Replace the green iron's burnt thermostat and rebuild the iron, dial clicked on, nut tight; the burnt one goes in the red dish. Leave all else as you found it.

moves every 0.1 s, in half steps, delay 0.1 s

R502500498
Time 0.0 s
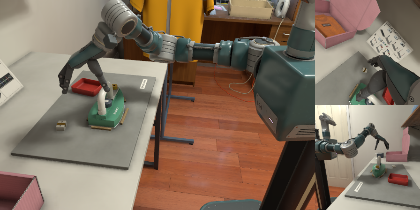C533 R451592412501600500400501492096t515488623i521606624m504606625r487607622l472604602e509586477

B503502497
B512508488
B524517476
B535524466
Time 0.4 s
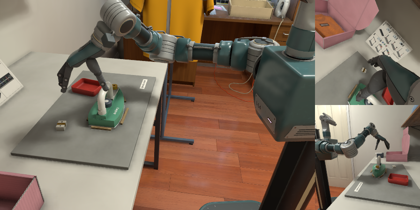C533 R449592414500600499400500495096t515488623i521606624m504606625r487607622l472604602e508586477

B543529460
R502498498 B547530456
B546530456
B541527460
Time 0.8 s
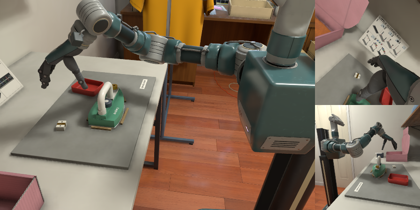C533 R432593418501600500400501507096t515488623i521606624m504606625r487607622l472604602e500586475

B533522467
B523515477
B511507489
hold
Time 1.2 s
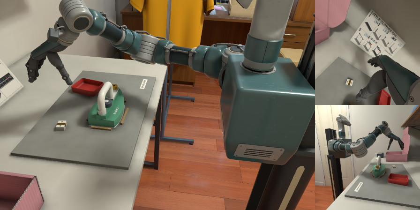C533 R421593425501600499401501516096t515488623i521606624m504606625r487607622l472604602e493586476

hold
hold
hold
hold
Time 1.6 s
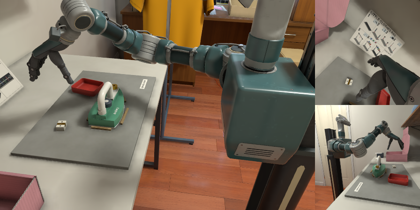C533 R422592425501600499401501516096t515488623i521606624m504606625r487607622l472604602e493586476

hold
hold
hold
Rm500497500
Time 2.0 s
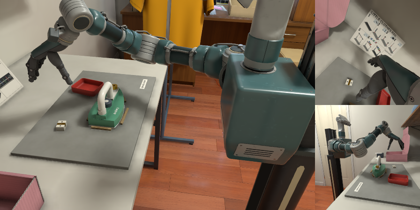C533 R422592425501600499401501515096t515488623i521606624m504606625r487607622l472604602e493586475

Ri498500500m500480498r500487501l500497502
Ri496500500m501453483r500460494l502476507
Ri495500500m502444459r502439468l506444494
Rm502459454r503448451l507438465
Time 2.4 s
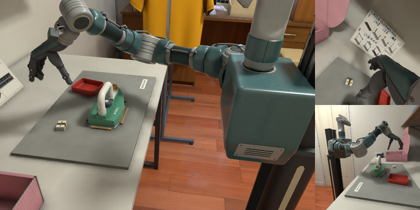C533 R422592425501600499401501516080t515488623i518606624m505560609r487566615l474578609e493586475

Ri498500500m502483466r502474452l505460454
Rr501494473l502489463
Rr500500490l500500487
Rt500501500i499499500r500500497l500501494
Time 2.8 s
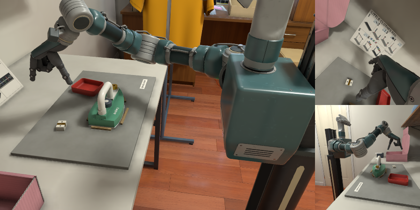C533 R422592425501600499401501516072t515488623i516605624m507543575r490540568l479538563e493586475

R515502511500504500500t500506501i499493501
R533508527500512500500t500512501i500489501
R551514548500520500500t500515501i500486501
R564516560500524500500t500513500i500487500e550502562
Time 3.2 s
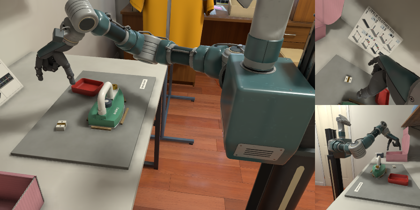C533 R428594431500600499403501523055t515499624i515594625m507543575r490540566l478539560e497588480

R570518566502526500500t500512500i500487500e565478576
R573516568502526500500t500514500i500488500e571470574
R574518565500526500500i500491500m500500499e572474564
R572520566500528500500t499500500i500499500e574488557
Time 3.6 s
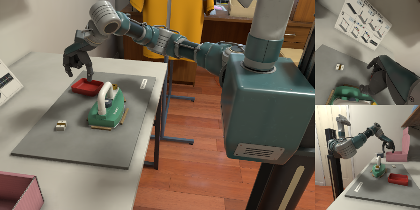C533 R443599446500600500409500542032t515514624i515579625m507543575r490540566l478539559e511584496

R573520568500528498500t500501500i500497500
R573520568500526498500t500502500
R568524564502526500500
R564532558502524500500t501511499i501489499
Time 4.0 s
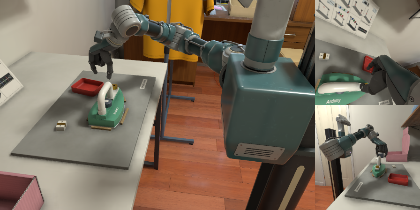C533 R456603459500600500418500557030t515515624i515576625m507543574r490540566l478539559e523584504

R544540540500516498500t502530492i503470491m500500497r500500497l501501498
R522542518500508498500t500499500i500502500m499500500r500501500l501501500
R506532501t499492501r500500501
Rm500500502l500500501
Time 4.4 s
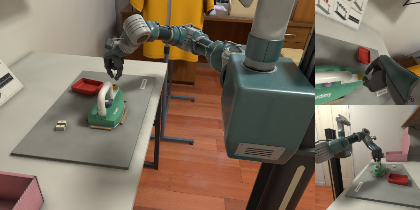C533 R464611466500600500424500566008t516530622i516563623m506543573r490540565l479539559e535586509

hold
hold
Rt500499500
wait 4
R500514498
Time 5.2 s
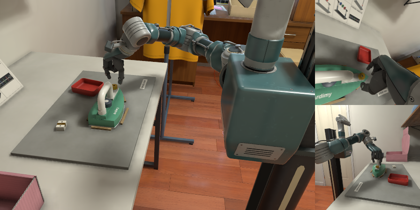C533 R463612466500600500424500565027t515518624i515576625m507543574r490540566l479539559e535587509

R498530500
R498536502
R500532500
R502520498
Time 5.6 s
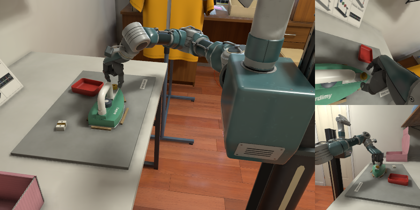C533 R463618467500600500425500566027t515518624i515576625m507543574r490540566l479539559e537589510

hold
hold
Rt501503500i500498500
Rt501505500i500496500
Rt500505500
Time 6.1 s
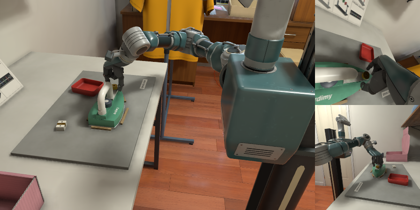C533 R463620467500600500424500566025t515519624i515575625m507543574r490540566l479539559e537590510

Rt500504500i500496500
Rt500503500i500496500
Rt500503500i500496500
Rt500503500i500496500
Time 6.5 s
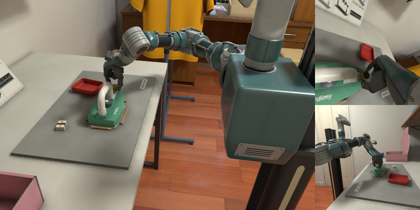C533 R463620467500600500424500566017t515524624i515570625m507543574r490540566l479539559e537590510

Rt500504500i500496500
Ri500496500
Rt500504500i500496500
Rt500504500i500501500
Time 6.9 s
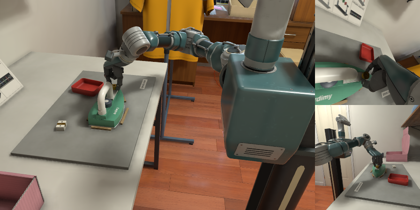C533 R463620467500600500424500566013t515528624i515567625m507543574r490540566l479539559e537590510

Rt500504500
Rt500504499i500494499
Rt501516495i502481495m500500498r500501498l500500498
Rt503527489i505470488m500500497r500500497l501500497
Rt504531486i506468485m500500497
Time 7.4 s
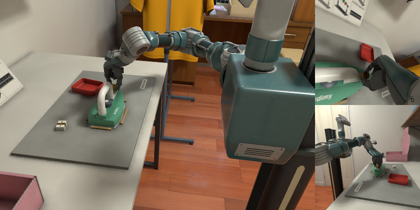C533 R463620467500600500424500565008t515531624i515565625m507543573r490540565l478539558e537590510

Rt504532486i506468485m500500497r500500497l501501497
Ri506468486m500500497r500500497
Rm500500497l500500498
Rm500500497r500500497l500500498
hold
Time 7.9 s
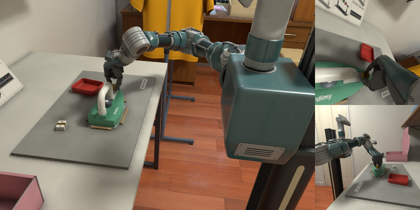C533 R463620467500600500424500565007t515532624i516564625m507544568r490540561l479540554e537590510

R502498498500496502500m500500497r500501497l500501498
R502498498500484502500
R502498498502470500500m500500497r500501498l500501498
R500498498502464500500
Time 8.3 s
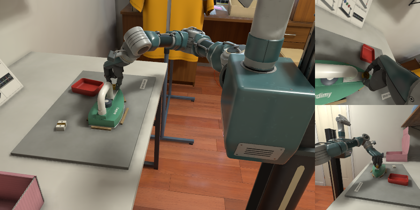C533 R463620467499600500420500559007t516532624i516564625m507544565r490541558l478541552e539589510

R500498498500462500500
R500498496500462500500m500501499r500501499l500501499
R500498496500462502500
R502498496500462502500
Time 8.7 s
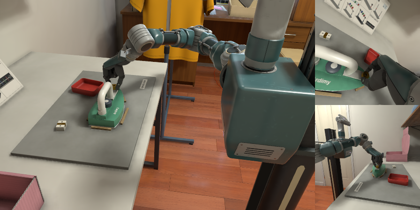C533 R463620467500600501405499532007t520532624i515564625m507544563r490542557l478542551e548588513

R502498496500462500500t497531486i506468485r499501499
R502498496500462500500
R502498496498462500500t493529487
R502498496498460500500
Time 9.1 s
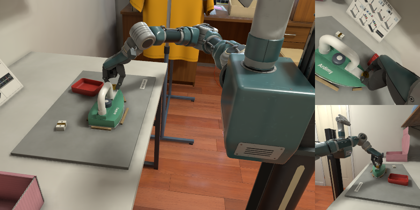C533 R463620467499600501400499509007t523533623i515564625m507545563r490542556l478542551e552586514

R502498496500462500500
R502498496500476500500t491529487i506467484r500501500
hold
hold
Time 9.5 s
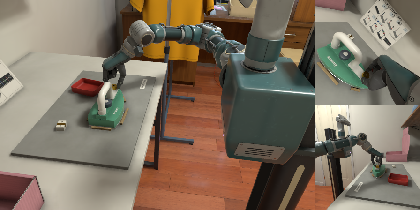C533 R463620466499600500401499487008t516532624i516564625m507545563r490543556l478542551e555585514

Rt502531487
R500498502500494500500t505527489i503471487
R500498502502466500500t506522492i502476490
R500498502502434500500t506519494i501480493
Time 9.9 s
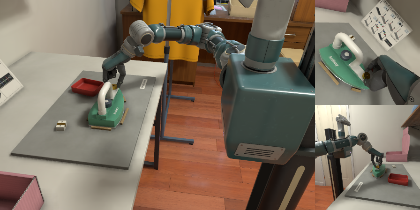C533 R463620466499600500403499477007t510531623i517563625m507545563r490543556l478542551e556585514

R500496500502418500500t506516495i501483494e490500499
R500496500500414500500t504515496i503484495
R500498498500410500500t501514496i502485495
R502498498500406500500t500513497i502487496
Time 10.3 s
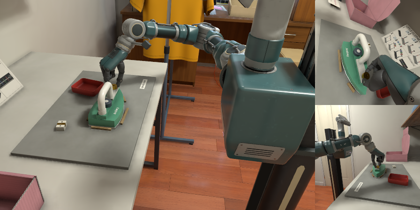C533 R463619466500600499429499430009t515530624i516563625m507545563r490543556l478542551e554586514

R502498498502400498500t500513496e424516483
R502498498502394498500t500512497i502488497
R502500498502392498500
R504500498500392498500i501489497
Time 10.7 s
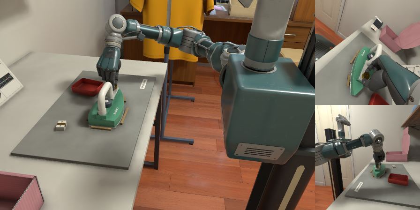C533 R463619467500600499495499400009t515530624i516563625m507545563r490543556l478542551e539590510

R504500500500396498500t500511497e416498462
R504500500502404498500e429474466
R504502500504418500500e448448477
R504502500502430500500i502490497e460428484
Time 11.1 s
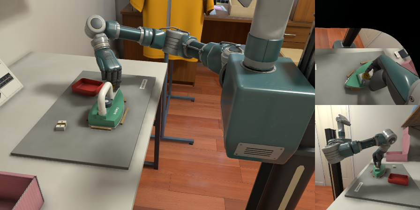C533 R463619467500600499562499422010t515529624i515563625m507545563r490543556l478542551e522589503

R504500500502436498500
R504500500504438498500e472418477
R504500498504434498500e473416472
R504500498502428500500e473424468
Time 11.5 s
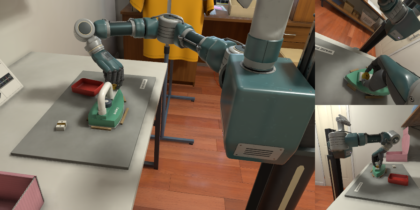C533 R463619467500600499591500459010t515529624i516563625m507545563r490543556l478542551e515574499

R502502496502416500500e473434464
R502500496502412500500e477446466
R502500496502440498500
hold
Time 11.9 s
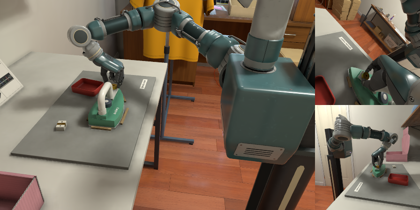C533 R463619467500600500598500518010t516529624i516563625m507545563r490543556l478542551e510558491

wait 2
Rt499506499i500496499
Rt500501500i500500501
Rt500499500i500501500
Rt500498500i500501500
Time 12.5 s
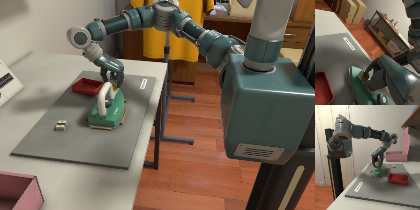C533 R463619467501600500598499519011t516528625i516563625m507545563r490543556l478542551e509558491

Ri500502499
Rt500497500i500503500
Rt500494500i500507500m500499504r500498503l501498503
Rt499495500m500500506r500499503l500499503
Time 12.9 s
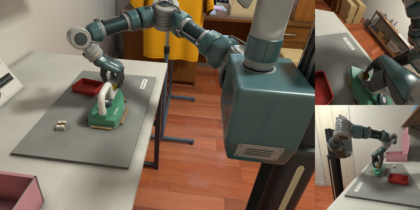C533 R463619467501600500598499519015t516525625i516566625m507544563r490543556l478542551e509558491

Ri499505500m500500506r500498506l501497504
Rm499500506r500500504l501499505
Rm499499505l500500503
Rr500500502l500500503
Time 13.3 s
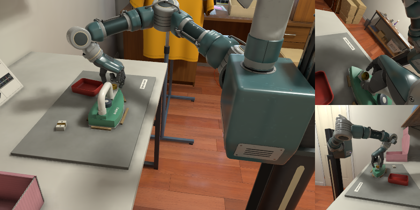C533 R463619467501600500598499519022t516521625i515572625m507544570r490541561l479539555e509558491

R502498498500522500500m500500502r500500502
R502498498500562500500r500500502e509504509
R502498498500592502500r500500502l501500501
R502498498500604502500m500500501l501500501e531508527
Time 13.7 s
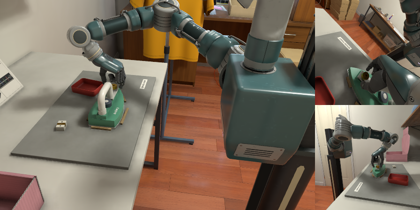C533 R463619467501600500600499499022t515521625i515573625m506543573r490541564l478539558e510559492

R502498498498604500500r500499501
R502496498498604500500r500499501l500500501e554508539
R502498498500604502500
R502498498500604502500
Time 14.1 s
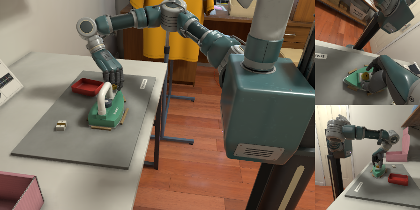C533 R462619467501600499572499430022t515521625i515573625m506543574r490541566l479539559e519560499

R500496496500602502500
R500496496500602502500
R502496498498598502500
R502496500498594502500
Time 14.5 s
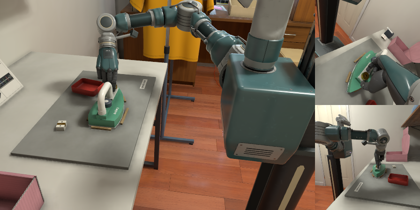C533 R462619466501600500504500400022t515521625i515573625m506543574r490540566l478539560e535563508

R500496498500588502500
R500498496500582502500e559508513
R502498498500578502500
R502496500498576502500e541516506
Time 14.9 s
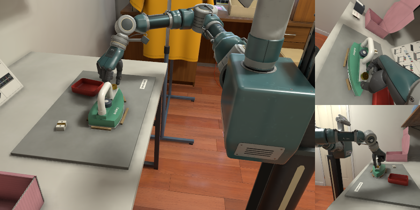C533 R462619466500600500442500419022t515521625i515573625m506543574r490540566l478539560e550566513

R500496500498576500500
R500496500500576500500
R500498498500576500500
R500498498500576502500
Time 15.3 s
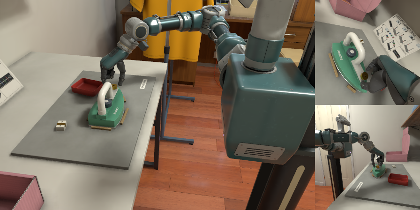C533 R462618467500600500407500462022t515521625i515573625m506543574r490540566l478539560e557568514

R500498498500580502500
R502498498500584500500
R502498498500590500500e440460483
R502498496500598500500
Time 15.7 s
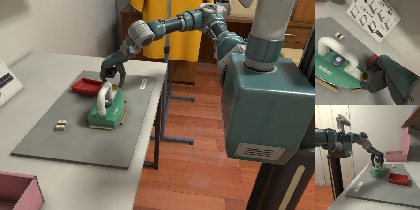C533 R462618467500600500404500527022t515521625i515573625m506543574r490540566l478539560e549563512

R501500494500602500500
R502504496500604500500e404454457
R502504498500582500500
R502500498500542500500
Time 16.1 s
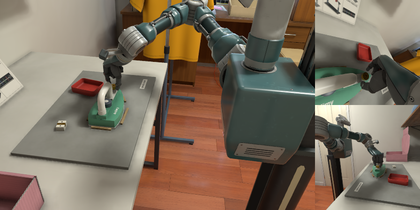C533 R462619467499600500440500580022t515521625i515573625m506543574r490540566l478539560e534555505

hold
hold
hold
R502502498
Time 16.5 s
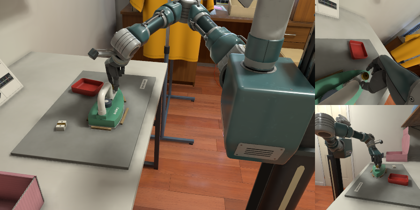C533 R462619467499600500456499590022t515521625i515573625m506543574r490540566l478539560e529553503

R504502498500500498500
R504502498t500506500i500495500
hold
Rt500506500i500495500
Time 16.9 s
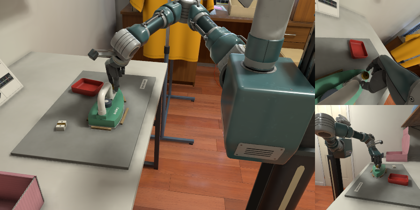C533 R462619467500600500456500590017t515525625i515570625m506543574r490540566l478539560e529554503

Rt500505500i500495500
Rt500505500i500495500
Rt499505500i500495500
Rt499502499i500497499
Rt500506498i501493498m500500499r500500499l501500499
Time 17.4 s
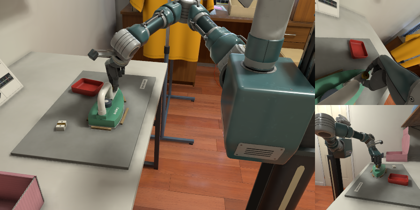C533 R462619467500600500456500590011t515529625i515566626m506543574r490540566l478539560e529554503

Rt501510497i502489497m500500497r500500497l501500497
Rt501512497i502488497
R502496498500476500500m500500497r500500497
R502496498500432500500i501488497m500500497r500500497l501500498e565522532
R502494500500402500500m500500497l501500498
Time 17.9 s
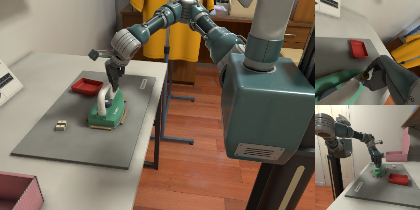C533 R462619467501600500450500587009t515530624i516565625m506543571r490540563l479539557e531554504

R500494500502396502500m500500497r500500497l500500498
R498494500502404502500m500500497r500500497l500500498
R498494500500412502500
R498494500500420502500i502489497m500500497r500501497l500501498e555530513
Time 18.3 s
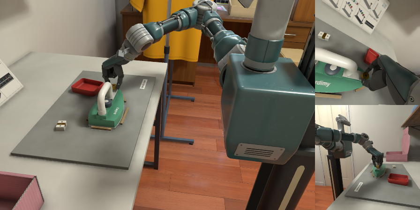C533 R462619467501600501406500533010t516529625i515564626m506543567r490540560l479539554e549564512

R500494500500426502500
R500494498500428500500
R500496498500428500500t499513496m500501498r500501499l500501499
R500496498500428500500
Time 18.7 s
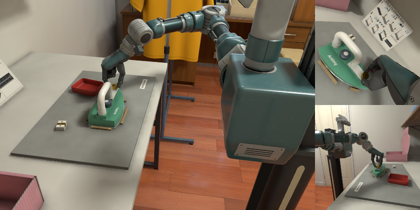C533 R462619467500600501403500477010t517529625i515564626m506543565r490541557l478540552e557568514

R500496496500428500500
R500496496500428498500t498512497m500501499r499501499l500501499e474488496
R500496496500426498500
R502496496500424498500
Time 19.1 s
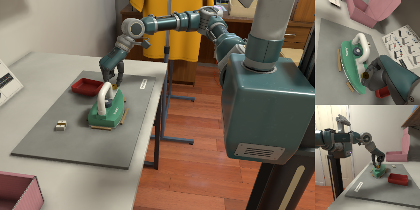C533 R462619467500600501428500431010t516529625i515564626m506545563r490542557l478541551e554568513

R502498496498420498500
R502498496500414498500e430488482
R502498496500408498500
R502498496500400498500
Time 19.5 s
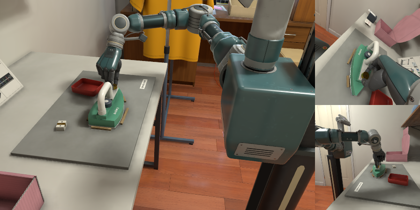C533 R462619467499600500478500402010t515529625i515564626m506545562r490542556l478542551e542566511

R502498498500392498500e402488459
R502498498502388498500
R502496496502388498500
R502498498502388496500e423492451
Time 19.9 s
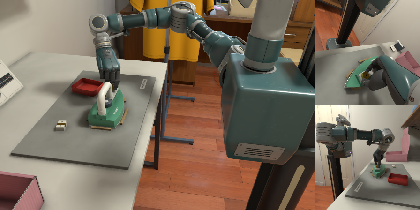C533 R462619467499600499552500415010t515530625i515565626m506545562r490542556l478542551e524564503

R502498498502388496500
R502496498504388498500t501511497r500501500e450484458
R502498496504386500500e464466461
R502498496502412498500t501506499i501494499e477464470
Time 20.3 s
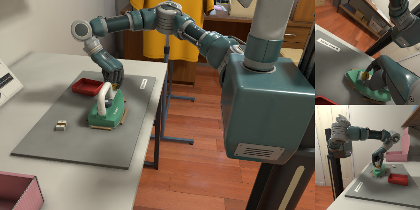C533 R462619467500600499598500479010t514530625i515565626m506545562r490542556l478542551e512562494

R502498498502456498500t499500500i501500500r500499500
Rt499499500i500501500
Rt499499500i500502500
Rt500498500i500502500
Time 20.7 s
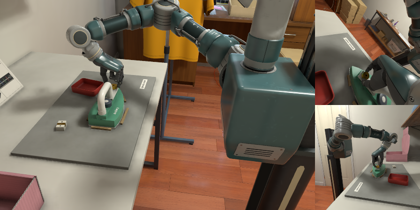C533 R462619467500600500598500520013t514528625i516567626m506545562r490542556l478542551e509557491

Rt500498500i500503500
Rt501493500i500506500m500499504r500500503l500499503
Ri500505500m500498507r500499503
Rm500499508r500499507l501498506
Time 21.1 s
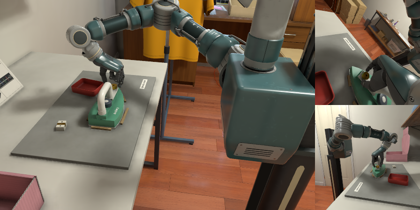C533 R462619467500600500598500519021t515523625i515572626m506544566r490541558l478541553e509557491

Ri500500499m500499507l501499503
Rm500500505
Rr500499503l500500502
R502498498500522500500r500500502
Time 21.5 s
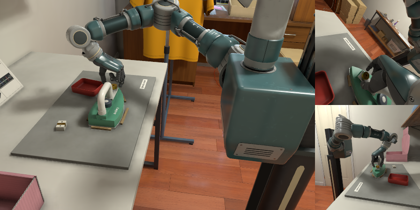C533 R462619467500600500598500519022t515521625i516572625m506543573r490541563l478540556e509557491

R502498498500562500500r500500502e509508509
R502498498500594500500m500500501l501500501
R502498498500604502500r500500501e529510527
R502498498498604502500
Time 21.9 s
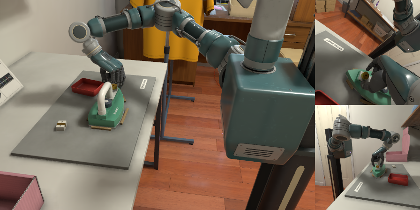C533 R462619467501600500596499471022t515521625i516572625m506543574r490540565l478540558e511559493

R502498498498602502500l500499501e552508539
R502500498500602502500
R502498496500604502500
R502498496498604502500
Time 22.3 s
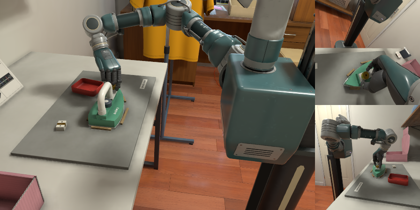C533 R462619467500600500549500413022t515521625i516572625m506543574r490540566l478539559e522560501

R502498498498602502500
R502498498500600502500
R502496498500594502500
R502496498500586502500
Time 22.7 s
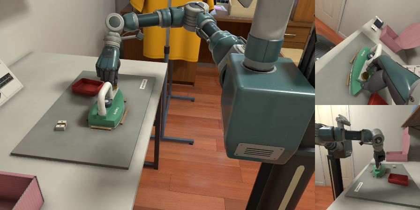C533 R462619466500600500477500403022t515521625i516572625m506543574r490540566l478539559e540564510

R502498498500582502500
R500498498498578502500
R500496498498576502500
R500496498500576502500
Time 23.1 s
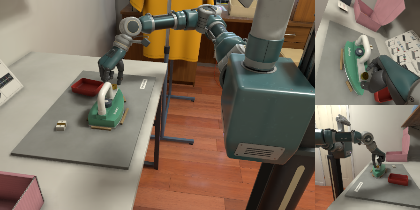C533 R462619467500600500426500432022t515521625i516572625m506543574r490540566l478539559e553567513

R502498498500576500500
R502500500500576500500
R500498500500576500500
R500498498500580502500
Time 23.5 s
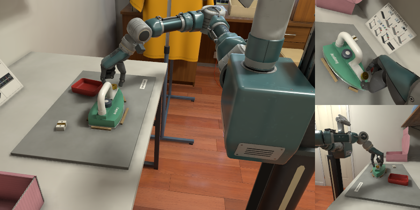C533 R462619467500600500402500482022t515521625i516572625m506543574r490540566l478539559e557568514

R502498498500584502500
R502500496498590500500
R502500496498598500500
R504502496500602500500
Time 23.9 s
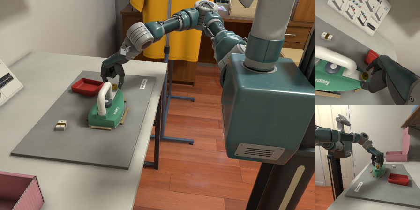C533 R462619467500600500410500544022t515521625i516572625m507543574r490540566l478539559e549564512

R504504496500604500500e402458457
R502502496500582500500
R502500498502542498500
R504500500500512498500
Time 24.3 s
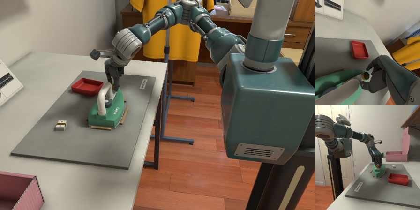C533 R462619467499600500454499589022t515521625i516572625m507543574r490540566l478539559e531556504

hold
hold
hold
hold
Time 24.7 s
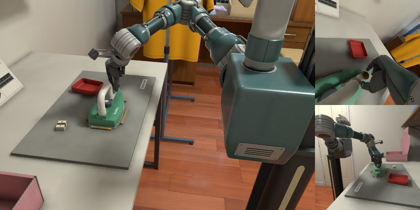C533 R462619467500600500456500590022t515521625i516572625m507543574r490540566l478539559e529555503

R502500496
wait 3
Rt500507499i500497500
hold
hold
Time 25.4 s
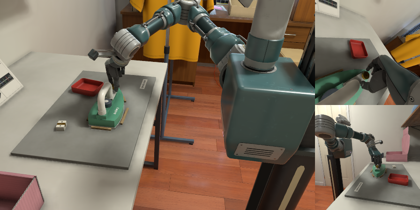C533 R462619467500600500456500590017t515525624i516570625m507543574r490540566l478539559e529555503

Rt500504500i500497500
hold
Rt499503500i499497500
Rt499504500i499497500
Rt500499500i500496500
Rt500502499i500498499
Rt501507498i501494498m500500498r500500498l501500499
Rt501510497i501492498m500500497r500500497l501500497
Rt501508498i501494499
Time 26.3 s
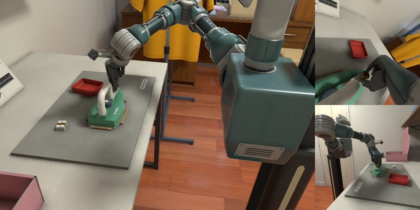C533 R462619467500600500456500590010t515530624i515566625m507543573r490540565l479539559e529555503

R500498498500476500500m500500497r500500497
R500496500500434500500m500500497r500500497l501501498
R500494502500404500500m500500497l501501498e594540543
R500494504502398502500t500508498i501494498m500500497r500500497l500501498
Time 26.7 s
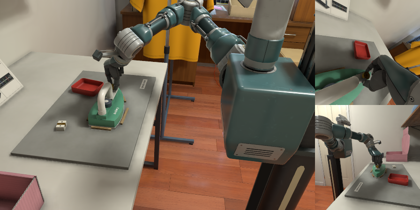C533 R462619467501600500430501572009t516530624i516565625m507543570r490540562l479540556e540560509

R498494502502404502500t499510497i501493498m500500497l500500498
R498494502500412502500t498511497i501493498m500500497r500501497l500500498
R498496502500420502500m500500497l500501498
R498496500500424502500m500500497r500501498l500501498e539518506
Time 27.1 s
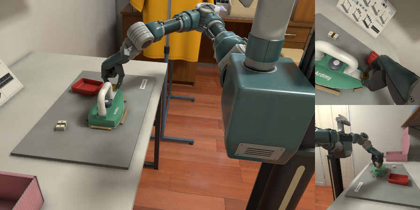C533 R462619467501600500402501518009t517530624i516564624m507543566r490540559l479540553e552567513

R498496500500428502500t497512497m500501498r500501498
R498496500500428500500m500501498l500501499
R498496500500428500500m500501499r500501499
R498496498500428500500t497511497i501493498r499501499
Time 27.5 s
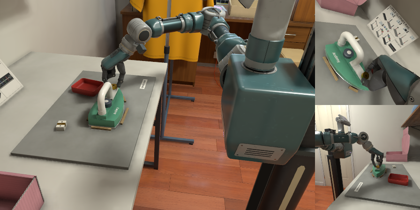C533 R462619467500600501406500465009t517530624i516564624m507544563r490541557l478541551e557570514

R498496498498428500500
R498498498498426500500r499501499e461488494
R500498496500422500500
R500498496500420500500
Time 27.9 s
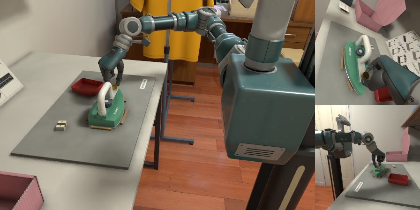C533 R462619467500600500437500422009t517530624i516565624m507545563r490542556l478542551e552569513

R500498496500414498500
R500498496500406498500e417488476
R500498496500398498500
R500498496500392498500
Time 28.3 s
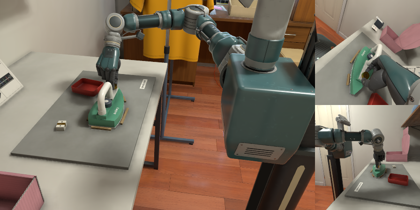C533 R462619467500600500496500400009t517531624i516565624m507545563r489543556l478542551e538566509

R500498496500390498500e407492454
R500498496500388498500
R502498496502388500500e427488453
R502498496502388498500t497509497i501491498
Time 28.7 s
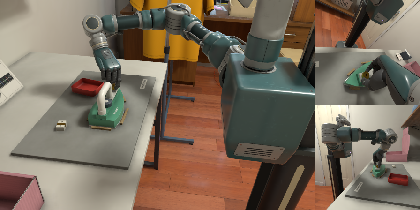C533 R462618467500600499568500427009t517531624i516566625m507545563r489543556l478542551e520565501

R502498496502386498500e452472456
R502500496502386498500e464458459
R502498496502412498500t499504499i501495499e479462470
R502498496502456498500t501500500i501500500
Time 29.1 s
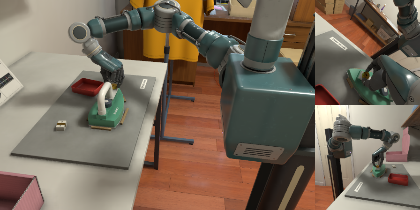C533 R462619467500600499600500500009t515531624i516565625m507545563r489543556l478542551e510559492

Rt501499500i500501500
Rt500498500i500502500
Rt500498500i500502500
Rt500497500i500503500
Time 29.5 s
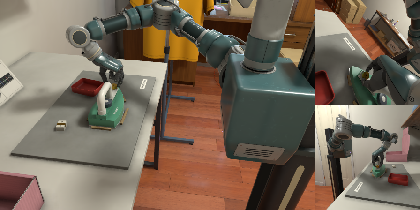C533 R462619467501600500598500519012t516529624i516567625m507545563r489543556l478542551e509557490

Rt499493500i499505500m500499504r500500503l501498502
Ri499503500m500498507r500499504l501498503
Rm500499509r500498507l501498505
Rl500499503
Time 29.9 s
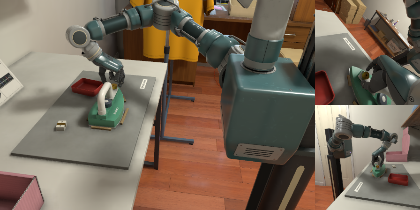C533 R462619467501600500598499519020t515522624i515572625m507543569r490541560l479540554e509557490

R502498498500522500500t500499500i500501500m499501504r500500504
R502498498500562502500r500500502l500500502
R502498500500594502500m500500502r500500502e520508520
R502498498500604500500r500500502
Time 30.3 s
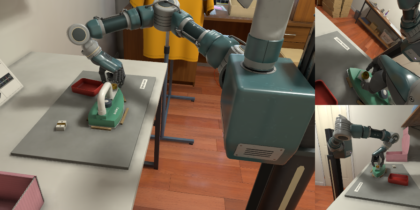C533 R462619467500600500598500480022t515522624i515573625m506544573r490541564l478539557e511558493

R502498498500604500500m500500501r500500502l501500502
R502500498500602502500e554512541
R502498498500602502500
R504498496498604502500l500500501
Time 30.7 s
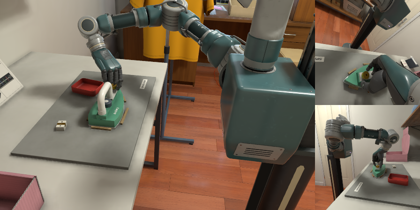C533 R462619467500600500565500424022t515522624i515573625m506543574r490541566l479539559e518560499

R502498496498604502500
R502498498500602502500
R502498496500598502500
R502496498500594502500e579512525
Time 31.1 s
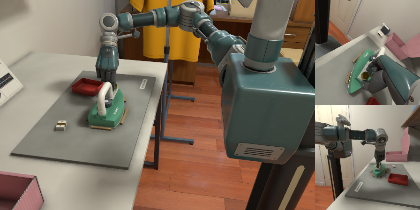C533 R462619466501600500485500401022t515522624i515573625m506543574r490541566l478539559e540564510

R502496498500588502500
R502498498500582502500
R500498498498578502500
R500496498498576502500
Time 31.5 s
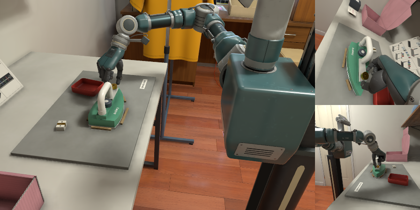C533 R462618466500600500436500423022t515522624i515573625m506543574r490541566l478539559e550566512

R502498498500576502500
R502498500500576502500e520516504
R500498500500576500500
R500498500500576500500
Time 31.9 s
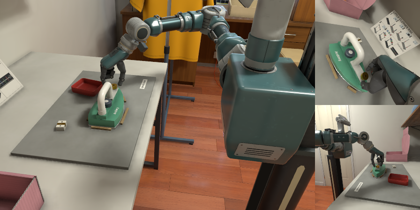C533 R462618467500600500405500469022t515522624i515573625m506543574r490541566l478539559e557568514

R500498498500580500500
R502500498498584500500
R502500496500590502500
R504500496500598500500e421456475
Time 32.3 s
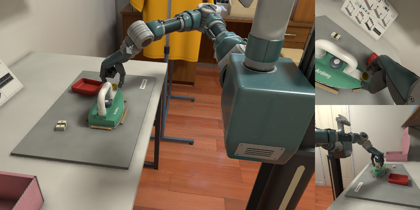C533 R462619467500600500407500536022t515522624i515573625m506543574r490541566l478539559e548564512

R503500494500602500500
R502502496500604500500e404454457
R502504498500582500500
R502500498500542500500
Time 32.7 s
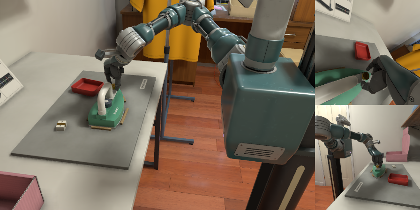C533 R462619467499600500447500585022t515522624i515573625m506543574r490541566l478539559e534557506

hold
hold
hold
Rt500504500i500497500
hold
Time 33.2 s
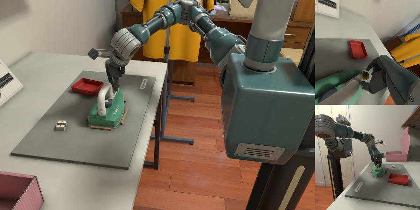C533 R462619467500600500456500590022t515522624i515573625m506543574r490541566l478539559e529555503

hold
Rt500503500i500497500
Rt500503500i500497500
hold
Rt500503500i500497500
Rt500503500i500497500
Ri499497500
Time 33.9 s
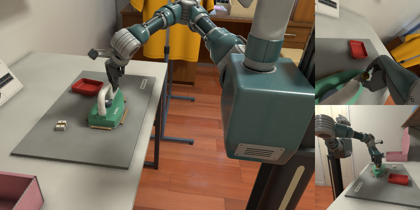C533 R462619467500600500456500590012t516528624i516567625m506543574r490541566l478539559e529555503

Rt500498500i500496500
Rt500503499i500498499
Rt500507498i501494498m500500497r500500497l501500498
R502498498500476500500t500508498i501494498
R502496500502432498500i501494499m500500497l501501497
R502494502502404500500t500505499i500495499m500500497r500500497l501500497e592536542
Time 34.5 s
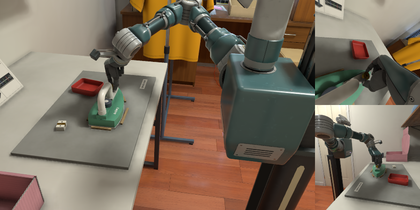C533 R462619467500600500444500583010t516529624i516565625m506543572r490541564l479539558e531556504

R502494502500398500500t499506499i500495499m500500497
R500494502500404500500t498508498i500495499m500500497r500500497l500500498
R500496502500412502500t497510497i501493498m500500497r500500497l500500498
R498496502500418502500t497511497i501492498m500500497l500500498
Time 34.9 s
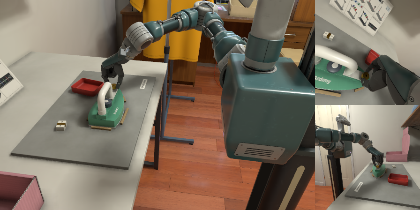C533 R462619467501600500402501519010t518529624i515565625m506544568r490541560l479540554e552566513

R498496502500424502500m500500497r500501497l500501498
R498496502500428502500m500500497l500501498
R498496502500428502500r500501498e512502501
R498496500500428502500m500501498r500501498l500501499
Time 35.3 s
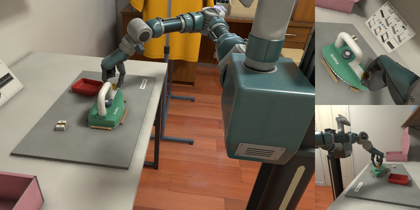C533 R462619466501600500404501471010t518529624i515564625m506544565r490541558l478540552e556570514

R498496500500428500500
R498496500500426500500
R498498498500426500500
R498498498500424500500
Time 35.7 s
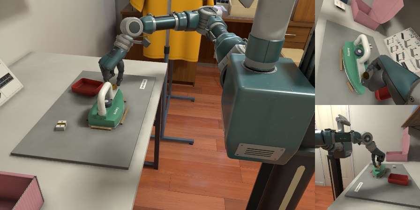C533 R462619466500600500433500426010t518529624i515564625m506545563r490542556l478541551e554569513

R498498498500420500500t495510497r500501499
R498498498500412500500e430488482
R500498498500406500500
R498498496500398498500e413488468
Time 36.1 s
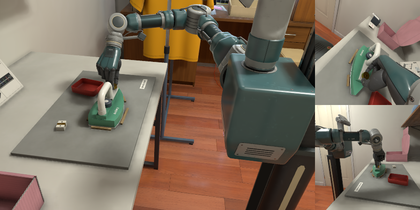C533 R462618467499600500487500401010t517529624i515565625m506545563r490543556l478541551e542567511

R500498496500392498500
R502498496502388498500t500510497i502490497e407490454
R502498498502388498500
R502498498502388498500e427490453
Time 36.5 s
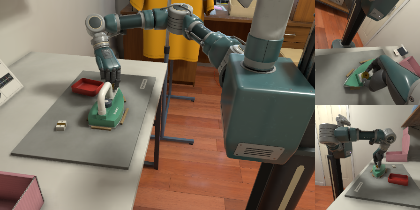C533 R462618467499600500561500421009t514530624i515565625m506545563r490543556l478541551e524565503

R502498498500388498500
R502498500502388498500e452470456
R502500498502388498500e464456459
R502498498502412500500t500505499i500495499e479464472
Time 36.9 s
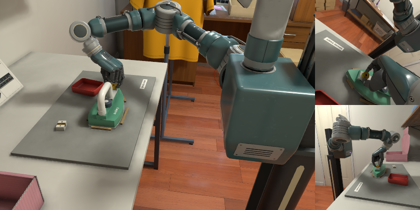C533 R462618467500600499600500490009t514531623i516565625m506545563r490543556l478541551e511562494

R502498498502456500500t501500500i500500501
Rt500499500i500501500
Rt500498500i500501500
R502500498t500498500i500502500
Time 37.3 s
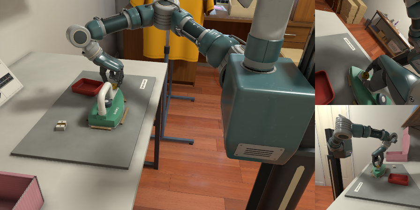C533 R462618467500600500598500520012t514529624i515567625m506545563r490543556l478541551e509557490

Rt500497500i500503500
Rt500497500i500504500
Rt501495500m500499504r500499504l500499502
Ri500502500m500500506l501498505
Rt501496500i500502500m500500507r500498507
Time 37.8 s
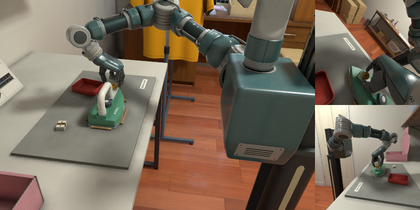C533 R462618467500600500598500520019t515524624i515571625m506544566r490542559l478540553e509557490

R502498498500522500500m500500506
R502498498500564500500m500499505r500500503l500500502e507508509
R502498498500594500500t500499501m500500502r500500502l500500502
R502498498498602502500m500500502r500500502e529510527
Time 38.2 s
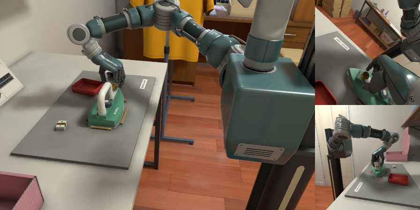C533 R462618467500600500599500489021t515522624i515572625m506543573r490541563l479539557e510558491

R502498500498604502500l500500502
R502498498500604502500r500500502e554506539
R502498496500604500500m500500501r500499501
R502498496500602500500
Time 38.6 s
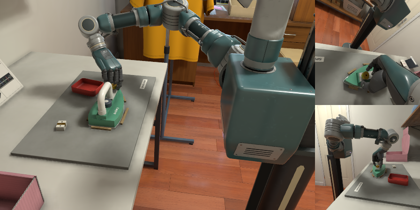C533 R462618467500600500564500424022t515521625i515573625m506544574r490541565l478539559e519559499

R502498498498602502500
R502498498500602504500
R502496498500600502500
R502498496500594502500
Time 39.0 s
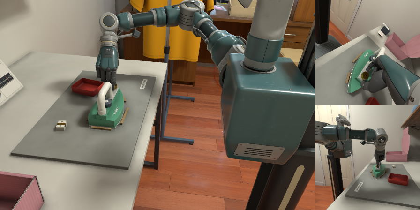C533 R462618467500600500495500400022t515521625i515573625m506543574r490540566l478539559e535563508

R502498498500586502500
R502496498498582502500
R500496498498578502500
R500498498500576502500
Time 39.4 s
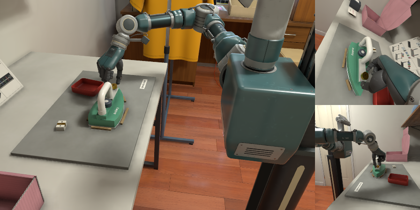C533 R462618466500600500436500423022t515521625i515573625m506543574r490540566l478539559e550566513

R500498498500576502500
R502498498500576502500e520514504
R502498500500576500500
R500498500500576500500
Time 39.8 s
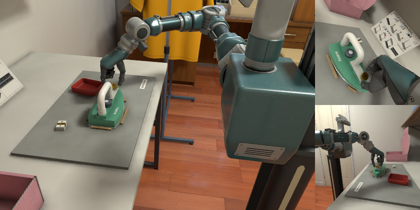C533 R462618467500600500405500468022t515521625i515573625m506543574r490540566l478539559e557568514

R500498498500580500500
R502500498500586500500
R502500498498592502500e444466485
R502500496498598502500
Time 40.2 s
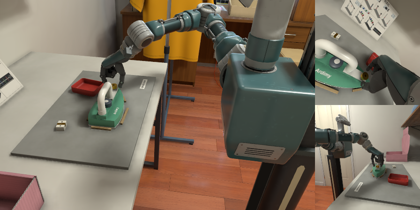C533 R462618467500600500404500528022t515521625i515573625m506543574r490540566l478539559e552566513

R504500496500602500500
R504502496500604498500e404452457
R502502496500580500500
R502500498502540500500
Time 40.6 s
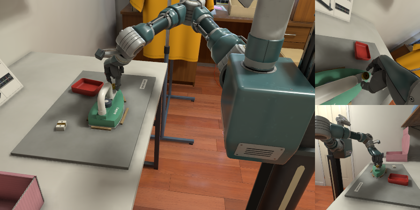C533 R462619467499600500451500587022t515521625i515573625m506543574r490540566l478539559e531555504

R504500500
R504498500500502498500
hold
hold
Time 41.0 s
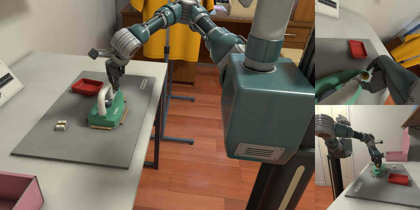C533 R462619467500600500456500590022t515521625i515573625m506543574r490540566l478539559e529555503

Rt500506500i500496500
hold
Rt500506500i500496500
Rt500506500i500496500
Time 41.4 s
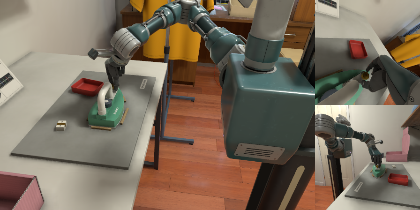C533 R462619467500600500456500590015t515526625i515569625m506543574r490540566l478539559e529555503

Rt500505500i500496500
Rt500505500i500496500
Rt500500499i500496500
Rt500504499i500498500
Rt501508497i501494498m500500499r500501499l501500499
Rt501513497i501491497m500500497r500500497l501500497
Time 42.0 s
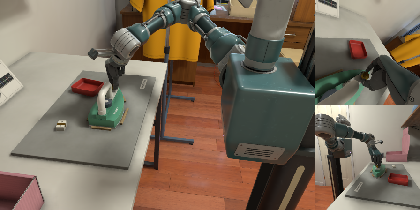C533 R462619467500600500456500590011t515529625i515566626m506543574r490540566l478539559e529555503

R500498498500476500500t501514496i501490497
R500496498500432500500m500500497r500500497
R500494498500404500500m500500497r500500497l501500498
R498494500500398502500m500500497l501501498e596544537
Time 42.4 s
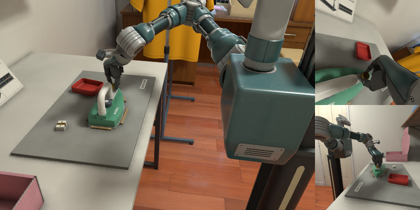C533 R462619467501600500424501564009t515530624i515565625m507544570r490540562l479539556e540560509

R498494500502404502500m500500497r500500497l500501498
R498494500500412502500m500500497r500500497l500500498
R498494500500420502500
R498494498500424502500m500500497r499501498l500501498
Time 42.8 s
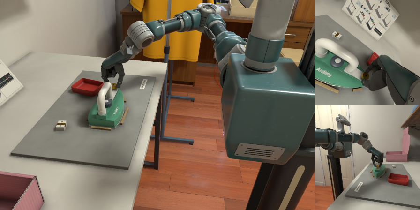C533 R462619467501600500401501511010t516529625i515564625m507544567r491540559l479540554e552566513

R498494498500426500500
R498494498500428500500t499513497m500500497
R498496496500428500500m500501498r500501499l500501499e498498500
R498496496498428500500
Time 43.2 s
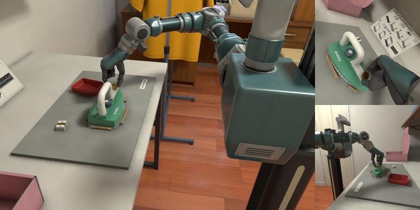C533 R462619467501600501409501458010t516529625i515564625m507544564r490541558l479541552e556570514

R500496496498428500500
R500496496500426500500r500501499
R500498496500422500500
R499498494500420498500e443484487
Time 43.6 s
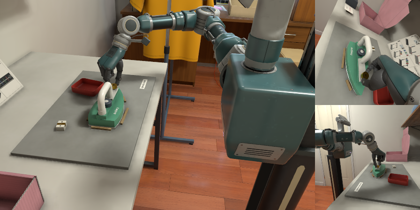C533 R462618467499600501450500414010t516529625i515564625m507545563r490542556l478542551e549568513

R499498494500414498500
R499498494500406498500
R500498496500398498500t498513496r500501499e411492468
R502498496500392498500
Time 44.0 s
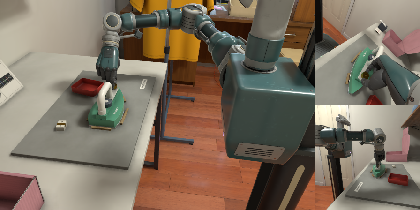C533 R462618467499600500515501401010t516530625i515565625m507545563r490542556l478542551e533566508

R502498496500388498500e407490454
R502498496500388496500
R502498496502388498500t498511497i502489497e425492453
R502498496502388498500
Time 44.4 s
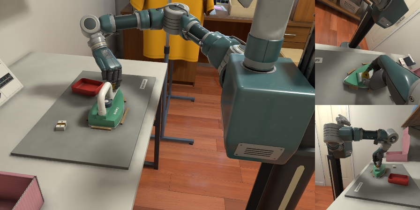C533 R462618467499600499576500434009t516531624i515565625m507545563r490543556l478542551e520564501

R502498496502388498500e452472456
R502498496502388498500e462456457
R502498496504412498500t500505499i501494499e479462470
R502498496502456498500t501500500i499500500
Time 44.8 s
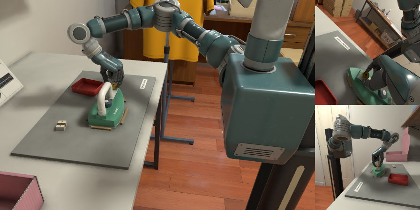C533 R462618467500600499599500514009t514531624i516566625m507545563r490543556l478542551e509557491

Rt501499500i500501500
R502500498502498500500t500498500i500502500
Rt500498500i501502500
Rt500497500i500503500
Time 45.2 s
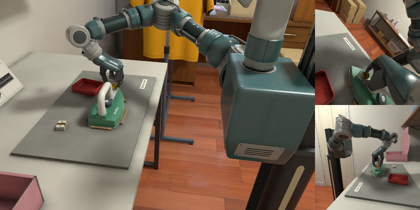C533 R462618467500600500598500519013t515529625i515568625m507545563r490543556l478542551e509557490

Rt500493500i500506500m500499504r500499504l500498502
Rt500493500i500504500m500499507r500499503l501498503
Ri500502500m500498507r500498507l501498506
Rm499500506r500499504l500500504
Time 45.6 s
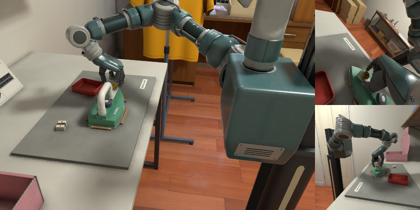C533 R462618467500600500598500519021t515522625i515573625m507544568r490542559l479540553e509557490

R502498498500522500500m499500504l500500503
R502498498500564500500m500501503r500500502l500500502e509508509
R502498500500594502500l501499503
R500498498500602502500r500500502l500500502e531510527
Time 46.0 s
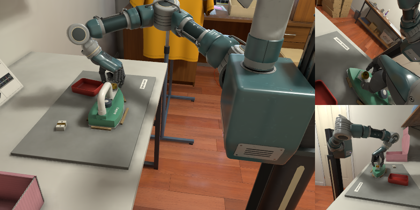C533 R462618467500600500598500480022t515521625i515573625m506544573r490541563l479539558e511558493

R502498498498604502500m500500501r500500502l500500501
R502498498498604500500e554506539
R504498498498602500500
R502498496500602502500r500499501
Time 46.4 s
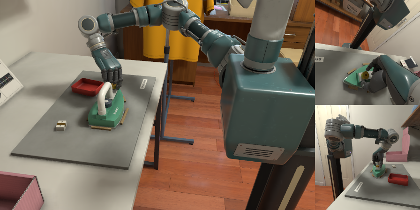C533 R462618467500600500564500423022t515521625i515573625m506544574r490541565l478539559e519559498

R502498496500604502500
R502498496500602502500
R502498496500598502500
R502498498500594502500
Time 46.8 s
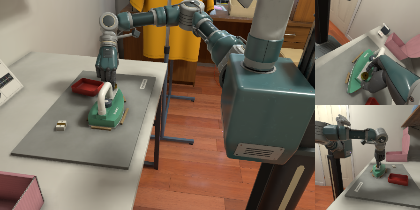C533 R462618466500600500495500400022t515521625i515573625m506544574r490540566l478539559e535562508

R502498498500588502500
R502496498498582502500
R500496498498578502500
R500496500500576502500
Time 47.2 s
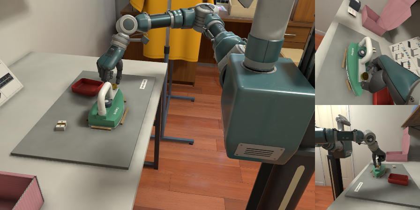C533 R462618466500600500436500423022t515521625i515573625m506544574r490540566l478539559e550566512

R502498498500574502500
R502498498500576502500e520512504
R500498500500576500500
R500498500498578500500
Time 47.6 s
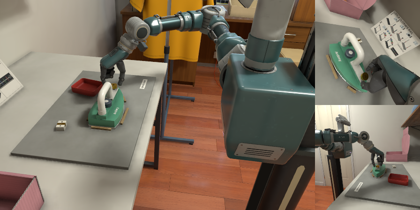C533 R462618467500600500405500468022t515521625i515573625m506544574r490540566l478539559e557568514

R500500498500580500500
R502500498500584500500
R502498496500590500500
R504500496500598500500e423454475
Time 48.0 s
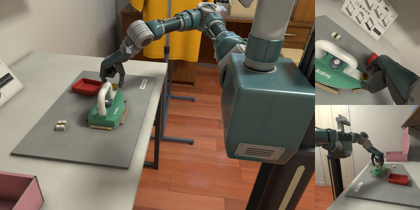C533 R462618467500600500404500528022t515521625i515573625m506544574r490540566l478539559e552565513

R504502496500602500500
R502502496500604500500
R502502496500582500500e424470463
R502502498502542500500
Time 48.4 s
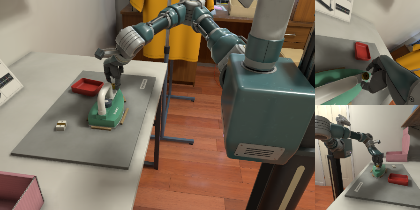C533 R462618467500600500447500585022t515521625i515573625m506544574r490540566l478539559e534557506

hold
hold
R502498498
hold
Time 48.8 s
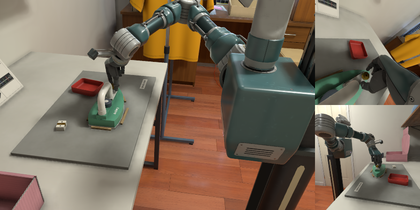C533 R462619467500600501456500590022t515521625i515573625m506544574r490540566l478539559e529554503

Rt500504500i499497500
Rt500506500i499495500
Ri500495500
Rt500505500i500494500
Rt500505500i500494500
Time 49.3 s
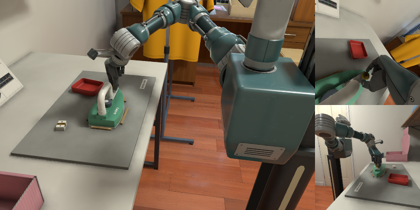C533 R462619467500600501456500590014t515527625i515568626m506544574r490540566l478539559e529554503

Rt500505500i500495500
Rt500502499i500497499
Rt500506498i501493498m500500499r500501499
Rt501510497i502489497m500500497r500500497l501500497
Rt501512497i502488497
R502498498500492500500i502488497m500500497r500500497
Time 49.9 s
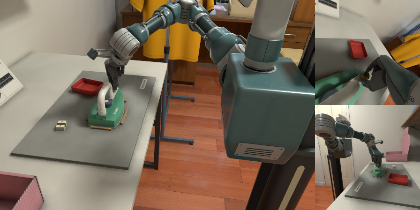C533 R462619467500600501456500590010t515529624i515565625m507544572r491540564l479539557e529554503

R502496498500456500500m500500497r500500497l501500498
R502494500500416500500m500500497l500500498
R502494502500398500500m500500497r500500497l500500498e598542541
R500494500500400500500
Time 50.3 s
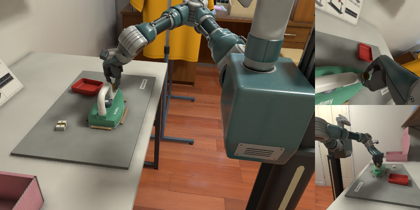C533 R462618467501600500418501557010t517529624i516563625m507544568r491540561l479539555e542560510

R498494498500408500500t499512497i501490497m500500497r499500497l500501498
R498496498500416502500
R498496500500422502500
R498496500500426502500m500500497r500501498l500501498
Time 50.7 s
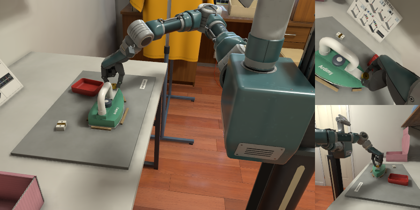C533 R462618467501600500400501504010t517529625i515563625m507544566r490540558l479540553e553566513

R498496498500428500500
R500496498500428500500
R500496498500428500500t497513496m500501499r500502499l500501499e492496499
R500496498498428500500
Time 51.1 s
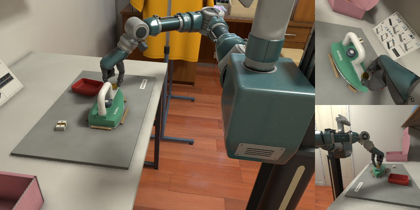C533 R462618466501600501415501447010t517529625i515563625m507544563r490541556l478541551e555569514

R500496496498426500500
R500498496500424500500t497511497r500501500
R500498496500422500500
R500498496500418498500e434486484
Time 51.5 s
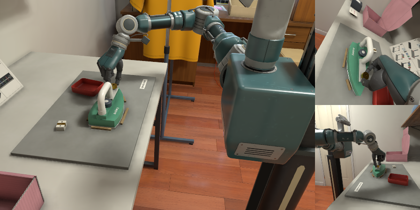C533 R462618466499600501456500410010t517529624i515563625m507545563r490543556l478542551e547568512

R500498496500410498500t497512497
R500498496500402498500
R500498496500394498500e404488463
R500498496500390498500
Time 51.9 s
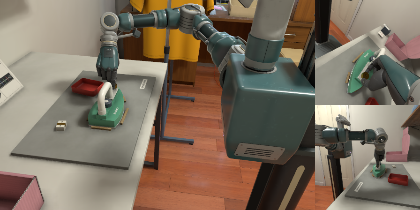C533 R462618467499600500514500401010t517530624i515564625m507545563r490543556l478542551e536566509

R500498496502388498500t496511497i502489497
R500498496502388498500e419492451
R500498496502388498500
R502498498502388498500e446476455
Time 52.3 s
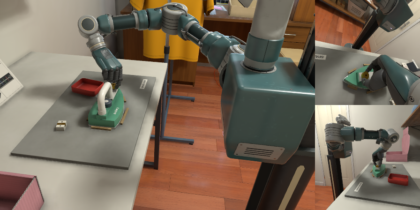C533 R462618467499600500582501443009t515531624i515565626m507545563r490543556l478542551e518564499

R502500496502388498500e458464458
R500498496502396498500e473460464
R500498496502432498500
hold
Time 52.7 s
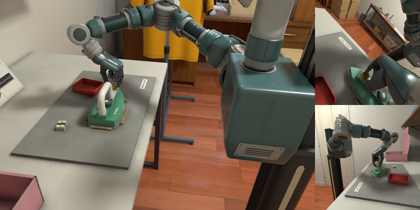C533 R462618467500600499599500514009t514531624i515565626m507545563r490543556l478542551e510558491

Rt500509497
Rt501505499i501491498
Rt501502499i500494498
Rt501504499i501493498m500500502r500500501l501499501
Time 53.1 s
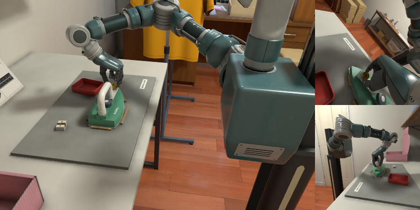C533 R462618467500600499598500519010t513530624i515565626m507545563r490543556l478542551e509557490

R502498498t501506499i501491498
Rt501507498m500500501
R502494498t500506499
R502494498t500504499i501494498l500500501e502492498
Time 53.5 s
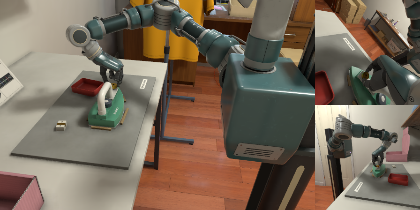C533 R462618467500600500598500519010t514530624i515565626m507545564r490543557l479541552e509557490

R502494498m500500501r500499501
R502492498m500499502l500500502
R502490498r500499502
R502490498e502490498
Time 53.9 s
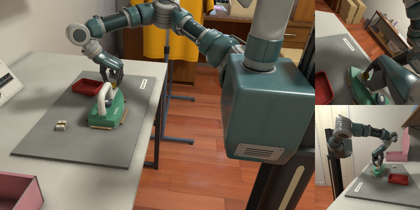C533 R462616467500600499598500519010t514529624i515564625m507544566r490542558l478541553e509555490

R502490498e502488496
R502492498
hold
Rt501505499i500495499m500500501
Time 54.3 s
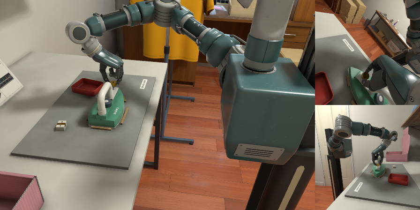C533 R462615467500600500598500519010t514529624i515564625m507544566r490541559l478541554e510554490

R502498498
hold
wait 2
R504498500
hold
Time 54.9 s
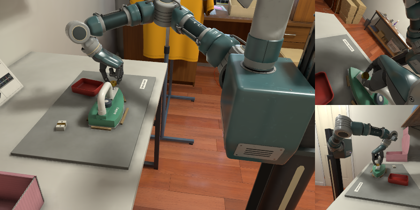C533 R462615467500600500598500519010t514529624i515565625m507544567r490541559l478541554e510554490

hold
hold
R500488504e502490498
R499482516500504500500e506482497
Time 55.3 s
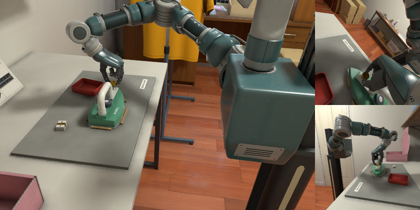C533 R462615467500600500598500519010t514529624i515565625m507544567r490541559l478541554e510554490

R498502538500510502500t502505499e509496505
R498530562500514502500e507520515
R497546577500518500500e504532518
R495548575502518500500
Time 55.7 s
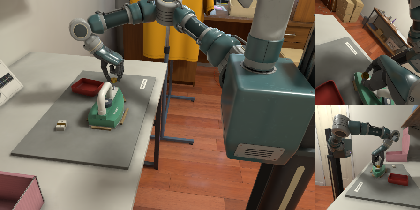C533 R461617477500600499599500511010t516529624i515565625m507544567r490541559l478541554e512553491

R497548556502514500500t500506499
R501548534t500507498i501493498
R501542514500504502500t500505499i501494499m499501499r499501499l500500499
R500534502500502502500i501495499l501500500
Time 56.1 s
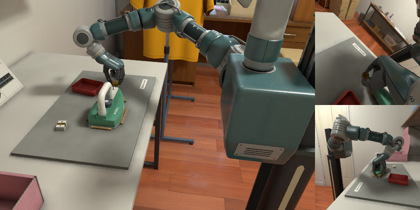C533 R460628488500600499600500503010t516530624i515565625m507544567r490542559l478541554e512560494

R502520498
Rm500500501r500500501
hold
hold
R502500496
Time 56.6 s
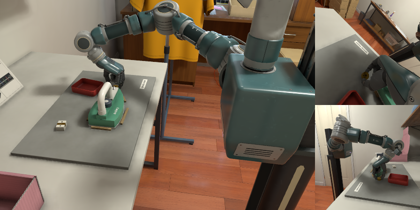C533 R460632489499600499600501502010t516529624i515565625m506544566r490542559l479541554e512562494

R502504496
R502508496
R502508498e493498495
R502506498e493498495
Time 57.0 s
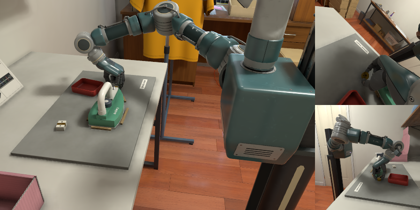C533 R460634488500600499600500502010t515529624i515565625m506544566r490542559l479541554e511562494

R502498498e498506500
hold
hold
hold
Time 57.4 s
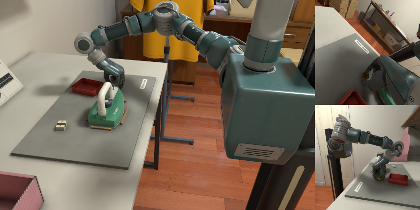C533 R460633488499600499600501502010t515529624i515565625m506544566r490542559l479541554e511563494

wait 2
Rt500504499i500496499
Rt500501500i500499500
Rt500499500i500501500
Rt500499500i500501500
Rt500498500i500502500
Rt500497500i500503500
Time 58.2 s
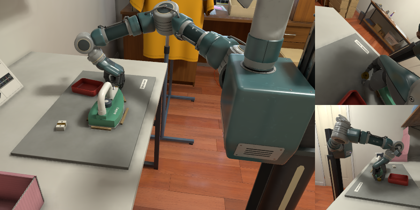C533 R460633488499600499600501502012t515528625i515566625m506544567r490542559l479541554e511563494

Rt500494500i500506500m500500501r500500501l500500501
Rt500493500i500506500m500500502r500500502
Rl500499502
Rm500500505r500500502
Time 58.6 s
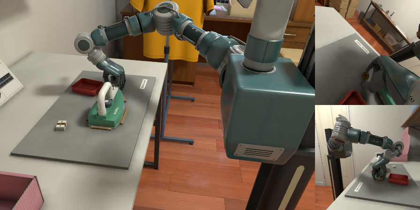C533 R460634488499600499600501502022t515522625i515572625m506544568r490542561l478541555e511563494

Rm500499505r500500502l500500502
Rm500499505r500500502l500500502
R502494498m500500502r500500502
R502478498m500500501l500500502
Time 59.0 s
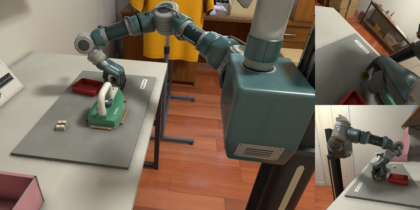C533 R460633488500600499600500502023t515520625i515573626m506543573r490542563l478540557e511563494

R502460498r500499501
R502454498r500499501
R502458498r500499501l501499501
R502474498r500499501
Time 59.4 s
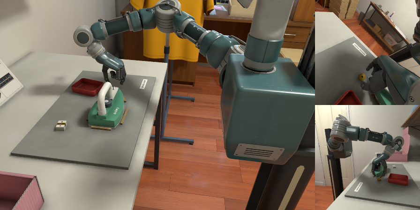C533 R460626488499600499600501502023t515520625i515573626m506543574r490541564l478540559e512560494

Rr500499501
hold
Rr500500501
hold
Rt500497501i500505501m500500505
Rt500487501i501516501m499503521
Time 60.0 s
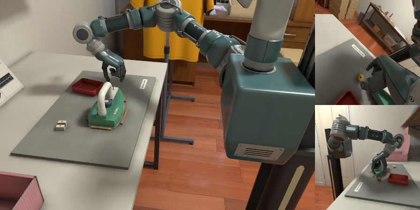C533 R460624488499600499600501502024t515519625i515574626m506543575r490540566l479539559e513559494

Rt500476500i504525500m498525542
Rt500473498i506526498m499549544
Rt500479497i506518497m501551530
Ri505508498m502539509
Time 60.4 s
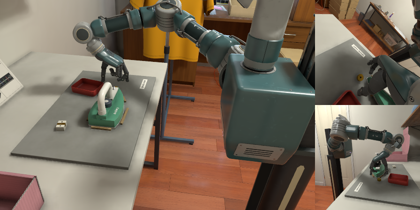C533 R460624488499600499600501502079t515495625i520601625m504575621r490540566l479539559e513559494

Rm501522501
hold
hold
hold
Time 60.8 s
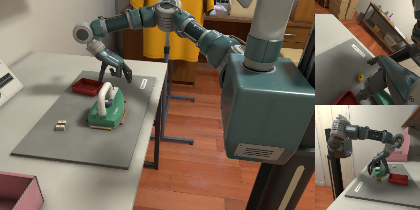C533 R460624488499600499600501502096t515488623i523602625m506606625r490540566l479539559e513559494

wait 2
R502472498t500507502i501500500m500498500e497484494
R502444498502502500500t500512501i500495500m500492500e501464488
R501426490502516500500t500516501i500490500m500488500e500446478
R502424482500532500500t500512500m500488500e497440472
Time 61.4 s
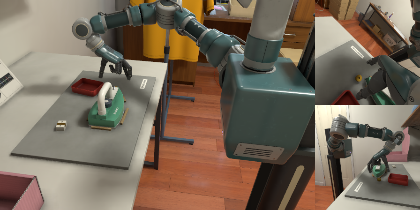C533 R460618488499600500600501502094t515493624i524600626m506604625r490540566l479539559e513555493

R499434470500558500500t500511500m500488500e501462484
R498454460500578500500t500513500i500495499m500488500e509502509
R500472458498588500500t500506500i500490500m500488500e521532532
R500484458498590500500t500504500i500489500m500490500e534534539
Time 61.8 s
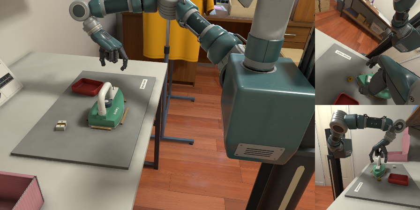C533 R460604481500600500590501456061t515511624i523589626m506586625r490540566l479539559e516550493

R500490458500592500500t500503500i500490500m500495500e540530540
R500492454500592500500t500503500i500496500m500497500e552530543
R500494454498592502500t500499500i500500499e562528544
R500494456498592502500t500504500i500498500m500496500r500500499l500500499e566526542
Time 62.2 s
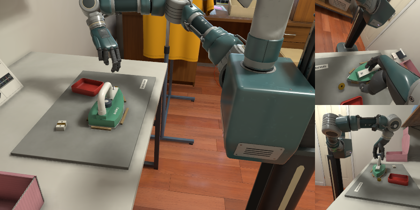C533 R460602473501600501543500410049t515515624i523579626m506579625r490540566l479539559e526555502

R500494456498592502500t500501500i500499500m501499500r500499500l500499500e570524538
R500494456498590502500t500504500i500498500m500499500r500500499l501500500
R498494456500590502500t500499500m500502500r500500501l500500501
R498494456500590504500m500501500
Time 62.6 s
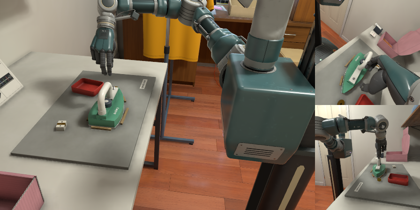C533 R459601465501600500486500401046t515516624i523578625m506577625r490540566l479539559e537558507

R500494456500588504500t500499500e551494511
R500494458498584504500i500501500e538480502
R500492458498580502500e524476498
R500494460498578502500e507472491
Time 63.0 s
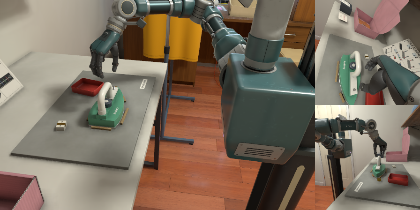C533 R459600456500600500429500430047t515516625i523577625m506578625r490540566l478539560e547556510

R498494460500576500500e491466487
R500494460500576500500e470476485
R498494462498574502500e462476481
R499496468498562502500e462468475
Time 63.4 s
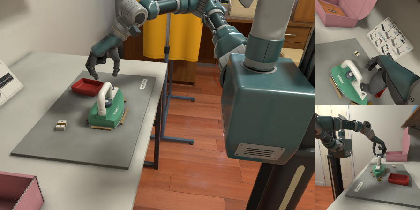C533 R459599448501600500402501478047t515516625i523578625m506578625r490540566l478539560e545549507

R500496476498546500500
R501496486500526500500
hold
hold
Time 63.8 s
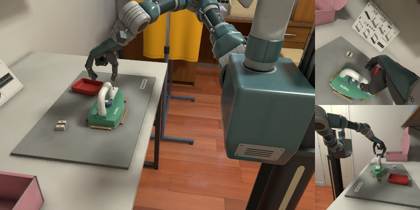C533 R458599444500600500401500513047t515516625i523578625m506578625r490540566l478539560e538543502

R502502498
R506516495
R508534495500502500500
R506540495
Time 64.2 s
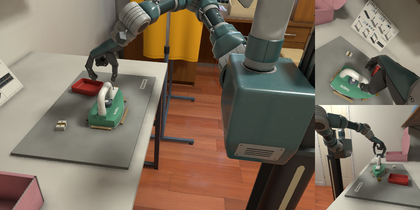C533 R459600443500600500401500514047t515516625i523578625m506578625r490540566l478539560e538543502

R504536496
R502522498
R502508498
hold
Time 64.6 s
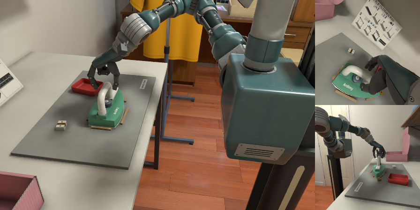C533 R459607443500600500401500515047t515516625i523578625m506578625r490540566l478539560e537546503

Rt500503500i500498500m500497500
Rt500505500i500495500m500495500
Rt500505500m500495500
Rt500505500i500495500m500495500
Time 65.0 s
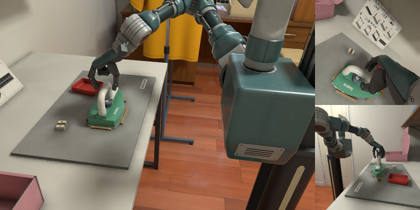C533 R459608443500600500401500515041t515519625i523575625m506574625r490540566l478539560e536546503

Rt500504500i500496500m500495500
Rt500504500i500496500m500495500
Rt500504500i500496500m500495500
Rt500505500i500496500m500495500
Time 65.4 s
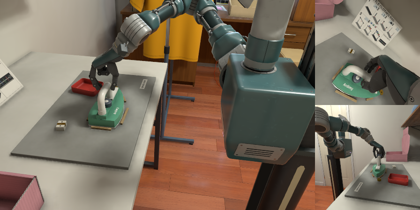C533 R459608443500600500401500515031t515523625i523570625m506568625r490540566l478539560e536546503

Rt500505500i500496500m500495500
Rt500505500i500496500m500495500
Rt500505500i500496500m500495500
Rt499500500i500496500m500500499
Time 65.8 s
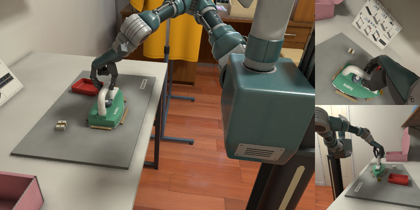C533 R459607443500600500401500515021t515528625i523564625m506563626r490540566l478539560e536546503

Ri500496500m500500499
Rt500504499i501500500m500498499
Rt501512497i500498499m500494499r500500498l501500499
Rt502520494i499494498m500491497r500500497l501500497
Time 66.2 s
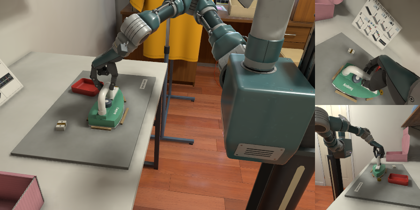C533 R459607443500600500401500515020t515529625i524564625m506563625r490540566l479539560e536546503

Rt502522493i498490497m499489496
Rm499488495r500500497l501500497
Rr500500497l501500497
hold
Rr500500497l500500498
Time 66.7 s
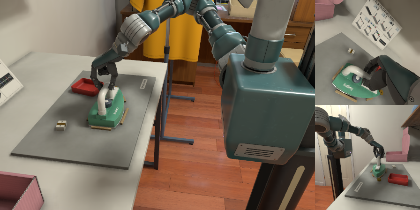C533 R459608443500600500401500515018t515530624i523563625m506563625r490540562l479539556e536546503

R502496498r500500497l500500498
R502482498
R502464498r500501497l500501498
R502454498
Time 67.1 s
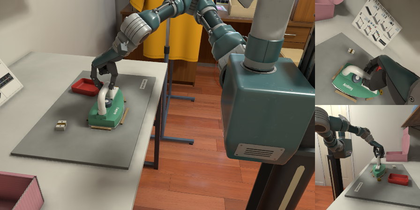C533 R459605443500600500401500514018t515530624i523563625m506563625r491540559l479539553e537545503

R502452500
R511458511
R523470526r499501499l500501499
R538500547
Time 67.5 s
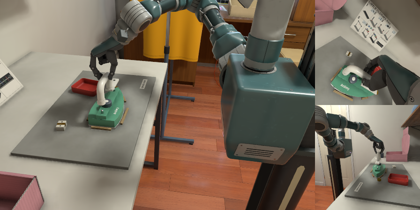C533 R460597444500600500401500514018t515530624i523563625m506562625r491541557l479540552e540544503

R550530562
R557544569r500502499l500501499
R556544567
R556544567502502500500
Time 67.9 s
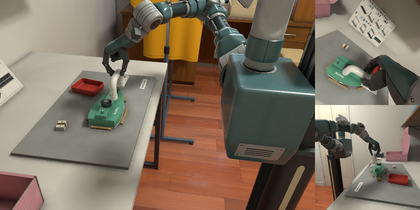C533 R471602459500600499401500514018t515530624i523563625m506562625r490542556l478542551e558562513

R556544567
R554544567
R548542560
R532540537
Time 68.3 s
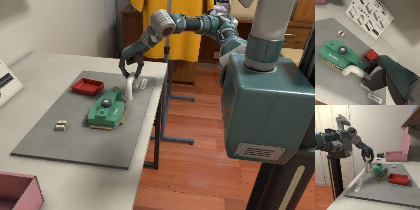C533 R482612473499600500401499515018t515530624i523563625m506562625r490543556l478542551e576583514

R515536515
R504522502
R502506500
hold
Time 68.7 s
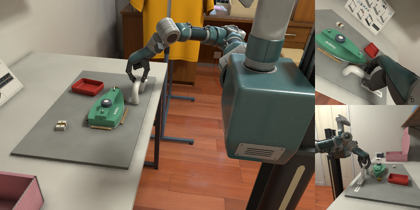C533 R485618477500600500401500515018t515530624i523563625m506562625r490543556l478542551e580587513

hold
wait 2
R500498496
R498498496
hold
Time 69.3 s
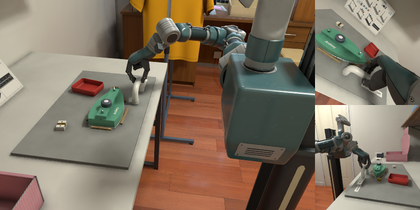C533 R485618477500600500401500515018t515530624i523563625m506562625r490543556l478542551e580587513

hold
hold
R502500498
R504506498500498500500
R504508498
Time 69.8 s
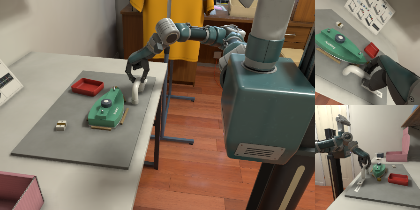C533 R484619477500600500401500515018t515530624i523563625m506562625r490543556l478542551e580587513

R502508500500498500500
R502506498
R502506498
R502498498
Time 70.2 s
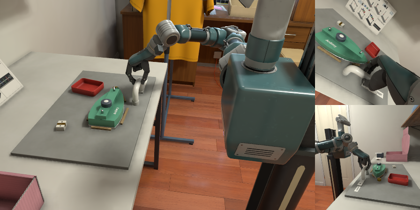C533 R485620477500600500401500514018t515530624i523563625m506562625r490543556l478542551e581588513

hold
Rt502520494m499488494
hold
hold
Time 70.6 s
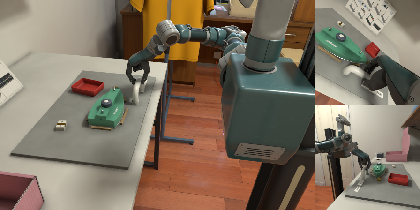C533 R485620477500600500401500514018t515530624i523563625m506562625r490543556l478542551e581588513

hold
Rt501514496i499494498m500492497
Rt500504499i500498499m500498499
Rt500499500i500501500m500501500
Rt500499500i500501500m500501500
Rt500498500i500502500m500502500
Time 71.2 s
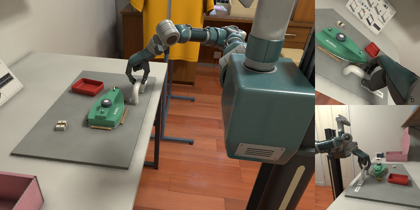C533 R485620477500600500401500514021t516528625i523564625m506563625r490543556l478542551e581588513

Rt500498500i500503500m500502500
Rt500494500i500506500m500506500r500499502l500499501
Rt500490500i500511500m500511500r500498504l500499503
Rm500510500l501498506
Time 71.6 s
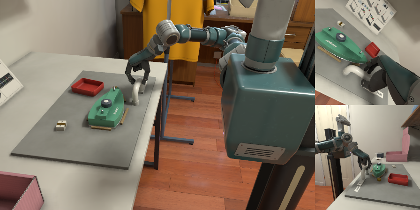C533 R485620477500600500401500514032t516522625i523570625m506569625r490542557l478541552e581588513

Rr500499506l501499504
Rr500499505
Rt499499500r500500504l500500502
R502496498r500500502
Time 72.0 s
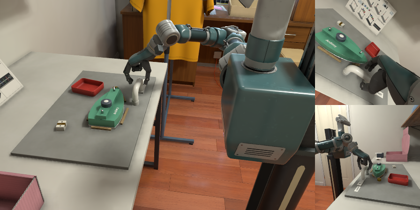C533 R485620477500600500401500514044t516517625i523576625m506576625r490540563l479540556e581588513

R502480498r500500502
R500466498l500500502
R500462496r500500502
R502468496r500500501
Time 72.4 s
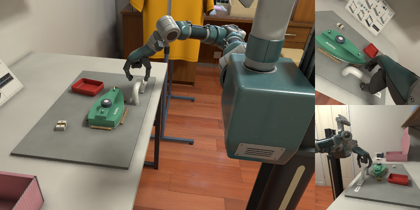C533 R485616477500600500401500514044t515517625i523576625m506576625r490540565l478540558e580587513

R502482498l501499501
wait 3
R502498498t500499500i500502501m500501500
Rt500493501i500510502m500506501r500500504l500499502
Rt500482500i499519501m500516501r499502527l501496514
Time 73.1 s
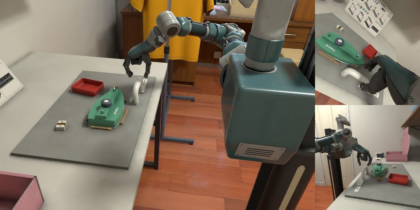C533 R485612477500600500401500513045t515516625i523577625m506576625r490540566l479539559e579585513

Rt500475499i498525499m499525501r496531552l498512540
Rt500478497m498524499r496559550l494545546
Ri498511498r498558528l492567527
Ri499504499r501535506l492553505
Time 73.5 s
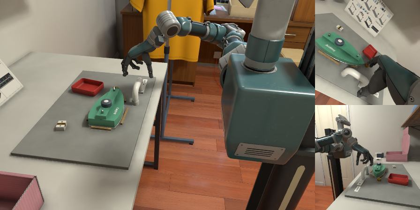C533 R485612477500600500401500513093t515493624i522602625m505600627r487565617l478549599e579586513

Rr501518498l499526494
Rm500501500l500508496
Rl501504498
hold
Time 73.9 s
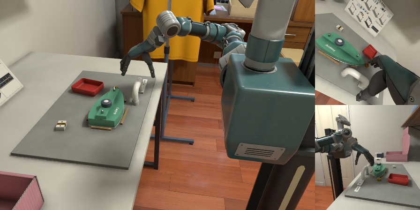C533 R485612477500600500401500513096t515488623i521605624m504606625r487606622l472602603e579586513

R495500490t500511502i500496501m500495500r500496500l500496502
R481500470t500516502i500490501m500490500r500490500l501491505
R465502447t500517501i500488501m500488500r500488500l501490505
R451504428t500512500m500488500r500489500l500490504
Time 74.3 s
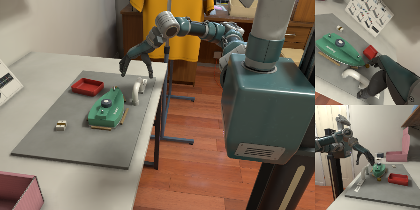C533 R483613475500600500401500514090t515496624i521600626m504602625r487603622l472598606e576583514

R444506419t500510500i500492499m500488500r500488500l500491502
R442504415500502500500i500490500m500488500r500488500l500493501e394410486
R442504415t500505500i500501500m500501500r500495500l500499500e391414474
R442504415t501509499i500500501m500501500r500498500l500501500e394426466
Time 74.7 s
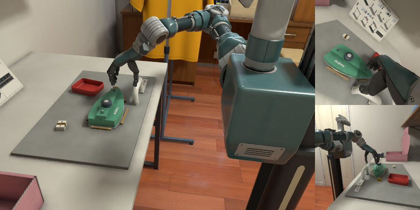C533 R472614459500600500401500514062t515510624i521588625m504586625r487587622l473586609e556565513

R449504422t501500500i500497500m500497500r500498500l500498500
R460502439t500498500i500496499m500495500r500497500
R474500460i500494499m500495500
R490500481t500505500i500502500m500499500
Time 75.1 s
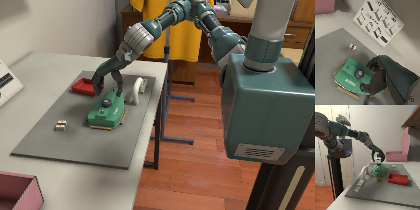C533 R461615443500600501401500515056t515514624i521585626m504584625r487584622l473585609e535552505

Rt500499500i500499500m500499500
Rt500499500i500498500m500499500
hold
R502504498
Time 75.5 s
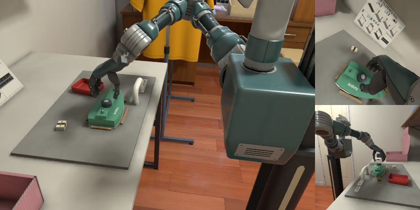C533 R459615441500600500401500515055t515513624i521583625m504582625r487583622l473584609e532551503

R500520500
R500532500
R500536500
R502530498
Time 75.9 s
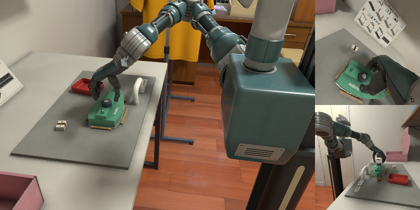C533 R459619442500600500401500515055t515512624i521582625m504582625r487583622l473584609e532553503

hold
hold
hold
R502500500t500504500i500496500m500495500r500495500l500495500
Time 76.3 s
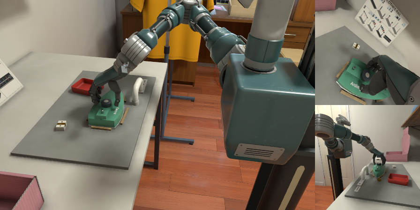C533 R459623441500600500401500515055t515512624i521582625m504582625r487583622l473584609e531555504

Rt500505500i500495500e504496500
Ri500495500m500495500r500495500l500495500
Rt500504500i500495500m500495500r500495500l500495500
Rt500504500i500495500m500495500r500495500l500495500
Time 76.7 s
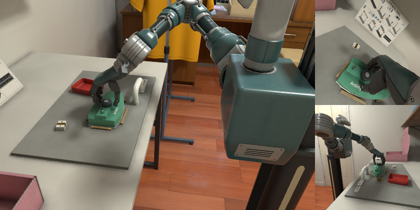C533 R459623442500600500401500515044t515517624i521576625m504576625r487577622l472578609e531554503

Rt500504500i500495500m500495500r500495500l500495500
Rt500504500i500495500m500495500r500495500l500495500
Rt500504500i500495500m500495500r500495500l500495500
Rt500504500i501500500m500495500r500495500l500495500
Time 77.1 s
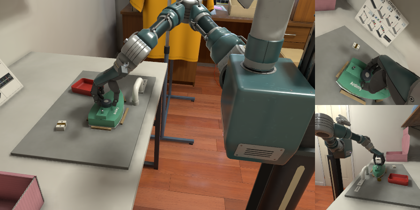C533 R459623442500600500401500515034t515521624i521571626m504570626r487570622l472572609e531554503

Rt500504500m500494500r500495500l500495500
Rt501513497i500492498m500496498r500495500l500496500
Rt502529491i499483496m500492497
Rt503530490i499483496m500492496
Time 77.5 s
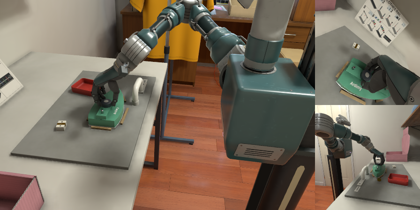C533 R459623442500600500401500515030t515524624i521570625m504568626r487564622l472566609e531554503

Rt503533488i499481495m500490496
R500498498500502500500i499481494
Rt503534487i499479494m501487496r500498500l500497500
Rt504535486i499478493
R500498500496500502500t505541481i499475491m501485494
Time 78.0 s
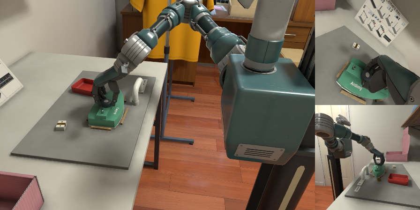C533 R459623442500600500401500516029t515525624i521569625m503568625r487564622l472566609e531554503

R502498500486500503500t505542480m501485494
R502498502478500504500t505546477i498473490m501484494
R502500502476500504500
R502500502476500504500i498472490m501484494
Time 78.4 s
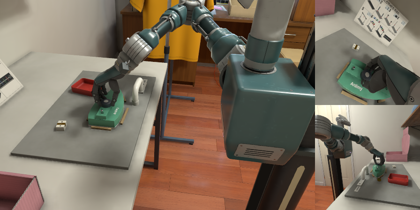C533 R459623442498600491401500516028t516526624i522569625m504568625r487562622l472563609e535557506

R502502504474500502500
R502504502478500502500
R502506500488500501500
hold
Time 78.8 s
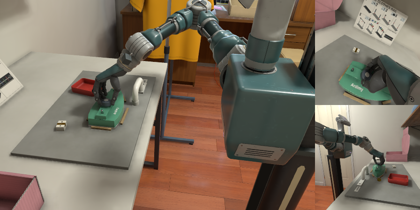C533 R459622442495596474401499516028t516526624i521569626m503568625r488561621l472563609e542563510

hold
R502488496510500495500t503543479i500474490
R499468494524500494500t502536485i500478492m501487495e472458482
R495452492532500495500t501531489i499480494m501488496
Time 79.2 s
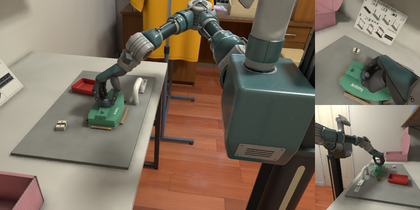C533 R459621442496597477401500516028t516526624i521569626m503568626r488562621l472563609e541562510

R491454493532500495500t503527491i498483495
R464480499524500496500t503525492i498484496m501488496
R432506506514500497500t503523493i499485496m501489496
R413526512508500497500t503522493i499486496e441496471
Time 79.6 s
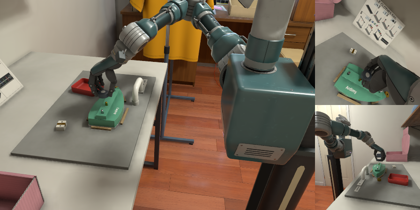C533 R456614442499600498401500515029t513525624i522569626m504569626r487562622l472563609e532551503

R409534514m501490496e443504471
R417540514t503521494i498487496e447512473
R429544511m500491497
R456546506t503520495
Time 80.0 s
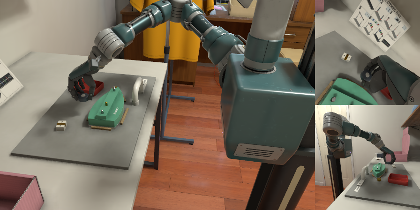C533 R435622446501600501401501515029t514524624i522569626m504568625r487562622l472563609e517553495

R484548501i499488497
R500544498
R504538496
R502524498
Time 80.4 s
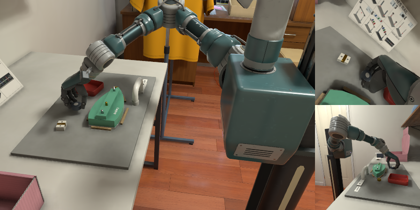C533 R431631446501600501401500515029t515524624i521569626m504568625r487562622l472563609e514558495

R502508498
hold
hold
hold
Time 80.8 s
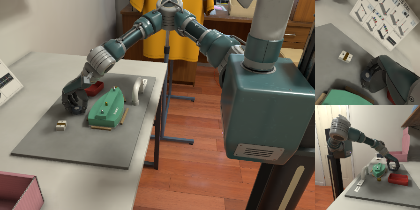C533 R431634446500600501401500515029t515524624i521569626m504568625r487562622l472563609e514558495

R500504500
R500508500e498498498
R500510498
R502498498
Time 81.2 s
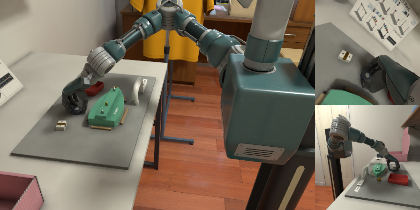C533 R430635446500600501401500516029t515524624i521569625m504568625r487562622l472563609e513558494

R502498498
hold
hold
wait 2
Rt502519495i500490497m501493498
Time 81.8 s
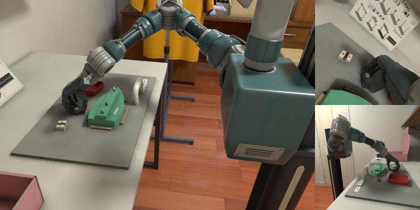C533 R430635446500600501401500515029t515524624i521569626m504568625r487562622l472563609e513558494

Rt501508498i500495499m500497499
Rt500499500i499500500m500501500
Ri499501500r500501500l500501500
Rt500499500i500502500m500502500r500502500l500502500
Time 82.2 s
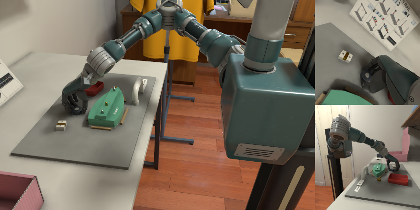C533 R430635446500600501401500515033t515522625i521570626m503569626r487562622l472563609e513558494

Rt500499500i500502500m500502500r500503500l500503500
Rt500497500i500504500m500504500r500505500l500505500
Rt500492500i500509500m500509500r500513500l500514500
Rt500492500i500509500m500510500r500513500l500516500
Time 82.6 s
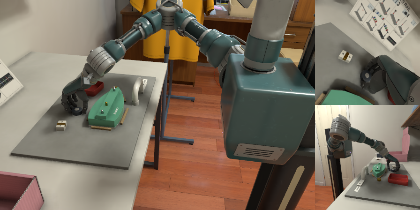C533 R430635446500600501401500515040t515519625i521575626m503574626r487568622l472570609e513558494

Ri500506500r500513500
hold
Rm501500500
Rr500501500
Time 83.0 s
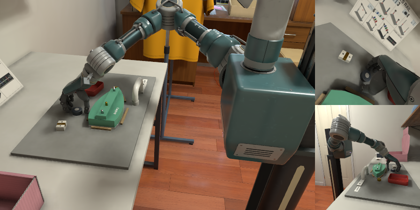C533 R430635446500600501401500516053t515513624i521581626m504581626r487581622l472582609e513558494

R502482498
R502458498
R502446498
R502450498
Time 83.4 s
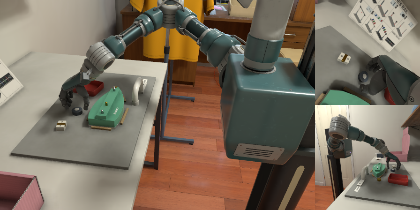C533 R430629446500600501401500516053t514513624i521581626m504580626r487581622l472582609e514556495

R500466498
R500484498
hold
hold
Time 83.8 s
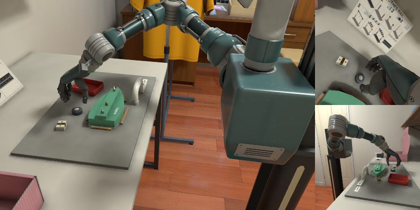C533 R430623446500600501401500515053t515513624i521581626m504580626r487581622l472582609e516554495

hold
Rt500499500i500502500m500501499
Rt500493501i501509501m500506500r500490497l501498500
Rt500484501i502516501m501515501r501469483l503480496
Rt501479499i502518500m502521501r502461463l507459479
Rt501482497i502516497m502520499r503471451l506461461
Rr501489462l504478459
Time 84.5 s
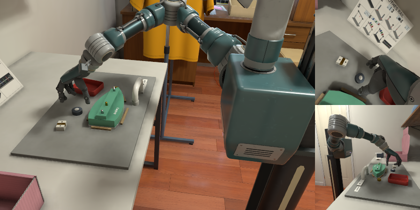C533 R430623446500600501401500515082t515498626i523596627m505594627r488551605l475561605e516554495

Rr501499481l501495473
Rl500500487
Rr500500498l500500495
Rl500501497
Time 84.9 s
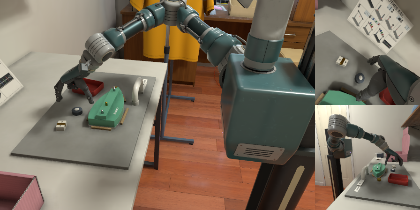C533 R430623446500600501401500515096t515488623i524606624m506606625r490540567l479538562e516554495

hold
hold
R514484499t500511502i500491502m500495501
R532470501t500516502i500485502m500489501
R562472502t500517501i500484501m500488500
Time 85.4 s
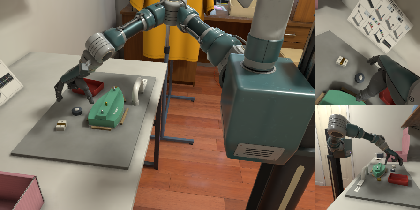C533 R431622446501600501401500515096t515489623i524604624m506605625r490540566l479539560e517553495

R587486504t500513500i500489500m500489500e562500536
R597492505498498500500t500511500i500490500m500489500e572506540
R593492505i500496500m500488500e572512538
R575496503i500496500m500490500
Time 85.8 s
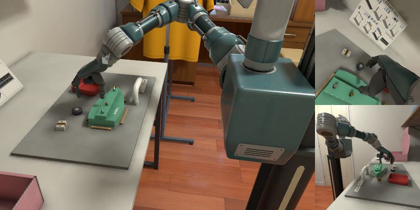C533 R447618448500600500401500515065t515508624i524586626m506591626r490540566l479539560e529553502

R554498501i500497500m500495500
R528498499t500503500i500498500m500500499l500500499
Rt500510499i500495500m500497499r500500498l500500498
Rt500502500i500499500m500498500r500500499l500500499
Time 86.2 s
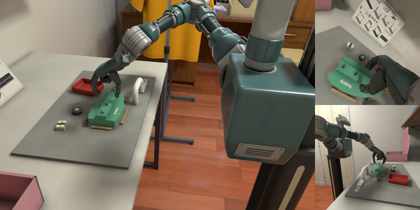C533 R459618449500600500401500514053t515514625i524582626m506582625r490540566l478539560e538556507

R502500498t500497500m500499501r500500501l501500500
R504502498r500500501
R504514496m500501500
R501528494
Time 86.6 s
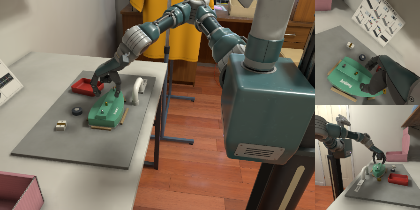C533 R459618449500600500401500514052t515514624i524580626m506581626r490540566l479539559e538556507

R501534494
R501532494
R502518496
hold
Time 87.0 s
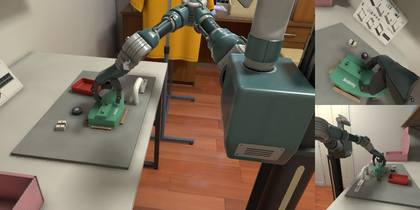C533 R460624448500600500401500514053t515513624i524581626m506581625r490540566l479539559e536558507

hold
Rt500503500i500497500m500497500
Rt500505500i500495500m500495500
Rt500505500i500495500m500495500
Rt500505500i500494500m500495500
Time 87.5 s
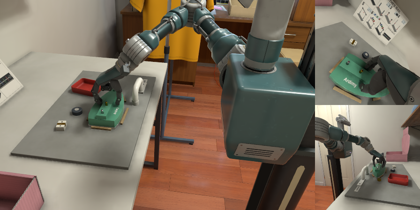C533 R460625448500600500401500514047t515516624i524577626m506578625r490540566l479539559e536558507

Rt500504500i500494500m500495500
Rt500504500i500494500m500495500
Rt499504500i500494500m500495500
Rt499504500i500494500m500495500
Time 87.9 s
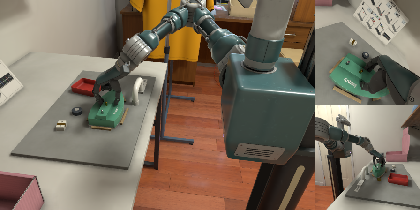C533 R460625448500600500401500514035t516520624i524570626m506572625r490540566l479539559e536558507

Rt500504500i500496500m500495500
R502500498t500500499i500499500m500495500
Rt501508498i499494498m500497498r500500499
Rt501516496i499490497m500494497r500500497l500500498
Rt502523494i499487496m500491496
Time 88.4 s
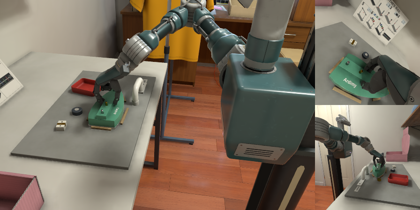C533 R459625448500600500401500515030t515522624i524568626m506568625r490540566l479539559e536558507

Rr500500497l501500497
Ri498488497r500500497
Rl501501498
Rr500500497l500500498
R502496498
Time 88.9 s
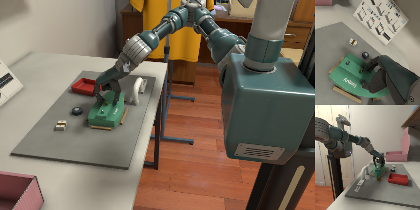C533 R460625448500600500401500515029t515524624i524567626m507568625r490540561l479540555e536558507

R502480498r500501497l500500498
R502460498
R502450498t502520495m499490497r500501498l500501498
R502448498
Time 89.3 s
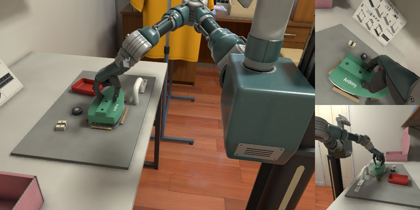C533 R460620448500600500401500514029t515524624i524568626m507568625r490541558l479540553e537557507

R500448498r500501498l500501498
R500450498
R500450498
R502450498t502521494r499501499l500501499
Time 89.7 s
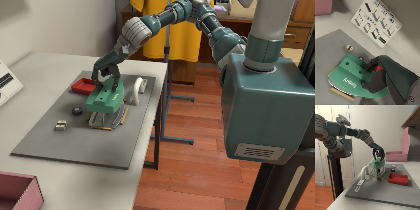C533 R460610448500600500401500514029t515523624i523567626m506567625r490542556l478541551e539555507

R501448492500496502500
R499446484502488502500e506480495
R497458466502468500500e499484494
R495476448500450500500e491496495
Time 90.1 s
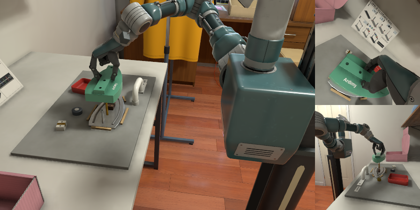C533 R459599446499600500400499508029t515524624i523567626m506567625r490542556l478542551e540551506

R494500438500440500500e484506497
R494518434500436500500e473512494
R494528432500434500500e467514493
R494530432498434500500e461516490
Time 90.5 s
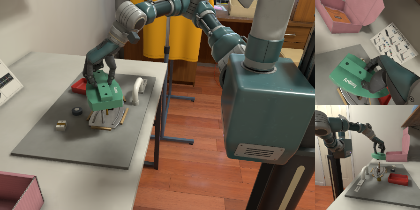C533 R458600433500600500407500463029t515524624i523567626m506567625r490542556l478542551e536551504

R494530432498434502500
R494532432500434502500
R494532432500432500500
R494534432500432500500
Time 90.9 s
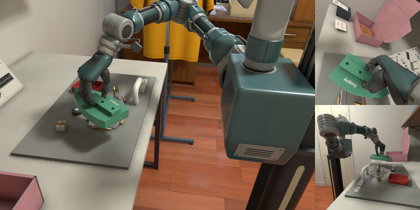C533 R456607417500600500440500420029t515524624i523567626m506567625r490542556l478542551e522556499

R494538432500434502500
R494542436500440502500e434536462
R498548452500454500500e449534469
R499554472500472500500e468534481
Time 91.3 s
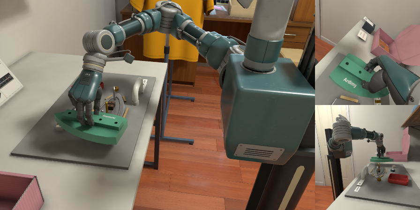C533 R455615405500600500476499403029t515524624i523567626m506567625r490542556l478542551e511561493

R501550488500486502500e483530492
R501542494e494524501
R502522498e496512498
Re500502500
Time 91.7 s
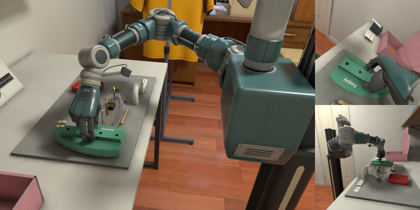C533 R455625403499600500485499401029t515524624i523567626m506567625r490542556l478542551e506567490

R502498498
hold
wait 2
R502502498t501521494r500501500
R502506498
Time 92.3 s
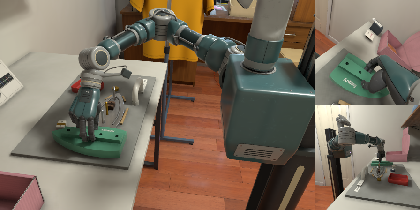C533 R455626403499600499485499401029t515524624i523567626m506567625r490542556l478542551e506567490

R502508498
R502508498
R502506498
R502498498
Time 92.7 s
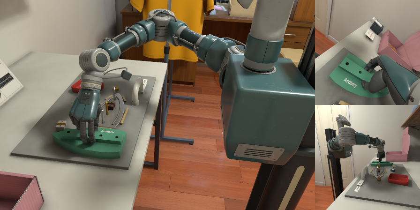C533 R455627403499600499485499401029t514524624i523567626m506567625r490543556l478542551e506568490

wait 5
Rt501515497i499492498m500493498
R502500498t500504499i500498499m500498499
Rt500499500i500501500m500501500
Rt500499500i500502500m500501500
Rt500499500i500502500m500502500
Rt500498500i500502500m500503500
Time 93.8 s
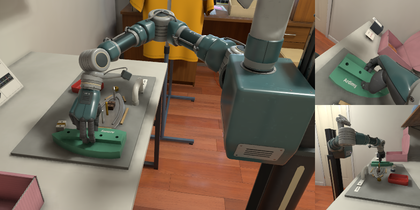C533 R455627403499600499485499401033t514521624i524569626m506569626r490543556l478542551e506568490

Rt500494500i500508500m500507500r500499502l500499501
Rt501491500i500510500m500509500r500498504l500498504
Rt501494500r500497505l501497504
Rt501498500r500499506l501499505
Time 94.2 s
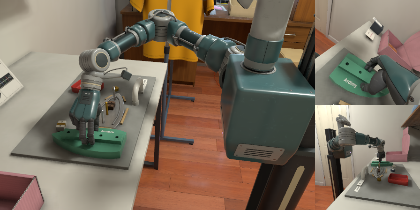C533 R455627403499600500485499401049t515514624i524579626m506578626r490541559l478540554e506568490

hold
Rr500501504l501500502
Rr500500502l500500502
Rr500500502
Rl500500502
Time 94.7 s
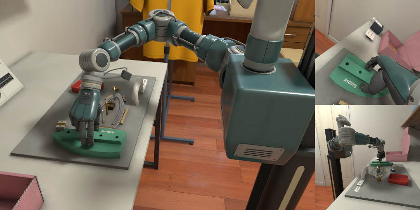C533 R455627403499600500485499401050t515514624i524580626m506579626r490541565l478539558e506568490

Rr500499501
hold
R502494498
R502474500
R503454506498506500500t500503500i500496500m500496500
R505450530498528500500t500505500i500495500m500495500
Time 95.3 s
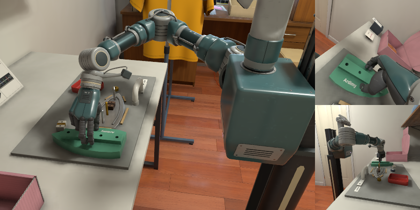C533 R455625403499600500485499401050t515514624i524580626m506579626r490540566l478539559e506568490

R509458555500550500500i500495500m500495500e562466542
R511480575500568500500i500498500m500498500e579464549
R512500585500576500500t500509499i500495499m500495499r500501499l501500499e583474547
R512510589500580498500t500501500i500498500m500498500r500501500l501500500e580486541
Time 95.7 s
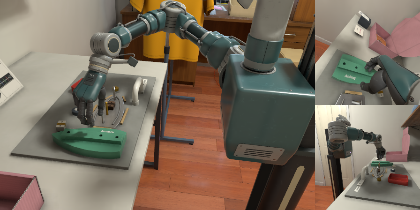C533 R456617414499600499454499411041t515519624i524575626m506574625r490540566l478539559e518561498

R512510587500582498500t500508499i500494499m500495499r500500499l500500499
R512510587500582498500t500497500i500501500m500502500r500500501l500500501
R510510587500582500500
R510510587502580500500t500495501r500500501
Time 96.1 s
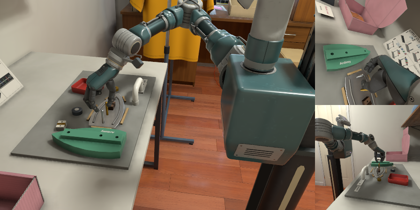C533 R458620433500600499412499453030t515525624i524570625m506570625r490540565l479539559e534560506

R512510581502576500500e533508513
R510508563502560500500
R506504544502542500500
R502502522502522498500
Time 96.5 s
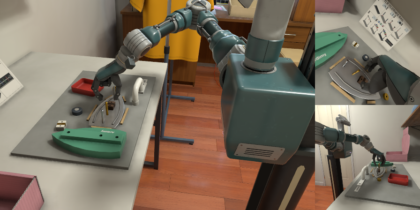C533 R460622450499600500400499504038t515520625i524573625m506573625r490540566l479539560e541562510

R501500506
hold
R502500496500500500500
hold
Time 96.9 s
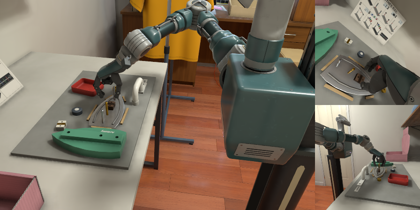C533 R460622454500600500401500514038t515520625i524573625m506573625r490540566l479539560e541562510

R502498498
R502502498
R502514498
R504526498
R504530498500502500500
R504532496
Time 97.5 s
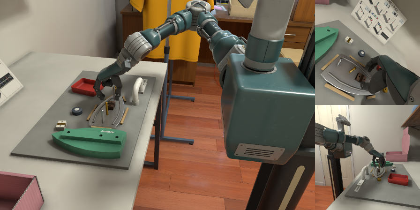C533 R460626454500600500401500514038t515520625i524573625m506573625r490540566l479539560e541564510

R502530496
R502526498
hold
hold
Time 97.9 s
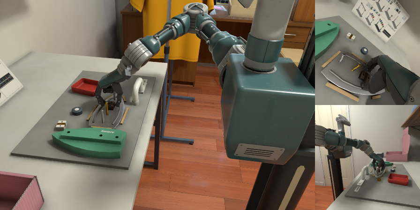C533 R460631453500600500401500515038t515520625i524573625m506573625r490540566l479539560e540566510

R502498498t500502500
Rt500507500i500496500m500495500
R502500498
Rt500506500i500496500
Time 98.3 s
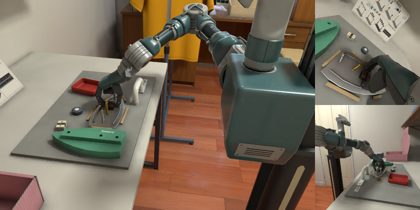C533 R460632453500600500401500515033t515523625i524571625m506571625r490540566l479539560e540566510

Rt500505500i500496500m500495500
Rt500505500i500496500
Rt499500500i500496500m500495500
Ri500496500m500501500
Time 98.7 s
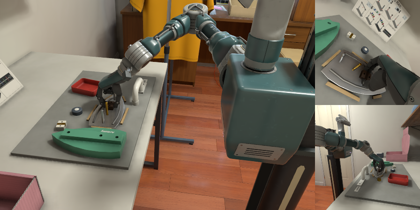C533 R460632453500600500401500515024t515528625i524566625m506566625r490540566l479539560e540566510

Rt500506498i500499499m500498499
Rt501514496i499497499m500496498r500500497l500500498
Rt502520494i499495498m499492497l501500497
Ri499493498r500500497
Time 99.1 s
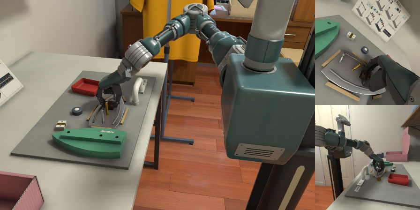C533 R460632453500600500401500515022t515529624i523566625m506566625r490540564l479539558e540566510

Rt502517495r500500497l501501497
Rm500492497r500500497
Ri499493498l500500498
Rr500500497l500500498
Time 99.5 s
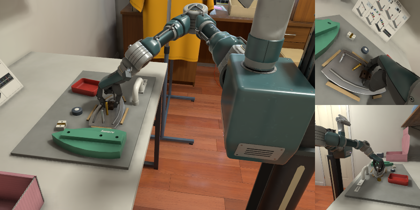C533 R460632453500600500401500515021t515529624i524565625m506565625r490540561l479540555e540566510

R500488498
R500470498e506484497
R500456500r500501498l500501498
R500452500
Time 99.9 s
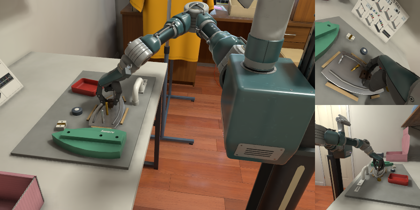C533 R460628453500600500401500515021t515529624i523565625m506565625r490540559l479540553e540565510

R488462517
R468478541502498500500r500501499l500501499
R453492561500496500500
R446502571500494500500
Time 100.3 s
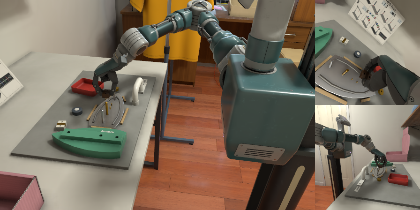C533 R455622459500600500401500514021t515529624i523565625m506565625r490541557l478542551e542563510

R445506575500494500500r499501499
R445508575502494502500
R445508573502494502500e484500496
R446508569e479498494
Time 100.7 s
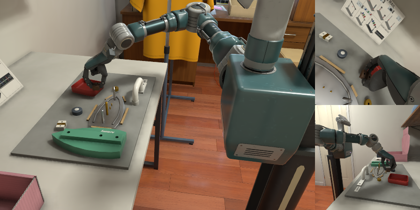C533 R443623476500600500400500509021t515529624i523565625m506565625r490542556l478542551e542565510

R453504559500496502500e479500494
R466504545
R482502526
R495500509
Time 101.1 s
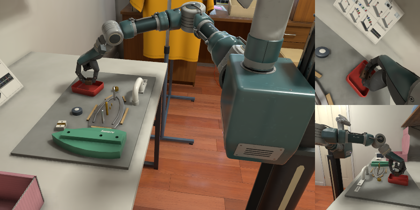C533 R433625487500600500400500506021t515529624i523565625m506565625r490542556l478542551e537565509

R500496500502498502500
hold
hold
hold
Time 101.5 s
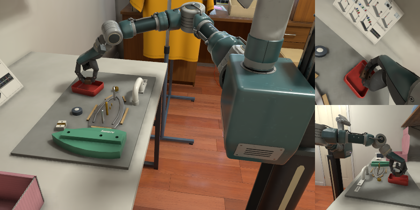C533 R433625488499600500400499506021t515529624i523565625m506565625r490542556l478542551e537565509

R502500496
R499500494
R497502494
R500506496
R502508496
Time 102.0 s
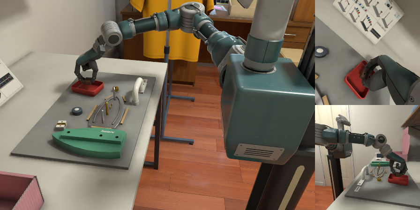C533 R432625488499600500400499506021t515529624i523565625m506565625r490542556l478542551e536565509

R502510498
R502510498
R502510498
R502510498
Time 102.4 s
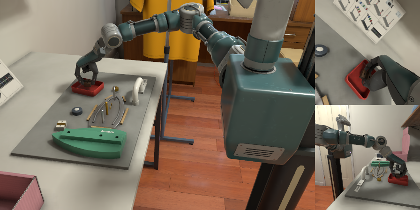C533 R432628488499600500400499506021t515529624i523565625m506565625r490542556l478542551e536566509

R502510498
R502510498
R502510498
R502510498
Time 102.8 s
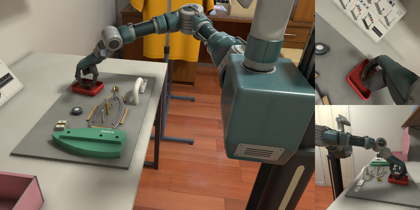C533 R432630488499600500400499506021t515529624i523565625m506565625r490542556l478542551e536566509

R502510498
R502510496
R502506496
R502504498500500500500
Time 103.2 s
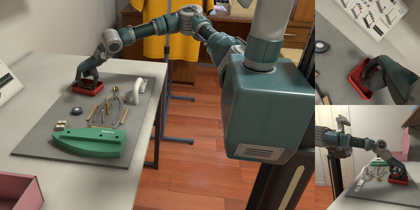C533 R432633487499600500400499506021t515529624i523565625m506565625r490542556l478542551e535567509

R502504498
R502506498
R502498498
hold
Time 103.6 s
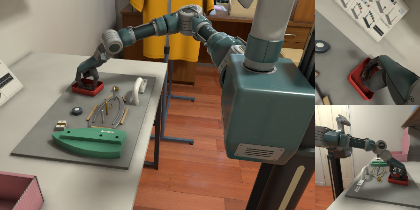C533 R432633487499600500400499506021t515529624i523565625m506565625r490542556l478542551e535567509

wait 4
Rt501512497i499494499m500494498
Rt500504499i500498499m500498499
Rt500499500i500501500m500501500
Rt500499500m500501500
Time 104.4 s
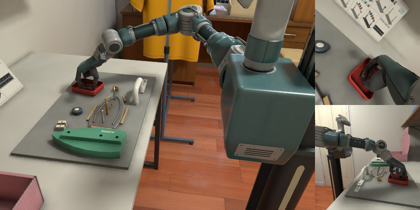C533 R432633487499600500400499506022t515529624i523566625m506566625r490542556l478542551e535567509

Rt500498500i500502500m500502500
Rt500498500i500503500m500502500
Rt500496500i500504500m500504500
Rt500496500r500499502l500499501
Rt500496500m500503500l501498503
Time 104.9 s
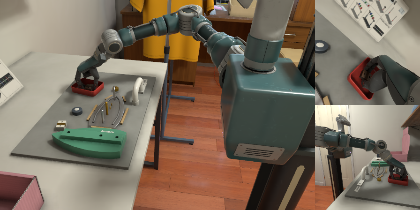C533 R432633487499600500400499506031t515524624i523570625m506570625r490542557l478542551e535567509

Rr500499506l501498506
Ri500501500r500499504l500499504
hold
Rr500500502l500500502
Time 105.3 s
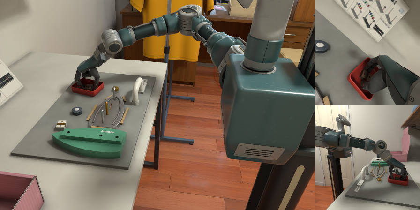C533 R432633487499600500400499506035t515522624i523572625m506572625r490541562l478540556e535567509

Rr500500502
hold
R502494498t500497500i500503500m500503500r500500502l501500502
R502474498r500500502
R502448496
R499432486r500500501l500499501
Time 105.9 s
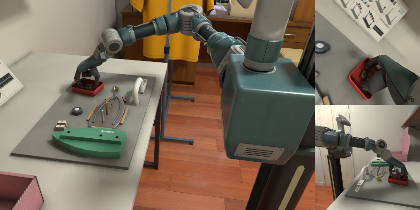C533 R432631487499600500400499506039t515520624i524574625m507574625r490541565l479540559e535567509

R497434472
R490460439500498498500e477476486
R486492409500496498500e460478480
R482510395500496500500e449484475
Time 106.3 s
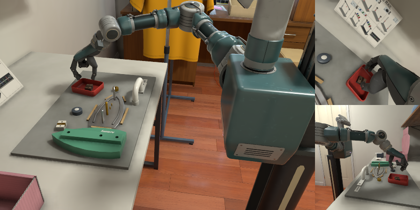C533 R432619481499600500400499505041t515519624i524575625m507575625r490541566l478539560e534563507

R484514393500496500500e447488473
R486514393500496500500e445490469
R484512393498496500500e442488463
R484512393498494500500
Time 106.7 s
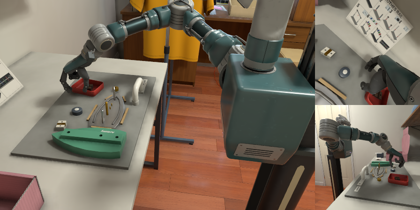C533 R428622459500600501400500502041t515519624i524575625m507575625r490541566l478539560e522559501

R484512395
R486512397500496500500
R487512401500496500500e443492447
R488510419500496500500
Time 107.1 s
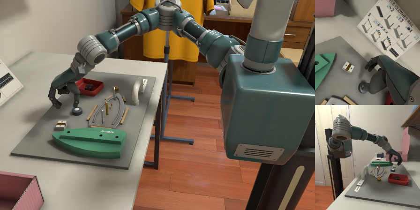C533 R425625437500600500400500499041t515519624i524575625m507575625r490541566l478539560e510558491

R492506440
R497502468
hold
hold
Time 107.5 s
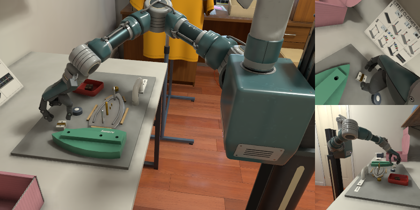C533 R423626424500600500400500497041t515519624i524575625m507575625r490541566l478539560e502557483

R502500500
hold
hold
R502514498
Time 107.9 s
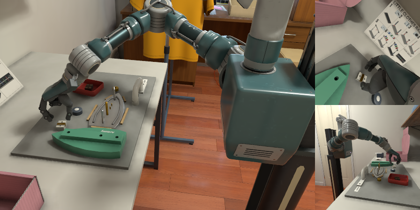C533 R423627424500600500400500497041t515519624i524575625m507575625r490541566l478539560e502557483

R502528498
R502536498
R502530498
R502518500
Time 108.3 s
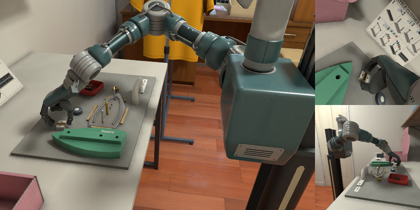C533 R423633424500600500400500497041t515519624i524575625m507575625r490541566l478539560e501561483

hold
R502500498
Rt500503500i500498500m500498500
Rt500505500i500496500m500496500
Rm500496500
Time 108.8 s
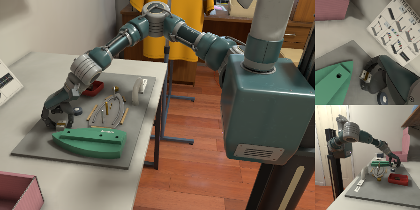C533 R423634424500600500400500497037t515521624i524573625m506573625r490541566l478539560e501561483

Rt500504500i500496500m500496500
Rt500504500i500496500m500496500
Rm500496500
Rt500504500i500496500m500496500
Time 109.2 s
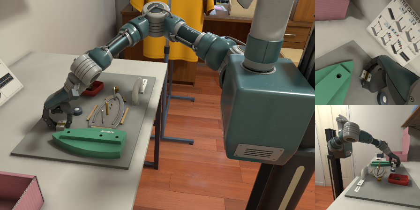C533 R423634424500600500400500497028t515526624i524569625m506569625r490541566l478539560e501561483

Rt500504500i500497500m500496500
Rt500504500i500496500m500496500
Rt500500499i500501500m499500500
Rt500506499i500498500m500497499l501501499
Rt501513497i499496499m500495498r500500497l501500497
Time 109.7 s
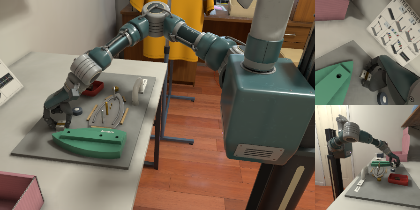C533 R423634424500600500400500497024t515527625i524566625m506566626r490541566l478539560e501561483

Rt502518495i499492498m500492497
Rt501516495r500500497l501500497
Rt501516495i499491498m499491497r500500497l501501497
hold
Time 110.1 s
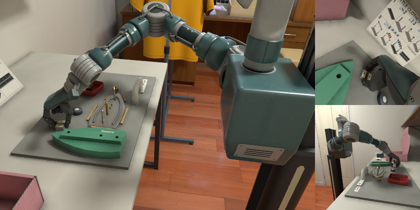C533 R423634424500600500400500497021t515530624i523566625m506566625r490540563l479539557e501561483

Rr500500497l500500498
R502494498r500501497l500500498
R504478500
R511460505500502502500r500501497l500501498e515478509
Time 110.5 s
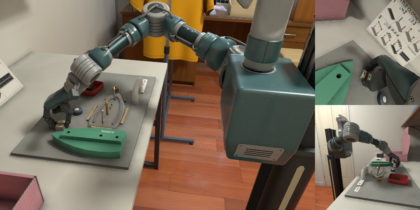C533 R423634424500600500400500497021t515530624i523566625m506565625r490540560l479540554e501561483

R534458525500504502500e535474527
R562468544500508500500
R580482557500510498500i499491497r500501499l500501499
R586490562500510498500
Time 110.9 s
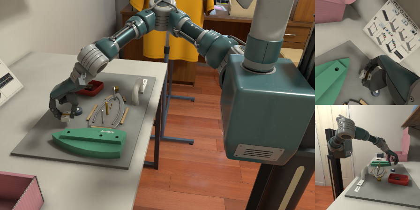C533 R429626429499600500400499501021t515529624i523566625m506565625r490541557l479540552e508557489

R586494562500510498500
R586496562500510498500e590510556
R586494562502510500500e595514551
R582496559502508500500e595524545
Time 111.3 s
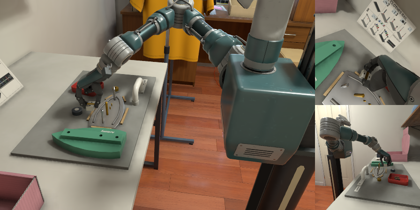C533 R450625445500600499400500509021t515529624i523565625m506565625r490542556l478541551e531559505

R560510541500506498500e569528532
R534524523500504498500e536524515
R513520507e513510505
R504506500e504504502
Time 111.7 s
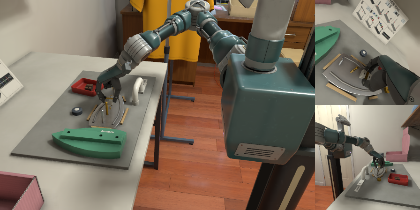C533 R460627453500600499401500513021t515529624i523565625m506565625r490542556l478541551e541563510

hold
hold
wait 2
R502502498
R502506498502502500500
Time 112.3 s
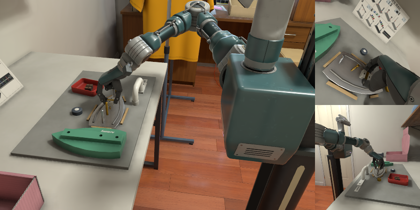C533 R461628453500600500401500513021t515529624i523565625m506565625r490542556l478541551e541564510

R502510498
R500510498
R500510498
R502512498
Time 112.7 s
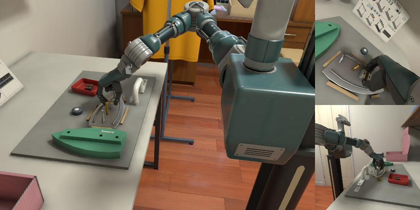C533 R460630453501600500401500514021t515529624i523565625m506565625r490542556l478541551e540564510

R502510498
R502508498
R502506498
R502504498
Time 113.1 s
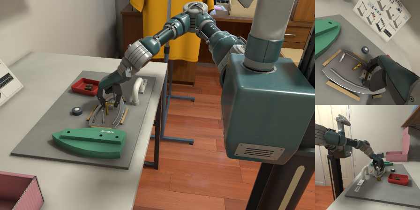C533 R460632453501600500401500514021t515529624i523565625m506565625r490542556l478541551e539565510

R502504498
R502498498
hold
hold
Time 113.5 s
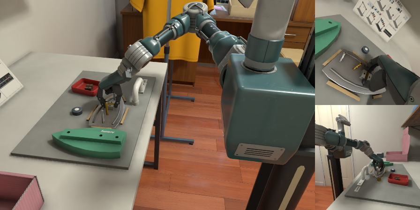C533 R460632453501600500401500514021t515529624i523565625m506565625r490542556l478541551e539565510

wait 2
R502500498
Rt500511497i499495499m500494498
Rt500503500i500499500m500499500
Rt500499500i500501500m500501500
Rt500499500i500501500m500502500
Rt500498500i500502500m500502500
Rt500498500i500503500m500502500
Rt500493500i500507500m500506500r500499502l500499501
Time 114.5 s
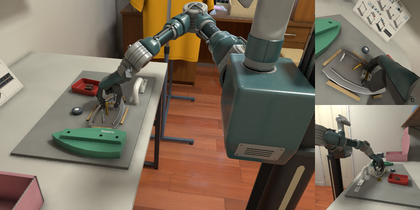C533 R461632453501600500401501514026t515527624i523567625m506567625r490542556l478541551e539565510

Ri500505500r500499504l500499504
Rl500499503
Rr500499507l501498503
Rr500499505l501499504
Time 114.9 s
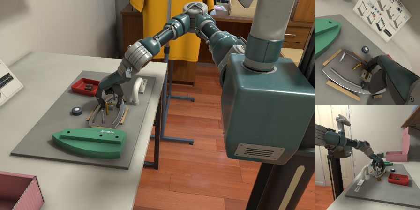C533 R461632453501600500401501514037t515520624i523573625m506573625r490541561l478540555e539565510

Rr500499505l501499504
hold
Rl500500502
hold
R502492498
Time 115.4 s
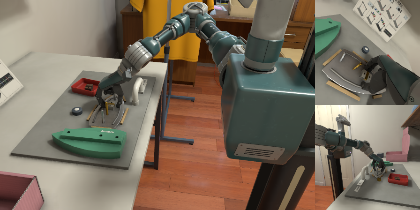C533 R461632453501600500401501514038t515520624i523573625m506573625r490540566l479539559e539565510

R502470498500498500500
R501450488500492500500t500496500i500504500m500504500
R497444464500472500500t500493500i500508500m500508500
R492454440500450500500
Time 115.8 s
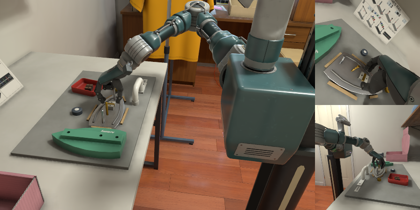C533 R460624450501600500400501505044t514517624i523576625m506577626r490540566l479539560e540563509

R489472423500430500500e479482490
R490488411500420500500e464484485
R487496407498418502500e452488478
R487498407498418502500
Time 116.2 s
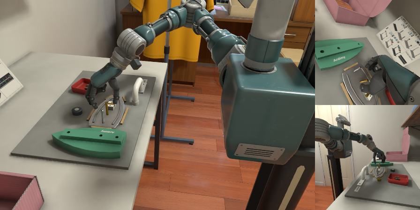C533 R458620432501600500413501451052t514513624i523581625m506581626r490540566l479539560e532559506

R487498407500418500500
R489496407500418500500
R490498409498418500500
R490498417498426502500
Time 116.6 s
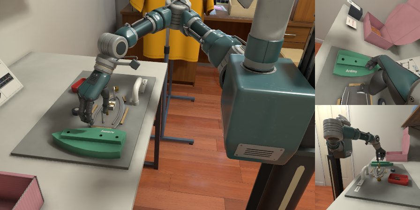C533 R456620415500600500449501414053t514513624i523581625m506581626r490540566l479539560e520559500

R494498432498442502500
R498498454500460500500e457510466
R500498476500478500500e478504482
hold
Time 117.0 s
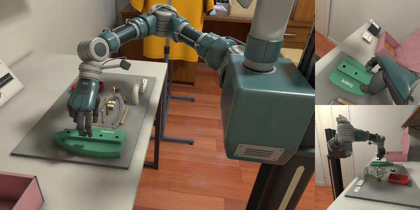C533 R454619403500600500486500401053t514513624i523581625m506581626r490540566l479539560e506564489

hold
hold
R502516498
R502530498
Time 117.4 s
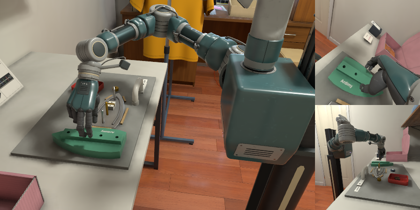C533 R454619403500600499487499401053t514513624i523581625m506581626r490540566l479539560e506564490

R504536500
R504532500
R502518498
R502506498
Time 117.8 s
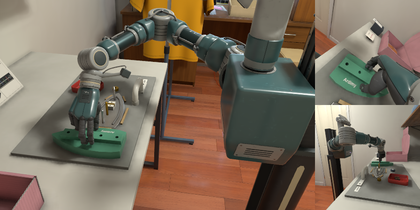C533 R455626403500600499487499401053t514513624i523581625m506581626r490540566l479539560e505567490

hold
Rt501504500i500497500m500497500
Rt501506500i500495500m500495500
Rm500495500
Rt500505500i500495500m500495500
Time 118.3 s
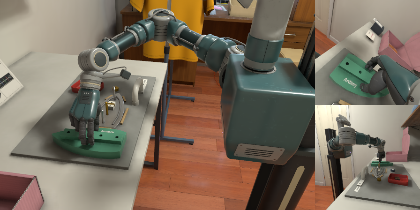C533 R455627403500600499487499401045t515517624i523577625m506578626r490540566l479539560e505568490

Rt500504500i500495500m500495500
Rt500504500i500495500m500495500
Rt500504500i500495500m500495500
Rt500504500i500495500m500495500
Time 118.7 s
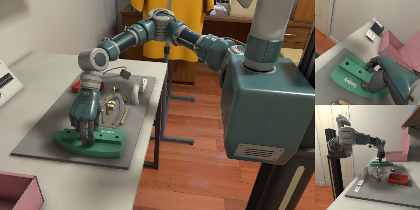C533 R455627403500600499487499401035t515522624i523571625m506572625r490540566l479539560e505568490

Rt500499500i500495500m500495500
Rt500501500i500499500m500499500
Rt500509498i500497499m500496498r500501499l500500499
Rt501519495i499494498m500494497r500500497l501500497
Rt502524493i499491497m500491496
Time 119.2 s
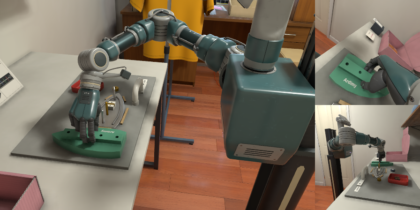C533 R455627403500600500487500401031t515523624i524568625m506568625r490540566l479539559e505568490

Rt502521494r500500497
Rt502521494i499489497m500489496r500500497l501500497
hold
Rr500500497
R502494498r499500497l500500498
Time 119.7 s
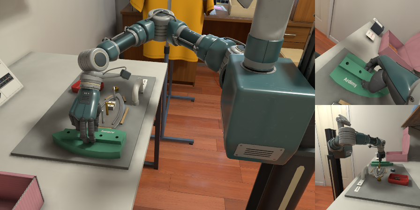C533 R455627403500600499487499401029t515525624i524568625m507568625r491540561l480539555e505568490

R502478498
R500458498500502500500
R500446504500508500500r500501498l500501499e513470505
R503442514502516500500
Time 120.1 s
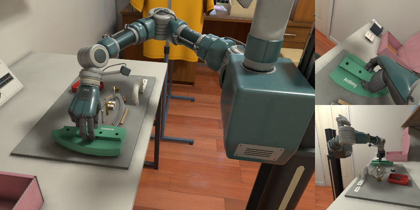C533 R454623403500600499486499401029t515525624i524568625m507568625r490540559l479539553e506566490

R507450533502536502500
R509460555500556502500r500501499l500501499
R510466567500568500500e574462541
R510470567500570500500e571464534
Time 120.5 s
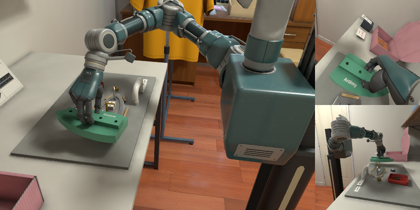C533 R455613410499600500461500408029t515525624i524568625m507568625r490541557l479540552e515559496

R510470563500570500500r500501499l500501499e567468526
R510470563500570500500e562474522
R510468565500570500500e556482519
R510470565502570500500r499502499e548486516
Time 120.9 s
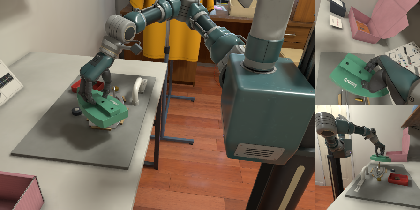C533 R457606427499600500417500444029t515525624i524568625m507568625r490542556l478542551e532551503

R510470565502570500500e539488510
R510472563500570500500e533488507
R510488561500566500500e524492504
R507506556502560500500e512498503
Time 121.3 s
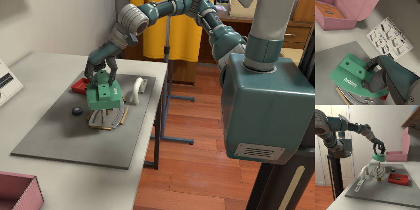C533 R459601440499600500401500486029t515525624i524568625m507568625r490543556l478542551e538549505

R505528534502538498500e502504504
R503544512500516498500
R504552500
R504550498502500500500
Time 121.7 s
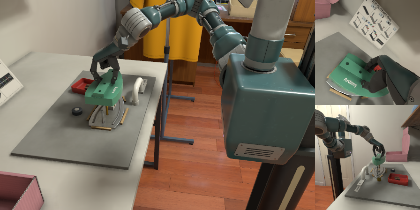C533 R459607448500600500401500516029t515525624i524568625m507568625r490543556l478542551e539550506

R502546498
R502540498
R502524496
hold
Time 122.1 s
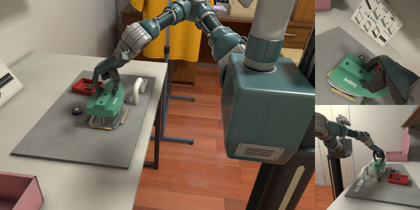C533 R459616448500600501401500516029t515525624i524568625m507568625r490543556l478542551e537553506

hold
R502498498
hold
R502504498
R504508498502502498500
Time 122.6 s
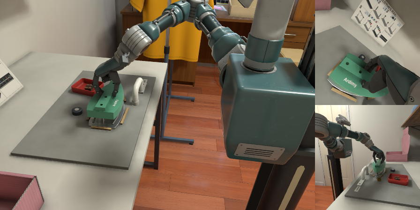C533 R459617448500600501401500516029t515525624i524568625m507568625r490543556l478542551e537554506

R504510496
R502508496t503521495
R502510498
R502510498
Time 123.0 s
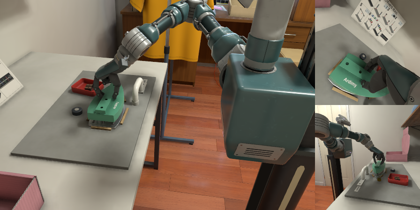C533 R460619448501600502401501517029t516525624i524568625m507568625r490543556l478542551e536554506

R502510498
R502510498
R502510498
R502510498
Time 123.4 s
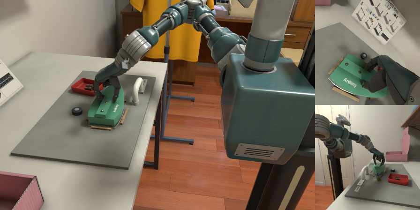C533 R460622448501600502401500516029t516524625i524568625m507568625r490543556l478542551e535555506

R502498498
Rt503522494m499491498
hold
hold
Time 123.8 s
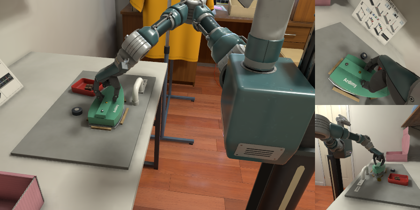C533 R460622448501600502401501516029t516525624i524568625m506568625r490543556l478542551e535555506

hold
hold
R502494500
R502490500
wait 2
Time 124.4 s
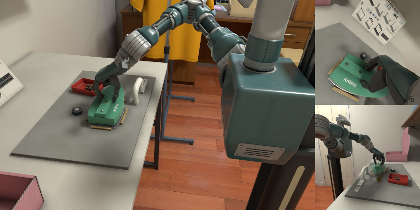C533 R460621448501600502401501516029t516525625i524568625m506568625r490543556l478542551e535555506

hold
hold
R502498500494500501500
R502498500490498501500
R502502502
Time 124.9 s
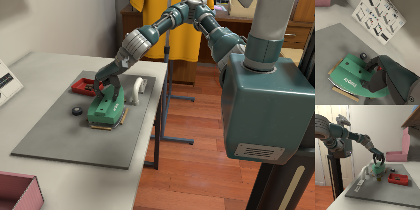C533 R460621448501600501401501516029t516525625i524568625m506568625r490543556l478542551e536555506

R502508500
R502512498
R502496498
Rt501521494
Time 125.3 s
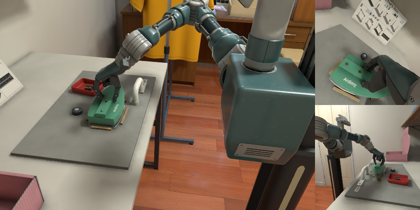C533 R460622448501600498401501515029t517525625i524568625m506568625r490543556l478542551e537557507

hold
hold
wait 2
R502494498
R502490498
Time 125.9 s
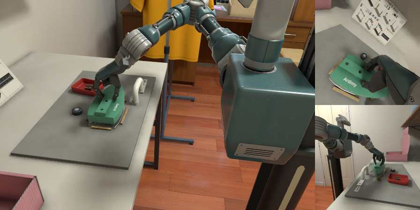C533 R460621448501600498401501516029t516525625i524568625m506568625r490543556l478542551e538557507

hold
R500494498
hold
hold
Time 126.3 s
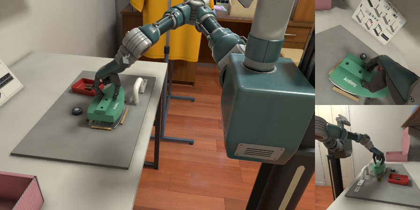C533 R460620448501600498401501516029t516525625i524568625m506568625r490543556l478542551e538556507

R502500496
R502504496500498500500
R502508496502496500500
R500510498
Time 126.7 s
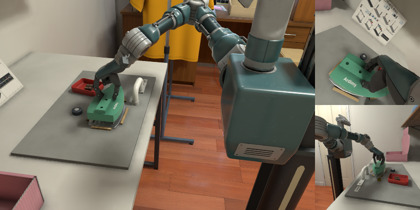C533 R460620448501600498401501515029t516525624i524568625m506568625r490543556l478542551e538557507

R502510498
R502510498
R502510498
R502510498
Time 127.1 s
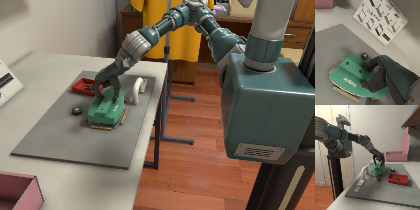C533 R460623448501600498401501514029t516525624i524568625m506568626r490543556l478542551e537558507

R502510498
R502508498
R502506498
R502504498t500521493
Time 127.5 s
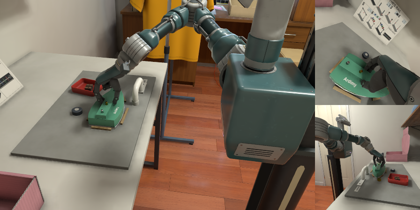C533 R460625448501600498401501514029t516525624i524568625m506568626r490543556l478542551e536558507

R502504498
R502498498
hold
hold
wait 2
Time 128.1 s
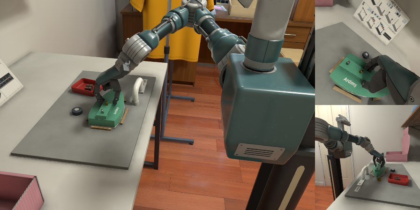C533 R460625448501600498401501514029t516525624i524568625m506568625r490543556l478542551e536559507

hold
Rt501520495i499490498
Rt500510498i499495499m500495498
Rt500499500i500501500m500500501
Rm500501500
Rt500499500i500502500m500502500
R502500498t500499500i500502500m500502500
Rt500497500i500503500m500503500
Rt500491500i500508500m500509500r500499502l500499501
Rt500492500r500498506l501498505
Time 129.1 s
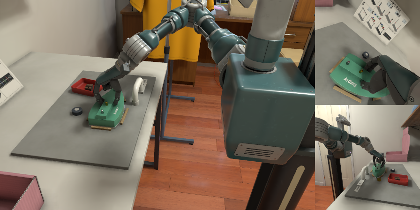C533 R460625448501600498401501514036t516521624i524572625m506572626r490543556l478542551e536559507

Rr500498504l500498504
Ri500502500r500498507l501498504
Rl501499504
Rr500499505
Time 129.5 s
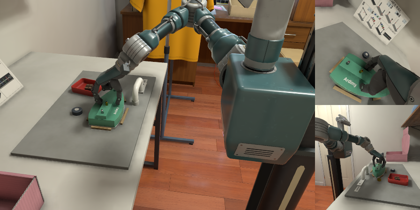C533 R460625448501600498401501514050t516514624i524579625m506579626r490540562l478539556e536559507

Rt499500500r500500502l500501503
Rr500500501l500500502
Rr500500501
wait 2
R500484498
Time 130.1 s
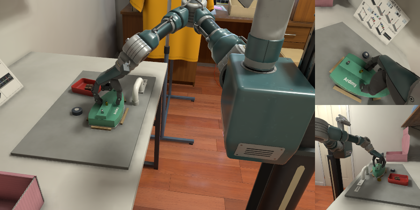C533 R460625448501600498401501514050t515514624i524579625m506580626r490540566l478539560e536559507

R500464498i500501500
R480462496t500498500i500503500m500502499
R447480495
R419498493502502502500e441484471
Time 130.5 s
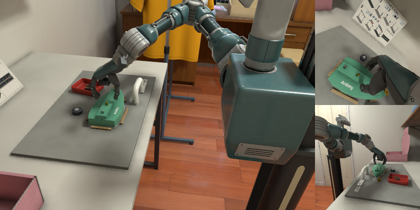C533 R457619448501600498401501514052t515513624i524580625m506580625r490540566l478539560e536557507

R409510492m500501500e432486464
R411514492502502502500e434492464
R415516494e438500464
R435520496
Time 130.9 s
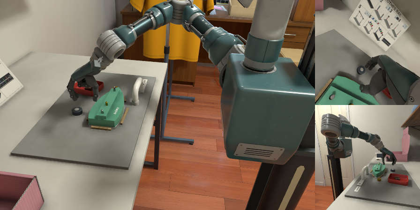C533 R437622446501600500401501515055t515512624i524582625m506582625r490540566l478539560e522554499

R466528497
R490524497
hold
hold
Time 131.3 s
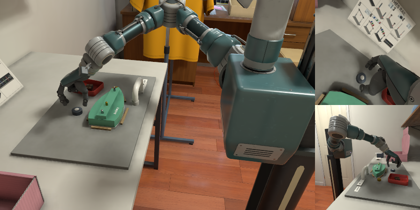C533 R430627446500600500401500515055t515512624i524582625m506582625r490540566l478539560e515556495

R502500498
R502514498
R502528500
R502534500
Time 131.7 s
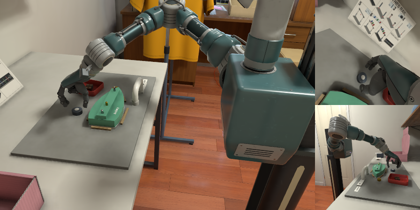C533 R430629446500600500401500515055t515512624i524582625m506582625r490540566l478539560e515556495

R502532500502500502500
R502518498
hold
hold
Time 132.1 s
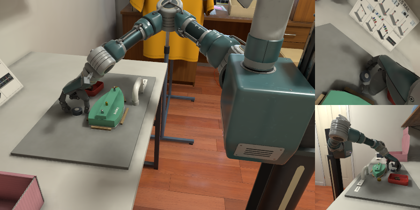C533 R430634446499600501401499515055t515512624i524582625m506582625r490540566l478539560e514560495

Rt500503500i500497500m500498500
Rt500505500i500495500m500495500
Rt500505500i500495500
Rt500505500i500495500m500495500
Rt500504500i500495500m500495500
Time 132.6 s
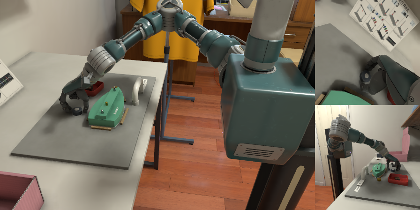C533 R430634446499600501401499515046t515516624i524577625m506577625r490540566l478539560e514559495

Rt500504500i500495500m500495500
Rt500504500i500495500m500495500
Rt500504500i500495500m500495500
Rt500504500i500495500m500495500
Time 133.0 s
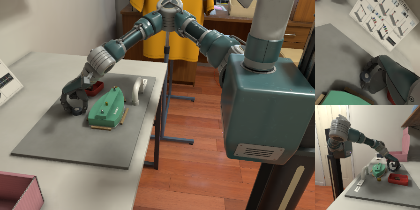C533 R430634446499600501401499515036t515521624i524571625m506571625r490540566l478539560e514559495

Rt500499500i500495500m500501500
Rt500503500i500499500m500499500
Rt501509498i499498499m500497499r500500498l501501498
Rt501515497i499496499m500494498r500500497
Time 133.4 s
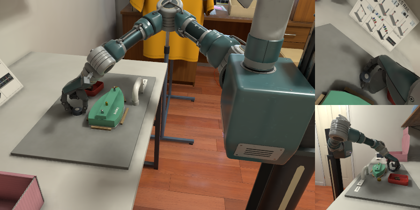C533 R430634446499600501401499515033t515521625i524569626m506570625r490540566l479539559e514559495

Rt501511498i499496499m500495499l501500497
Ri499494499m500494498r500500497l501500497
Rr500500497
Rt501510498r500500497l500500498
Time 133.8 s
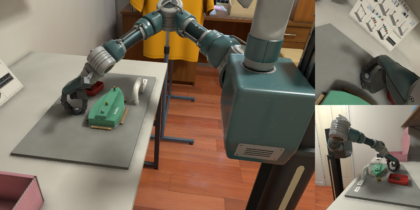C533 R430634446499600501401499515032t515523624i523568625m506570625r490540563l479539556e514559495

Rt501511498r500500497l500500498
Ri500495499l500500498
R502496498t501512498r500501497l500501498
R502480498l500501498
R508460497m500494499r500501498e510478501
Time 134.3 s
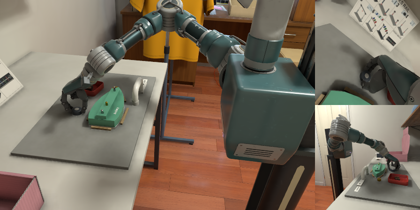C533 R430634446499600501401499515031t515523624i524568625m506569625r490540559l479540553e514559495

R530450493t501512497r500501498l500501499
R553448489500500498500t501513497i499494498l500501499
R573452485r500501499
R585454482t501514497i499493498m500492497r500502499l500501499e552480523
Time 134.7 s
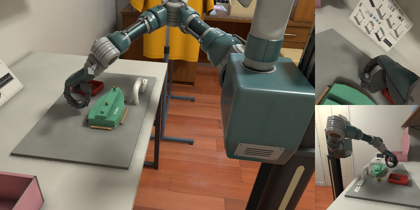C533 R436625445500600500401500515031t515523624i524568625m506570626r490541557l478541552e519555497

R589458482500502498500
R585464482i499494499
R561488486500500496500m499493498
R535510493
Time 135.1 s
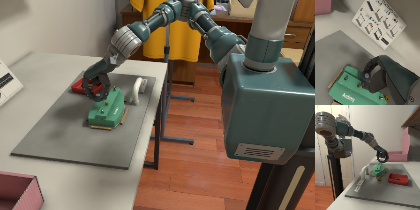C533 R456615442500600500401500516030t515523624i524567625m507569625r490543556l478542551e531552503

R516514495
hold
hold
hold
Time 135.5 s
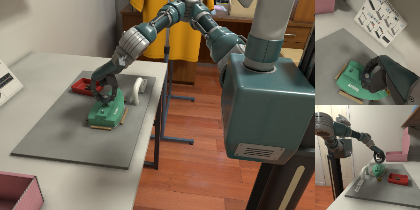C533 R459617441502600500401502516030t515523624i524567625m506569625r490543556l478542551e531553503

R502500498
R502504498
R504508498
R504510498
R502512498
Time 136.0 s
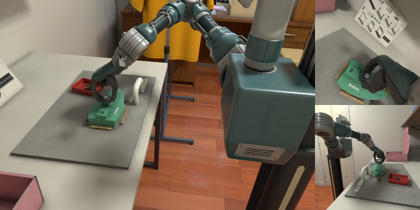C533 R459618441502600500401502516030t515523624i524567625m506569625r490543556l478542551e531553503

R502512498
R502510498
R502508498
R502508498
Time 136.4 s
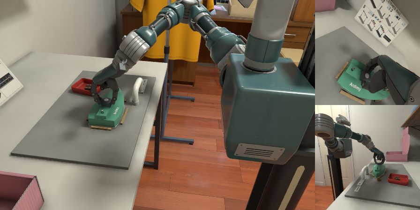C533 R459621441502600500401502516030t515523624i524567625m506569625r490543556l478542551e530554503

R502506498
R502498498
hold
hold
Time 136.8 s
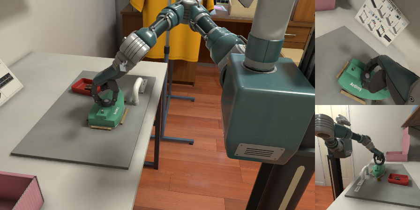C533 R459622441502600500401502516030t515523624i524567625m506569625r490543556l478542551e530555504

hold
hold
hold
Rt501515497i499493499
R502500498t502527491i498487496m500487495r499500501l501499501
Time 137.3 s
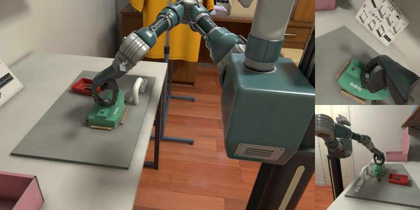C533 R459622441502600500401502516030t515523624i524567625m506569625r490543556l478542551e530555504

Rt504540483i497480493m500480492
R502504498t504542482i497479492m500479491
R500508498t505542481i497478492m499478490
R502510498r500500499l500501499
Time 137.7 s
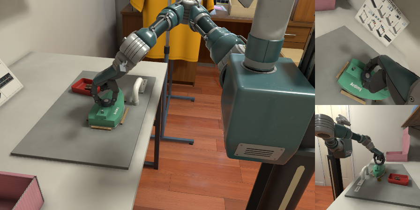C533 R459622441501600500401501516027t514525624i524566625m507569625r490543557l478541552e530555504

R502514498
R502520498
R502524498
R502528500
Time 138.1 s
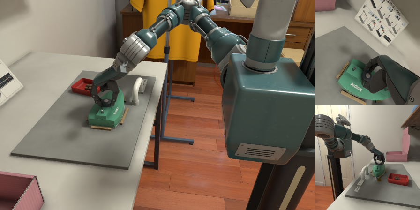C533 R459622441500600500401500516026t514525624i524565625m505568624r490543556l478542551e530555504

R502532500
R502534500
R504536500502500496500
R500500500500500498500
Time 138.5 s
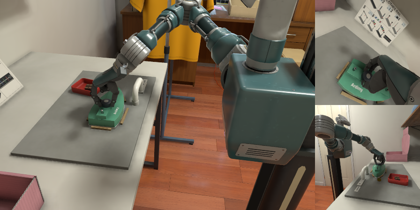C533 R458623441500600500401499516026t515524624i524563624m504567623r490543556l478542551e529556503

R502500500500500496500m501481493
hold
hold
hold
hold
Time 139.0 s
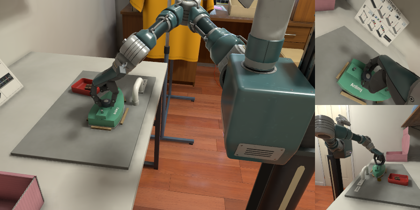C533 R458623441500600500401500516026t515524624i524564624m506567624r490543556l478542551e529556504

R502498498500500500500
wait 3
Rt503530490i498488496m500487495
Rt500507498i499497499m500497499
Rt500499500i500501500m500501500
Rt500499500i500501500m500501500
Rt500499500i500502500m500502500
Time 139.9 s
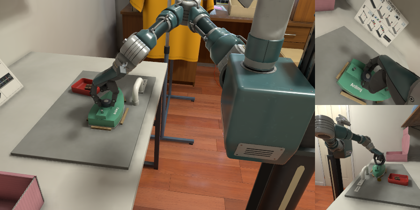C533 R458623441500600500401500516030t515522624i525565625m506568624r490543556l478542551e530556504

R502500498t500499500i500502500m500502500
Rt500494499i500507500m500507500r500499502l500499501
Rt500489500i499513501m500513501r500497503l501497503
Rt500492500m500511501r500498506l500499504
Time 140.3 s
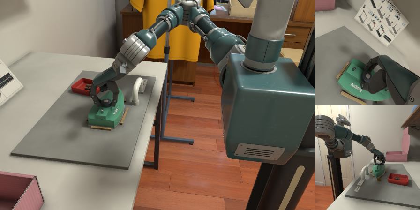C533 R458623441500600500401500516038t515519624i525570625m506573624r490542557l478542551e530556504

Rm500505501r500499504l501498504
Rt499500500r500500503l501499506
Rt500501500i500501500r500500502
Rm500499500r500500502
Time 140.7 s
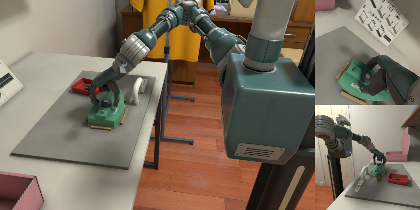C533 R458623441501600500401501516053t515512624i524579626m506581625r490540562l479539557e530556504

Rr500500502
Rr500500502
Rr500500502
Rr500500502
R502492498t500501500i500499500
R504472498502500498500t500510499i500495499m500495499r500500499l500500499
R509454505t500502500i500498500m500498500r500500501l500500501
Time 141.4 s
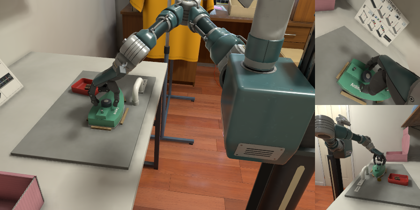C533 R459622441501600500401501516051t515514624i524579626m506580625r490540566l479539559e530555504

R520448522t500511499i499494499m500494499r500500499l500500499
R536458545t500497500i500501500m500501500r500500501l500500501
R550474566
R560490579500502502500t500494501m500502501
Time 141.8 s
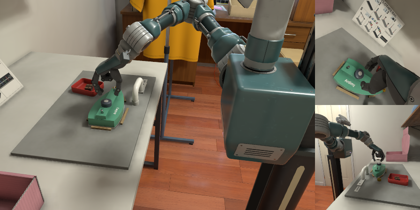C533 R464612448501600500401501516041t515520624i523575625m506576625r490540566l478539559e543558509

R562498583
R562500581
R562500579
R557500573502502500500
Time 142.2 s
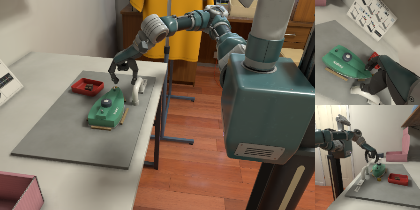C533 R475612464500600500401500517047t515515625i524577625m506578626r490540566l478539560e562570514

R546498558
R530498539500502500500
R514498519
hold
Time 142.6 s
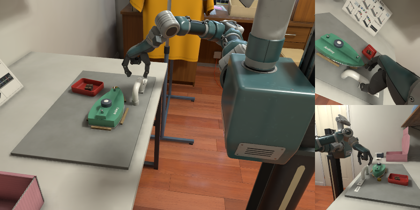C533 R484612477500600500402500517047t515515625i524577625m506578626r490540566l478539560e578583514

hold
R502516496e506514497
R502534496
R502538496
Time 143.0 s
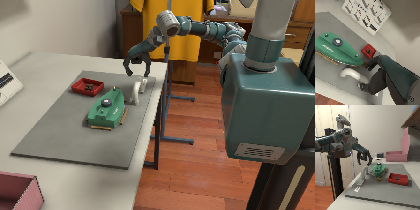C533 R485613478500600500402500518047t515515625i524577625m506578626r490540566l478539560e579584513

R502536496502498500500
R502522496
hold
hold
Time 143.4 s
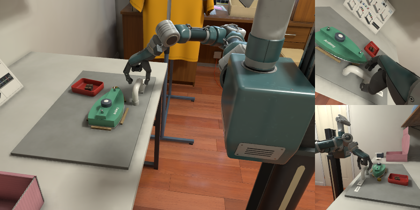C533 R485620477500600501401500517047t515515625i524577625m506578626r490540566l478539560e580586513

Rt500504500i500498501m500497500
Rt500506500i500496501m500495500
Rt500506500i500495500m500495500
Rt500505500i500494500m500495500
Rt500505500i500494500m500495500
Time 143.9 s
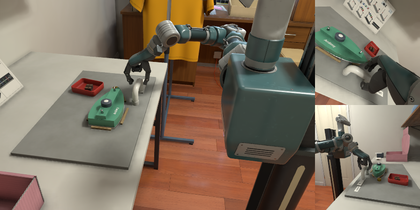C533 R485620477500600501401500517039t515520625i524574626m506573626r490540566l478539560e580586513

Rt500505500i500494500m500495500
Rt500505500i500494500m500494500
Rt500505500i500494500m500494500
Rt500505500i500494500m500494500
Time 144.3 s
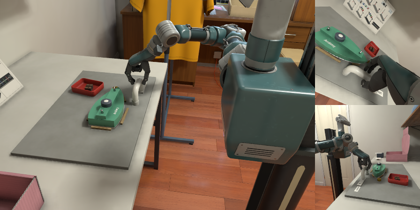C533 R485620477500600501401500517025t515526625i524566626m506566626r490540566l478539560e580586513

Rt500505500i500494500m500494500
Rt500502499i500498499m500499499
Rt500510497i499495498m500496498r500500499l501500499
Rt501518494i499493497m500494496r500500497l501500497
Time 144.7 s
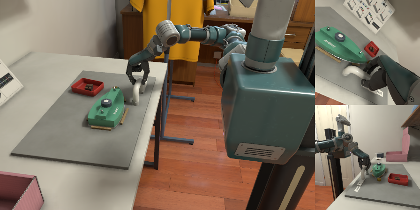C533 R485620477500600501401500517020t515527625i524562626m506563626r490540566l478539560e580586513

Rt502522493i498490497m500491496
Rt502520493r500500497
Ri498489497m499490497r500500497l501501497
Rm499490496
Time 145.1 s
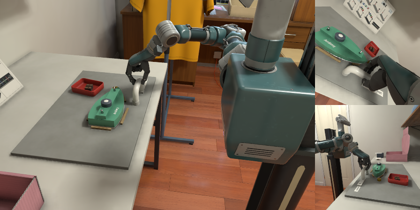C533 R485620477500600501401500517018t515530624i524563626m507563625r490540563l479539557e580586513

Rt502519494r500500497
Rr500500497l500500498
R502496498
R500480496r500501497l500500498
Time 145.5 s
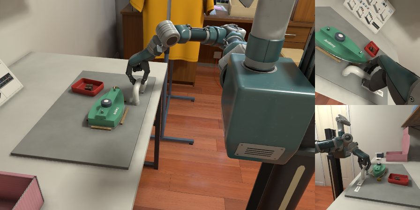C533 R485620477500600501401500517018t515530624i524562626m506562625r490540559l479540554e580586513

R497462492
R484450477
R470448461500500502500r499501499l500501499
R456452442
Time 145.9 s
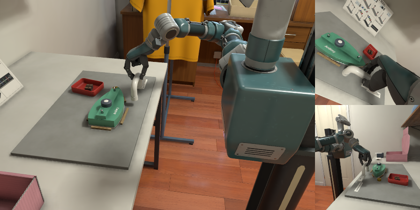C533 R483612474500600501401500517018t515530624i524562626m506562625r490541557l479540552e577582514

R450458432
R445460427500498502500r500502499l500501499e415416490
R445460427
R447458429
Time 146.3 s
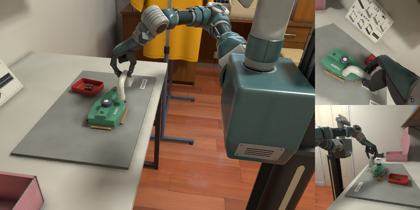C533 R471604461499600501401499516018t515530624i524562626m506562625r490542556l478541551e559566513

R447462429
R452478434498498502500
R461496445
R477514468e466484483
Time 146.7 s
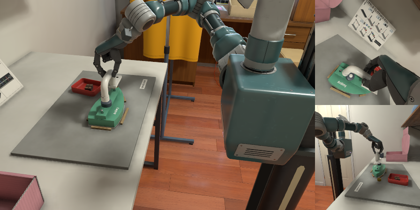C533 R461598446498600501401498516018t515530624i524562626m506562625r490543556l478542551e541551506

R493526487500500502500
R502520498
hold
hold
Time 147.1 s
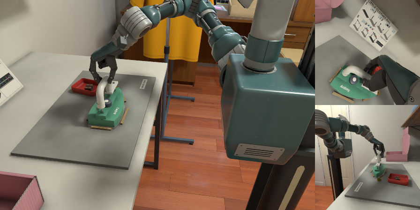C533 R458602444498600501401498516018t515530624i524562626m506562625r490543556l478542551e536549504

hold
R502498496
R501498494
R501502494502500498500
R502506496
R502510498
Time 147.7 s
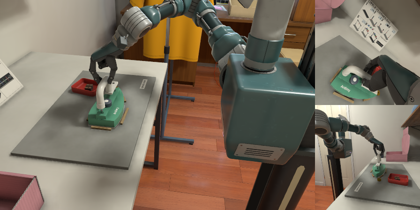C533 R459602443499600501401498516018t515530624i524562626m506562625r490543556l478542551e536549504

R504510498
R502510498
R502510498
R502510498
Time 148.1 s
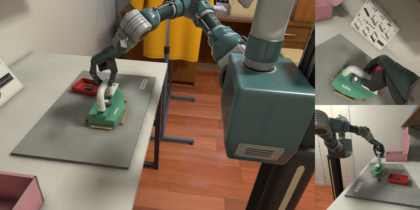C533 R459604443499600501401498516018t515530624i524562626m506562625r490543556l478542551e535550504

R502510498
R502510498
R502510498
R502510498
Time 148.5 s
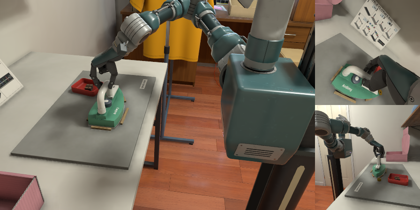C533 R459607443499600501401498516018t515530624i524562626m506562625r490543556l478542551e535551504

R502498498
R502496500500500500500
hold
hold
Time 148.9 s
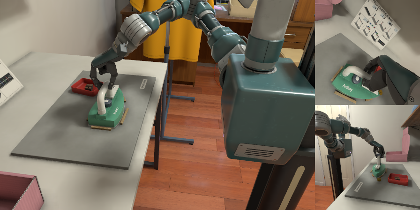C533 R459607443498600501401498516018t515529624i524562626m506562625r490543556l478542551e535551504

hold
hold
R500498498500498500500
R500498496500496500500
R498498496500494500500
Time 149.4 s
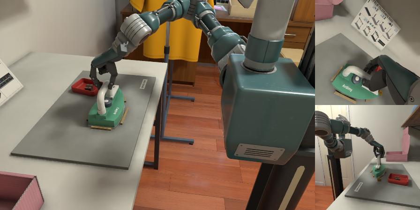C533 R458607443499600501401498514018t515529624i524562626m506562625r490543556l478542551e535551504

R498498496500494500500
hold
R500498498500498502500
R504498498500502502500
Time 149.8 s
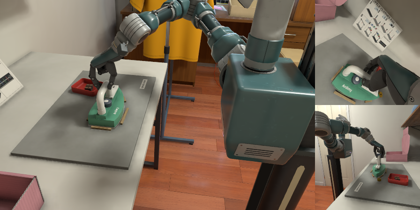C533 R458607443499600501401498511018t516529624i524562626m506562625r490543556l478542551e535552505

R506498497500508502500
R504498496
R502500496500502500500
R502500498
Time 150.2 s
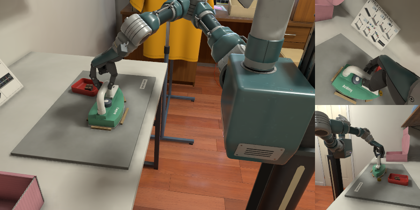C533 R458607443498600501401498515018t515529624i524562626m506562625r490543556l478542551e535551504

hold
R502498498
hold
R502500498
R502502500
R502506502
R502508500
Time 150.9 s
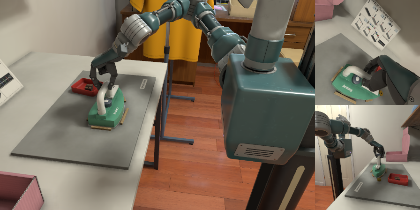C533 R458607443498600501401498515018t515529624i524562626m506562625r490543556l478542551e535552504

R502498498
hold
Ri498488496m500492497
hold
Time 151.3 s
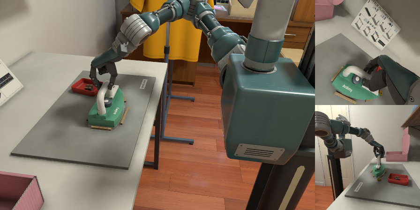C533 R458607443498600501401498515018t515529624i524562626m506562625r490543556l478542551e535552504

hold
hold
R502494500
R502490500
hold
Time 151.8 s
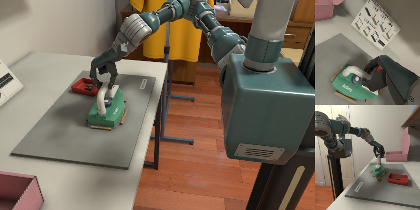C533 R459606443498600501401498515018t515530624i523562626m507562625r490543556l478542551e535552505

R502496498
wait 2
R502500498
R502506500
R502510500500498500500
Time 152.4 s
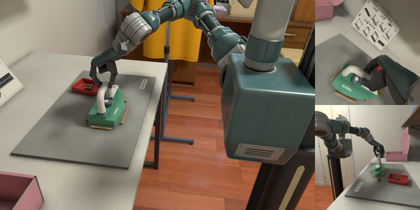C533 R459606443498600501401498515018t515530624i523562626m507562625r490543556l478542551e535552505

R502508500
R502498500500500500500
R502496500
hold
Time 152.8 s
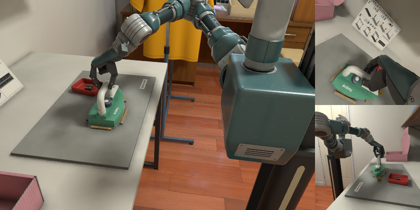C533 R459607443498600501401498514018t516530624i523562626m507562625r490543556l478542551e535552505

hold
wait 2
R500498498500496500500
R498498496500492502500
hold
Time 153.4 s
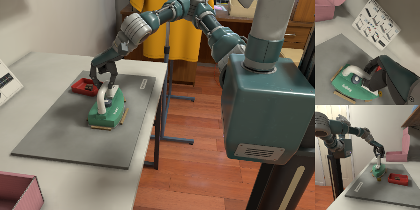C533 R458606443498600501401498512018t516529624i523562626m507562625r490543556l478542551e536553505

hold
R504500496502504500500
R504500496500506500500
R506498495500508500500
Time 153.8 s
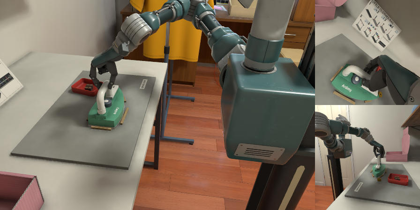C533 R458607443498600501401497513018t516529624i523562626m507562625r490543556l478542551e535552505

R506498497500508500500
hold
hold
R500498498500498500500
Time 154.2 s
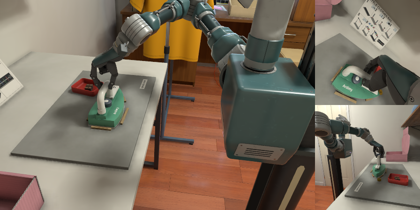C533 R459607443498600501401498517018t515529624i523562626m507562625r490543556l478542551e535552504

R500498498500494500500
hold
hold
R500500498
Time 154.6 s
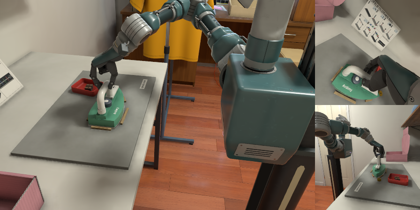C533 R459607443498600501401498514018t515529624i523562626m507562625r490543556l478542551e535552505

R500504500
R502508502
R504508500
R502506498
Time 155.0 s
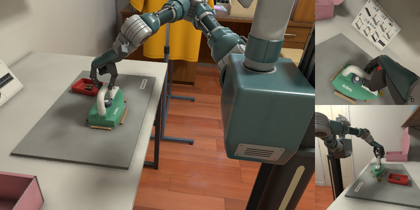C533 R459608444498600501401498514018t515529624i523562626m507562625r490543556l478542551e535553505

R502506498
R502498498
hold
hold
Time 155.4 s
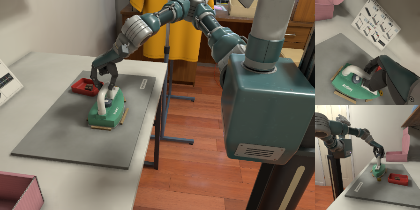C533 R459608444498600501401498514018t515529624i523562626m507562625r490543556l478542551e535553505

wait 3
R500500498t501516495i499490496m499493497
Rt500507499i500496499m500497499
Rt500499500i500501500m500501500
Rt500499500
R502500498t500499500i499502500m500502500
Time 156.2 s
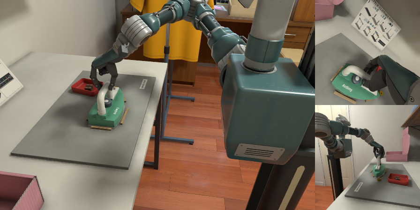C533 R459608444498600501401498514020t515528625i524563626m506563625r490543556l478542551e535553505

Rt500499500i500502500m500503500
Rt500496500i500505500m500505500
Rt500490500i500511500m500510500r500499502l500499501
Rt500490500i500511500m500511500r500498506l501498505
Rt500494500m500508500r500498505l500499504
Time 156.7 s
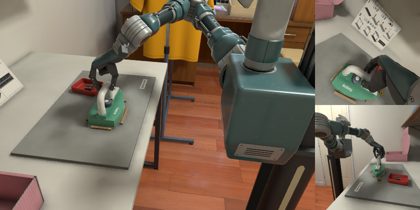C533 R459608444498600501401498514035t515521625i523571626m506571625r490542557l478541551e535553505

Rr500497505l500499503
Rr500498503l501498503
R502498498r500499503
R502484498l501499503
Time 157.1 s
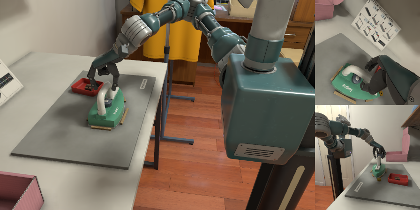C533 R459608444498600501401498514044t515517625i523576626m507576625r490539563l478539556e535553505

R502468498
R502462498r500501501
R500464498r500501501l500501501
R500476498r500501501
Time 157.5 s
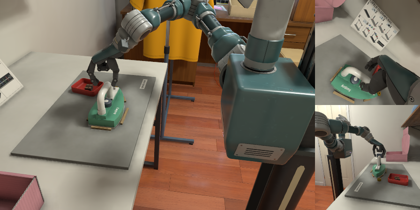C533 R459603444498600501401498514044t515517625i523576626m507577625r490539565l479538558e536552505

hold
Rr500500501
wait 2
Rt500498500i500503500m500497499
Rt500490501i498512501m499484490
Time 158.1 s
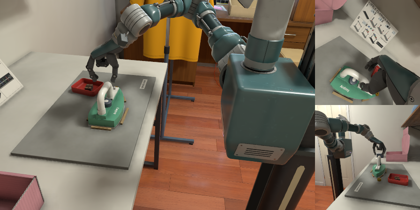C533 R458600444498600501401498514045t515517625i523577626m506576625r490540566l479539559e536551505

Rt500480501i495522500m499472474
Rt500475499i494525498m500471457
Rt500480497i494517497m502483463
Rm501495479
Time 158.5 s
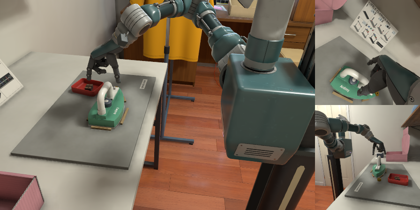C533 R458600444498600501401498514063t515495625i518601625m506545591r490540566l479539559e536551505

Ri498502499m500500490
Rm500500495
hold
hold
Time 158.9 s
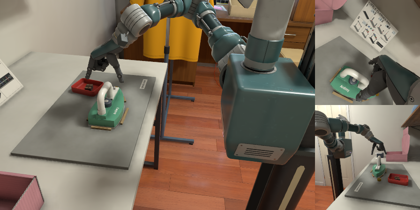C533 R458600444498600501401498514071t515488623i515603625m506543574r490540566l479539559e536551505

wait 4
R503486506502482500500t500510502i500496501
R503476516502460500500t500515502i500490501
R505484528502440500500t500516501i500488500
R503500536502426498500t500512500e549542526
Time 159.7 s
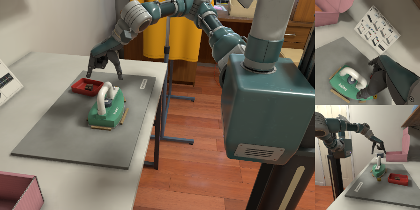C533 R459598445498600501400498500060t515495624i515598626m506543574r490540566l479539559e540553507

R504508538502420498500t500510499i500492499
R504508538502418500500t500512500i500489500
R504510538502414500500t500512500i500487500
R504510540502410500500t500505500i500493500
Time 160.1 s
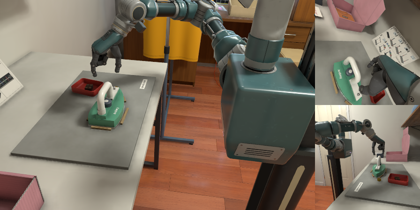C533 R459598453499600501416499446039t515510624i516585625m506543574r490540566l479539559e547561511

R504510540502408498500t500502500i500495500
R504510538502406498500t500502500i500497500
R504510538502406500500
R506510540502408500500t500504500i500495500m500500499r500500499
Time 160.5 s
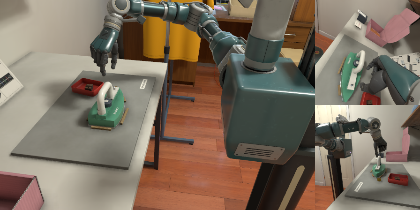C533 R460600462499600500467500406028t515517624i516576625m506543574r490540566l479539559e541565510

R506508540502408498500t500501500i499499500m499500500r500500499
R506508538502408498500t500507499i500493499m500500499e427488467
R503508536504412498500t500499500i500502500m500500501r500500501e437486466
R505506534504420500500i500502500r500500501e445492469
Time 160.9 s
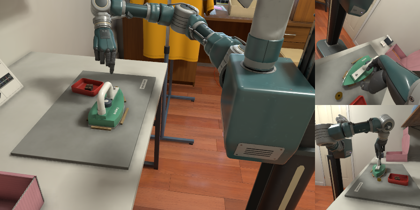C533 R460603471499600499533499406023t515520624i515573625m506543574r490540565l479539559e527565505

R505510532504424500500m500500501e455474468
R503512530504430500500e464442461
R503508528504436500500e470426457
R505512530502436500500e474434456
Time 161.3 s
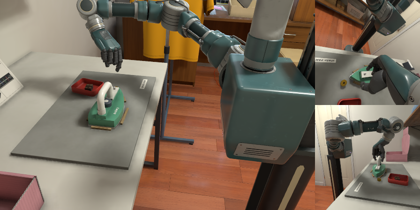C533 R460605478499600499578500438025t515519624i515574625m506543575r490540566l479539559e518558498

R505526534502424498500e475462464
R505546536502420498500e480498484
R504566526502438498500
R503574514500464500500
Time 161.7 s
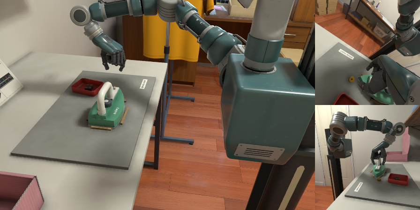C533 R461613487500600499600499491025t515519624i515575625m506543575r490540566l479539559e513551491

R502568504500484502500e493540511
R502552500e495538511
R502528498e495526507
Re496512502
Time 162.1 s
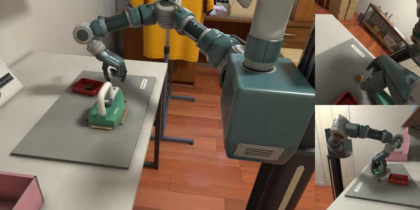C533 R461625488500600499600500502025t515519624i515575625m506543575r490540566l479539559e512557493

hold
hold
R498514500
R496528500
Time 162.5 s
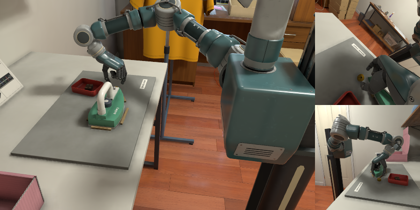C533 R461626488500600500600500502025t515519624i515575625m506543575r490540566l479539559e512559494

R498534500
R500530498
R502518498
hold
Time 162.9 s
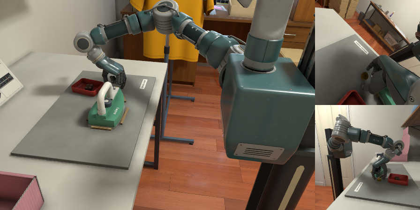C533 R460633488500600500600500502025t515519624i515575625m506543575r490540566l479539559e511562493

hold
Rt500504500i500498500
Rt500506500i500496500
hold
Rt500505500i500496500
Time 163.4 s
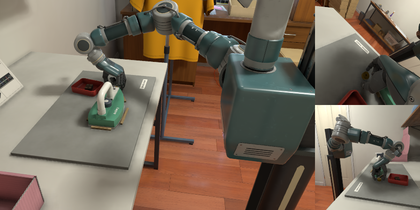C533 R460634488500600500600500502019t515523624i515572625m506543575r490540566l479539559e511562493

Rt500504500i500496500
Rt500504500i500496500
Rt500504500i500496500
Rt500504500i500496500
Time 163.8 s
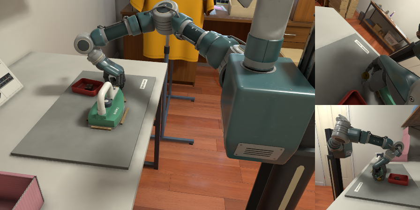C533 R460634488500600500600500502012t515528624i516567625m506543575r490540566l479539559e511562493

Rt500504500i500496500
Rt500499500i500496500
Rt500502499i500497499
Rt500507498i500494498m500500498r500500498l500500499
Rt501513496i501491497m500500497r500500497l501500497
Rm500500497
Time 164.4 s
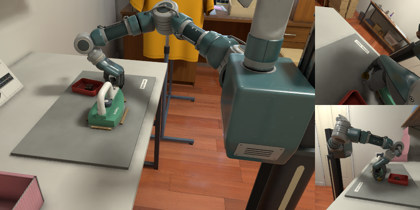C533 R460634488500600500600500502010t515529624i515565625m506543574r490540566l479539559e511562493

Ri501490497m500500497r500500497
Rm500500497r500500497l501500497
Rt501510498m500500497
Rm500500497r500500497
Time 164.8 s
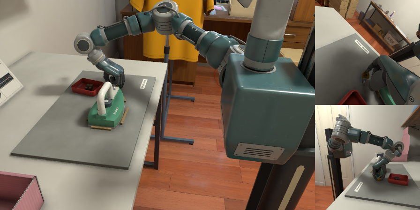C533 R460634488500600500600500502009t515531624i515565625m506544570r490540562l479539555e511562493

Rm500500497r500500497l500500498
R502496498
R502482498m500500497r500501497l500501498
R501464494500498500500
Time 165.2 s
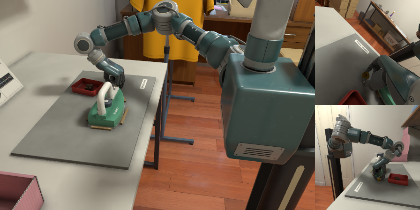C533 R460633488500600500600500502009t515530624i515565625m506544567r491540559l479539553e511562494

R504450480500496500500e501476494
R507444463502492500500t500510497m500501498r499501499l500501499e499468490
R509444445502488498500e499470488
R510446431500484498500e497472486
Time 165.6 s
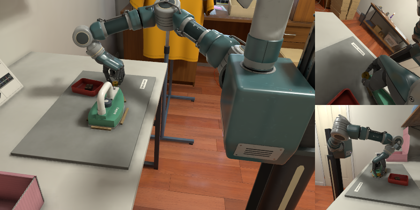C533 R461624485500600500600500505009t515530624i515565625m506544564r490541557l479540552e512557493

R509452427498484500500i502490497m500501499r500502499l500501500e495474484
R510456431498484500500e493478485
R508482451500490500500e491488487
R505508471500494500500
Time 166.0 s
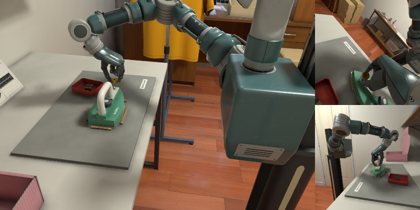C533 R463614470500600500599500517010t515530624i515565625m506545563r490542556l478542551e511551490

R503512488
hold
hold
hold
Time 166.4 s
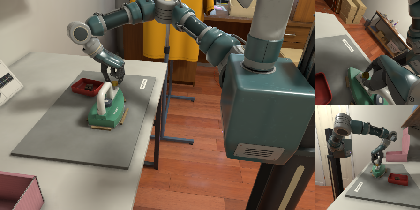C533 R463615467500600500598500520010t515530624i516565625m506545563r490543556l478542551e510551489

R500500498
R498500500
R498504500
R500508498
R502510498
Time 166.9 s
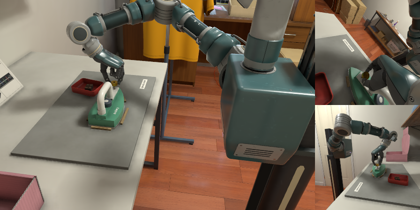C533 R463616467500600499598500520010t515530624i516565625m506545563r490543556l478542551e510551489

R502510498
R502508498
R502506498
R502504498
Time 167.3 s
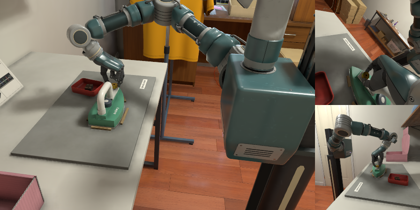C533 R463618467500600500598500520010t515530624i516564625m506545563r490543556l478542551e510552489

R502498498
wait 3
Rt502511497
hold
hold
R502498498500528500500
R502498498500570500500e507512511
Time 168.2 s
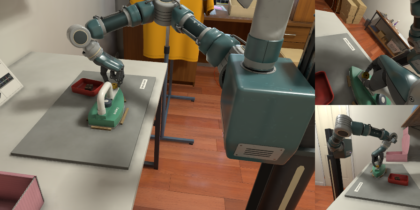C533 R463618467500600500598500518010t515530624i516564625m506545563r490543556l478542551e510553489

R502498498500596500500
R502498498500604502500e533510531
R502500496500606502500e548522544
R504500496500606500500e559538553
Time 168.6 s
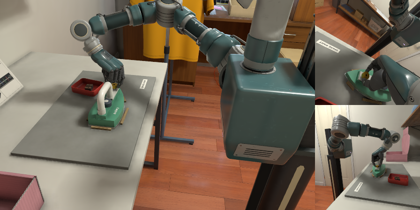C533 R462618467500600500591500459010t515530624i516565625m506545563r490543556l478542551e514555493

R502500496498606500500
R502498496500606500500e579534551
R502498496500602502500
R502500496498596502500
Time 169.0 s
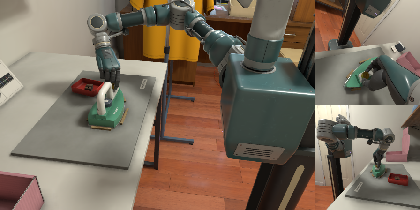C533 R463618467500600500527500404010t515530624i516564625m506545563r490543556l478542551e532563507

R502498496498590502500
R502498496500582500500
R502498498500576500500
R502498498500572502500e553510511
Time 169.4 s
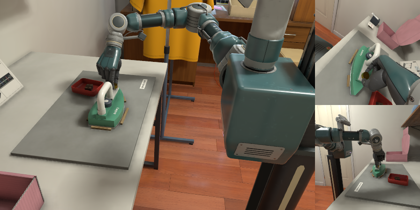C533 R463618467500600500470500404010t515530624i516564625m506545563r490543556l478542551e544566511

R500496498500568502500i501492498
R500496498500566502500
R500496498498564502500
R500496498498562502500
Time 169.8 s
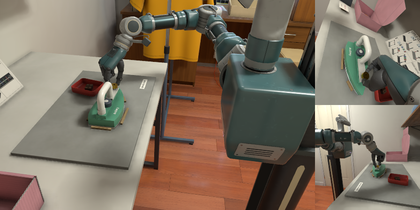C533 R463618467500600500424500436010t515530624i516564625m506545563r490543556l478542551e556568514

R500496498500562500500
R500496498500564500500
R500496500500566500500
R502496500500566500500
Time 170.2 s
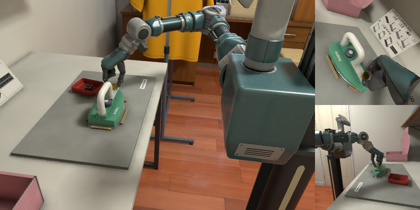C533 R462619467500600500404500471010t515530624i516564625m506545563r490543556l478542551e557569514

R502496498500570500500
R500496496500576500500
R502498496500586500500
R502498496500594500500e423450475
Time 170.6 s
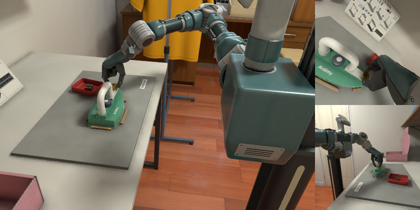C533 R462619467500600500402500522010t515530624i516564625m506545563r490543556l478542551e552565513

R504500496500602500500
R504500496500606500500t503510497e403452455
R504502498500580500500t501505499i500495499
R504500498502538500500t500499500i500499500
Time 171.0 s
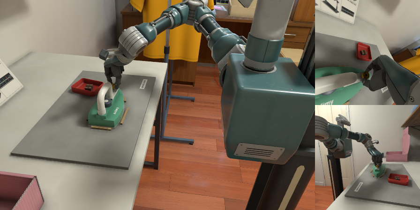C533 R463619467499600500442500581009t515531624i516565625m506545563r490543556l478542551e534555505

Rt500498500i500501500
Rt500498500i500501500
R502500498500500498500t500498500i500502500
R502500498t500497500i500503500
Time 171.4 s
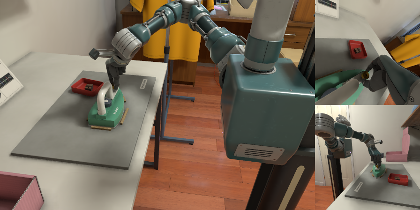C533 R463619467499600501456499590012t515529624i516567625m506545563r490543556l478542551e530554503

Rt500493500i500506500m500499505r500498503l500499503
Ri500504500m500499506r500498506
Rm500500506r500500505l501498506
Rm500500506r500500503
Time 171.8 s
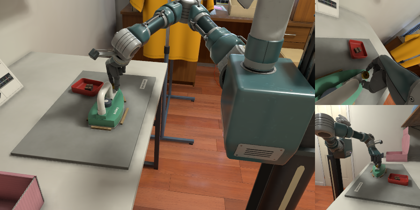C533 R463619467500600501456499590020t514523624i516572625m506544566r490541559l478541553e530554503

R502498498500474500500i499500500m500499505r500500502l500500503
R500496498500432500500m500499504r500500502l500500502
R500494498500404500500r500500502l500500502e592538544
R502496500500396500500m500500501r500500502
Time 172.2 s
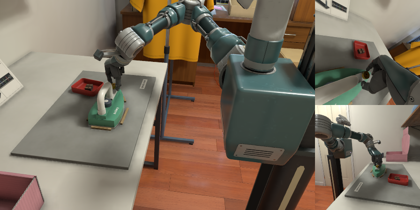C533 R463619467500600500437500577021t514522624i515572625m506544573r490541563l478540558e536556506

R500498500502400500500m500500501
R498498500500406502500r500499501
R498498500500412502500r500499501
R500496500500418502500
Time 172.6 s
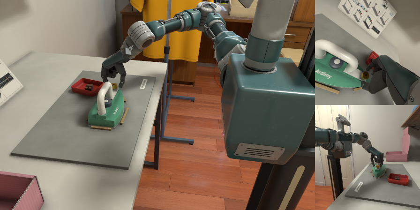C533 R462618467500600500400500507021t514522624i515573625m507543574r490541565l479540559e555568513

R502498498500422500500r500500501e518510502
R502500496500424500500r500500501
R500498496500426500500
R502500496500426500500
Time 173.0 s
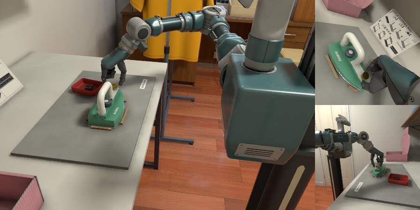C533 R462618467500600500409500458021t514522624i515573625m507543574r490540566l479540559e557569514

R502500496500424500500
R504500496500422500500
R504500496500420500500e447486489
R504500496502416500500
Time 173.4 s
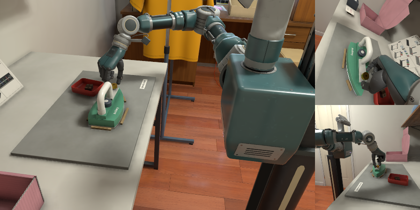C533 R462618466500600500445500417021t514522624i515573625m507543574r490540566l479540559e550568513

R502500498502410500500
R502502498500404498500e419490473
R502500498500400498500
R502498498500396500500e412490460
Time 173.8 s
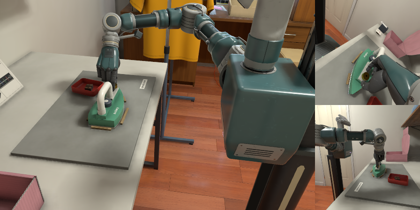C533 R463618467500600500507500400021t514522624i515573625m507543574r490540566l479540559e535565508

R502500500502396500500
R502500500502396500500e428492457
R502498500502394500500
R502498500502394500500e448488461
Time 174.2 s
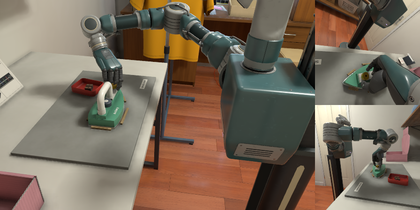C533 R463618467500600499574499433021t514522624i515573625m507543574r490540566l479540559e519564500

R502500500502396500500e458480464
R502500498504396500500e473464466
R502500498504422500500
R502498498502464500500e493484489
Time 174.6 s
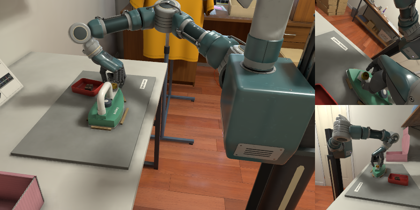C533 R463618467500600500599500511021t514522624i515573625m507543574r490540566l479540559e510558491

hold
hold
R502498498500500500500
R502498498
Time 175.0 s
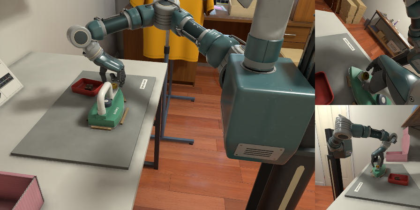C533 R463618467501600500598500519021t514522624i515573625m507543574r490540566l479540559e510557491

hold
R500500500
Rt500502500i500496500
Rt500504500i500495500
Ri500495500
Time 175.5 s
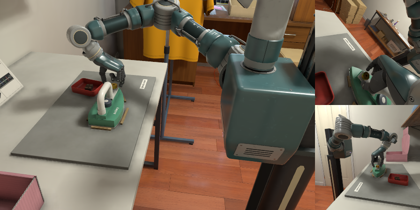C533 R462619467501600500598500519020t514522624i515571625m507543574r490540566l479540559e509557491

Rt500503500i500494500
Rt500503500i500494500
Ri500494500
Rt500503501i500499500
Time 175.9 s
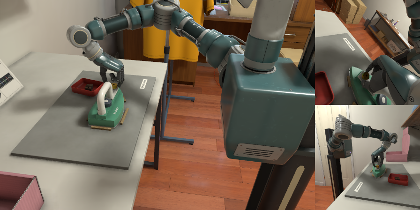C533 R462618467501600500598500519014t515526624i515566626m507543574r490540566l479540559e509557491

Rt501501500i501496499
Rt501505499i501492498m500500499r500500499l500500499
Rt501509497i502487496m500500497r500500497l500500497
R500498498500510502500t501511497i502487496l501500497
R500498498500546502500t501511497i502486496m500500497r500500497
R500496496500584500500t501510498i502488497m500500497r500500497l501501498e513512515
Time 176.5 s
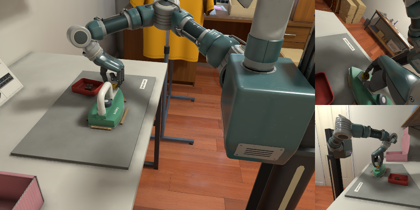C533 R463618467500600500599500513011t515528624i515564626m507544571r490540563l479540557e510558492

R500496498500602500500t502511497i502486496m500500497l500500498
R500498498500604502500m500500497r500500497l500500498e539508533
R502498498500606502500t502510498m500500497r500500497l500500498
R502498498500606502500m500500497l500501498e562508542
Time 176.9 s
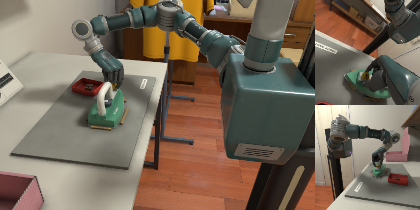C533 R462618467500600500583500444010t514529624i516564626m507544568r490540560l479540554e517560498

R500498498498606502500m500500497r500501497l500501498
R500498498498604502500
R500498498498600502500t503510497m500501497l500501498
R500498498500596502500i501487496r499501499
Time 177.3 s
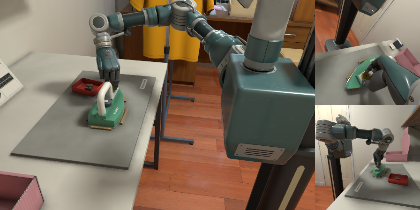C533 R462618467500600500530500405010t514528624i516563626m507544565r490541557l479541552e529562505

R500498500500590502500
R502496500500582502500
R502496500500576502500r500502499
R500496500500570502500
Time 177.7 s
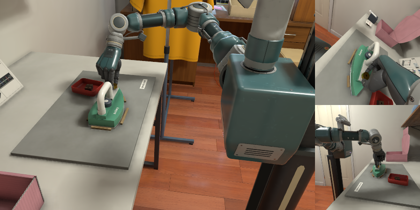C533 R462619466501600500459501409011t515528624i515563626m507545563r490542556l478542551e548566512

R500496500500568504500
R502496500500568504500
R502496500500566502500
R502496500500566500500
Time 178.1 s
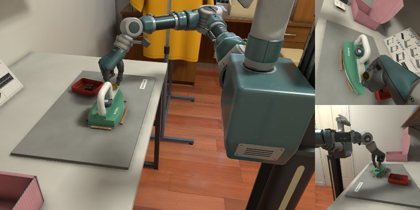C533 R462619467500600500424500435011t516528624i515563626m507545563r490543556l478542551e555568513

R502496500500566500500
R502496500500566502500
R502496500500568502500
R502496498500570500500
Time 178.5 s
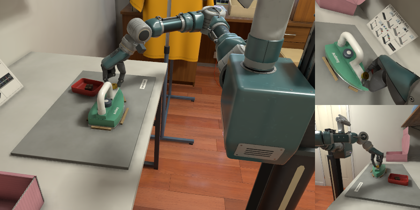C533 R462619467500600500402500478011t516528624i515563626m507545563r490543556l478542551e557569514

R500496498500572500500
R500496496500578500500
R501496494498588500500t500511498i502489497
R503498494498596500500
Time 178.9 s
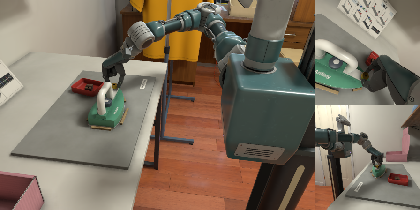C533 R462619468500600500405500531011t516528624i515562625m507545563r490543556l478542551e550564512

R503500494500600500500e406456463
R504502496500594500500t502508498i501492498
R502502496500558500500t501502499i500497499
R504500496500522498500t501499500i499500500
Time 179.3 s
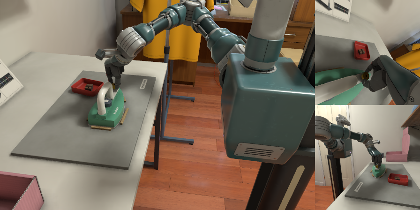C533 R462619467499600500448500585010t513529624i516563626m507545563r490543556l478542551e532556505

R504500498500504498500t501497500i500501500
Rt501497500
Rt501496500i500502499
Rt501494500i500507499m500500502r500499502l500499501
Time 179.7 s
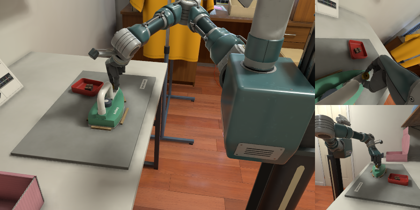C533 R463619467500600500456500590014t514526624i515565626m507545563r490543556l478542551e530556504

Ri500509499m500499506r500498504l500499504
Rt501497500i500507500r500496505l501498506
Ri500502500m499500506r500498506l500500504
R502498498500490500500m499500506r500500504l500500502
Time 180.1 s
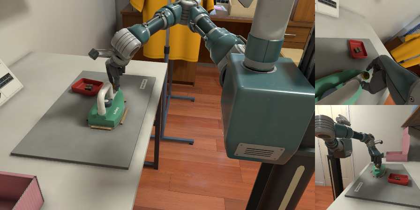C533 R463619467500600500456500590023t515521624i515573625m507544567r490541559l478540554e530556504

R502498498500454500500r500501503l500500502
R502496498500416500500m500500502r500500502e582528537
R500494502500400500500m500500502r500500502
R500494500502398500500r500500502l500500501
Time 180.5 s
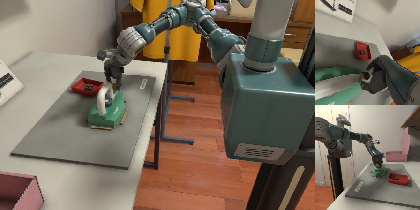C533 R463619467501600500430501571023t515521624i515573625m506544573r490540564l478540557e538559508

R498496500502402502500l500500501
R498498500500408502500
R500498500500416502500
R500498498500422500500l501499501
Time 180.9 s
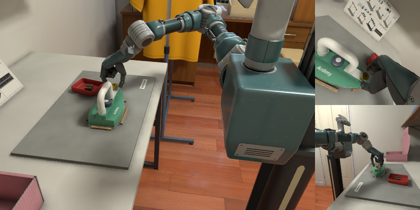C533 R462619467501600500400501500023t515521624i515573625m506543574r490540566l478540558e556569514

R500498496500424500500e510502501
R500498496500424500500
R502498498500424502500
R504500496500424500500
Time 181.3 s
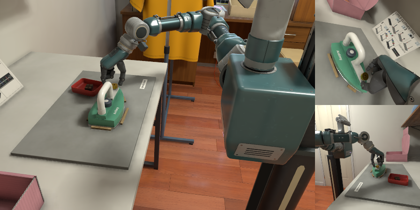C533 R462618467501600500412501453023t515521624i515573625m506543574r490540566l479539559e556569514

R504502496500424500500
R502500496500422500500
R502500496500418500500e443486487
R502500496500412500500
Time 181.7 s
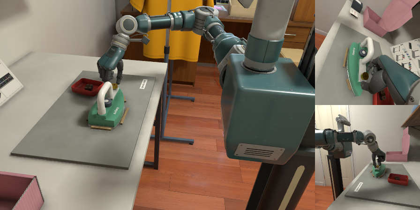C533 R462618467500600500451500413023t515521624i515573625m506543574r490540566l479539559e549569513

R502500498502406500500
R504500498502400498500
R502500498502396498500e412488462
R502500498500396500500
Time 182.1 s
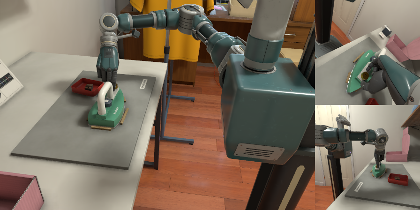C533 R462618467500600500526500403023t515521624i515573625m506543574r490540566l479539559e528566505

R502498500502396500500e424490457
R502500500502396500500
R502498500502396500500e442492459
R502500500502396500500e456478462
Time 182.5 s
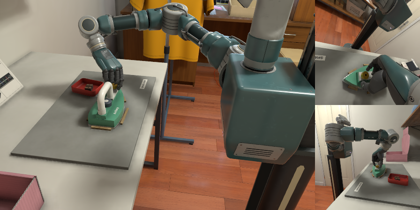C533 R462618467499600499581500441023t515521624i515573625m506543574r490540566l479539559e517564499

R502498500504396500500e464464463
R502498498504404500500e477462470
R502500498502442500500
R502500500500480500500
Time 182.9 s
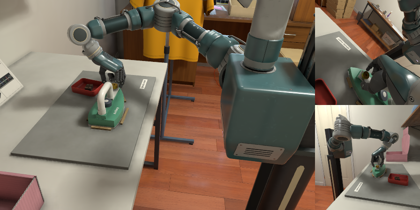C533 R462618467500600500599500517023t515521624i515573625m506543574r490540566l479539559e510557491

hold
hold
R504498496
hold
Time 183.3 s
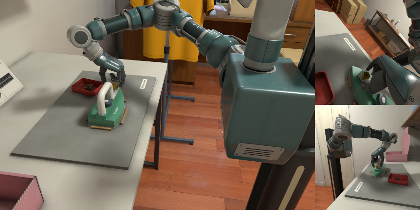C533 R462619467500600500598500520023t515521624i515573625m506543574r490540566l479539559e510558491

R504498498t500504500i500496500
hold
Ri500496500
Rt500503500i500496500
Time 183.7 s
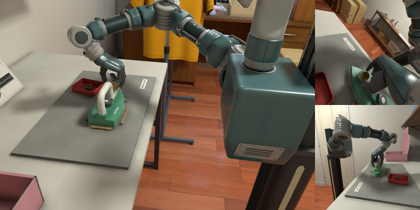C533 R463619467500600500598500520019t515523624i515571625m506543574r490540566l479539559e510558491

Rt500503500i500496500
Ri500496500
Rt500503500i500496500
Rt500503500i500496500
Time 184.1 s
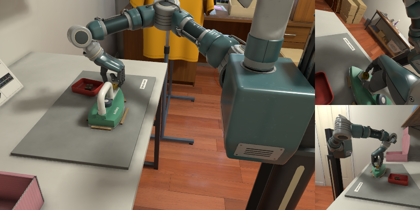C533 R463619467500600500598500520013t515526624i516566625m506543574r490540566l479539559e510557491

Rt500501500i499500500
Rt500503500i500496499
Rt501507498i501492497m500500497r500500497l500500498
Rt501510497i502488496
R502498498500524500500m500500497r500500497l501500497
R502498498500564500500t501510497i501489497m500500497r500500497l501501497e507504507
R500496498500594500500t501510498m500500497r500500497
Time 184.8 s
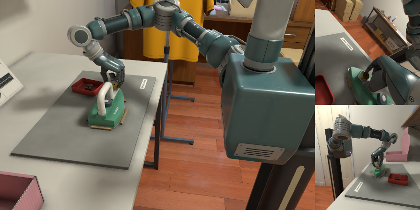C533 R463619467500600500600500507011t515528624i516564625m506544571r490540563l479539557e510558492

R502496498500604500500m500500497r500500497l500500498e533508527
R502498498500604502500m500500497r500500497l500500498
R502498498500604502500e554508539
R502498498500604502500m500500497r500501497l500501498
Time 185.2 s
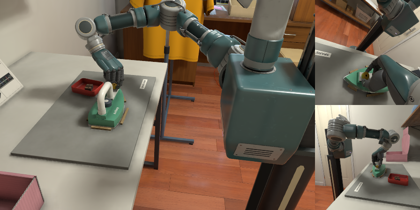C533 R463619467500600500578500437011t515528624i515564625m506544567r490540559l479540554e516559497

R502498498500604502500
R502498498498602502500m500500497l500501498
R502498498498598502500m500501498r499501499
R502498498500592502500
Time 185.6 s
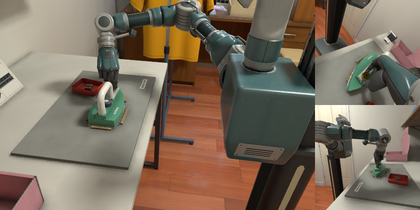C533 R463619467500600500504500400011t515528624i515564625m506544564r490541557l478541552e536563508

R502498498500584502500
R502496498500578502500m500501499r500501499l500501499
R502496500500572502500
R502496498500568502500
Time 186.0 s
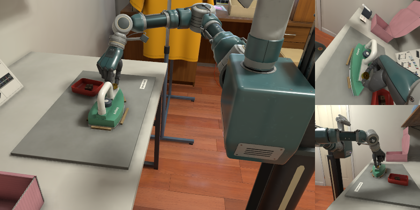C533 R463619467501600500454500411011t515528624i515564625m506545563r490542556l478542551e547566512

R502496498500568502500
R502496500500568502500
R502496500498566502500
R502496500498566500500
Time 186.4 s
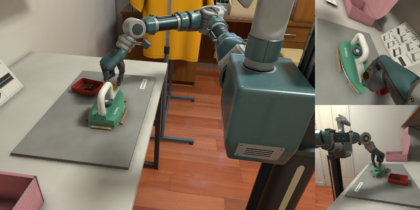C533 R463619467500600500417500444011t515529624i515564625m506546563r490542556l478542550e556569514

R502496500500566500500
R502496498500566500500
R502496498500568500500
R502496498500570500500
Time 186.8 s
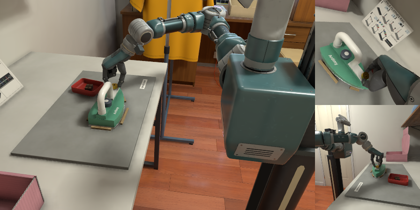C533 R463619467500600500401500489011t516529624i515564625m506546563r490542556l478542550e557569514

R502496498500574502500
R502496498500582502500
R502496496500592500500t499510497r500501500
R501498494500598500500
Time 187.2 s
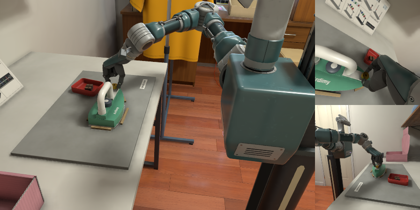C533 R463619467500600500415500553011t515529624i515564625m506546563r490543556l478542550e545562511

R504500496500602500500e404458459
R504500498500582500500t501505499i501494499
R504500498500542500500t501500500i500499500r500499500
Rt502499500i500501500
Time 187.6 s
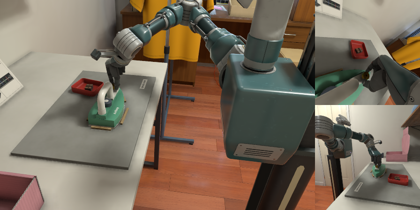C533 R463619467500600500455499589012t514529624i515565625m506546563r490543556l478542550e531556505

Rt502498500i500501499
Rt501498500i500502499
Rt500497500i500502500
Rt500495500i500505500m500499504r500499504l501498502
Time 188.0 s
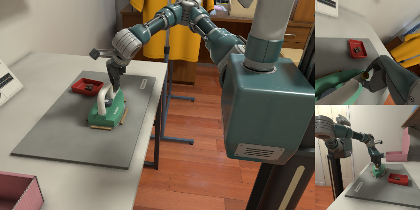C533 R463619467500600500456500590015t515527624i515567625m506546563r490542556l478542550e530556504

Rm500498507l501498505
Ri500503500m500498507r500497505l500498504
Rt500498500m500499507r500499505l500499506
R502498498500478500500m500500505r500500504
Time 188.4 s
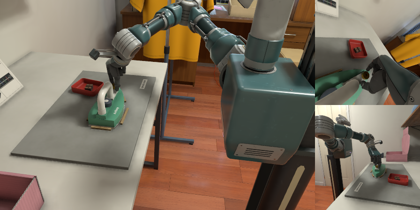C533 R463619467500600500456500590020t515522624i515572625m506543569r490540561l478540555e530556504

R502496498500436500500m500500502r500501503l501500504e561516527
R502494500500408500500m500500502r500500502
R500494500502398500500r500500502
R498496500502400500500
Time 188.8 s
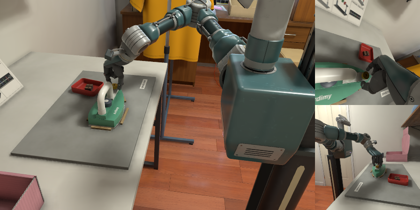C533 R463619467501600500414501551021t515521624i515572625m506543574r490540565l479539559e545562511

R498496500500404502500
R498496500500412502500
R500498498500418502500
R500500496500422500500
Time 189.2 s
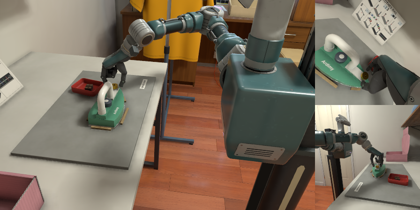C533 R463618467500600501400501495021t515521624i515572625m506543574r490540566l479539559e555569514

R502500496500424500500e508502501
R502498498500426500500
R502498498500426500500
R504502496500424500500
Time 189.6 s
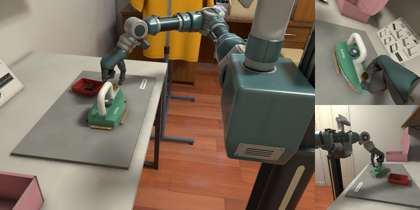C533 R462618467500600500418500443021t515521624i515572625m506543574r490540566l479539559e556570514

R502500496500422500500
R502500496500420500500
R502500496500416500500e438484486
R504500496502410500500
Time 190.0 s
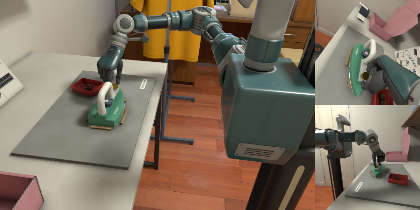C533 R463619467500600500463500407021t515521624i515572625m506543574r490540566l479539559e548569512

R502498498502402500500
R502500498500398498500e410492466
R502500498500396498500
R502500500502396500500e416492458
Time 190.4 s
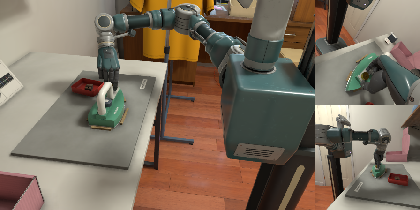C533 R463618467500600499533499406021t515521624i515572625m506543574r490540566l479539559e531566507

R502500500502396500500
R502500500502396500500e436490458
R502500498502396500500
R502498498502396500500e458474462
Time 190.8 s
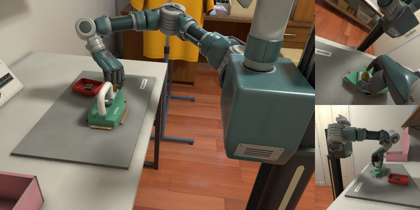C533 R463619467500600499589500455021t515521624i515572625m506543574r490540566l479539559e516564498

R502500500504394500500e471460465
R502498500502418500500e484464475
R502498498502460500500
R502500500
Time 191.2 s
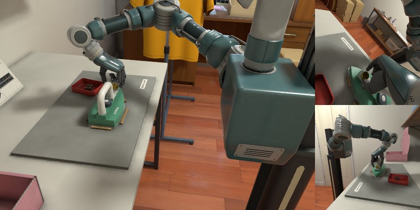C533 R463619467500600500598500518021t515521624i515572625m506543574r490540566l479539559e510558491

hold
R502500498500500500500
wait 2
Rt500504500i500496500
hold
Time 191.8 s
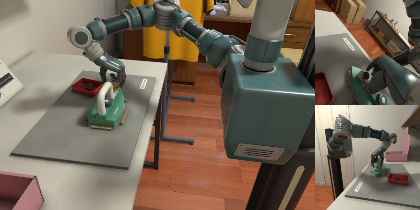C533 R463619467500600500598500519021t515521624i515572625m506543574r490540566l479539559e510557491

Ri500496500
Rt500503500i500496500
Rt500503500i500496500
Ri500496500
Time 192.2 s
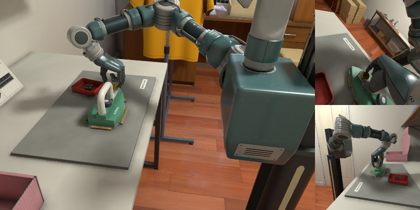C533 R463619467500600500598500519015t515526624i515567625m506543574r490540566l479539559e510557491

Rt500503500i500496500
Rt499503500i500496500
Ri500501500
Rt500502500i500496499
Rt501506499i501492498m500501498r500500498l500500498
R502498498t501510497i502488496m500500497r500500497
R502498498500522500500i502489497m500500497l501500497
R502496498500564502500t501511497i502488497m500500497r500500497e509508511
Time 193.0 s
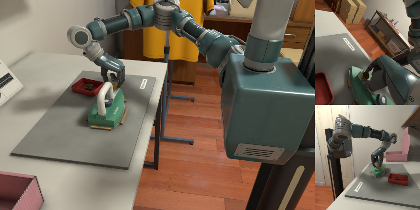C533 R463619467500600500598500518010t516529624i515564625m506544572r490540564l479539558e510558491

R500496498500594502500m500500497r500500497l501500498
R502496498500604502500m500500497l500500498e531510527
R502498498500604500500m500500497r500500497l500500498
R502498498498604502500e554506539
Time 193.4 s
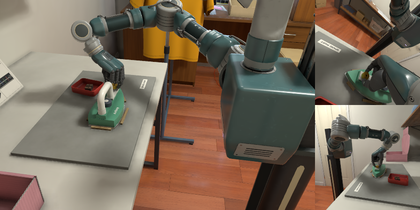C533 R463619467500600500592500461009t514529624i516563625m507544569r491540561l479540555e514559495

R502498498498604502500m500500497r499500497l500501498
R502498498500604502500
R502498498500602502500m500500497r500501498l500501498
R502496498500598502500
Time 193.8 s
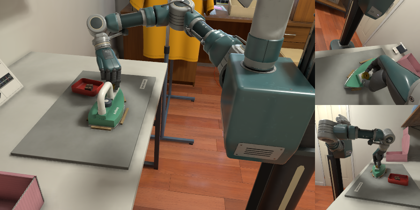C533 R463619467500600500540500408010t514529624i516563625m507544566r490540558l479540553e527561504

R502496498498592502500
R502498498500584502500t504511498m500501499r499501499l500501499
R502496498500578502500
R502496498500572502500
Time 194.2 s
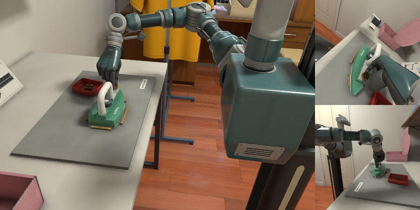C533 R463619467501600500473500404010t514529624i516563625m507544564r490541557l479541552e544565511

R502496498500568502500t503511497r500502499
R502496498500566502500
R502496498500566502500
R502496498500566502500
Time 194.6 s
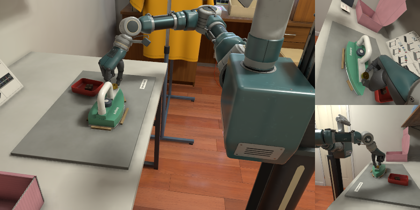C533 R463619467500600500429500430010t515529624i516563626m507545563r490543556l478542551e554568513

R502494500500566500500
R502496500500566500500
R502496500500568500500
R502496498500568500500
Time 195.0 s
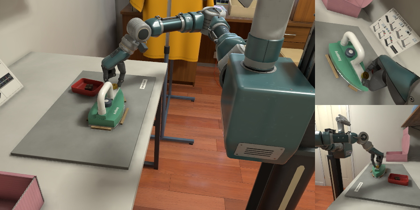C533 R463619467500600500404500471010t516529624i516564626m507545563r490543556l478542551e558569514

R502496498500570500500
R502496498500574502500e461470490
R502496496500582502500
R501496494500592500500
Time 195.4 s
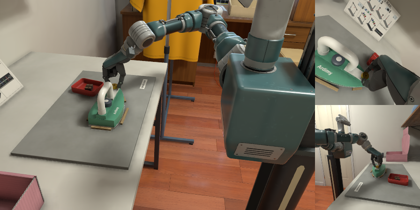C533 R463619468500600500405500530010t516529624i516564626m507545563r490543556l478542551e549563512

R501498494498598500500e410448464
R504500496498602500500
R504500496500582500500t502505499i501494499
R502500496500542498500t501500500i500499500
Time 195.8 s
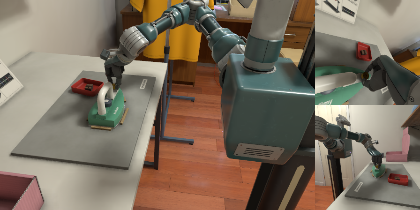C533 R463619467499600500447500585010t515529624i516564626m507545563r490543556l478542551e532554504

R504500496500512498500t501499500i500501500
R504500498t501498500i500501499
Rt500497500i500502500
Rt500497500i500502500
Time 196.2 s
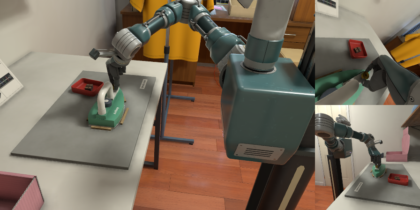C533 R463619467500600500456500590013t516528624i516566626m507545563r490543556l478542551e530554503

Rt500493500i500507500m500499504r500498504l501498502
Rt500495500m500500506l501497503
Rt499496500i499504499m500500506r500498507l500499504
Rm500500506r500500504l500499503
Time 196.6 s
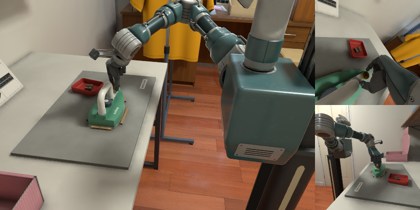C533 R463619467500600500456500590021t516522624i516573626m507544567r490541559l479539553e530554503

R502498498500478500500m500499505r500500504
R500496498500436500500m500499504l500500502e561520530
R500494500500408500500m500500502r500500502
R502496502500398500500r500500502l501500502
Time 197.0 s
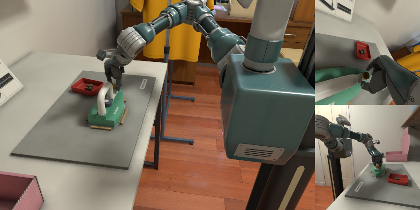C533 R463619467501600500431501573022t515521624i515573625m507543573r490541564l478539556e535556506

R500496500500400502500l501500502
R498496500500404502500r500499501
R498498498500412502500r500499501l500500502e553534511
R500498498500418502500
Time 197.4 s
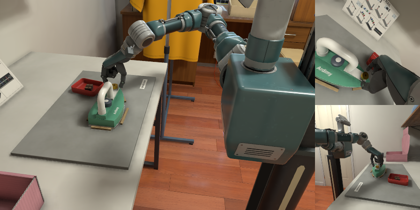C533 R463619467501600500400501510022t515521624i515573625m507543574r490541565l479539559e553566513

R502498498500422502500
R502500498500424500500
R502500496500426500500
R502498496500424500500e482490498
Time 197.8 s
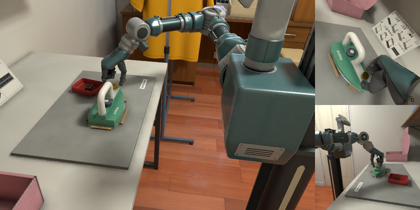C533 R463619467501600500411500454022t515521624i515573625m507543574r490540566l479539560e557569514

R502500496502424500500
R502500496502422500500
R502500496500420500500
R502500496500416500500
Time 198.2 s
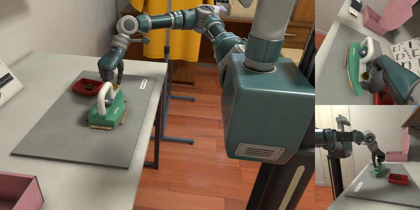C533 R463619467500600500449501414022t515521624i515573625m507543574r490540566l479539560e551567513

R502500498500410500500e424486479
R502500498500402500500
R502500498502398500500
R504500498502396498500e416492462
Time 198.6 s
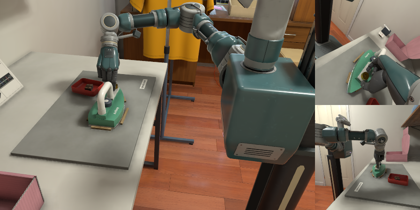C533 R463619467500600500524500403022t515521624i515573625m507543574r490540566l479539560e531565507

R504500500502396498500
R502498500502396500500e426490457
R502498500502396500500
R502498498502396500500e446490461
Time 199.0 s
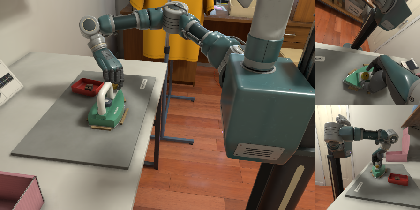C533 R463618467500600499579500439022t515521624i515573625m507543574r490540566l479539560e519563500

R502502500502396500500e459488466
R500500500502396500500e471468467
R502500500502418500500
R502498498502460500500
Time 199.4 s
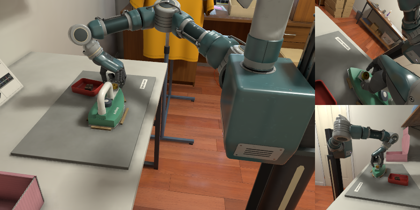C533 R463619467500600499599500515022t515521624i515573625m507543574r490540566l479539560e510558492

R502500500502490500500
hold
hold
R502498496t500505500i500496500
hold
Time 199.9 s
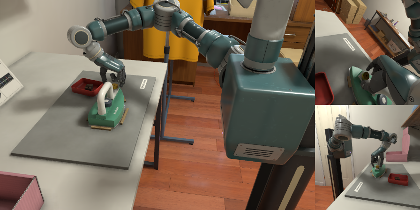C533 R463619468500600500598500519022t515521624i515573625m507543574r490540566l479539560e510558491

Rt500505500
Rt500504500i500496500
Rt500504500
Rt500504500i500496500
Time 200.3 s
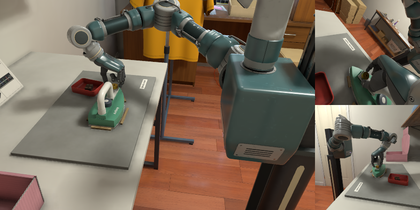C533 R463619467500600500598500519014t515527624i515568625m507543574r490540566l479539560e510558491

Rt500499500i500496500
Ri500496500
Rt500503499i500499499
Rt501508498i501495498m500500499r500500498l500500499
Rt501510498i501494498m500500497r500500497l501500497
Ri501493499
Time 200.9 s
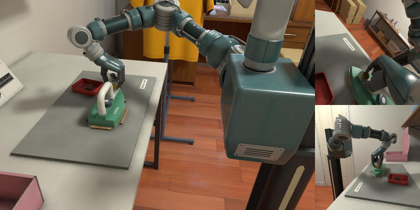C533 R463619467500600500598500519012t515528624i515565625m507544574r490540566l479539560e510558491

R502498498500522500500m500500497r500500497l501501497e502496500
R502498498500564502500m500500497r500500497l501500497
R502498498500594502500i501493498m500500497e520510520
R502500500498604500500i501492498m500500497r500500497l500500498
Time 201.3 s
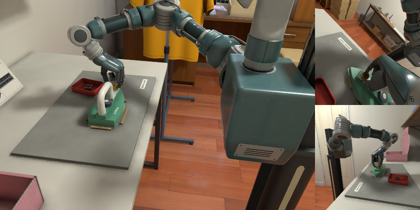C533 R463619467500600500599501489010t515529624i515565625m507544569r490540561l479539555e512559493

R502500498498604500500t501509498i501492498m500500497l500500498e539510533
R502500498500604502500t501510497i501491497m500500497r500501497l500500498
R504498498500604502500i501490497m500500497l500501498e564508542
R502498496498604502500m500500497
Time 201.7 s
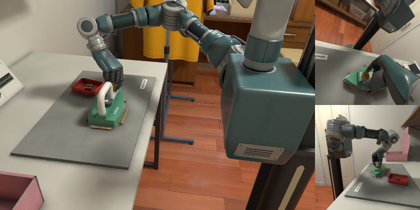C533 R463619467500600501564501423010t515529624i515565625m507544566r491540558l479539553e523560502

R502498496500602502500m500501498r499501499l500501499e582526545
R502498498500598500500
R502498498498592500500
R502498498498584502500r500501499l500501499e576510523
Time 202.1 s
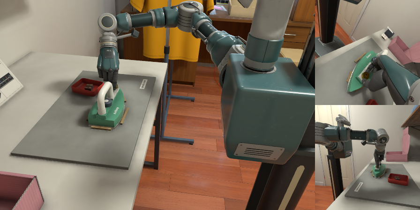C533 R463619467500600501504501400010t515529624i515564625m507544563r490541557l479541552e536564508

R502498498500578502500
R502496498500572502500
R502496498500570502500
R500496498500568500500
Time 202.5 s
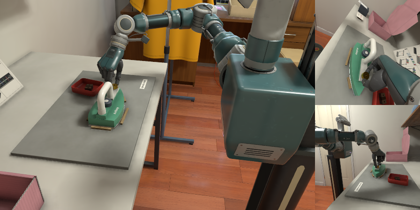C533 R463619467500600500448500414010t515529624i515564625m507545563r490542556l478542551e550566512

R500496498500566500500
R500496500498566502500
R502496500498566502500
R502496500500566500500
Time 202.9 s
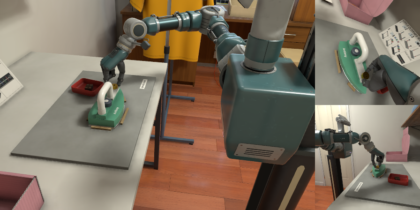C533 R463619467500600500411500455010t515529624i515564625m507545563r490542556l478542551e558569514

R500496500500566500500
R500496498500568500500
R502496498500572500500
R502496498500576500500
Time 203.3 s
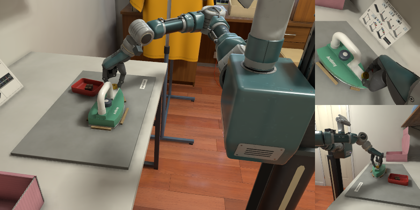C533 R463619467501600500400501502010t515529624i515565625m507545563r490542556l478542551e555567513

R502496498500582500500e444462485
R502498496500590500500
R504498496500598500500e412450466
R504500496500602500500
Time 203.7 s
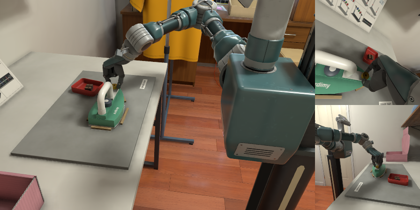C533 R463619467501600500415501553010t515529624i515565625m507545563r490542556l478542551e545561510

R504500496500582500500t501505499i501495499
R502500496500542500500t500499500i500499500
Ri500501500
R504500498t501498500i500501500
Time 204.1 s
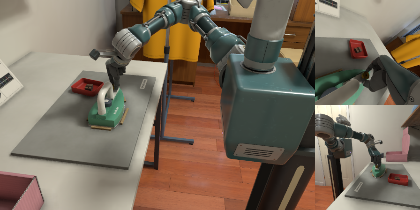C533 R463619467500600500456500590012t514529624i515566625m507545563r490542556l478542551e530554503

Rt501498500i500502500
Rt500497500i500502500
Rt500494500i500505500m500499504r500499504l500500502
Rm500500506l500499503
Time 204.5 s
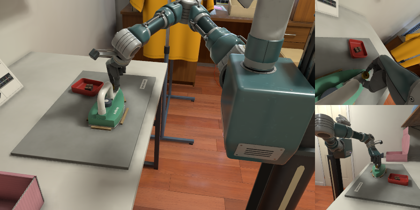C533 R463619467500600500456500590015t515527624i515568625m507545563r490542556l478542551e530554503

Ri500503500m499500506r500497504l501497504
Rm499500506r500499505l501498505
R500498498500476500500m499499505l500500503e523502510
R500496498500436500500m500499504r500501503l500500503
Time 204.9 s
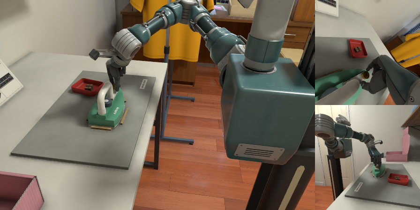C533 R463620467500600500456501590022t515522624i515572625m506544570r490539561l479539555e530555503

R502494500500408500500m500500502r500500502
R502494502502398500500r500500502l501499502e598550541
R500496500502400502500
R498498498500406502500m500500501
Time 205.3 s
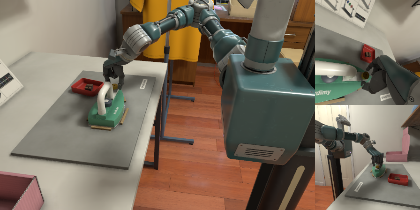C533 R463619467501600500409501542022t515522624i515573625m506543573r490540565l479539559e549563512

R498498500500412500500l500500501
R500498500500418500500
R502498498498422502500e524514504
R502498496500424502500
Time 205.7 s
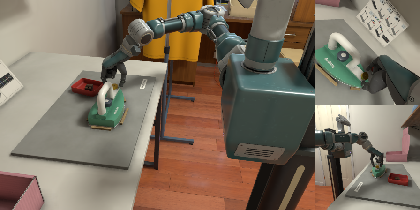C533 R463619467501600500402501480021t515522624i515573625m506543574r490540566l479539560e557569514

R500498496500424502500
R502502496500424500500
R502500496500424500500
R504500496502424500500
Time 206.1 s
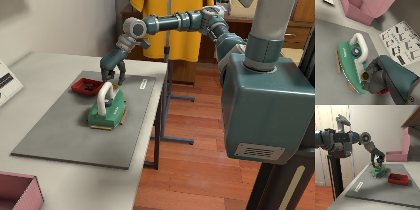C533 R463619467500600500427500432021t515522624i515573625m506543574r490540566l479539560e553569513

R504500496502420500500e447484489
R502500496500416498500
R502498498500410498500
R502500498500402500500
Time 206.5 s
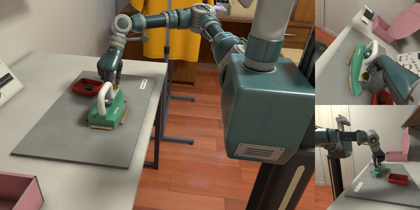C533 R463619467500600500478500402021t515522624i515572625m506543574r490540566l479539560e540566510

R502500498500398500500e412488466
R502500498502396500500
R502500498502396500500
R502500500502396500500e426492457
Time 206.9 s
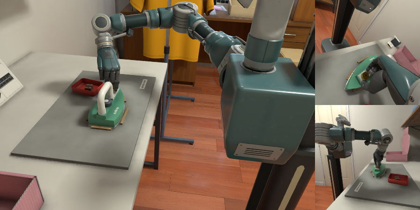C533 R463619467499600500551500414021t515522624i515573625m506543574r490540566l479539560e523564502

R502498500502396500500
R502498500502396500500e446490461
R502500500504396500500
R502500500504396500500e471472469
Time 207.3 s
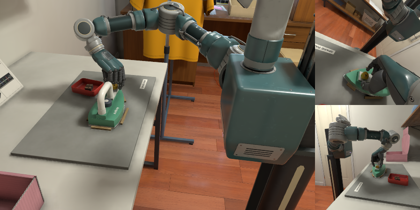C533 R463619467500600499593500464021t515522624i515573625m506543574r490540566l479539560e514563496

R502500498502418500500e482468476
R502498498502460500500
hold
R502500500500500500500
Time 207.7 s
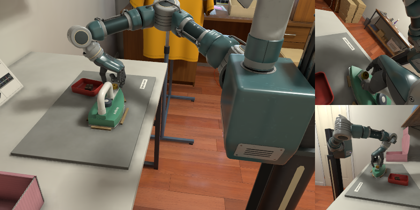C533 R463619467500600500598500519021t515522624i515573625m506543574r490540566l479539560e510558491

R502498498500500500500
R502498498
Rt500504500i500495500
hold
hold
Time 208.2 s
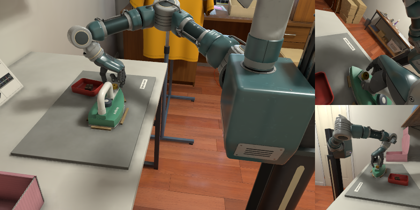C533 R463619467500600500598500519021t515522624i515572625m506543574r490540566l479539560e510558491

Rt500503500i500495500
Ri500495500
Rt500503500i500495500
Ri500495500
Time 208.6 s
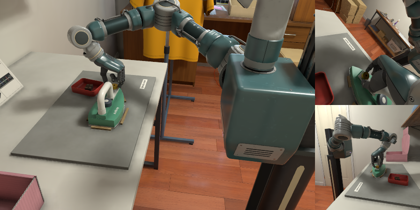C533 R463619467500600500598500519013t515527624i515565626m506543574r490540566l479539560e510558491

Rt500503501i500500499
Rt500502500i500495499
Rt500507498i501491497m500500498r500501498l500501498
Rt501510497i502487497m500500497r500500497l501500497
Rm500500497
R502498498500522500500t501510498i502488497m500500497r500500497l501501497
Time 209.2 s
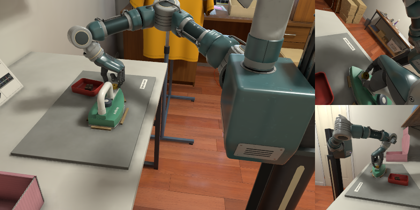C533 R463619467500600500598500519010t515528624i515563625m506543572r490540564l479539558e510558491

R500498498500560500500m500500497r500500497l501500497e507506507
R500498498500588502500m500500497
R502498498500598502500t502510497m500500497r500500497l500500498e528508525
R502498498500600502500
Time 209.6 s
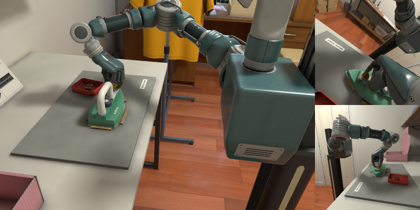C533 R463619467500600500596500473010t514529624i516563626m506544569r490540561l480539555e512559493

R502498498500600500500m500500497r500501497l500500498e550508536
R502498498498600502500
R502498498498600502500m500500497l500501498
R502498498498598502500r499501498
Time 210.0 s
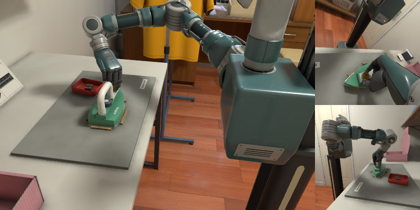C533 R463619467500600501554500416010t514528624i516563626m506544566r491541558l479539552e522561501

R502498498500596502500
R502498498500592502500m500501498r499501499l500501499
R502498500500586502500
R502498500500582502500
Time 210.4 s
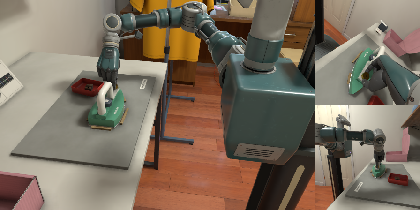C533 R463619467501600500488500401010t514529624i516563626m506544563r490542556l478541551e538564509

R504500502500578502500t503510498m500501500r500502499l500501500e566512516
R504500502500560502500
R504498500500530502500
R502500500
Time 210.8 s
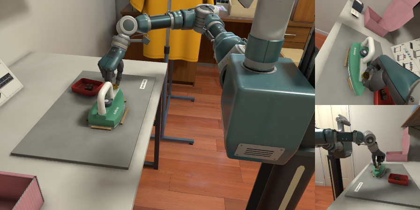C533 R463619467501600500442500418010t515530624i516564626m506545563r490543555l478542551e551567513

hold
hold
R504500500502510502500t503516495i503480493m500500501r500499501l501499501
R504500500502520502500t504524491i505472488
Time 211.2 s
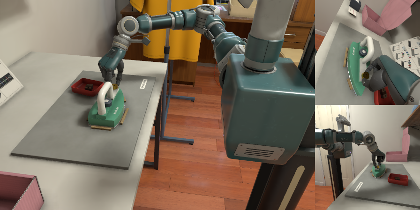C533 R463619467500600500441500419010t515530624i516564626m506545563r490543555l478542551e551567513

R504498500500522500500t504525491i505471488
R504498500500522500500t504525490i506470487r500501500
R504498500502522500500m500500499l500501499
R504498498502522500500r500501499
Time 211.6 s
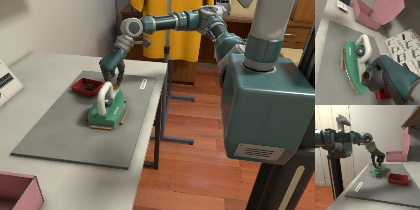C533 R463619467500600499428500430009t516531624i515564626m507545563r490543557l478541552e554568513

R504498498502524500500
R504498498500524502500
R504498498500522502500
R504498498502522500500
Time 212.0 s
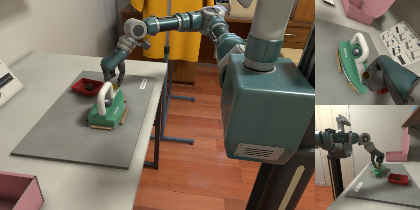C533 R463619467500600499417499444009t516531624i515564626m507545563r490543556l478542551e557569514

R504498498502522500500
R504498498502522500500
R506498497502524500500
R504498498502524500500
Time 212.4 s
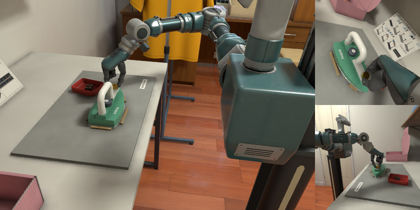C533 R463620467500600500408500461009t516531623i515564626m507545563r490543556l478542551e558570514

R504498498500522500500t503524491
R504498498500522500500
R504498498502522500500
R504498498502522500500
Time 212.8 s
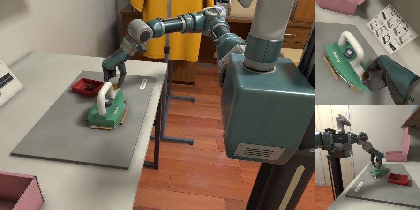C533 R463620467500600499403500475009t516531624i515564626m507545563r490543556l478542551e558570514

R504498498502524500500
R504496498502524500500
R504496498502522500500
R504498498500522500500
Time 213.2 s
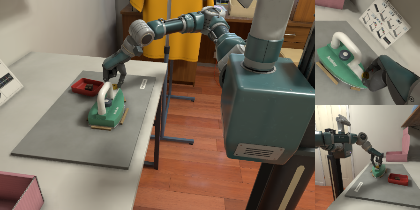C533 R463620467500600500400500494009t516531624i515564626m507545562r490543556l478542551e557569514

R504498498500522500500
R506496497502524500500
R504496496502524500500
R504498498502522500500
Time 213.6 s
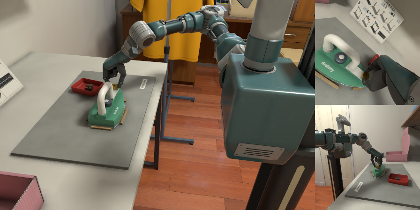C533 R463620467500600499400500509008t515531623i515564626m507545562r490543556l478542551e556568514

R504496498502522500500
R504496498502522500500
R504498498502516500500
R506496497502512500500
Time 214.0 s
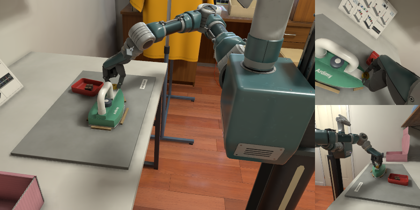C533 R463620467500600499403500525009t515531624i515563626m507545562r490543556l478542551e553566513

R506496497500508500500
R504498498500508500500
R504498498502508500500
R504496498502508500500
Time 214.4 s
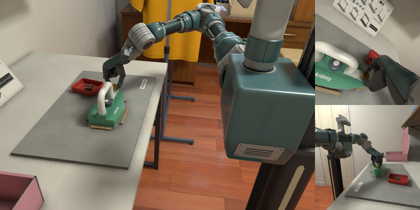C533 R463620467500600499405500531008t513531623i515563626m507545562r490543556l478542551e551566513

R504496498502514500500e492486497
R504498498502518500500
R504496498502516500500
R502498498500496500500
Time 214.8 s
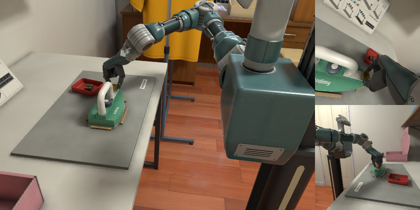C533 R463620467500600500409500542008t512531623i515563625m507545562r490543556l478542551e548563512

hold
Rt508526491
hold
hold
R504498498t506519494i504479493
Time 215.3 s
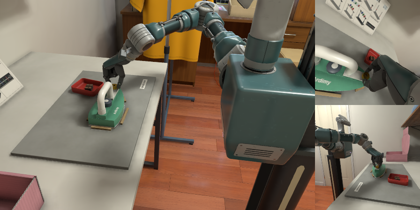C533 R463620467499600499407500538009t513530624i516564626m507545562r490543556l478542551e549564512

Rt502505499i501494499
Rt500499500i500501500
Rt500498500
Rt500498500i499501499
Rt500498500i499501500
Rt501494500i500505500m500500502r500499502l500499501
Ri500507499m500499505r500498504l500499503
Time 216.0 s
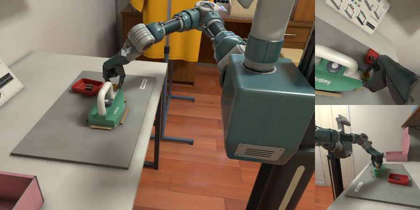C533 R463620467500600499407500537013t512528624i515566626m507545562r490543556l478542551e549564512

Rt502496500i500505499m500497506r500496505l501497504
Ri500502500m500498508r500498506l501498505
R502498498500494500500m500500506r500500504l500499502
R502498498502472500500m500501505r500501503l500500502
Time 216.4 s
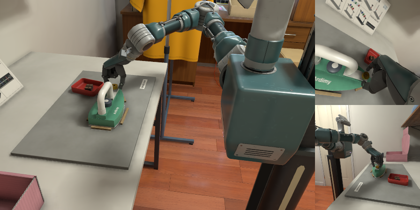C533 R463620467500600499407500537020t514523624i515572625m507542569r490540561l478539555e549564512

R500498498504452500500r500500502l500500502
R502500500502442500500r500500502
R502500500500444500500r500500502
R500498500500466502500l501500502
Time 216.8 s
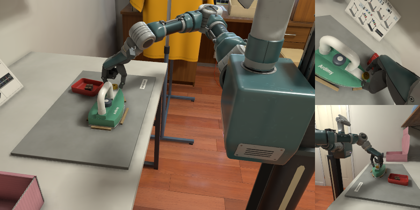C533 R463620467500600500400500503020t514523624i515572626m507543574r490540565l478539558e556569514

hold
R502498496500498500500
Rt501502501i500496500
Rt501504501i500494500
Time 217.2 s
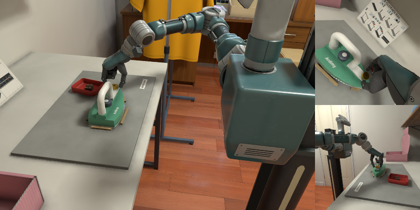C533 R463619467500600500400500493020t514523624i515572626m507543574r490541566l479539559e557569514

Ri500494500
Rt500505500i500494500
Rt500506500i500494500
Rt500506500i500499500
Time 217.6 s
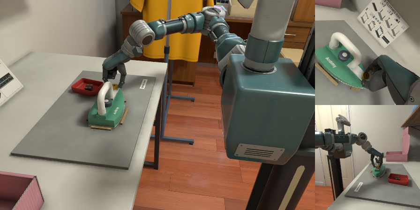C533 R463619467500600500400500493013t515527625i515566626m507543574r490541566l479539559e557569514

Rt500508498i501490497
Rt502521492i504477491m500500498r500500498l500500498
Rt504533486i507465484m500500497r500500497
Rt504535484i507464482m500500497l501500497
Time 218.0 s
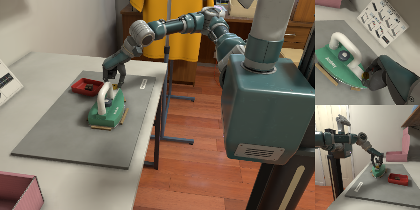C533 R463620467500600500400500493010t515529624i515564625m507544573r490541565l479539558e557569514

Rm500500497r500500497
Rt502531486i506468485m500500497r500500497l501501498
Rt502534485i506465483m500500497l500500498
Rm500500497r500500497l500500498
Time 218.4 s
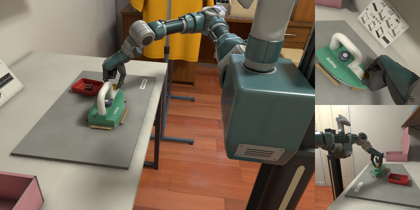C533 R463620467500600500400500493007t516531624i516563625m507544569r490541561l479540555e557569514

Rt502533485m500500497l500500498
R500498502502504500500m500500497r500501497l500501498
R502498502502514500500
R502498502500522500500m500500497r500501498l500501498
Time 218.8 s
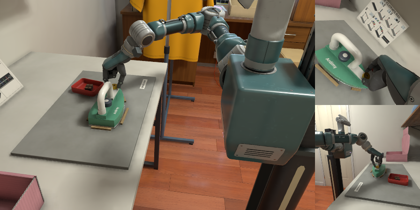C533 R463620467500600500400500495007t516531624i517562625m507544565r490541558l479540553e557569514

R502498502500520500500
R502498502500518500500t504533485m500501498r499501498e496488498
R502498502500516500500
R502498502502516500500
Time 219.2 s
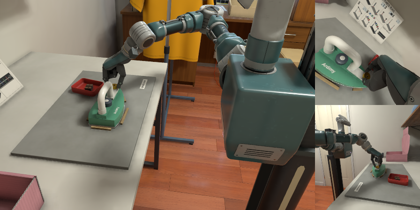C533 R463620466500600500400500509007t514531624i517562625m507544563r490542556l479541551e555568513

R502498502502516500500
R502498504502514500500t508533485r500501500l500501500
R502498504500510500500
R502498504500508500500
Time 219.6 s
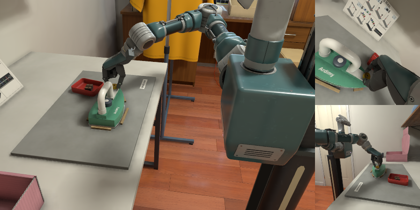C533 R463620466499600500402499518007t513531624i518562625m507545563r490542556l478542551e553566513

R502498504502508500500
R502498504502506500500
R502498504500506500500
R502498504500506500500t509534484i504468483
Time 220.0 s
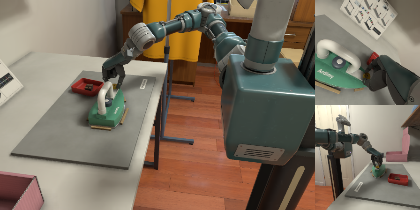C533 R463620466499600500402499522007t513531624i518561625m507545563r490543556l478542551e552566513

R502498504502508500500
hold
R504498502502506498500t504532485
R504498502500506498500
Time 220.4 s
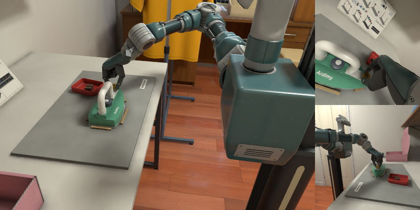C533 R462620466499600500403499525006t518532624i517562625m507545563r490543556l478542551e552565513

R504498504500506500500
R504498504500508500500
R504498504500512500500
R504498504502514500500
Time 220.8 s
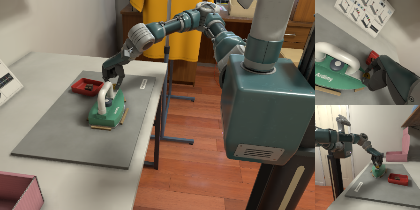C533 R462620466500600500404500529006t518532623i517561625m507545563r490543556l478542551e551565512

R504498502502512500500
hold
R504498504500506498500
R504498504500508498500
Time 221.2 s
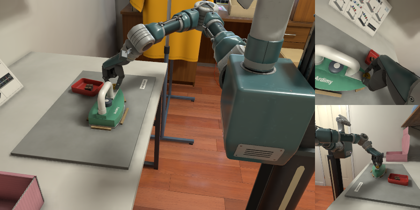C533 R462620466499600500406499535006t518532623i517562625m507545563r490543556l478542551e549564512

R504498504500508500500
R504498504502506500500
R504498504502506500500
R504498504500508500500
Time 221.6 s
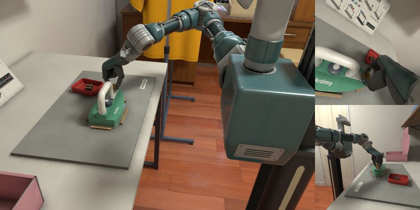C533 R462620466500600500408500538006t517532623i517561625m507545563r490543556l478542551e549564512

R504498504500508500500
R504498504502508498500
R502498498500500500500
hold
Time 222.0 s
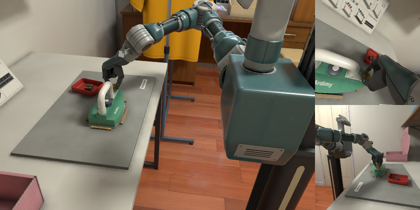C533 R462620466500600500409500541006t516532623i517561625m507545563r490543556l478542551e547563511

hold
hold
hold
R502498498500500500500
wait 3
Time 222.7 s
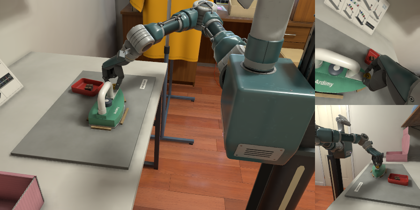C533 R462620466499600499408499540005t516533623i517561625m507545563r490543556l478542551e548563512

R502498498500500500500
hold
Rt498522489i504474486
R506500501i504476487
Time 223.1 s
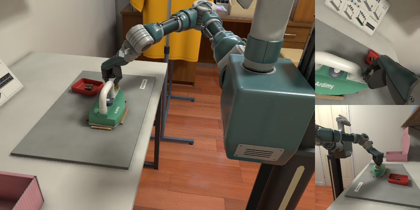C533 R461619465499600499408499539000t522545619i517553622m507545563r490543556l478542551e547563511

Rt498518490
Rt498515492i504479489m500500501
Rt496500498i501495497m500500502r500498502l501498502
Rt494480503i498515503m500499507r500498506l501497504
Rt494472504i497524504m500497508r500498508l501498507
Rt493470505m499499509
Rt492472504r500500504l500500504
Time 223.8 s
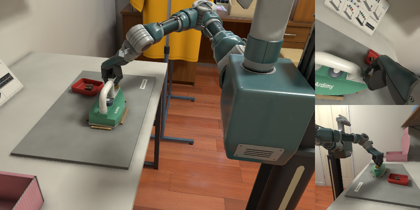C533 R462620466499600499408500540012t519529622i515570626m507543570r490540563l479539557e548563512

Rt497492501i500503500r500500502
Rt500501500
Rt501505500r500500501
Rt501504500
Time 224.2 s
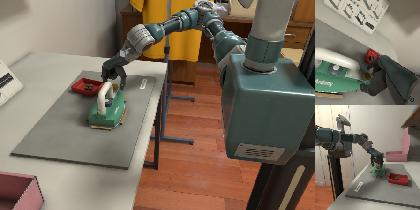C533 R462620466499600499408500540029t515516624i515577627m506543574r490540566l478539559e548563511

R502488498
R502466500502502500500
R504442500t500496501i500505500
R504426498500498500500t500490501i500510500
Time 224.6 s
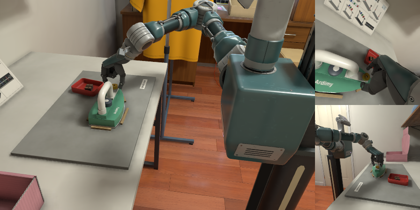C533 R462617466499600500408500540027t515518624i515577627m506543574r490540566l478539559e548563511

R505418491500492500500t500485500i500515499
R508414481502484500500t500483500i500517500e510474495
R512412473502478500500t500482499i500517498
R513412469500474500500t500483498i500515497
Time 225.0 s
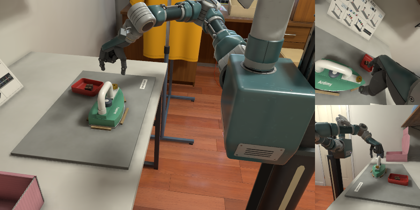C533 R464598464499600500405499532053t515502625i515595626m506543574r490540566l478539559e550557510

R513422471500476498500
R510440477500482498500t500494499
R506462483500488500500i501501500
R505484491500494500500
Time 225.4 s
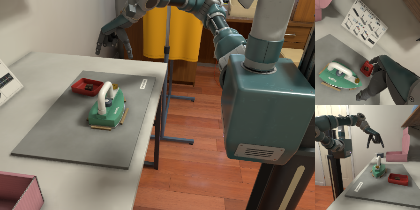C533 R466584459500600500402500518072t515488623i515606623m506543574r490540566l478539559e550554509

hold
Ri500499500
hold
hold
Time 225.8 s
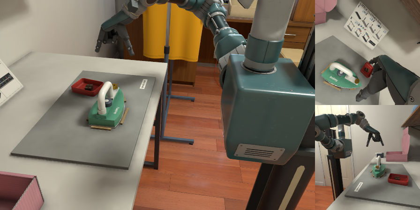C533 R466582458500600500401500515072t515487623i515606624m506543574r490540566l478539559e550553509

hold
hold
R502500498
hold
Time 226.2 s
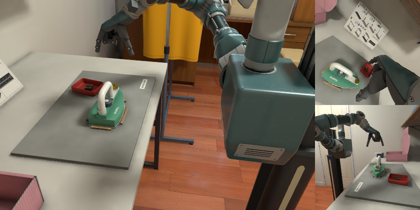C533 R466582458500600500401500516072t515487623i515606623m506543574r490540566l478539559e550553509

hold
hold
hold
hold
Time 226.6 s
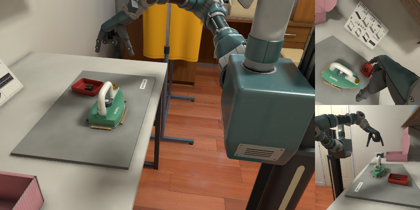C533 R466582458500600500401500516072t515487623i515606623m506543574r490540566l478539559e550553509

done
